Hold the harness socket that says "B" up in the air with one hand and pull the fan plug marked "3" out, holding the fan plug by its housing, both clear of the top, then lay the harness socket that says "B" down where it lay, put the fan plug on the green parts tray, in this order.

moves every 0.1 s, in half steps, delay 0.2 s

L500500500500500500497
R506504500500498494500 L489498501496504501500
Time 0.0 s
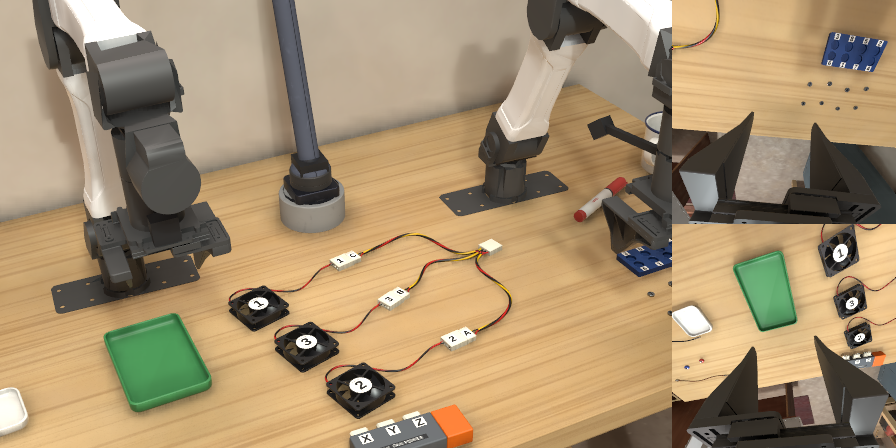C532 R445655469502600501593498537075 L587666493499600499593502537075

R517508499503494484495 L470496502491512501500
R535516502505486472500 L442496508484522503500
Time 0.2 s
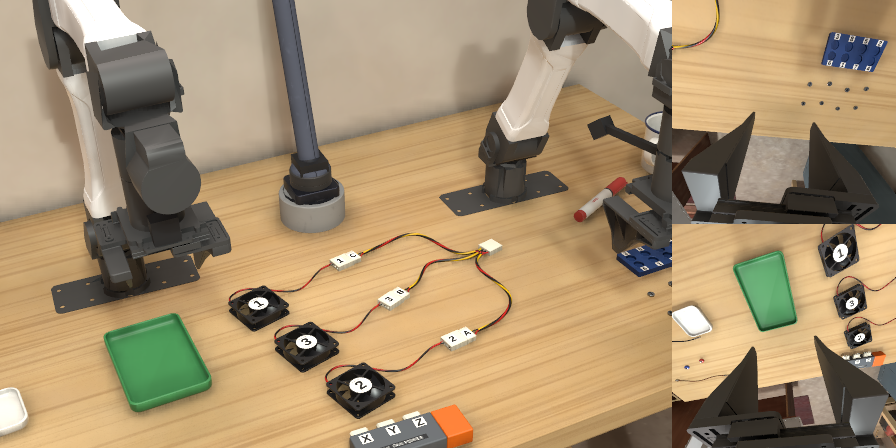C532 R445655469502600501593498536075 L587666493499600499593502537072

R556524504510480457494 L411492514475536504495
R570532507514474446500 L389484515467544504500
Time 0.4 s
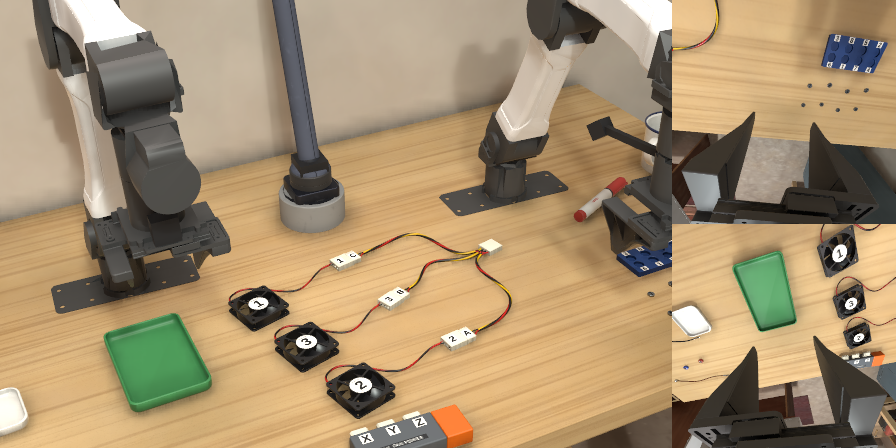C532 R445655469503600502593496537070 L586667494498600500593502536072

R579534510516472440500 L383482515463548504500
R585534512518468436500 L382488517462550506500
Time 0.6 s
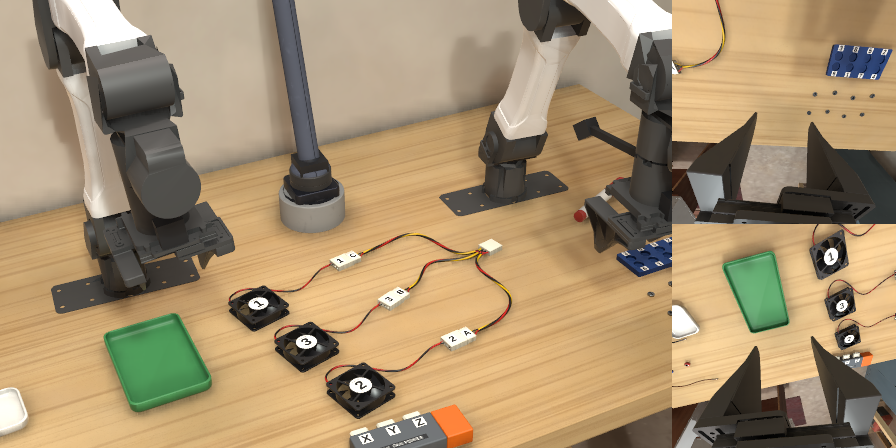C532 R448657470511599504591489540067 L580667496497600498596503529067

R588534515518466434496 L383496519464550507495
R589532518518466434500 L383502519466550507500
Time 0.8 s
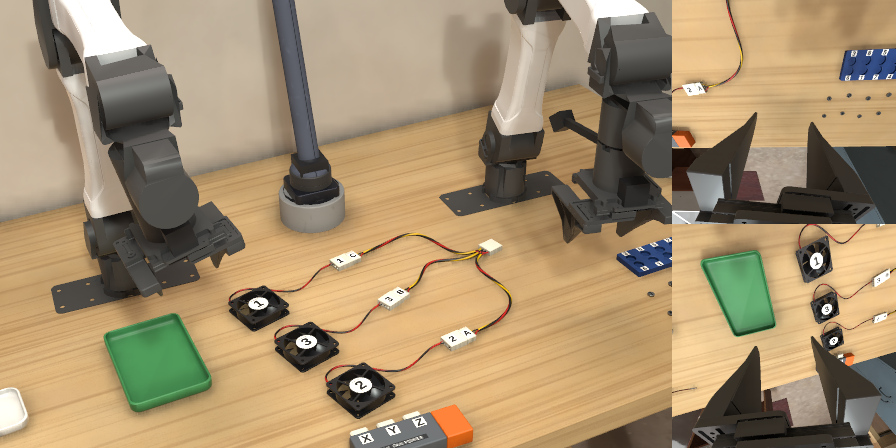C532 R452659471522597509586476545067 L570666499496600492598506518067

R589528518517466432497 L382504517466550507497
R589524518517466432500 L385504514464550507500
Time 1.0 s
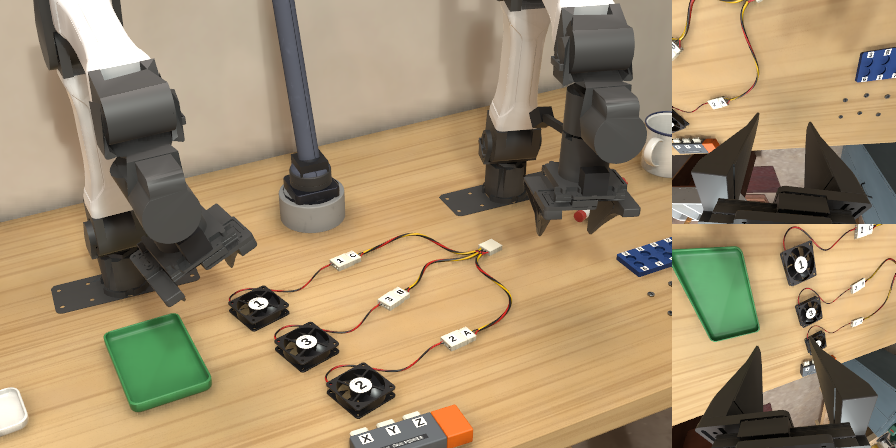C532 R457661472533593516579463549063 L562666502493599487600508505062

R588520520515466431500 L390506513464550507500
R589518518515466431500 L396510513464550507500
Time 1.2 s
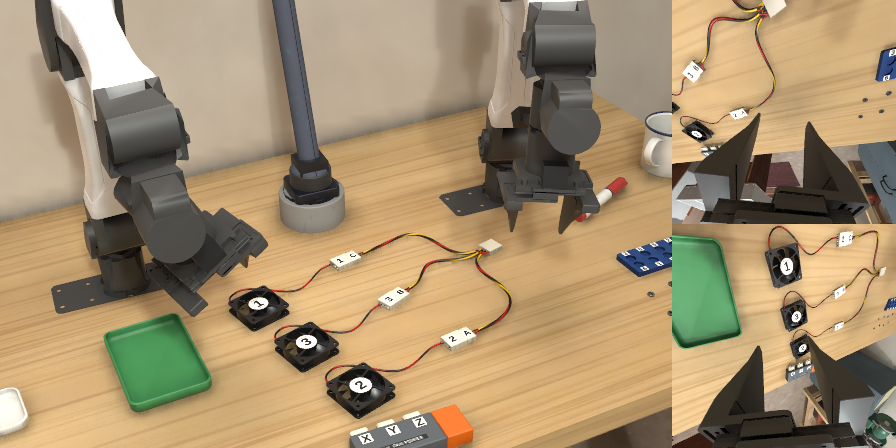C532 R463663474544587522570451552060 L553667505490598483599509493059

R591516518513466431495 L399512510464550507495
R590512516513468431500 L404516507466550507500
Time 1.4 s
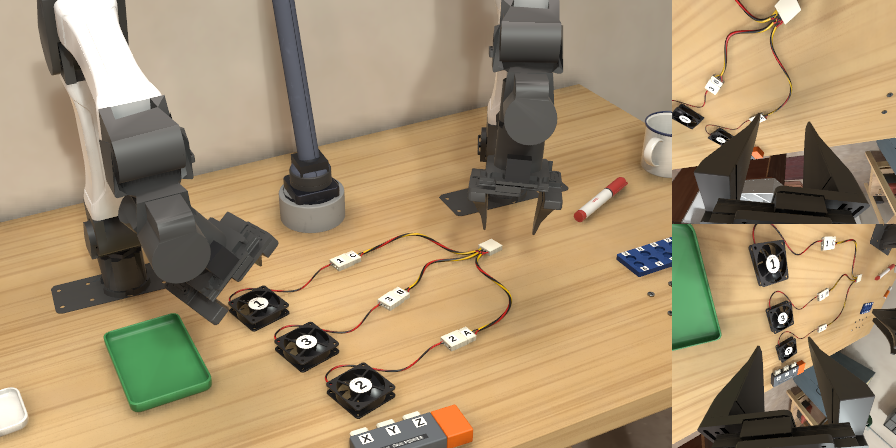C532 R468664475554579529559440554060 L545668507487597478598509480059

R587510517515468431500 L407518506466552507497
R584506520517470432500 L410520505465552509500
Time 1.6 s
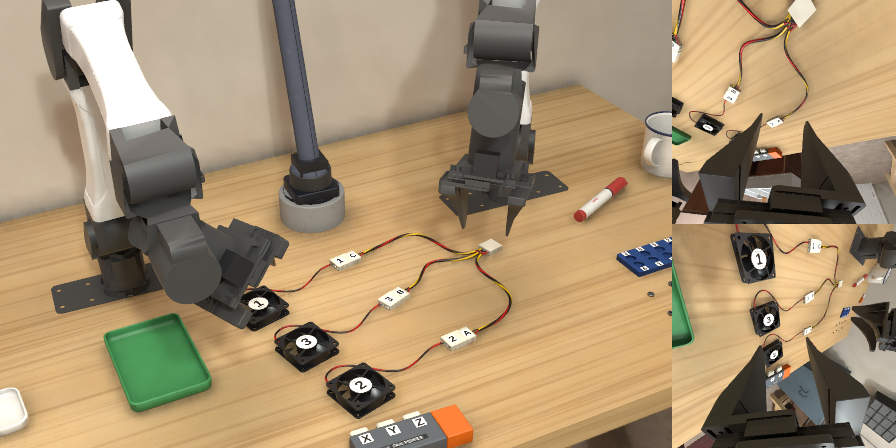C532 R473665477561570536546431555055 L538669510483595474594508468054

R579504523521472433495 L414520504464552511500
R575500521520474435500 L423520501466552512500
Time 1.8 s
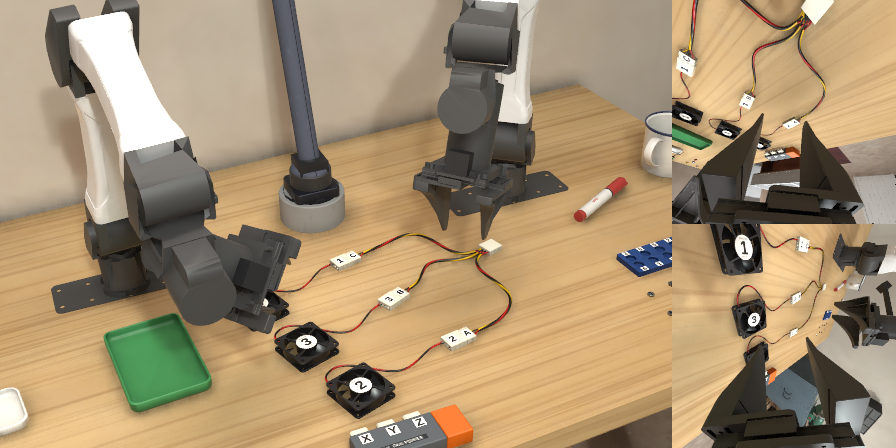C532 R478666478567560544532423555055 L532671511479593471590507456051

R571496514515476437500 L433518498468548512495
R563492507511482444500 L448514493471542511500
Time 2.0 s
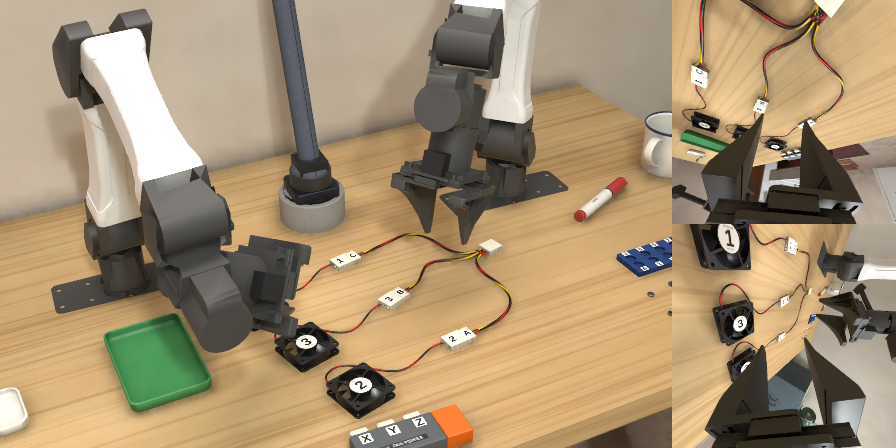C532 R483668480571548552519416552050 L526674513474591469584506446051

R551488507507488454500 L459508490475534511500
R534488505507492467500
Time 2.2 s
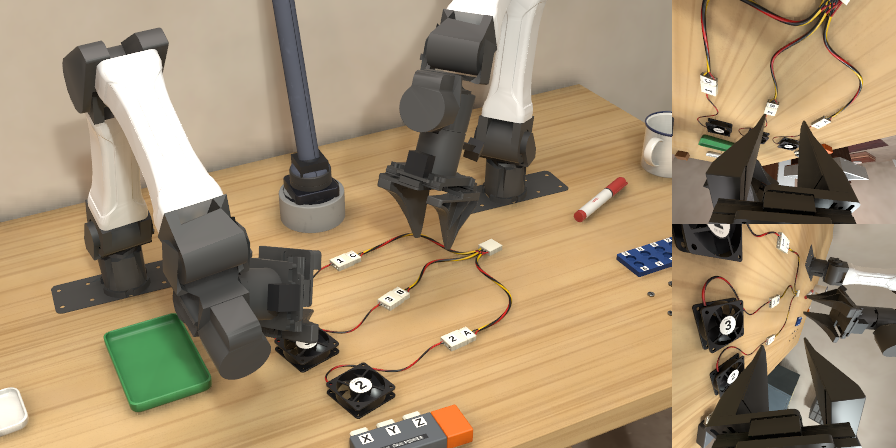C532 R487669481573537558505413549050 L522676514469589468578504437046

R522488503505496479497 L478494490482518509500
hold
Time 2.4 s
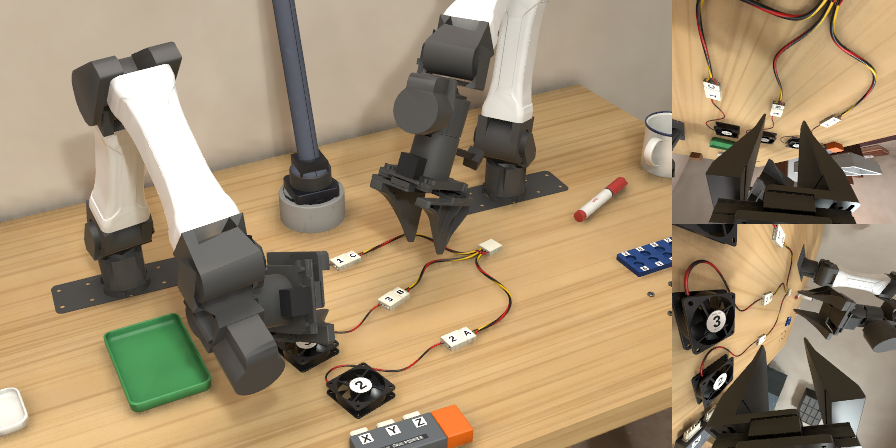C532 R490669481574529561495412548050 L520677514466588466573502432046

hold
hold
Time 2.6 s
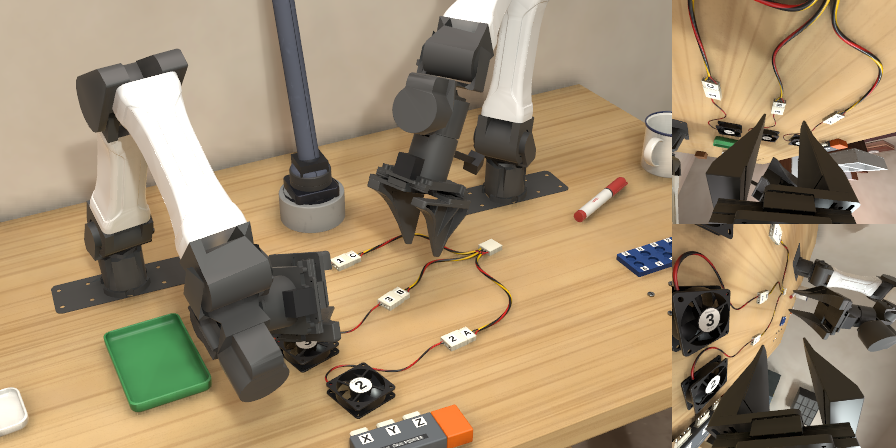C532 R491669481574525562491412547047 L519677513464587465572501430046

L490496499494508504500
hold
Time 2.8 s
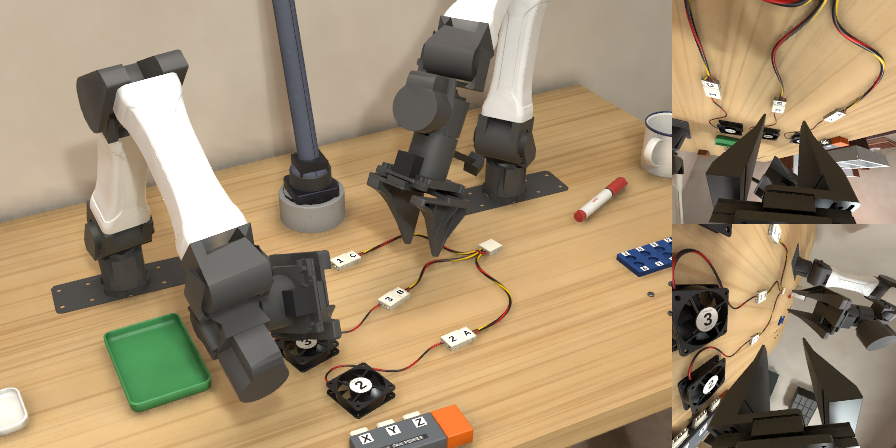C532 R491668482575525562490412547047 L519677513464586464571500429046

hold
L484510499499504504500
L479524495502502505500
L467538491506500508500
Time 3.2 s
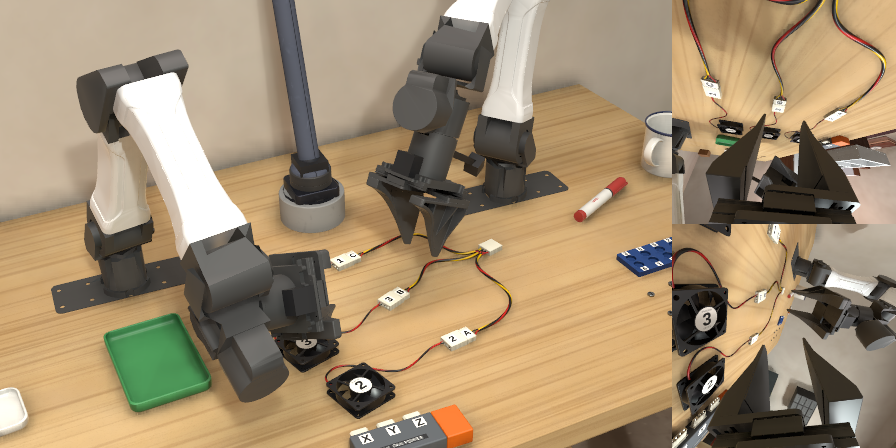C532 R491668482575524562489412547047 L519677513463586464570500429046

L460554486510498508500
L458560486509498510500
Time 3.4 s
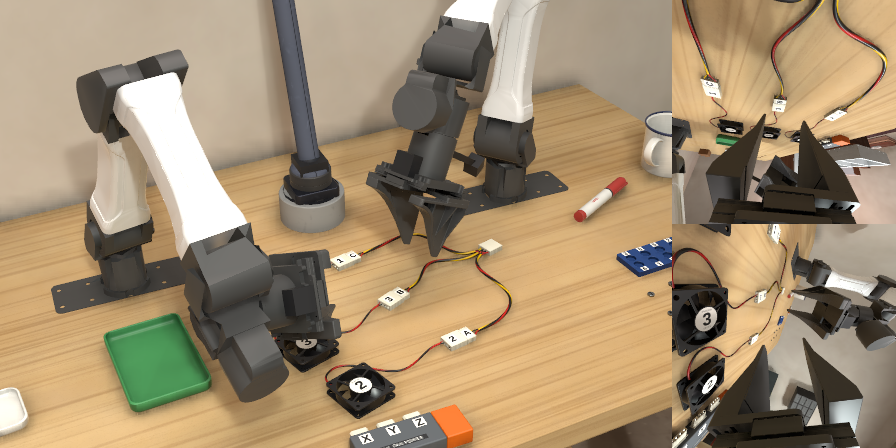C532 R491668482575524562489412547047 L518677513463585463570500429046

L458558486
L464548488502498511500
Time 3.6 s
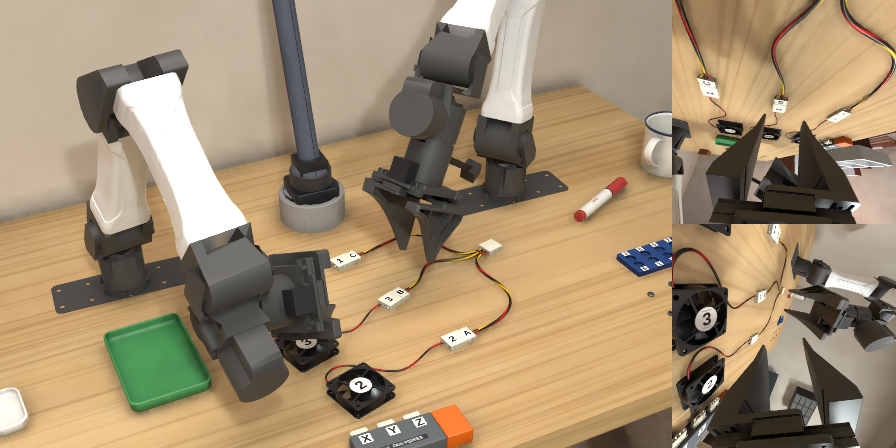C532 R491668482575524562489412547047 L517680511463586465570501429046

L470540490
L475534492
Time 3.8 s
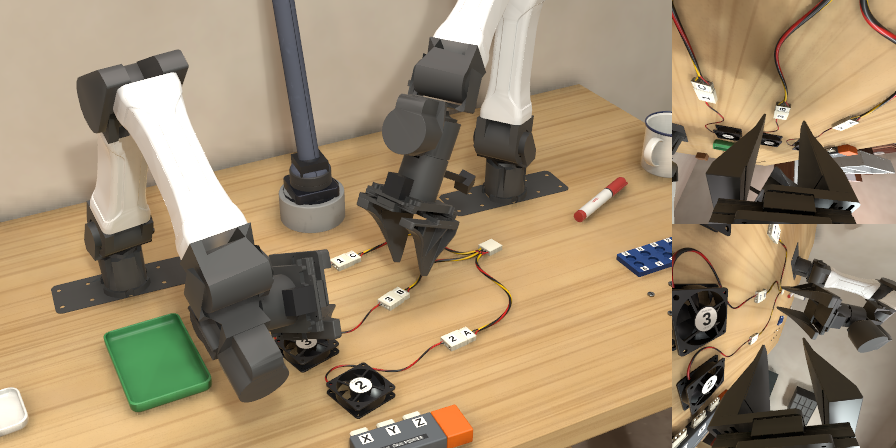C532 R491668482575524562489412547047 L515684510462586467571504429046

L481528494500500506500
hold
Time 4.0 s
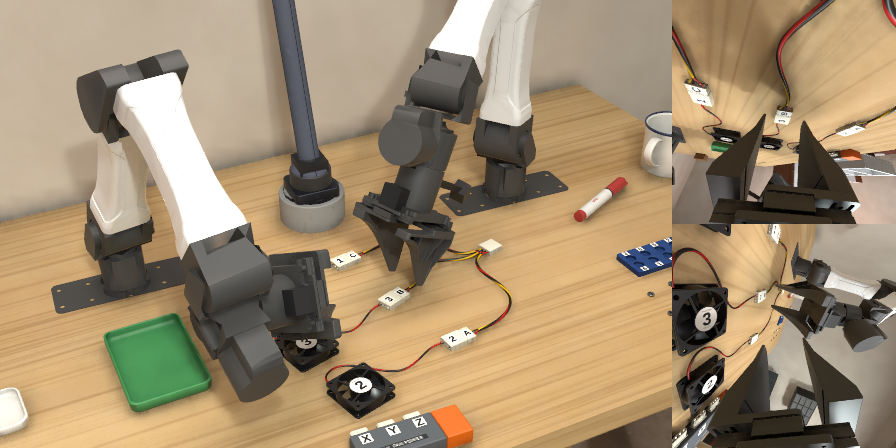C532 R491668482575524562489412547047 L513686509461586467571505430046

hold
hold
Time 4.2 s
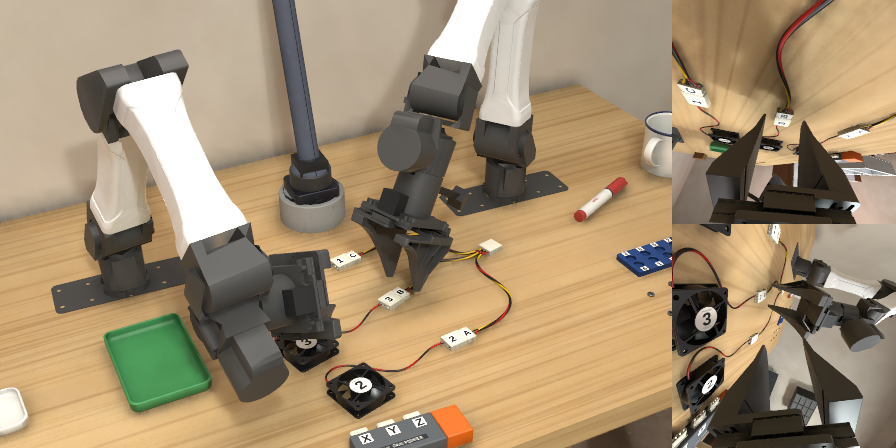C532 R491668482575524562489412547047 L512688508461585466571505430046

hold
hold
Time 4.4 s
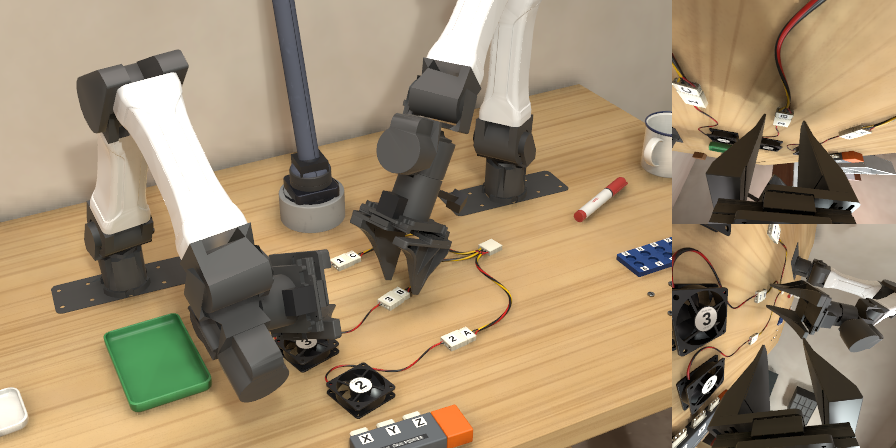C532 R491668482575524562489412547047 L512688508460585465571505430046

hold
L492518510503500503494
L492520510503500503492
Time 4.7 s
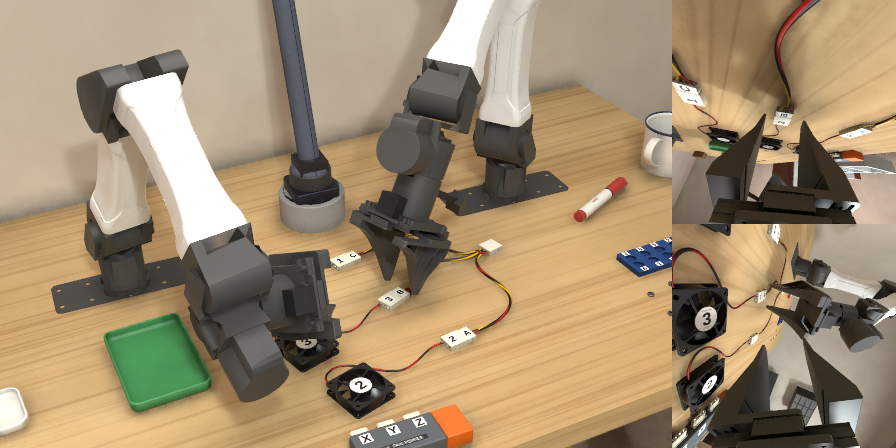C532 R492668482575524562489412547047 L512688507460585465571504430046

L492524512
L492524512
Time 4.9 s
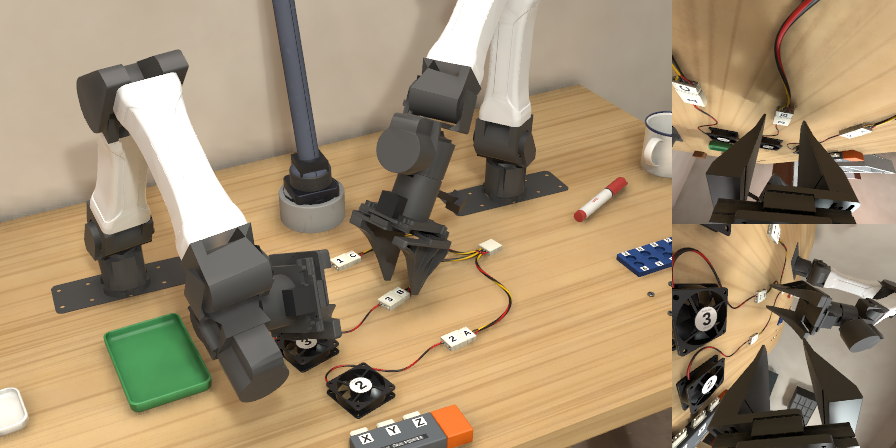C532 R492668482575524562489412547047 L512688507460585465571504430042

L490524509
L491524508503500503497
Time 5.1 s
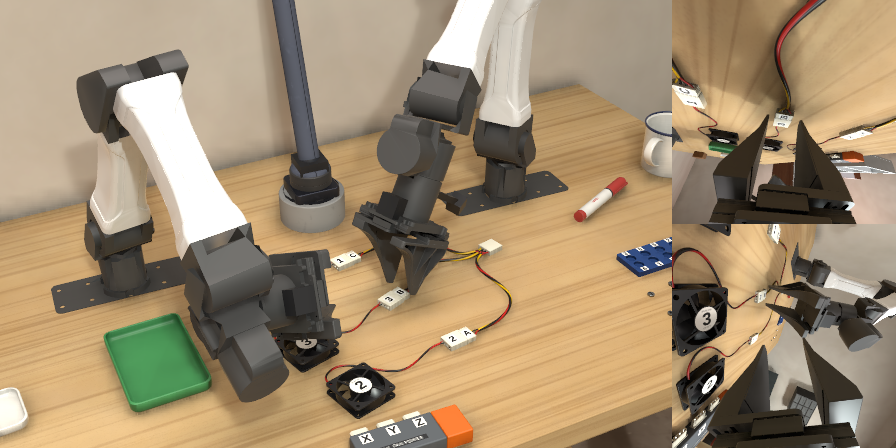C532 R492668482575524562489412547047 L512689508460585465571504430038

hold
L491520508
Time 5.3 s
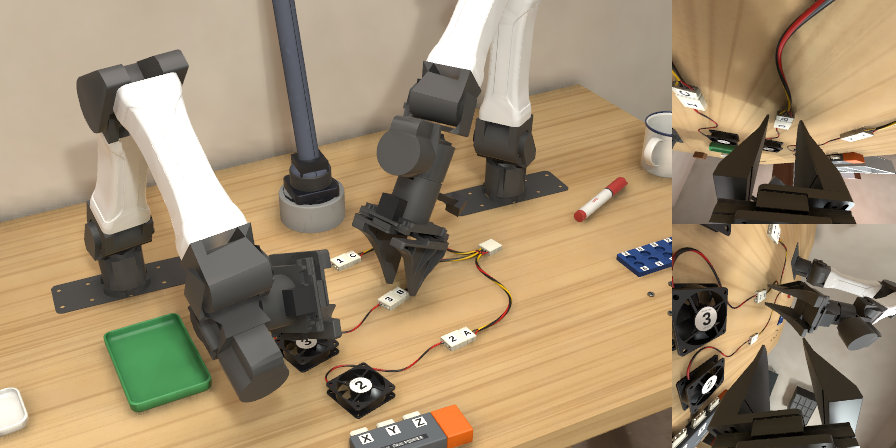C532 R492668482575524562489412547047 L512689508460584465571505430038

hold
hold
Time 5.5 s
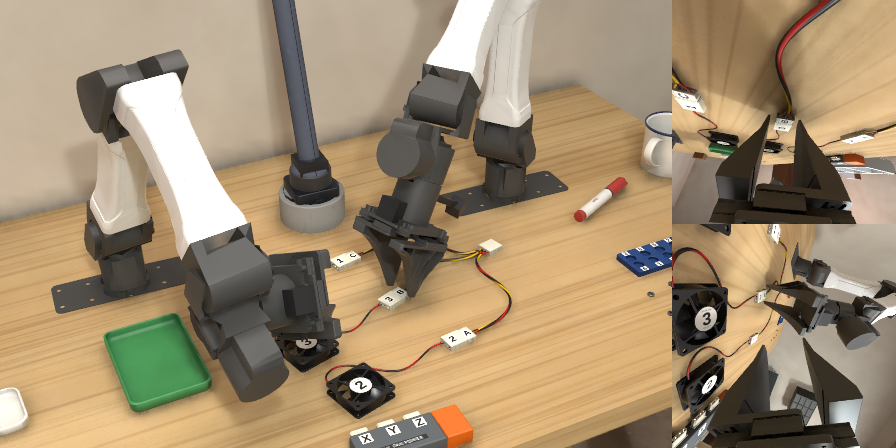C532 R492668482575524562489412547047 L512690508460584465571505430035

L493516508
hold
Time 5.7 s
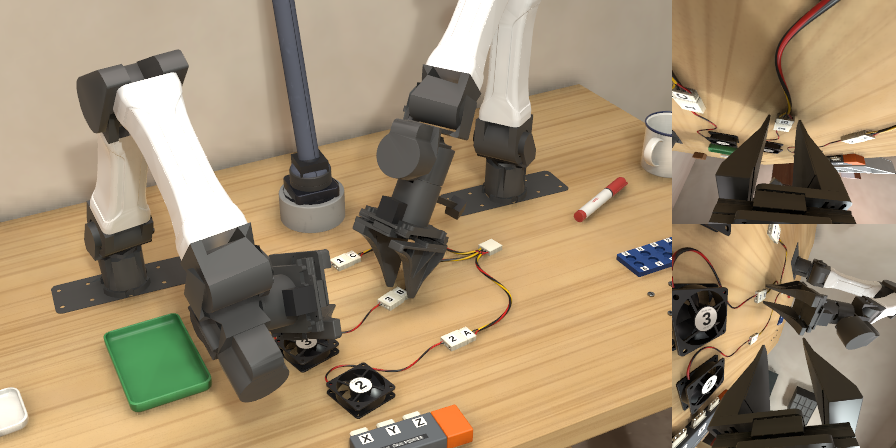C532 R492668482575524562489412547047 L512690508459584464571505430035

L495516509
L501516504
L506516502504502501500
L506516500
L506516502
hold
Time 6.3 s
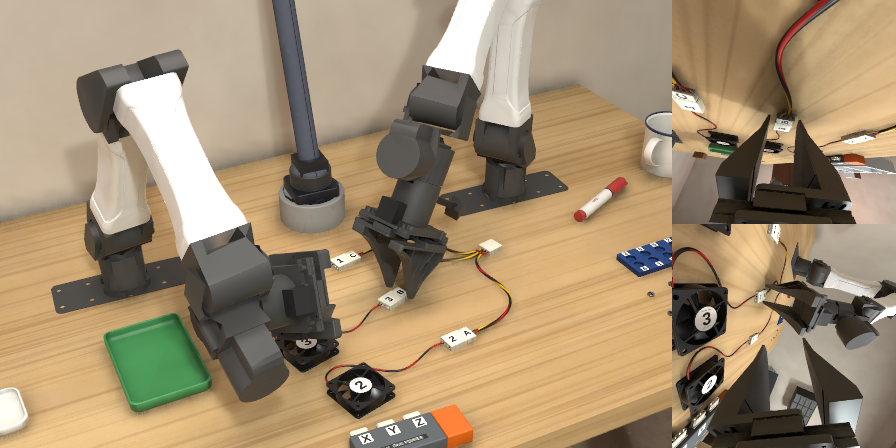C532 R492668482575524562489413547047 L512690508459584464571505430035

hold
hold
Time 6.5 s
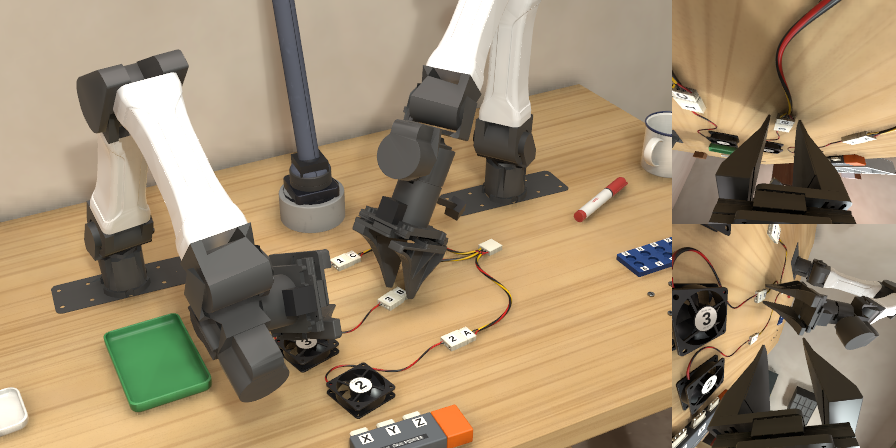C532 R492668482575524562489413547047 L512691508459584464571505430035

L503516503503502499465
hold
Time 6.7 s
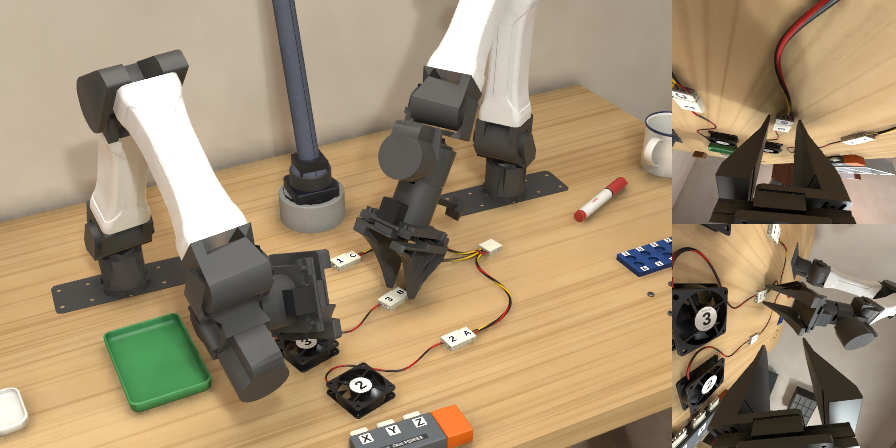C532 R492668482575524562489413547047 L512691507459584465571505430035

hold
hold
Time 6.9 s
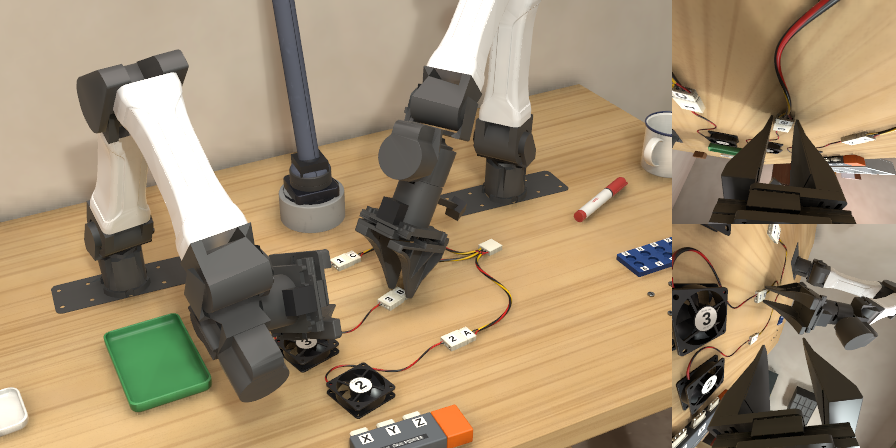C532 R492668482575524562489413547047 L512691507459584465571505430022

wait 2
R511502506502498494500 L501488503508504507500
R513510511502496494500 L501464503516506516500
R516516520500492494500 L501440503526508530500
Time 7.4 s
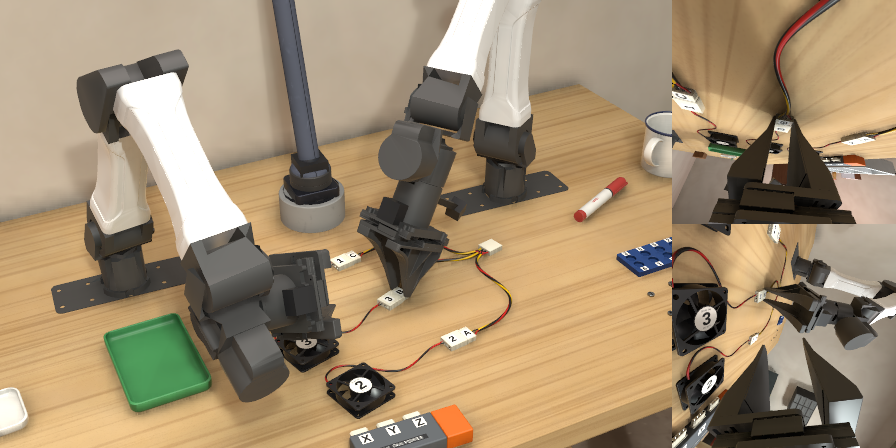C532 R492668482575524562489413547047 L512691507459584465571505430022

R520522528500490494500 L499422504534512541500
R520526534499488496500 L492422506542516550500
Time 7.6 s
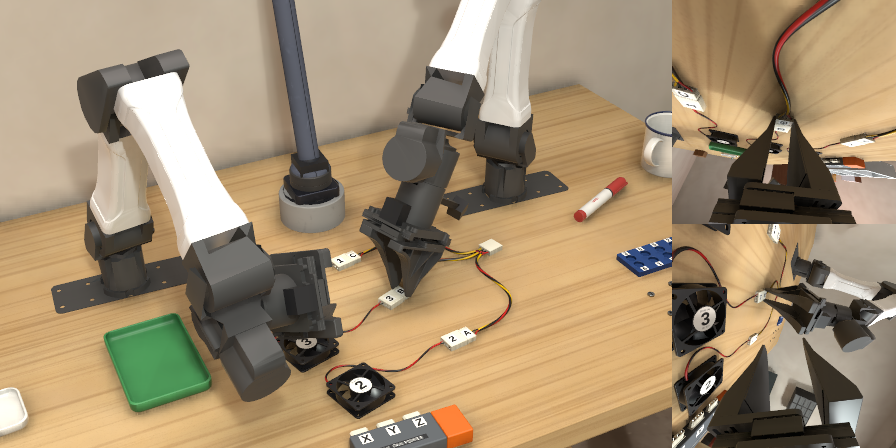C532 R492668482574524563488413547047 L513690507457584467571509431022

R521526537501488496500 L490436516549520555500
R521526539503488497500 L487456525554522559500
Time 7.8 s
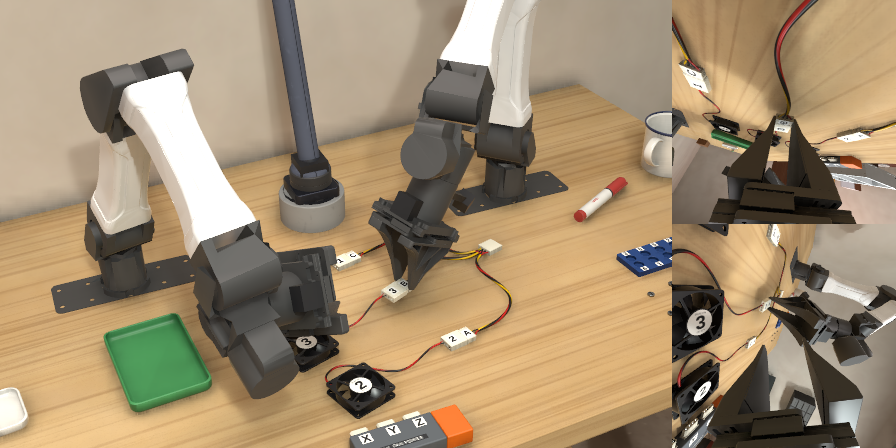C532 R493669484573524564486413548047 L514684505450582471570519432022

R519524538503488497500 L486470529558522560500
R519524538504488499500 L486472529556522564500
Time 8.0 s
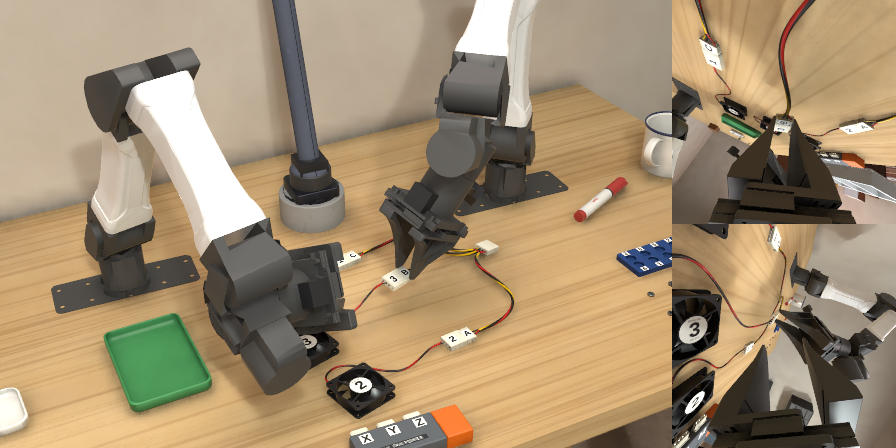C532 R494670487570524567484414548047 L514679503440577479566533432022

R519522538506488500500 L485466520552520564500
R519520536506488500500 L485462512546518564500
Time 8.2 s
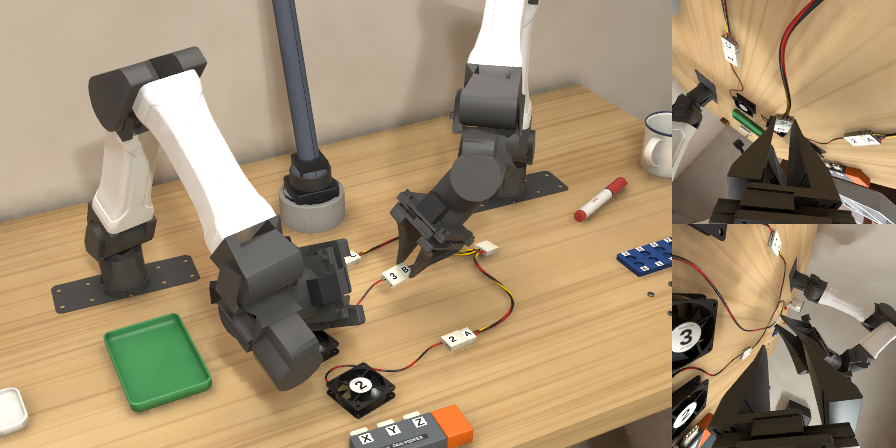C532 R495671489568524569482414548047 L514679505431571491559549436022

R521518532508490503500 L488464511543514561500
R521514524506492500500 L489466509536512555500
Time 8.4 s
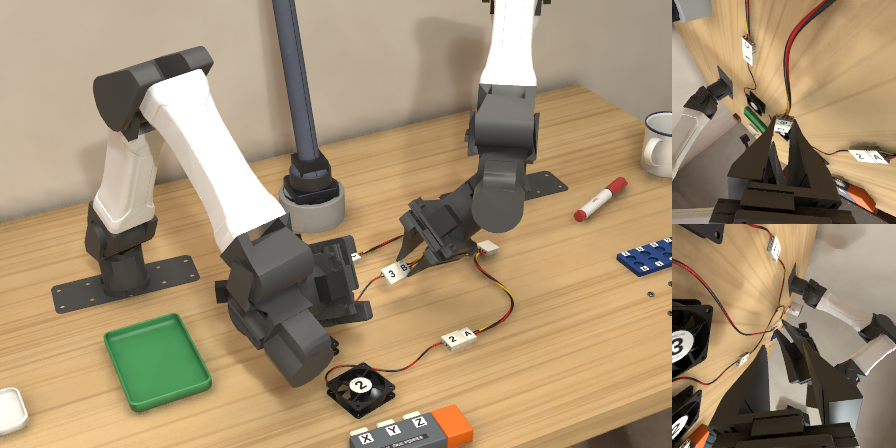C532 R496671492566524572480414547047 L514678505422562502549564440022

R521510518504494499500 L491470508532508549500
R521508512 L492472506525506538500
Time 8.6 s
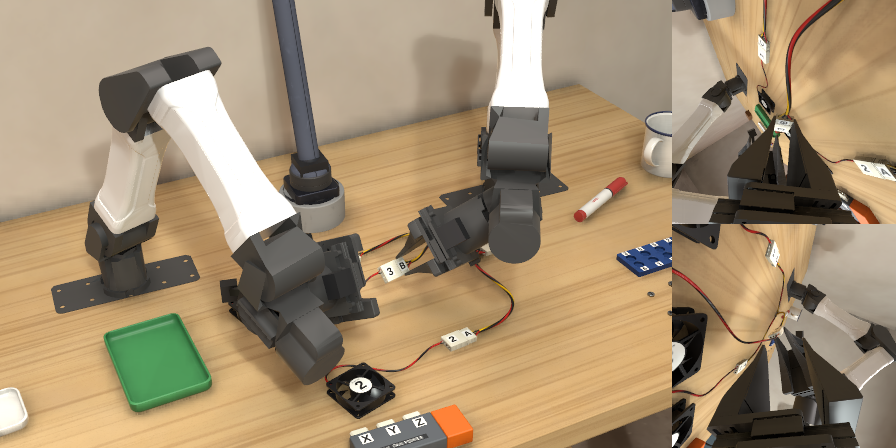C532 R497672494563524574479414546047 L513677505415552509539574446022

L492474504517502529500
R518506502 L495478502512500521500
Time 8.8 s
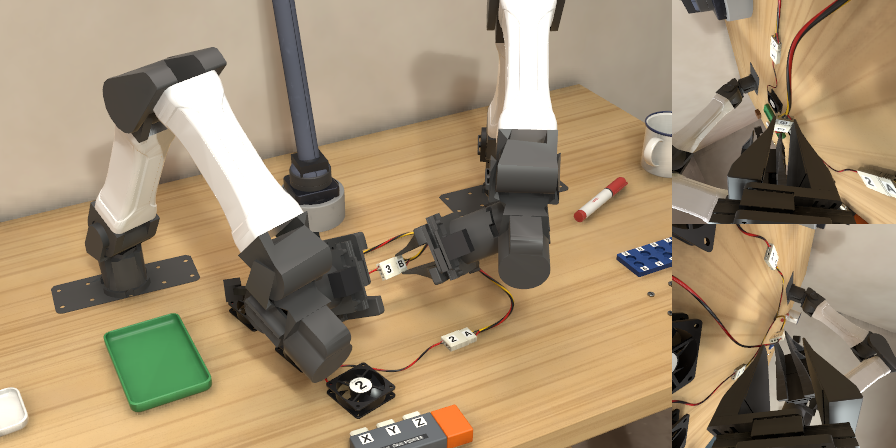C532 R498673496562524575479413545047 L513676505411542515530582451022

R515504499503500497500 L496480501507500515500
L499486497
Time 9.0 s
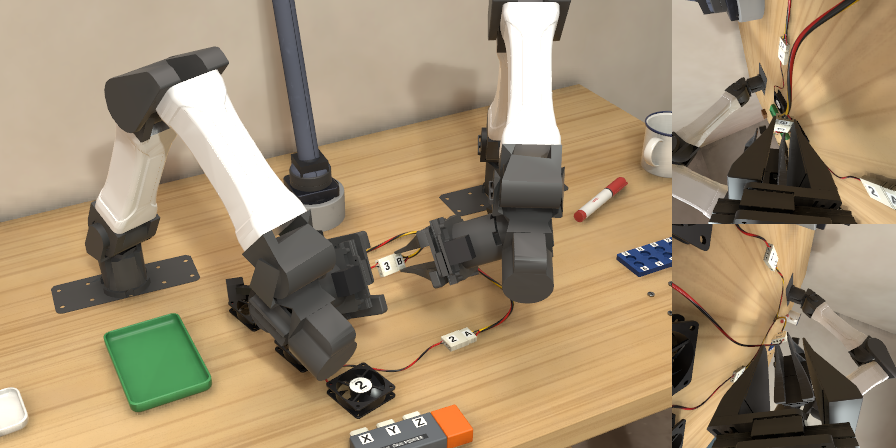C532 R499673497561524576478413545047 L513675505409537517525585454022

hold
hold
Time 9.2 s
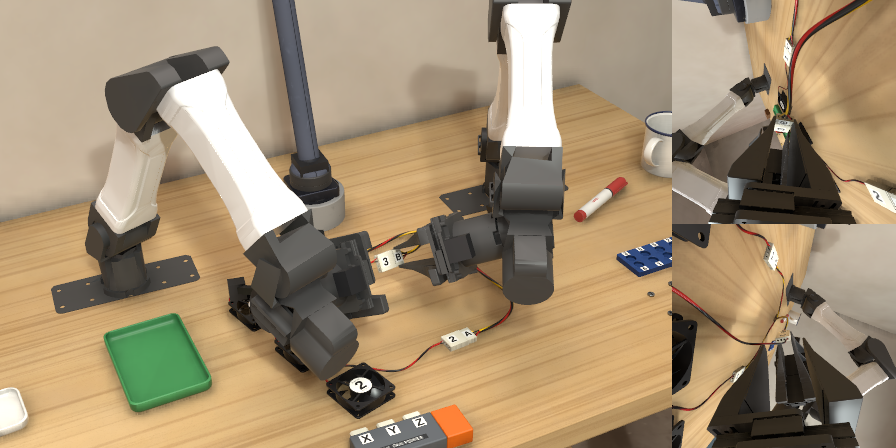C532 R499673497561524576478413545047 L512674506408534518523586454022

hold
hold
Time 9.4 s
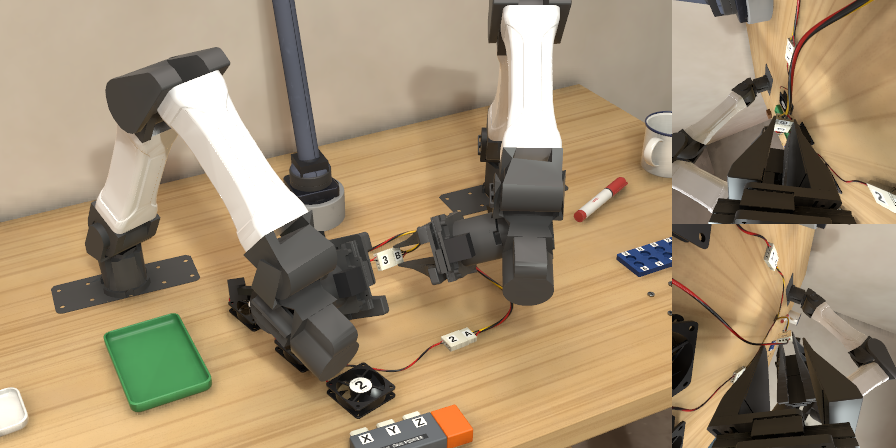C532 R499673497561524576479413544047 L512674506408534519522586454022

R515494505500500494500
R519488513499500491500
R528486522499500489500
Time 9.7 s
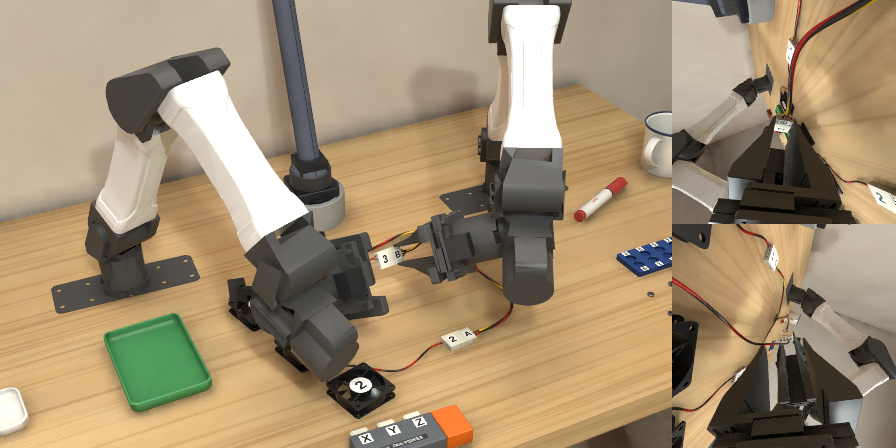C532 R499673497561524576479413544047 L512674506408533519522586454022

R535488529500500487500
R538486532500500487500
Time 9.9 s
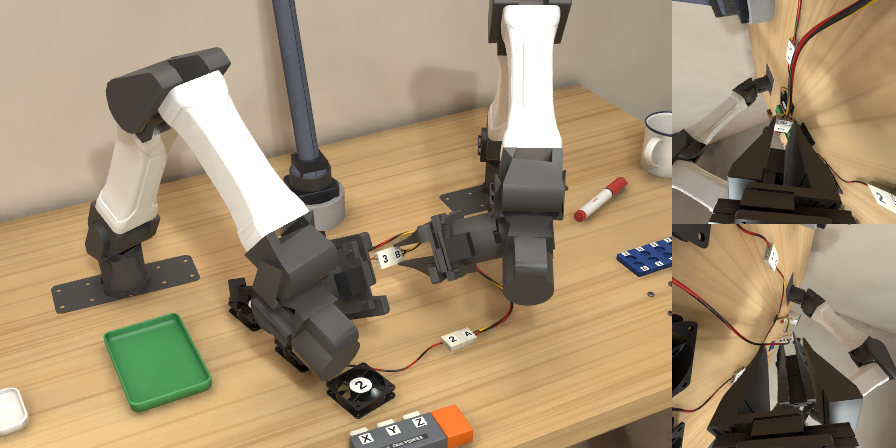C532 R499673497561524576478413545047 L512674506408533519522586454022

R542486527
R539486522
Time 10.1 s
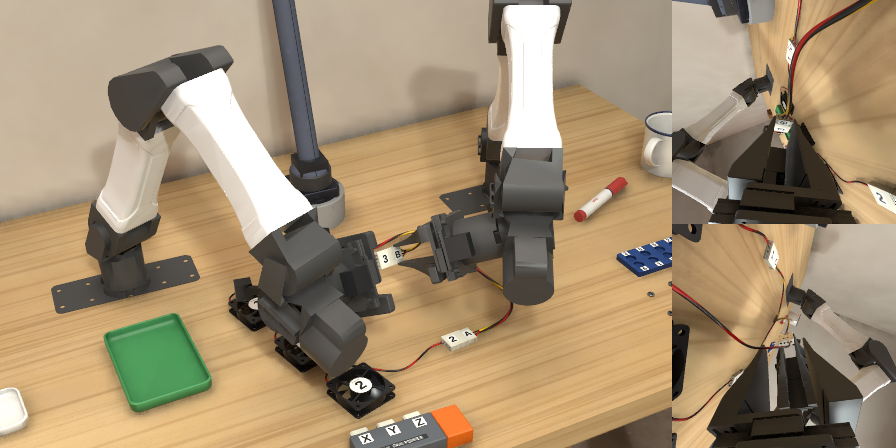C532 R501674499560523576477413544047 L512674506408533519522586454022

R535486516
R528486512
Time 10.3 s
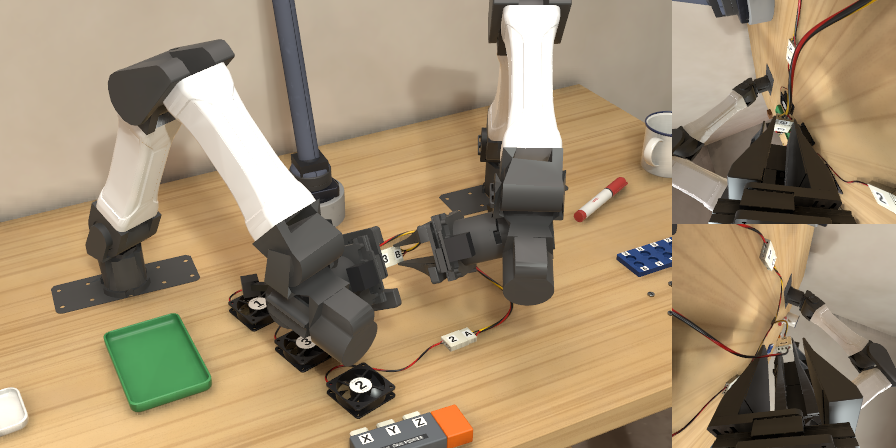C532 R503674502560522577476413544047 L512674506408533519522586454022

R523486508
hold
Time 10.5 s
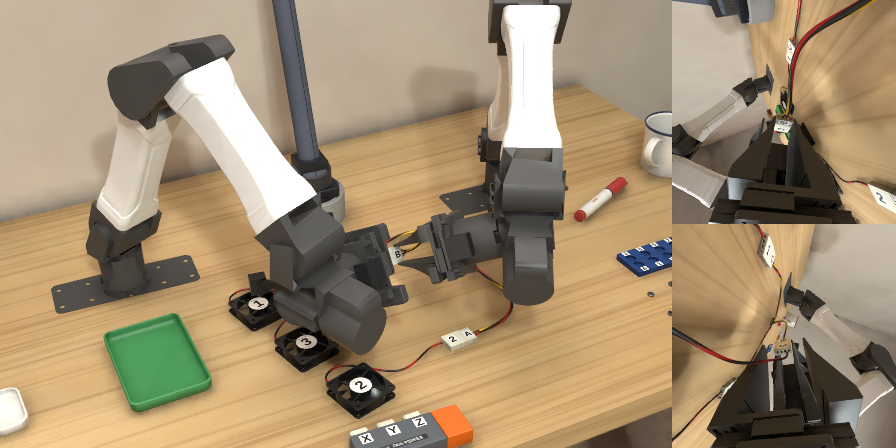C532 R505674503560522577475414544047 L512674506408533519522586454022

hold
R506482506500498494500
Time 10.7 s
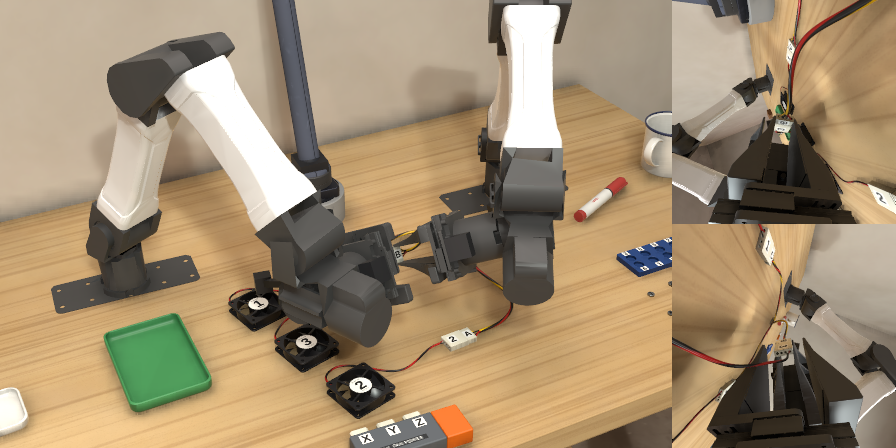C532 R506675503561522576475414545047 L512674506408533519522586454022

hold
hold
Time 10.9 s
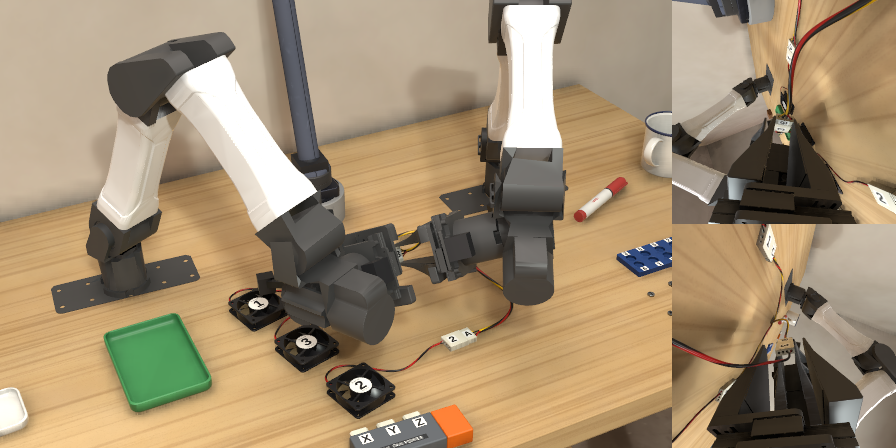C532 R507675503561522576476414545047 L512674506408533519522586454022

R504480508500498494460
R502480507500498494460
R502480505500498494460
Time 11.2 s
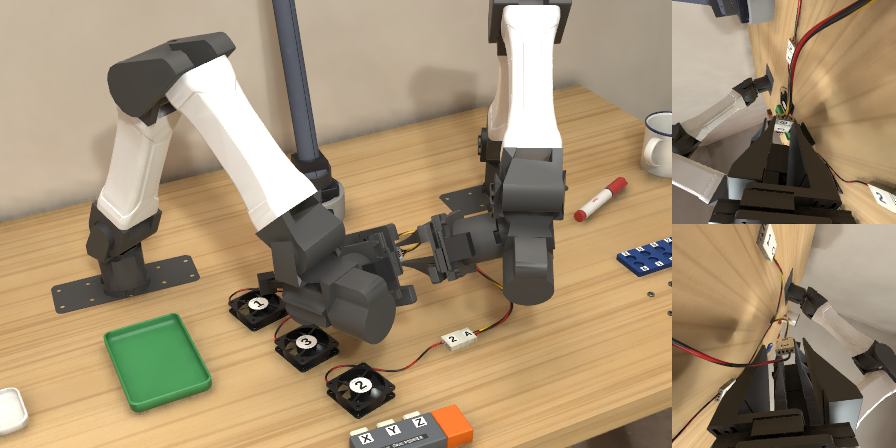C532 R507675503561522576475414545047 L512674506408533519522586454022

hold
hold
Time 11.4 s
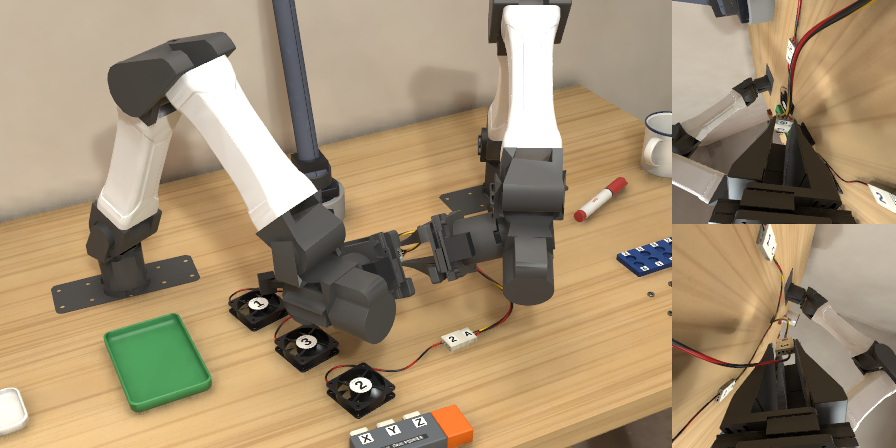C532 R508675503561522576475414545023 L512674506408533519522586454022

hold
R495494496499502502500 L513510517511502491500
R486504485499506508500 L526522541520506477500
R480510478498510512500 L541532560530510468500
R473512474497510516500 L554538578540514459500
R464510462494510523500 L559540586543516455500
R455504453490510530500 L562540591546516452500
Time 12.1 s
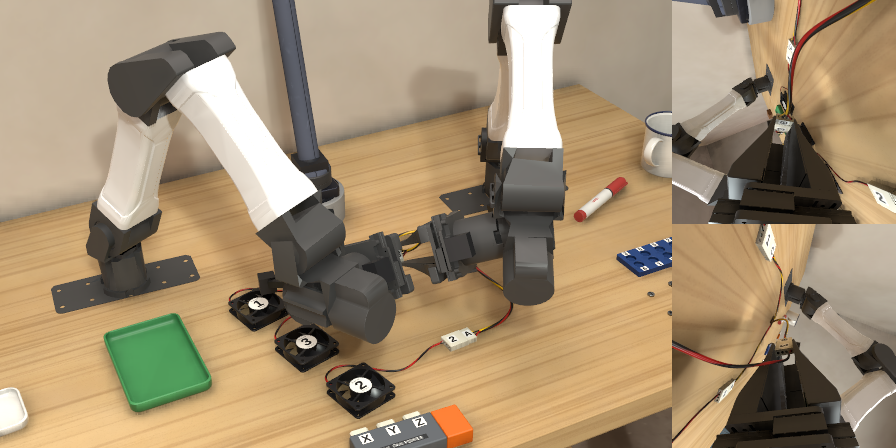C532 R507675503562522575476414545022 L513674507408534519522586455022

R443496445485510537500 L561538593
R435488438484510541500
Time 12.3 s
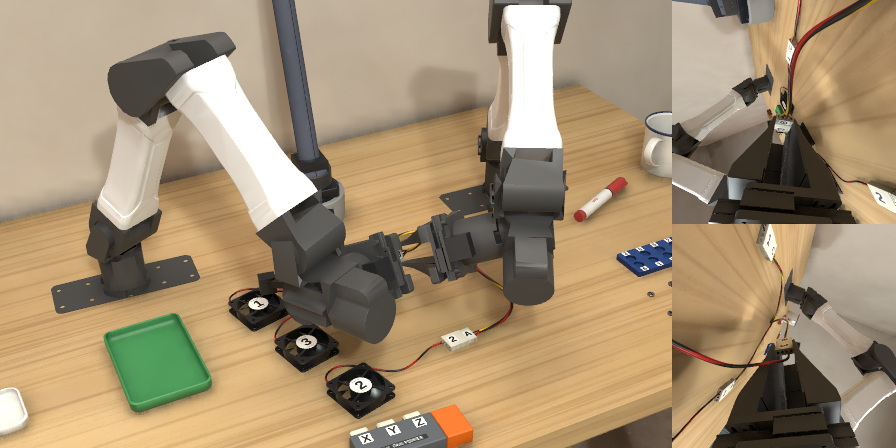C532 R507675503562523575476414546022 L513674507408535519523586455022

R432484434484510541500
R436480440483510537500
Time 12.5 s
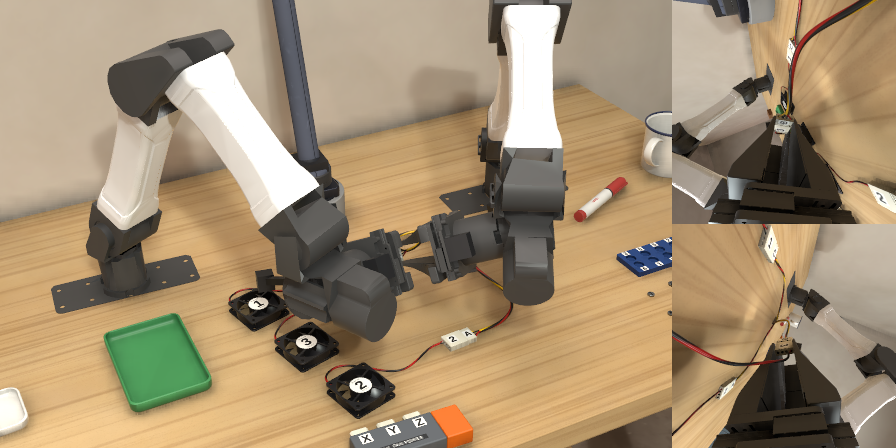C532 R506675502560527575479415548022 L513674507408534519523586455022

R458480475
hold
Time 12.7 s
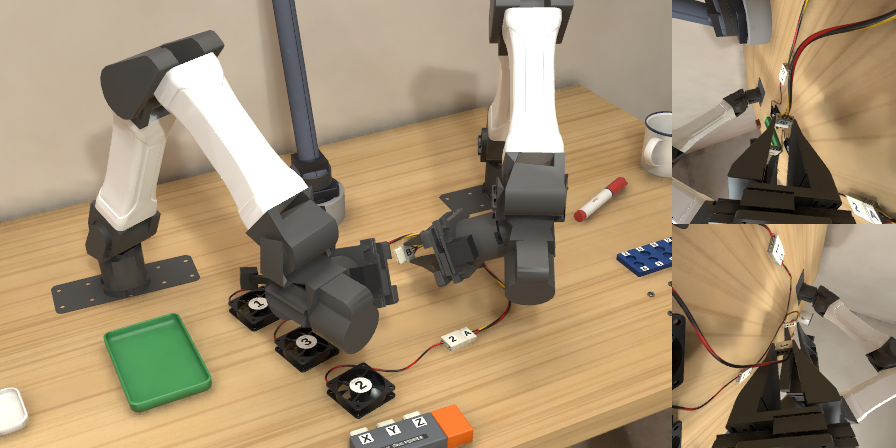C532 R501675494562536570492414551022 L517678514414543527533587464022

hold
hold
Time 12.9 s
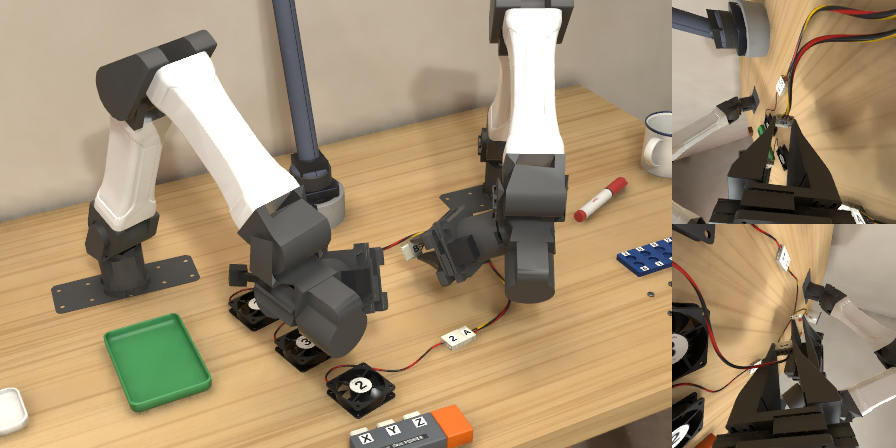C532 R499674493559540570497415552022 L519678516417546530536587466022

hold
hold
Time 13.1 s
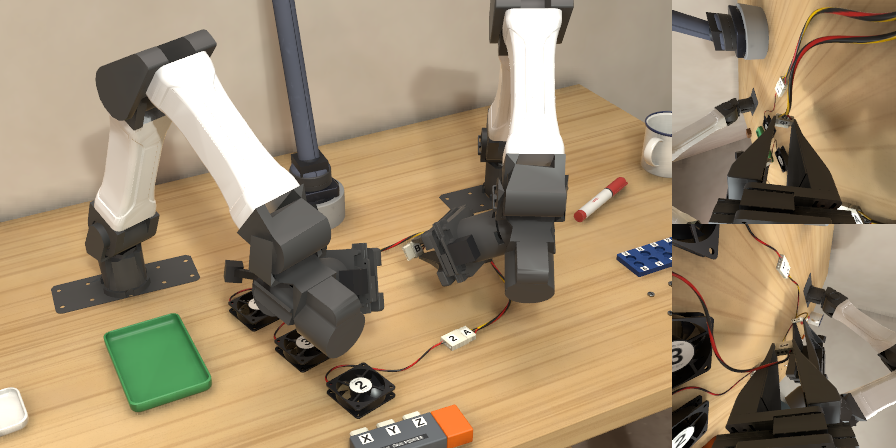C532 R497674494558542570499414552022 L519679516417547531537587466022

R492484491479500499500 L505506510499500489500
R487488489468506500500 L500506506487500483500
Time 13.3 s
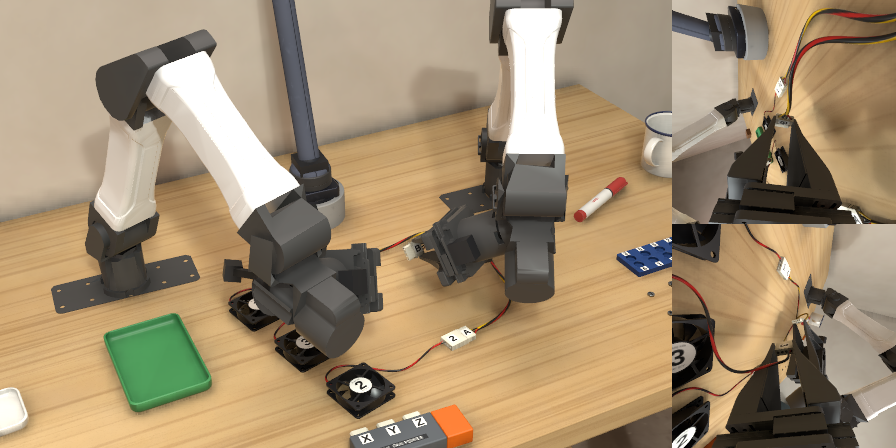C532 R497675494557542570499414552022 L519679517417547531537587467022

R476492490453514501500 L492508499469498474500
R467502491444522504500 L485504482448496467500
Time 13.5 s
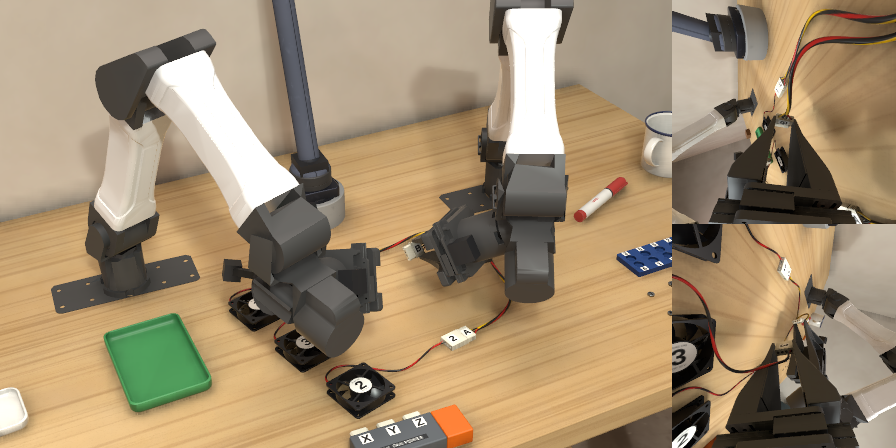C532 R497674494557543570500415553022 L519679517418547532537587467022

R464514488438528508500 L477502469433494462500
R467520478435532512500 L477506456429490461500
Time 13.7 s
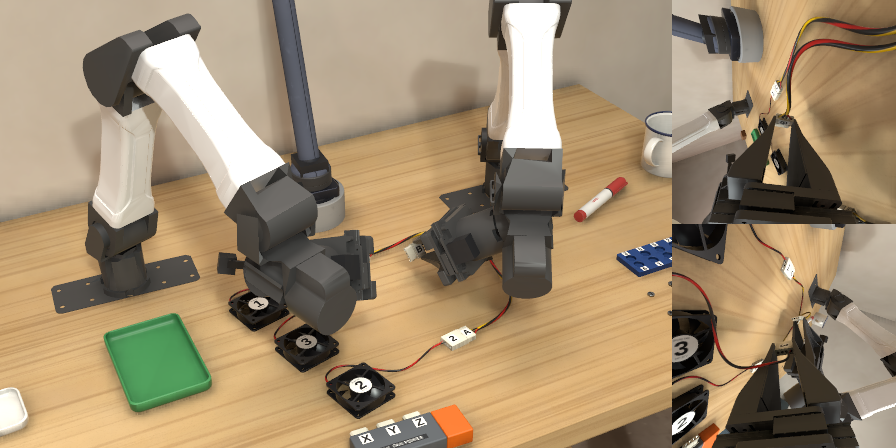C532 R495673494559549564500421561022 L519680518420553530541583464022

R469524473434536513500 L483514452431486460500
R469522468433540515500 L486518449433482460500
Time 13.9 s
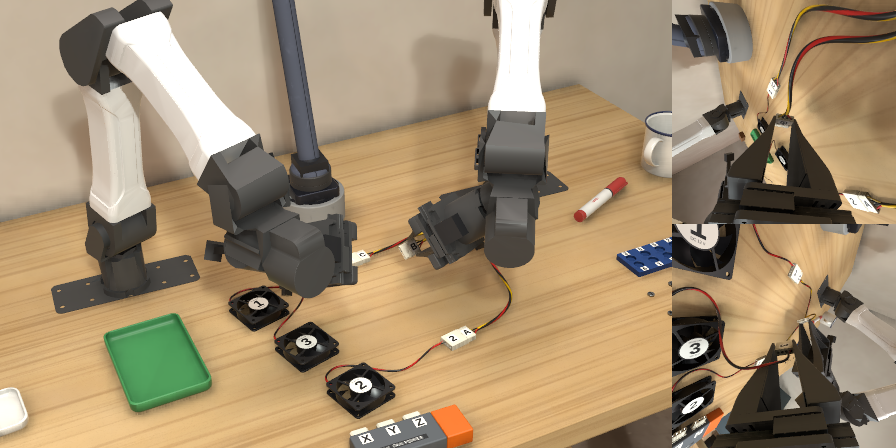C532 R491673495561557554504429570022 L517678518425562521546573450022

R465520465436546514500 L488518447433480460500
R462518462436550514500 L486516447431480460500
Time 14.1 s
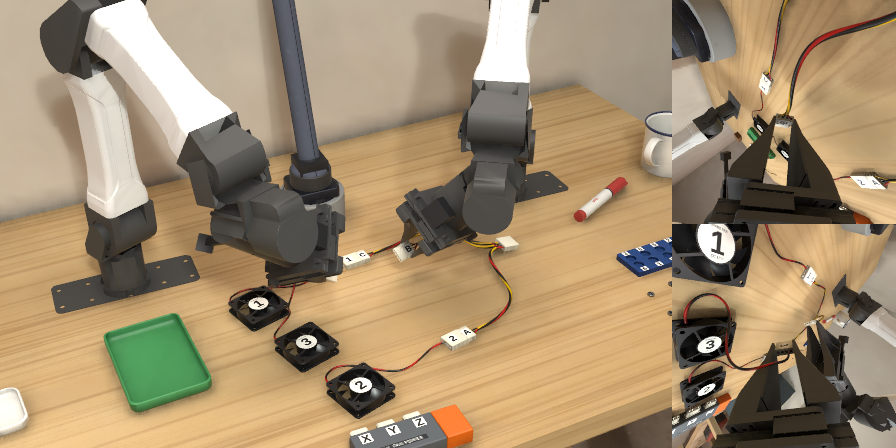C532 R488674495563566542510440579022 L515679517430571511552561440022

R461516459440554515500 L486518447429478461500
R459516459442556516500 L487520445430478463500
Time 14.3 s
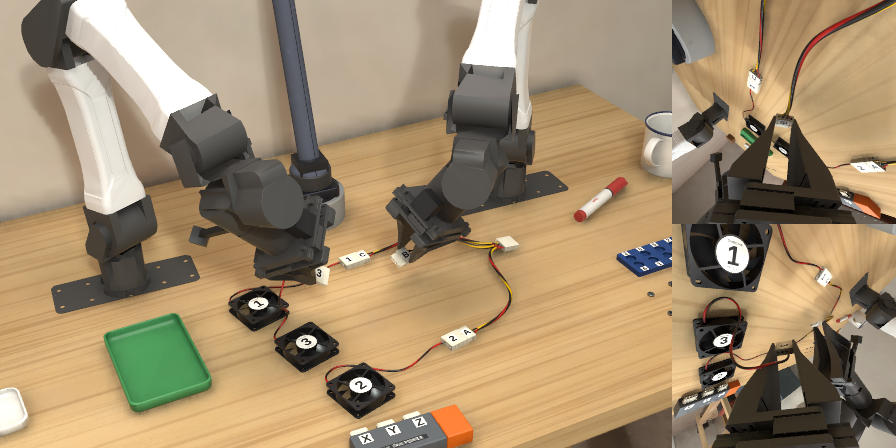C532 R485675494564572527518452586022 L514681515437577499558547434022

R455516459447560518500 L494524449437478468500
R448520461451566519500 L501526454450480474500
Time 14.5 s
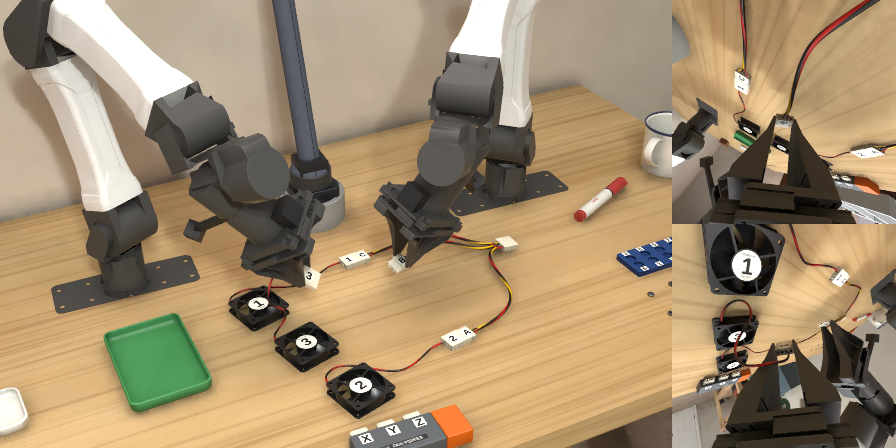C532 R482676494564576511528464589022 L512682514444582487563532429022

R440520465457570519500 L505528460463482483500
R438520466463574521500 L505526468476486490500
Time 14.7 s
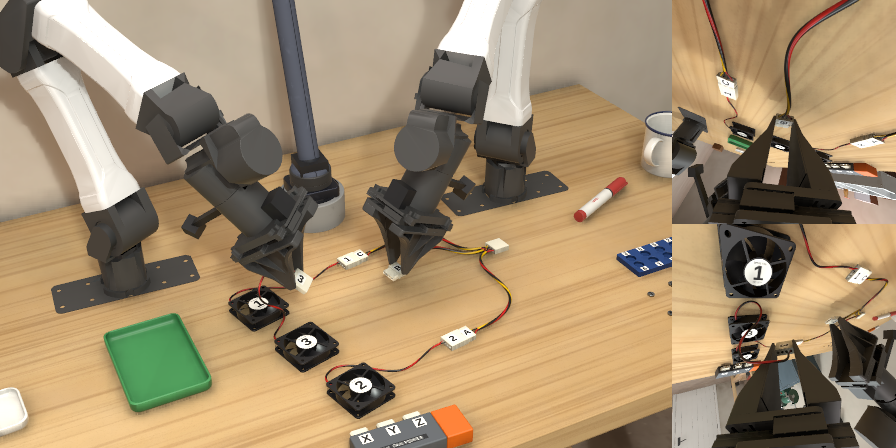C532 R480677493562579495538476589022 L511685513451584476566518427022

R438516466470578519500 L502526475
R437514468476582519500 L499526483491492497500
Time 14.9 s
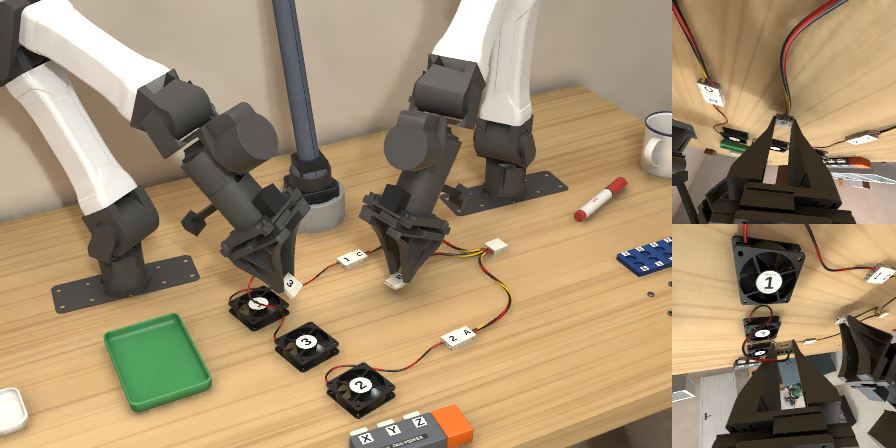C532 R476678492557580480550486586022 L512688511456584469569509428022

R438514472485586518500 L499528489
R437514474490586516500 L500528494499496497518
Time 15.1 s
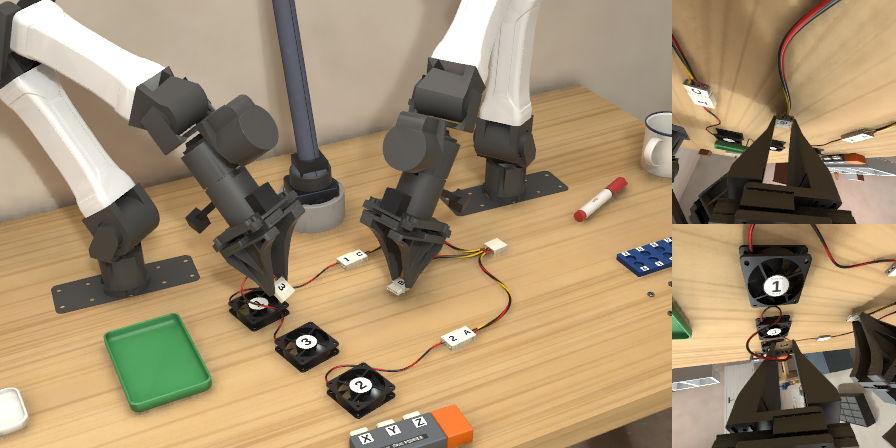C532 R474678490551579467562493578022 L512689510458583465570506429022

R443512476494586513500
R450510474494586511500
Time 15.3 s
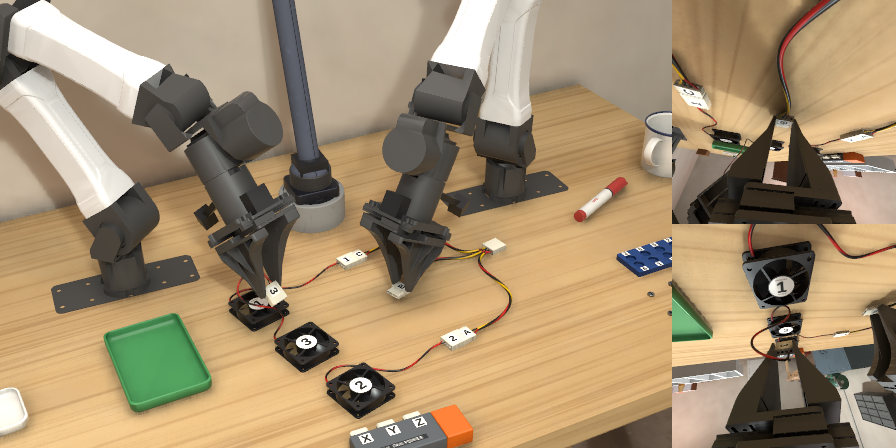C532 R471679489542579456574497567022 L512690509458583464571505430022

R456502474493586508500
R461492472492584504500
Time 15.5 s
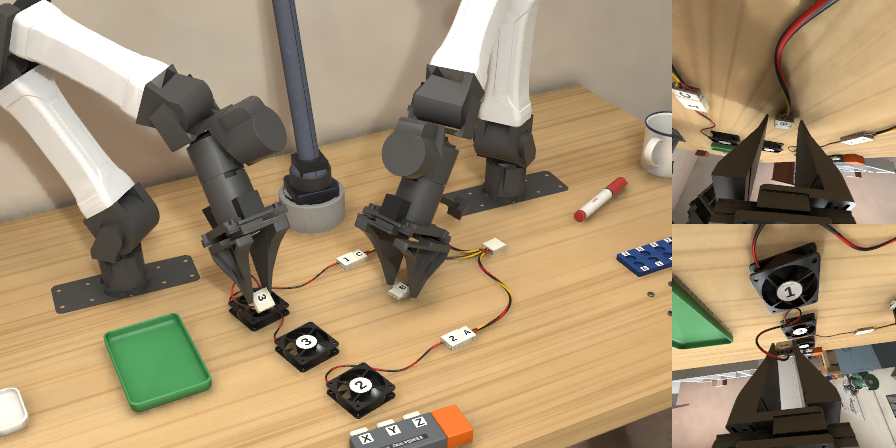C532 R467680487531580449585500552022 L512690509458583464571505430040

R464488471491584501500 L502510501501496498500
R461490472492584499500 L500502500500496500500
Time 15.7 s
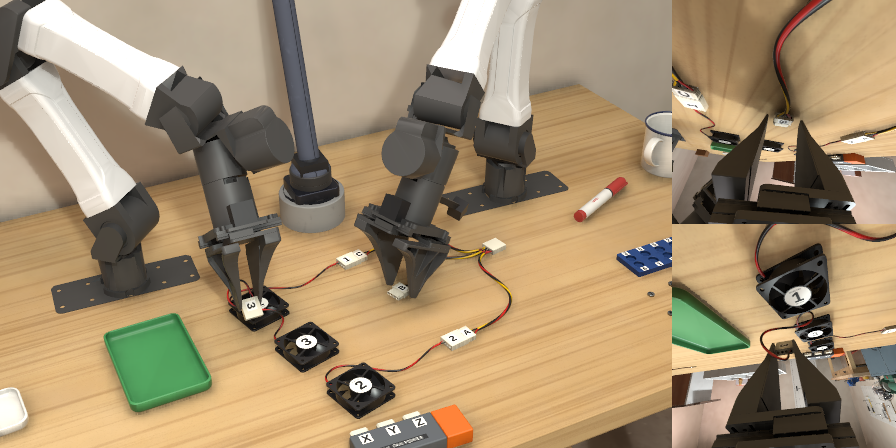C532 R465682486519581445593503537022 L512690508458583463571505430040

R457494472491584501500 L500492500
R456494474491584501500 L502480501499498502500
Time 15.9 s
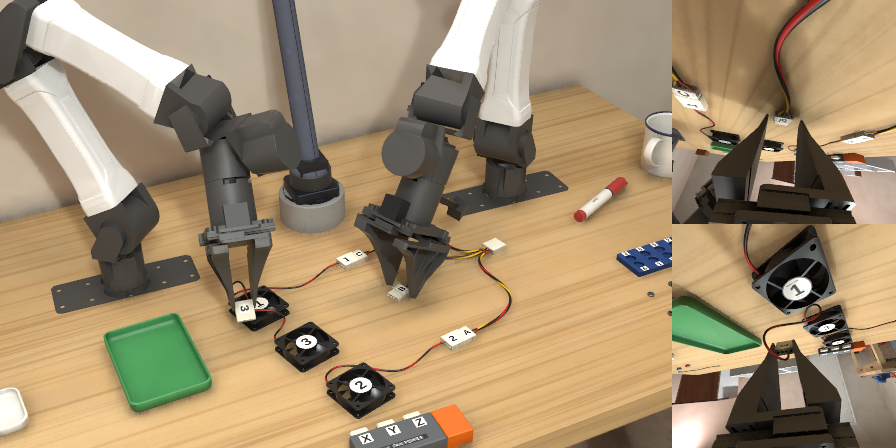C532 R463681485509580441598504520022 L512690508458583463571505430040

R456494474491584501500 L504460501
R457492477491582501500 L508436503499500504500
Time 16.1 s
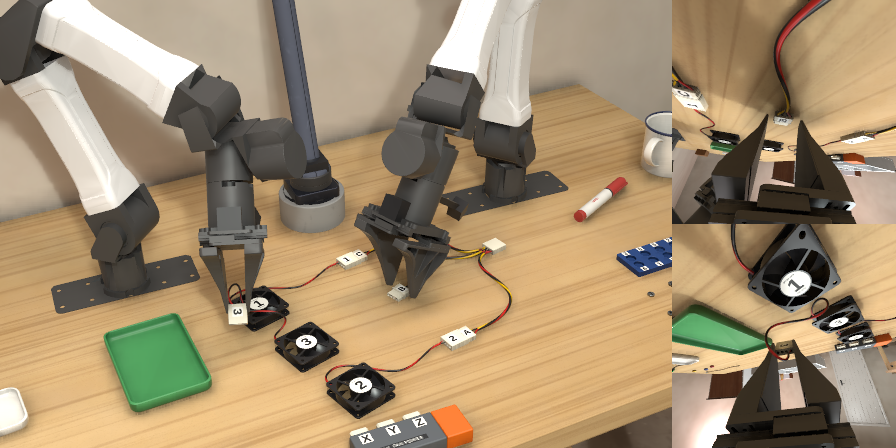C532 R461682483498580440600504502022 L512690508458583463571505430040

R460494480494580500500 L514410509
R463494485496576501500 L518390515496502505500
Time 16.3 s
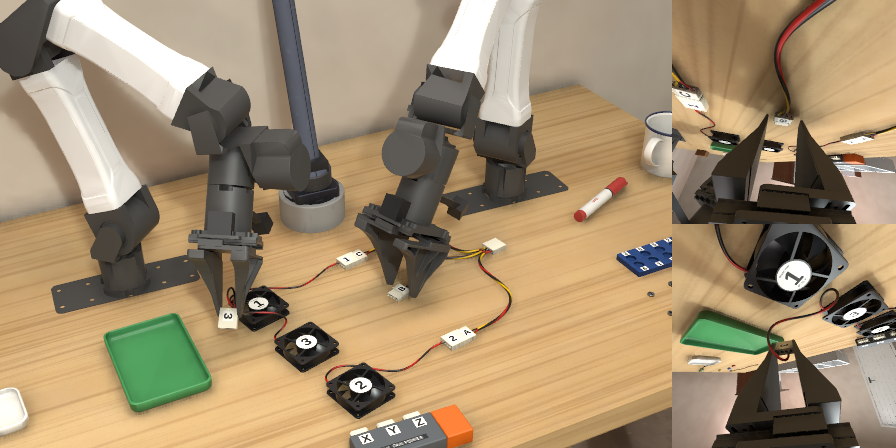C532 R458682482487580441599505484022 L513690509458583464571505430040

R470496490498568499500 L529386527
R475498493498562499500 L541394541
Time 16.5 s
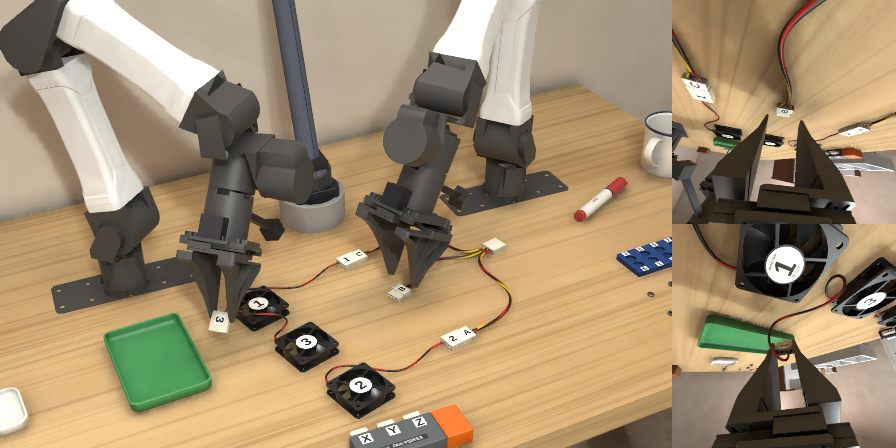C532 R456682481476579444594505467022 L513684509458582463571505430040

R480498497501552498500 L548412552
R484498499501544498500 L550426557
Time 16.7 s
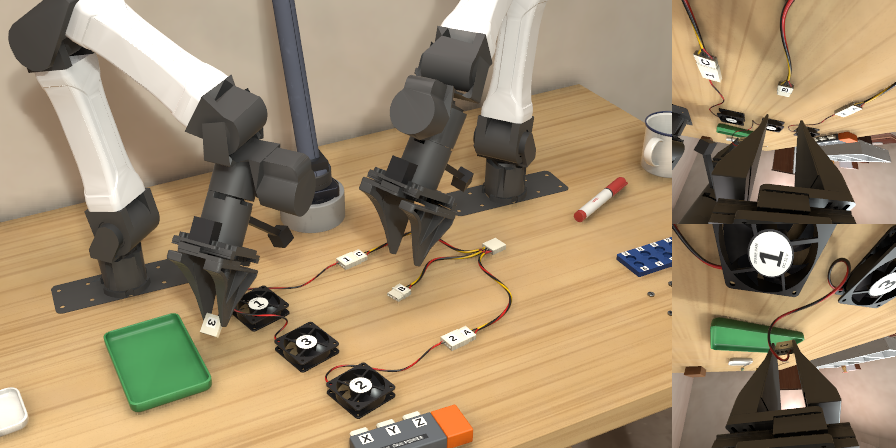C532 R454682480468579448588505453022 L514675509456580460572504430040

R490496499501534498500 L541444552
R494496500501526498500 L532458543507506498500
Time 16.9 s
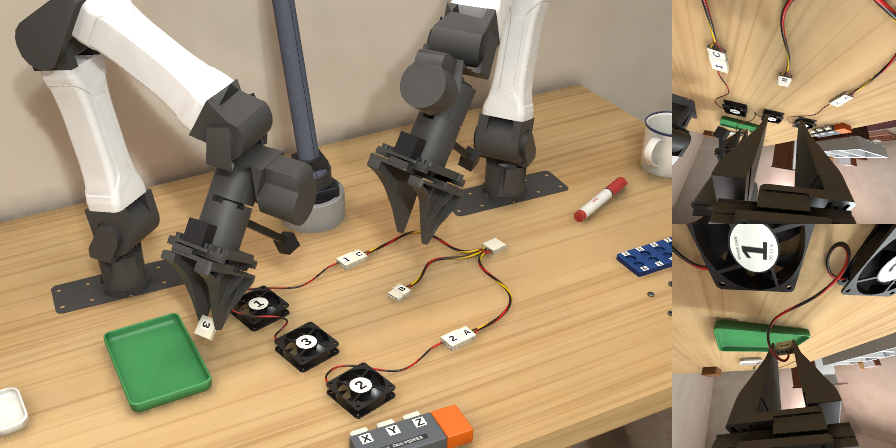C532 R452683479462579452582505444022 L517669511456580459572504431040

L519470532
L512480521
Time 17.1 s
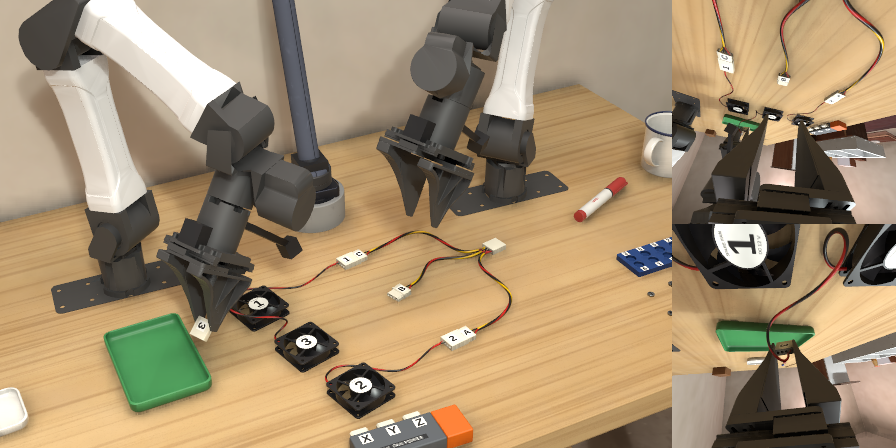C532 R451683479459579454578505438022 L520665514457581460572504431040

hold
hold
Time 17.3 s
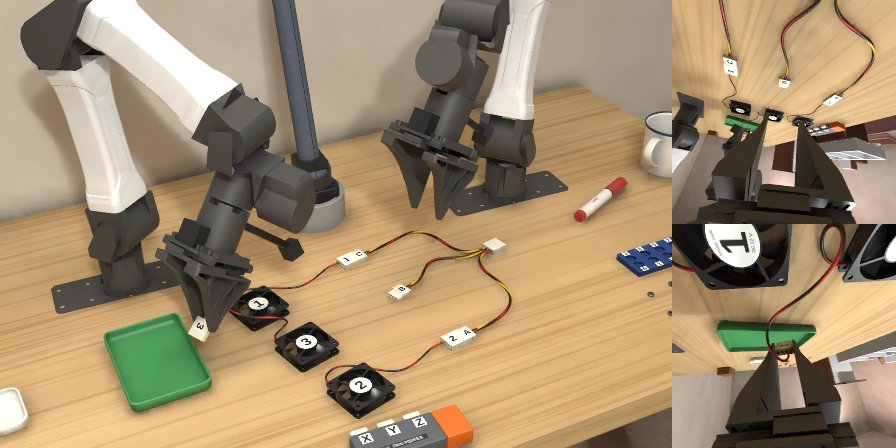C532 R451683479457578455576504435022 L522665516457582462571505430040

R498498495501506498500
R487498487498508495500
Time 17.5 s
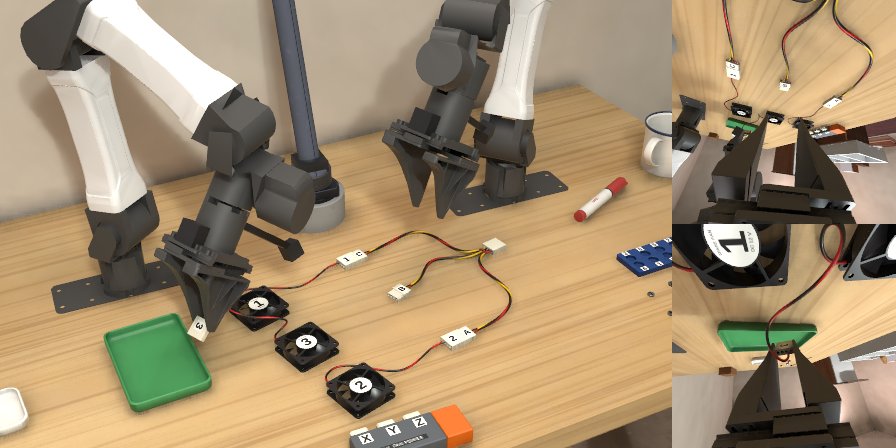C532 R450683479457578455576504435022 L522665517457583463571506430040

R474500478494514494500
R462504474492516493500
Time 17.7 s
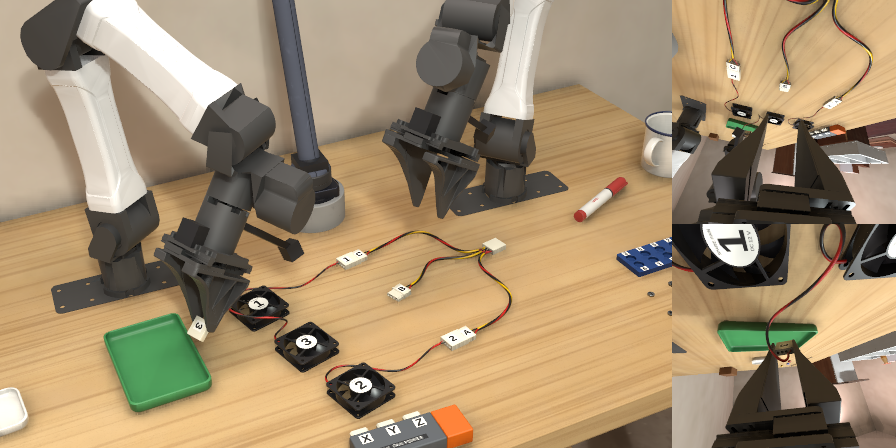C532 R450683479457578455575504434022 L522665517457583464571506430040

R453512476491518495500
R450522479494516500500
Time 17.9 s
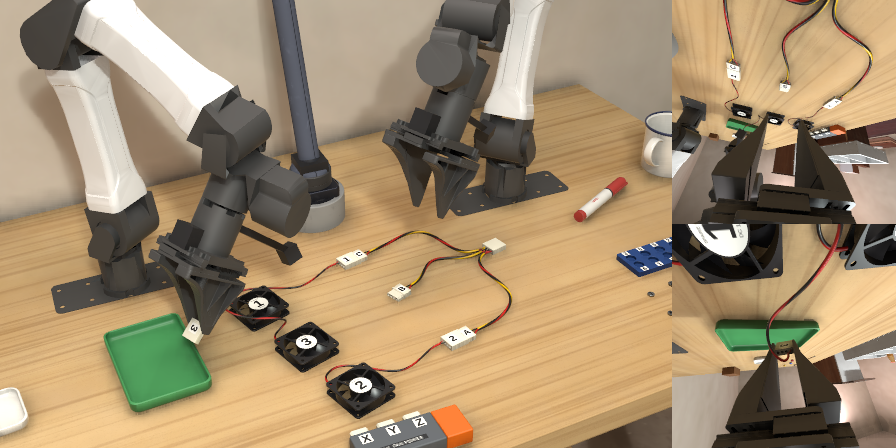C532 R449682477456578457572503431022 L522665517457583464571506430040

R458526481497514503500
R468526483
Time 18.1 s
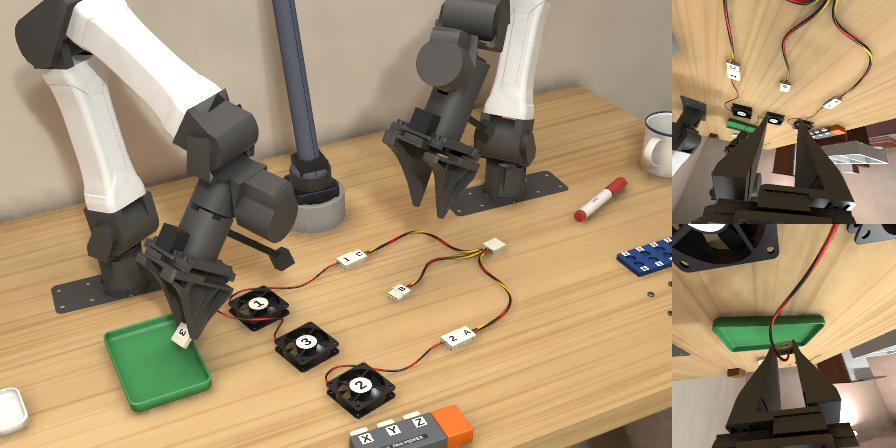C532 R445683476454579458568501427022 L522665517457583464571506430040

R480526485497504503500
R487528489499500504500
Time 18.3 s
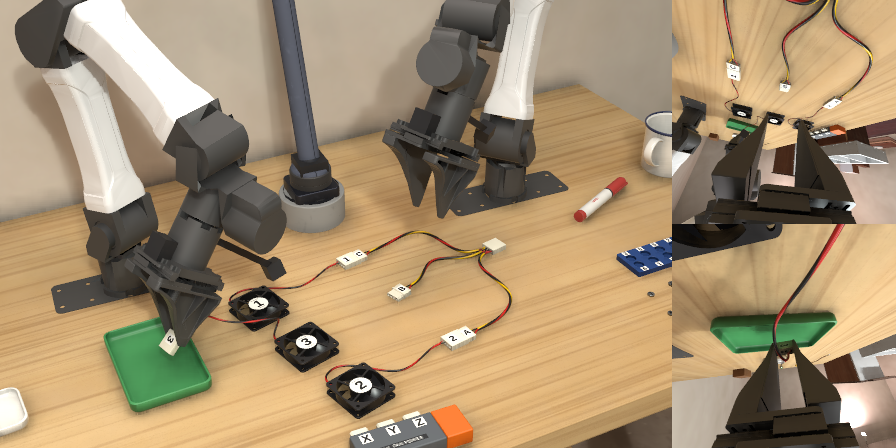C532 R442685475452579461565502424022 L522665517457583464571506430040

R492526491
R494524494
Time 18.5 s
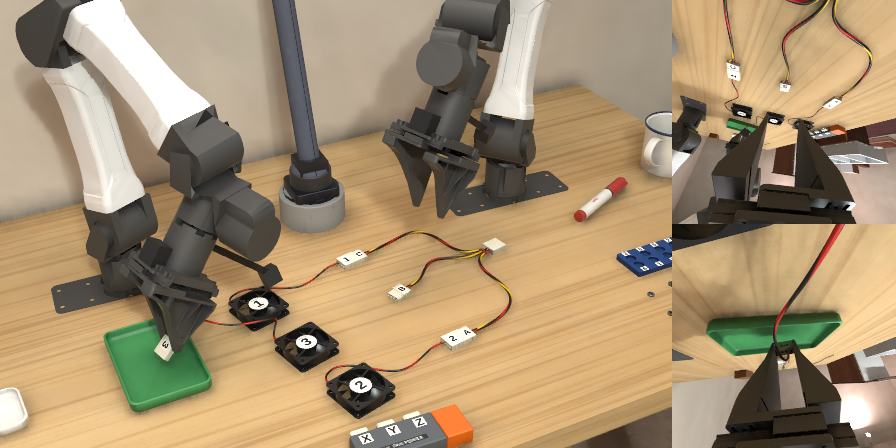C532 R440687475451579462564502423022 L522665517457583464571506430040

R494520494
R494518494
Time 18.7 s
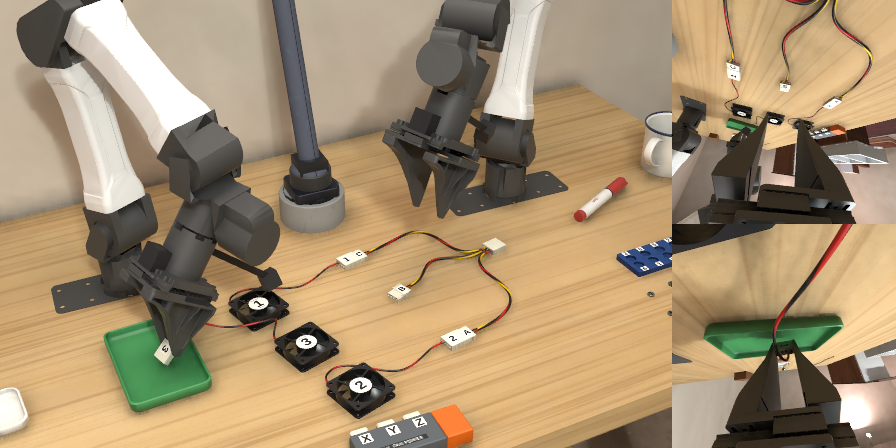C532 R440688475451579462564502423022 L522665517457583464571506430040

hold
hold
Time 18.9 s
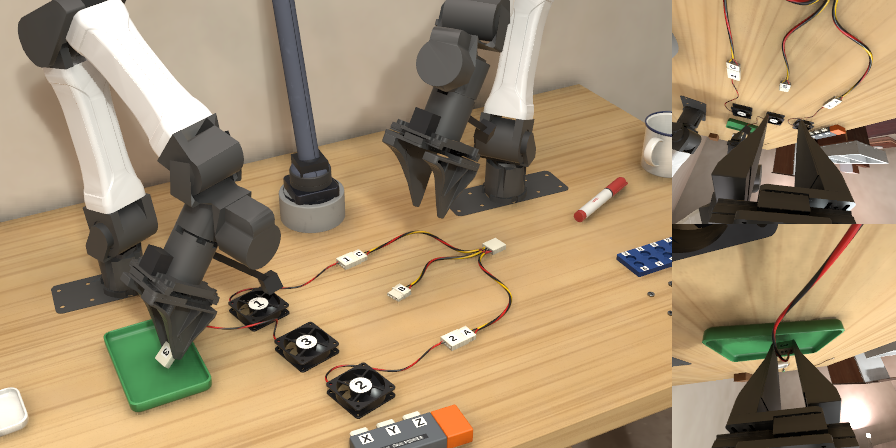C532 R441689474452579462564502423022 L522665517457583464571506430040

hold
hold
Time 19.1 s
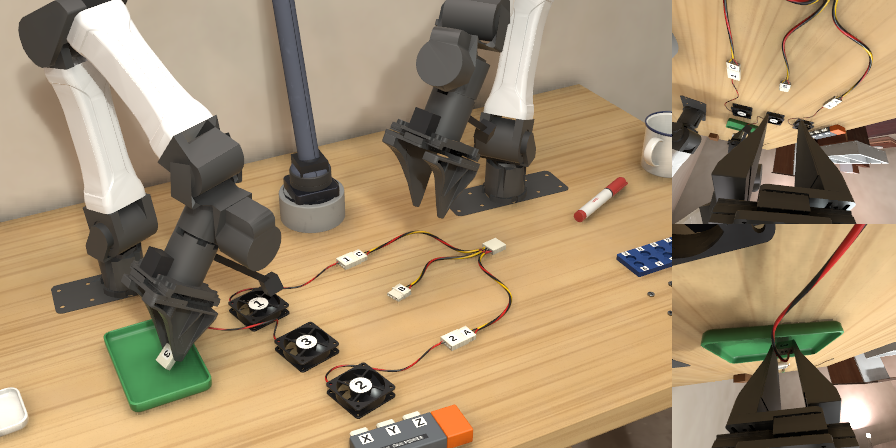C532 R441690474452579461564501423022 L522665517457583464571506430040

R491508497498500506518
hold
hold
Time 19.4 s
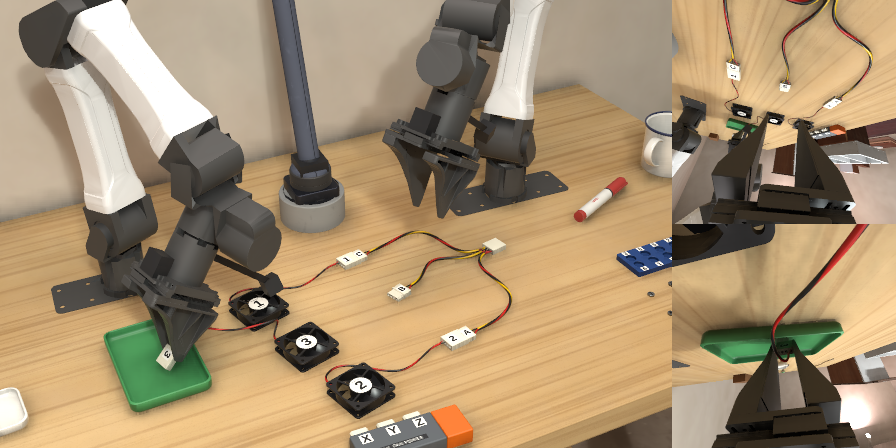C532 R441690474452579461564501423022 L522665517457583464571506430040

hold
hold
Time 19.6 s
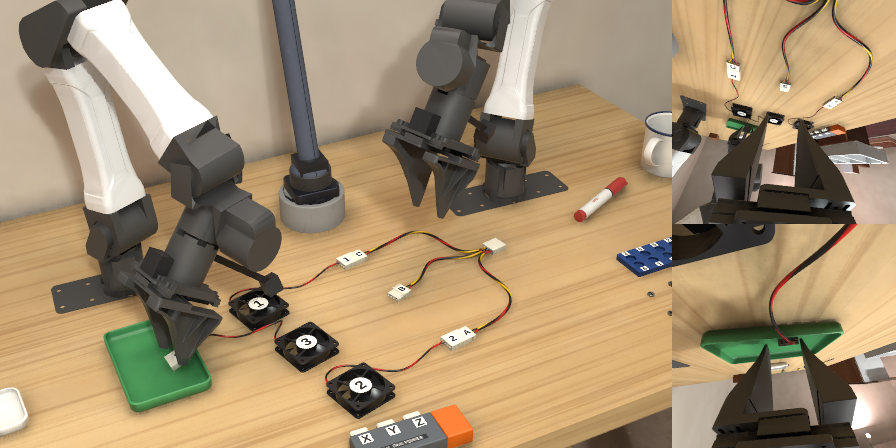C532 R441690474452579461564501423040 L522665517457583464571506430040

hold
R491504497
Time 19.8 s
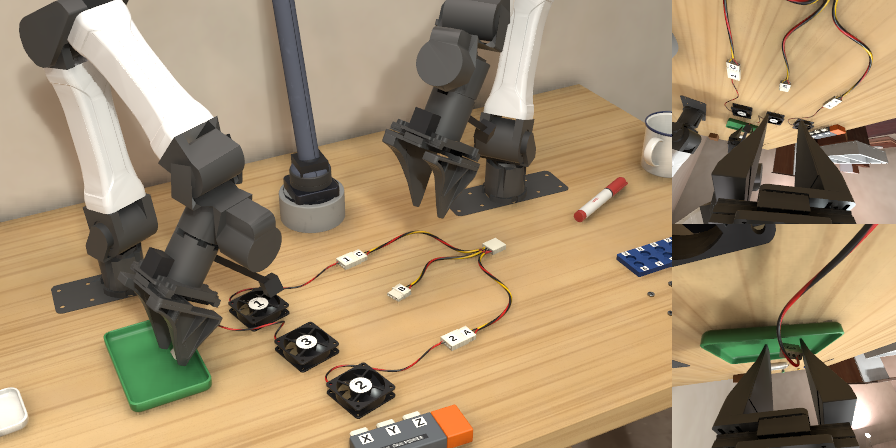C532 R441690474452579461564502423040 L522665517457583464571506430040

R491500495
R493492496497500503500
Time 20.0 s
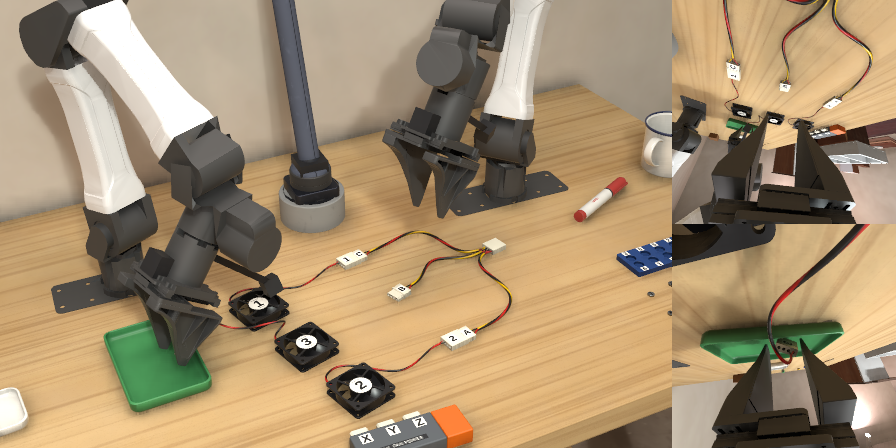C532 R441690474452578461564502423040 L522665517457583464571506430040

R497482497497500501500
R503468499497500497500
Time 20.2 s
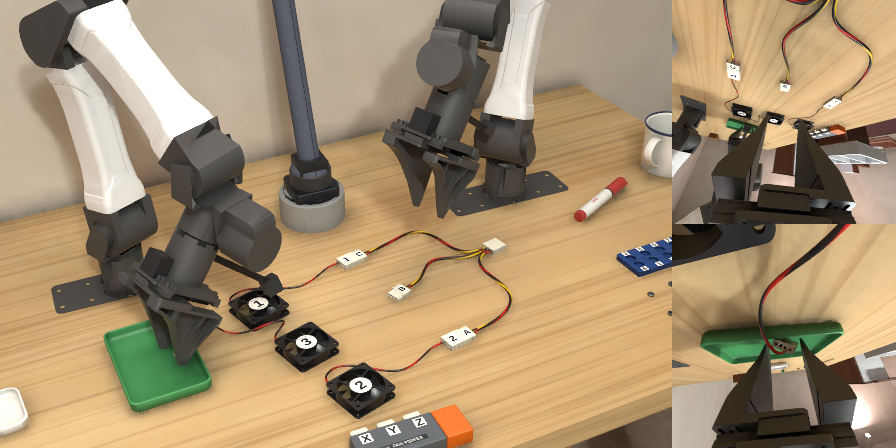C532 R441690474452578461564502423040 L522665517457583464571506430040

R508450503498500495500
R515428505
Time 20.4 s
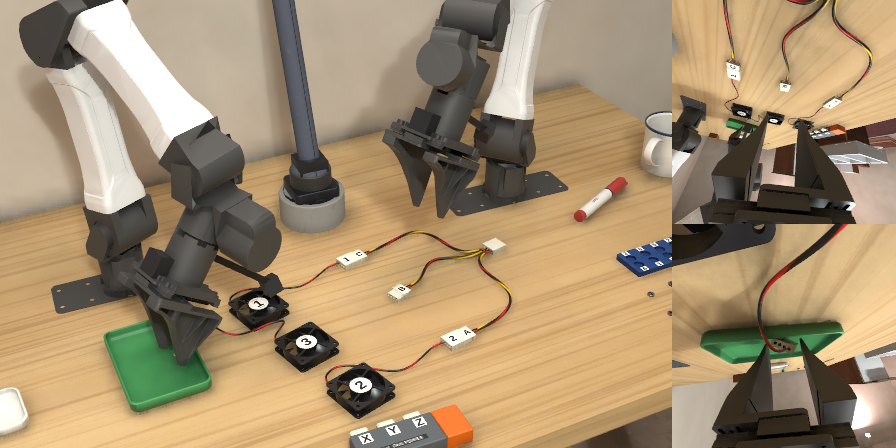C532 R441690474451578461564502423040 L522665517457583464571506430040

R520412511499502491500
R518404521
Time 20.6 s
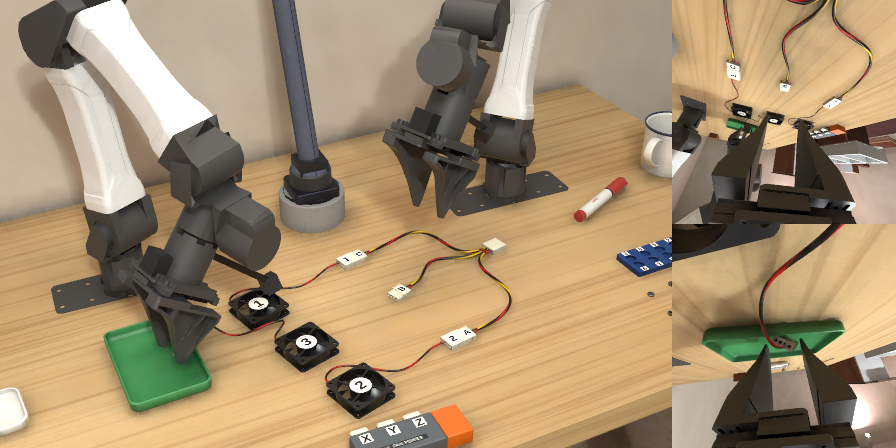C532 R440688475452578461564502423040 L522665517457583464571506430040

R513402530
R507408534508504501500
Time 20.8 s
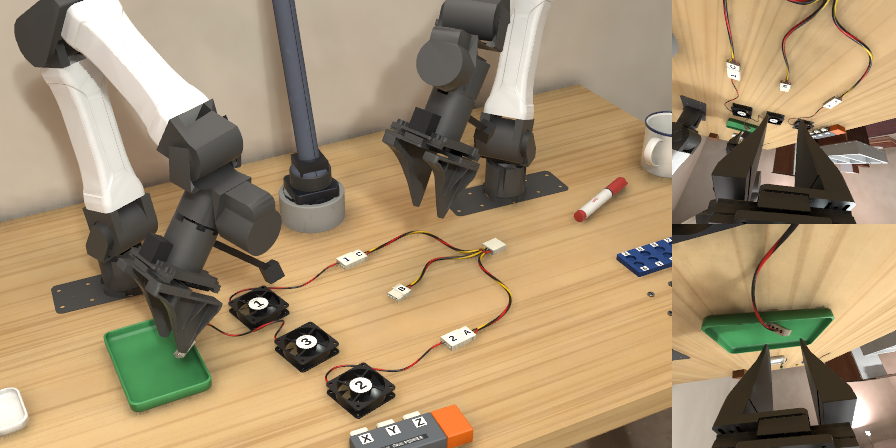C532 R442683474453579460565499424040 L522665517457583464571506430040

R504420533511504506500
R499438529512506508500
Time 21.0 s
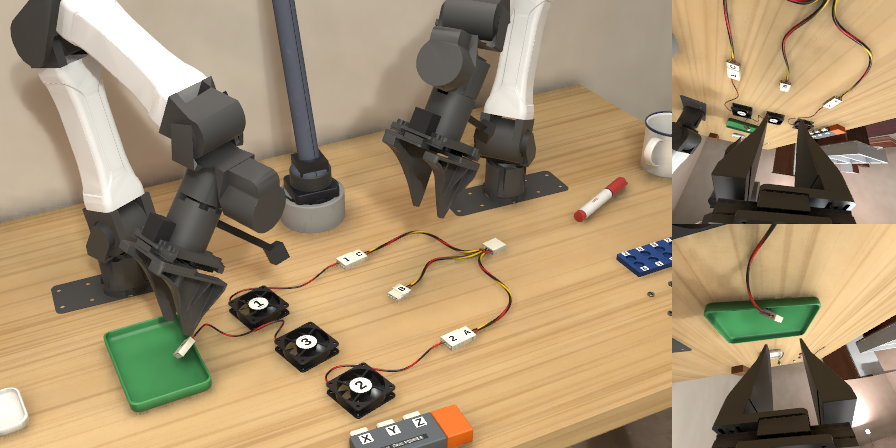C532 R444676474455579458565497424040 L522665517457583464571506430040

R500456523510504508500
R500474519509504505500
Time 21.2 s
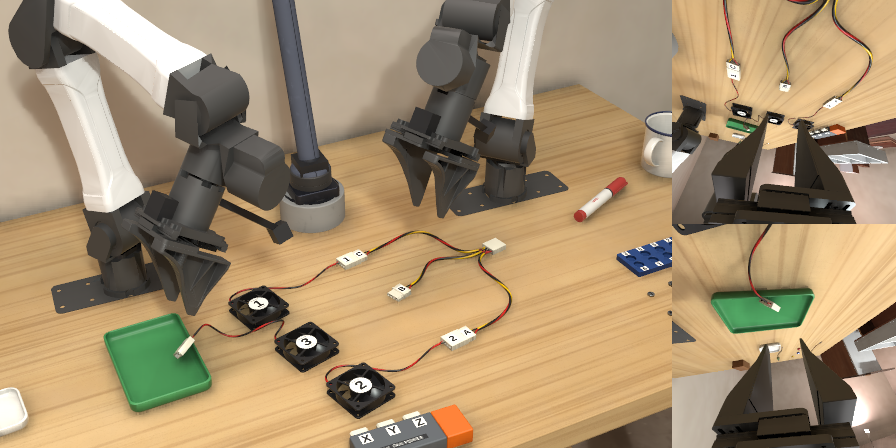C532 R446670475455579459565497424040 L522665517457583464571506430040

R501486515
hold
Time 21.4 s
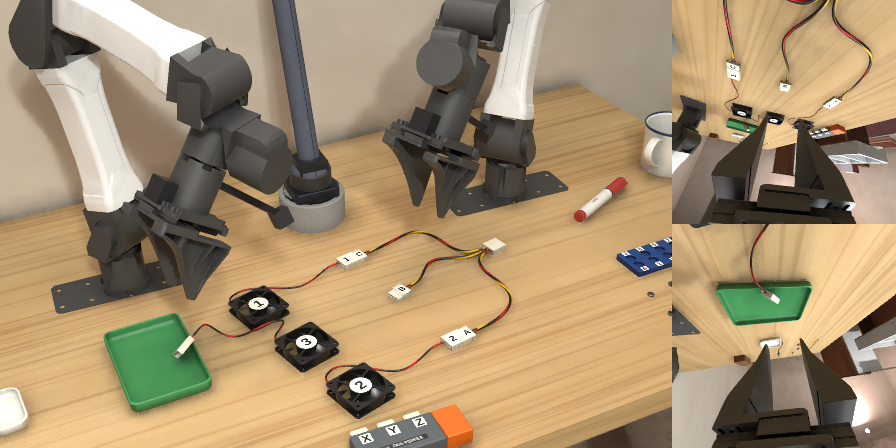C532 R446666476454579460565499424040 L522665517457583464571506430040

hold
hold
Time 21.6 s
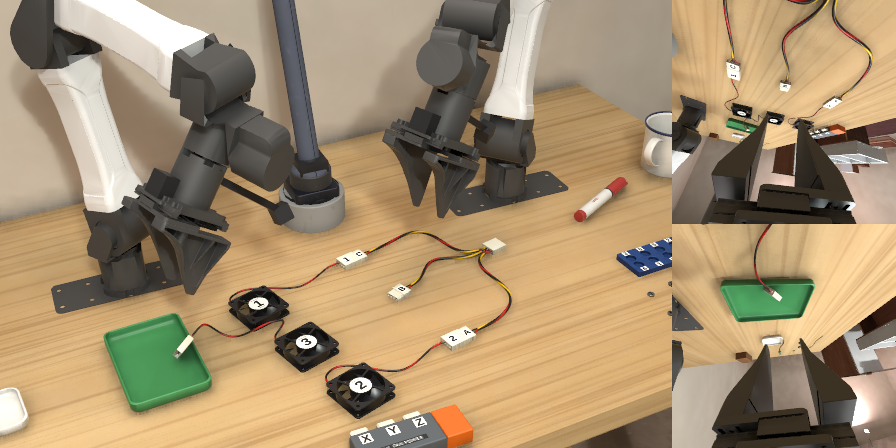C532 R446665477453579461564500424040 L522665517457583464571506430040

hold
hold
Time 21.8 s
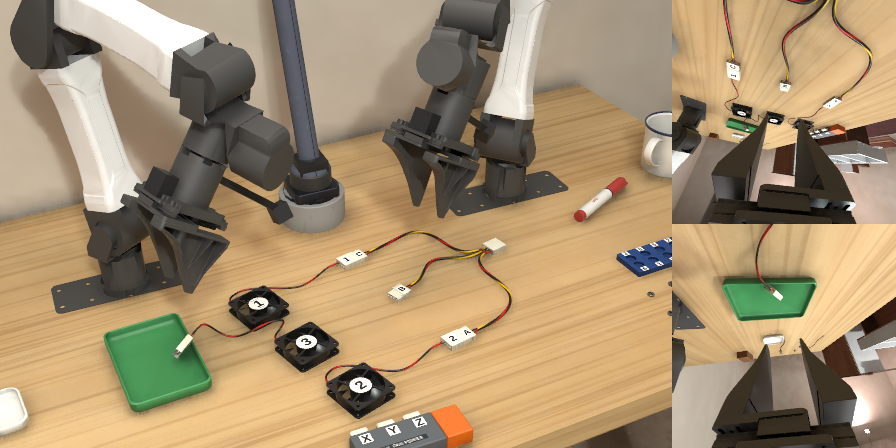C532 R445665477452579461564501423040 L522665517457583464571506430040

hold
hold
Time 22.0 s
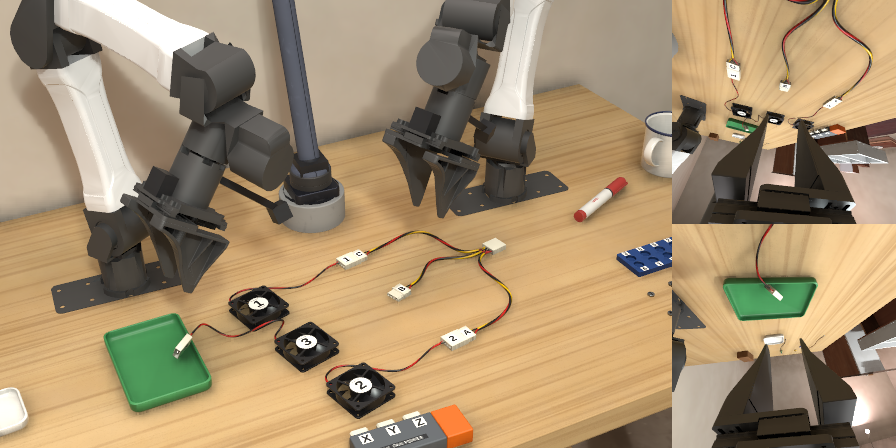C532 R445665478452579461564501423040 L522665517457583464571506430040

hold
hold
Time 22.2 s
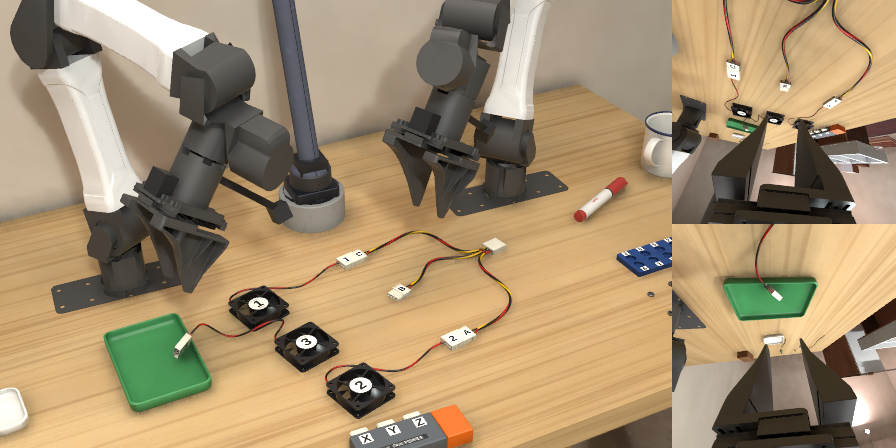C532 R445665478452579461564501423040 L522665517457583464571506430040

hold
hold
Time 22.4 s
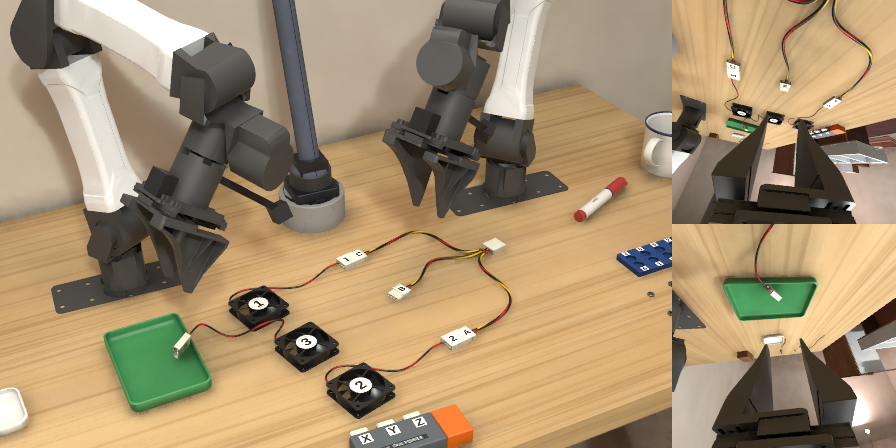C532 R445665478452579461564501423040 L522665517457583464571506430040

hold
hold
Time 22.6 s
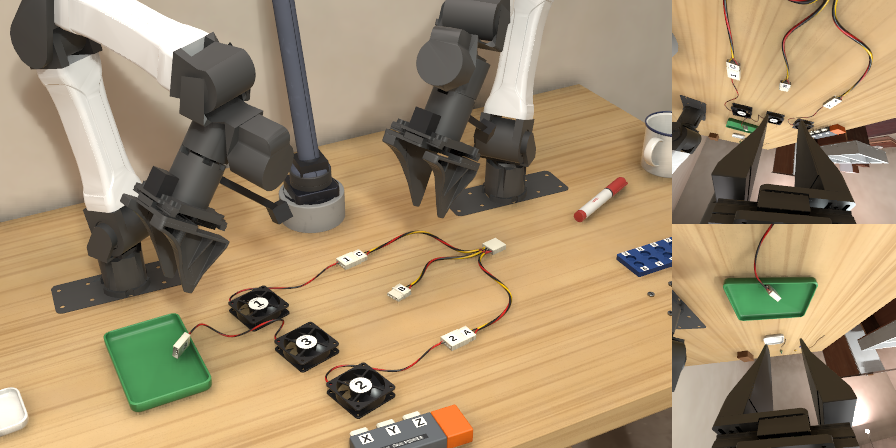C532 R445665478452579461564501423040 L522665517457583464571506430040

hold
hold
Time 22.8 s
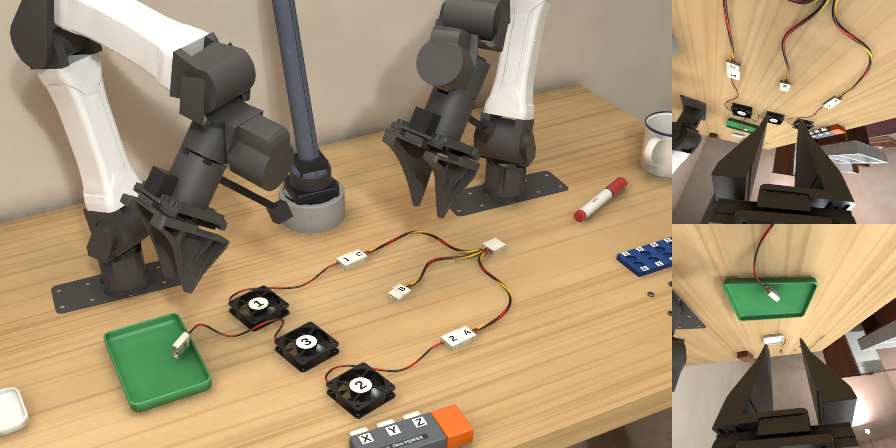C532 R445665478452579461564501423040 L522665517457583464571506430040

hold
hold
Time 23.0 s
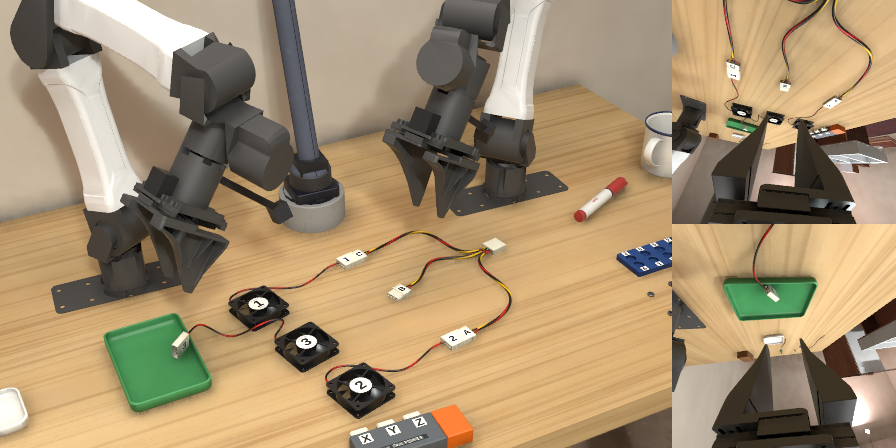C532 R445665478452579461564501423040 L522665517457583464571506430040

hold
hold
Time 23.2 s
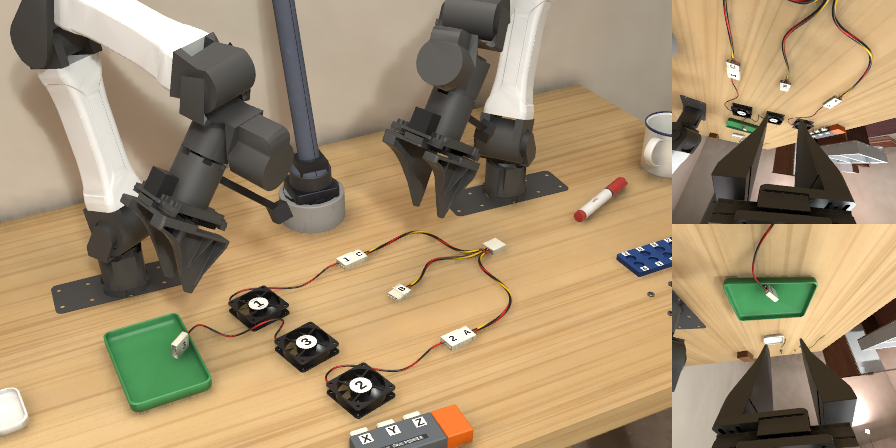C532 R445665478452579461564501423040 L522665517457583463571506430040

hold
hold
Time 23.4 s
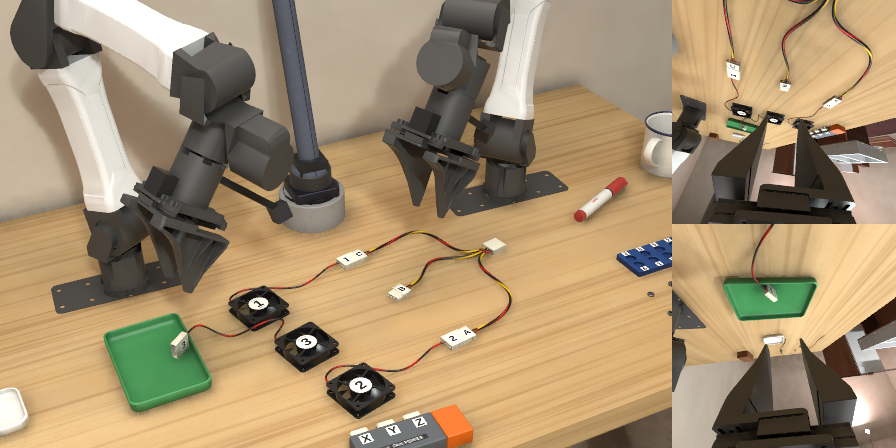C532 R445665478452579461564501423040 L522665517457583463571506430040

hold
hold
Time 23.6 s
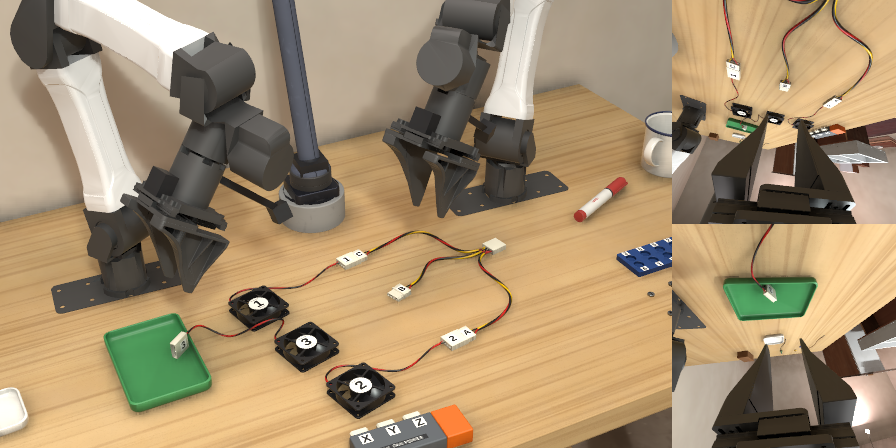C532 R445665478452579461564501423040 L522665517457583463571506430040

hold
hold
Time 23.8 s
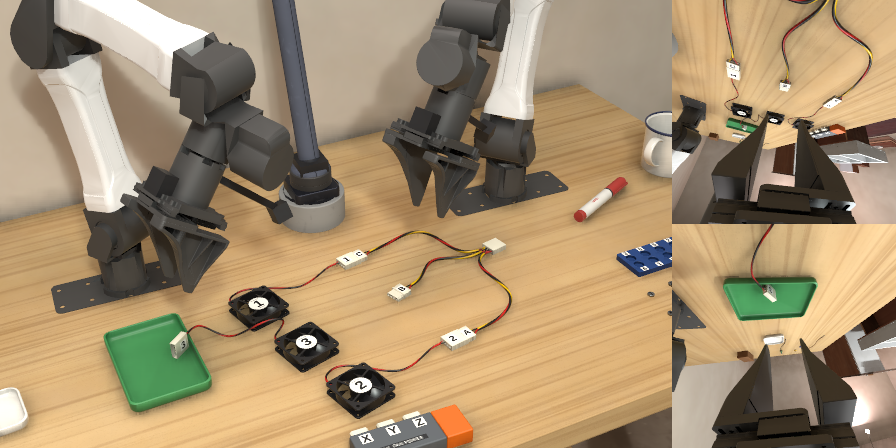C532 R445665478452579461564501423040 L522665517457583463571506430040

hold
hold
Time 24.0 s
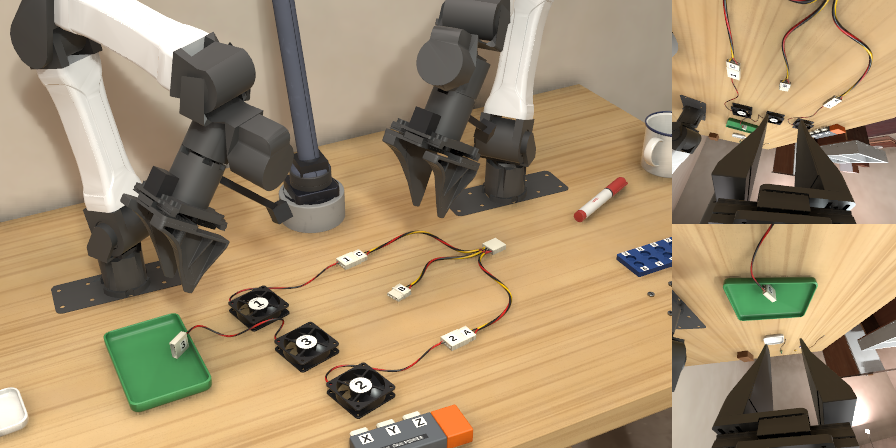C532 R445665478452579461564501423040 L522665517457583463571506430040

hold
hold
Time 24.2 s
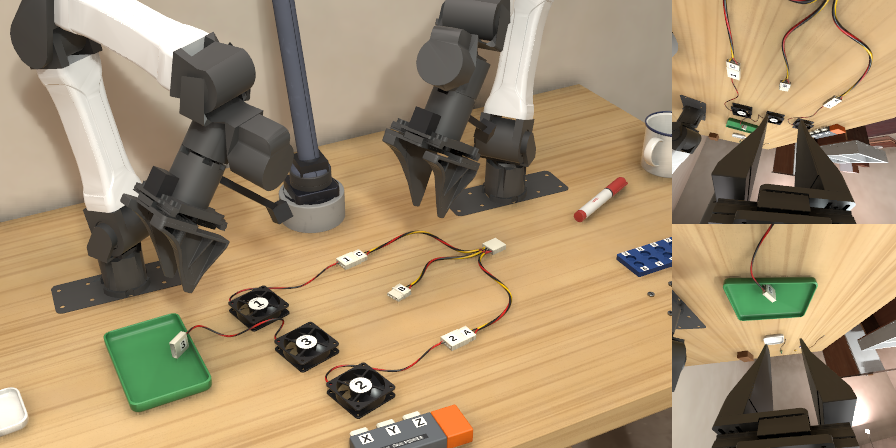C532 R445665478452579461564501423040 L522665517457583463571506430040

hold
hold
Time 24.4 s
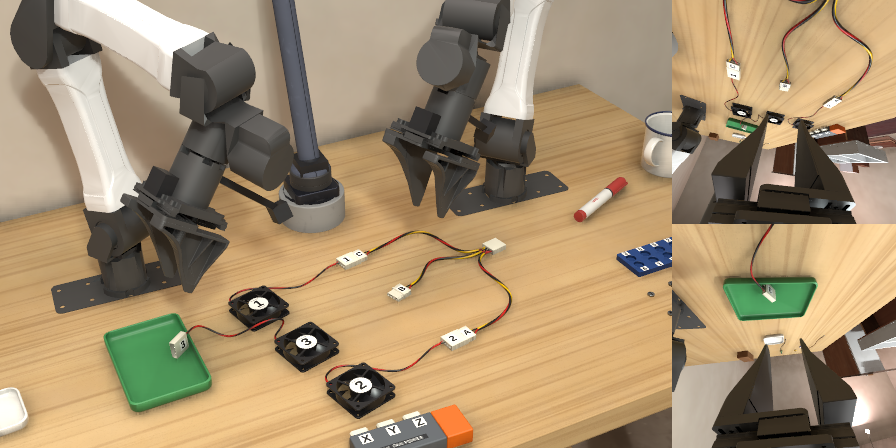C532 R445665478452579461564501423040 L522665517457583463571506430040

hold
hold
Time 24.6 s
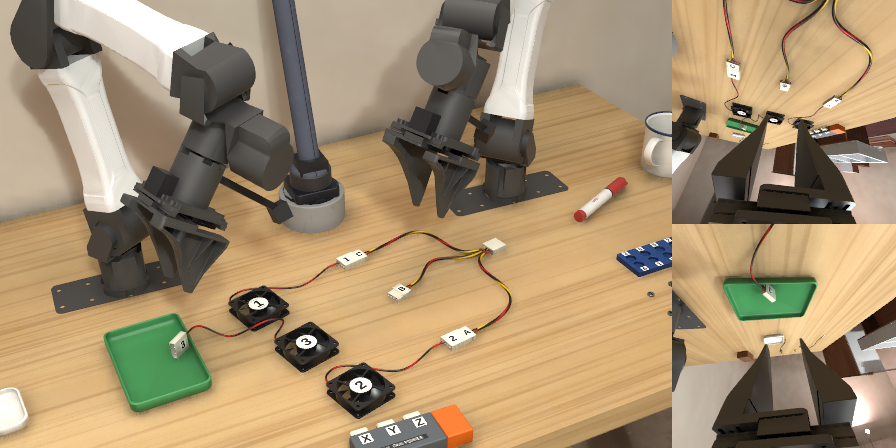C532 R445665478452579461564501423040 L522665517457583463571506430040

hold
hold
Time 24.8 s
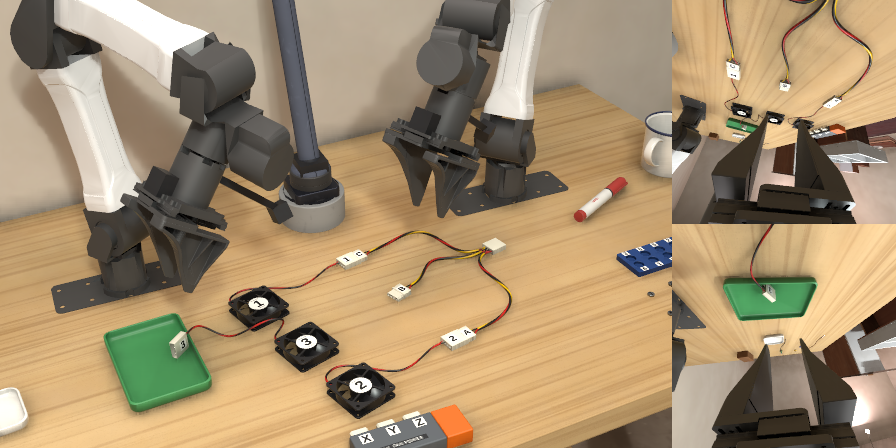C532 R445665478452579461564501423040 L522665517457583463571506430040

hold
hold
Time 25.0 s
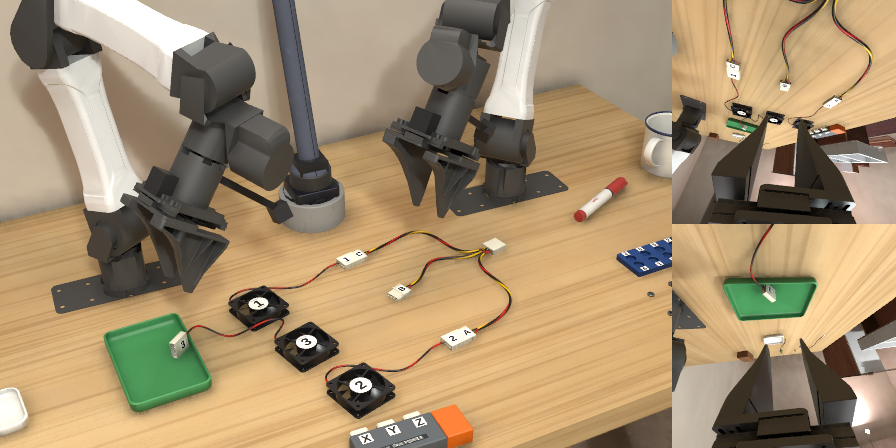C532 R445665478452579461564501423040 L522665517457583463571506430040

hold
hold
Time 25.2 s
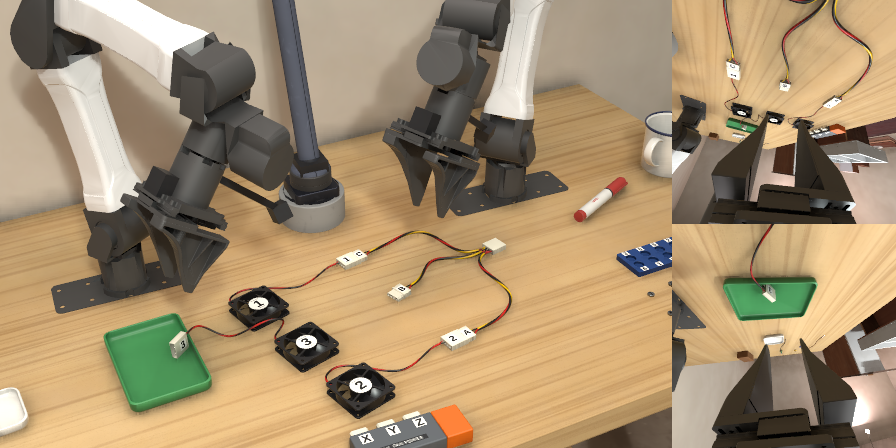C532 R445665478452579461564501423040 L522665517457583463571506430040

done
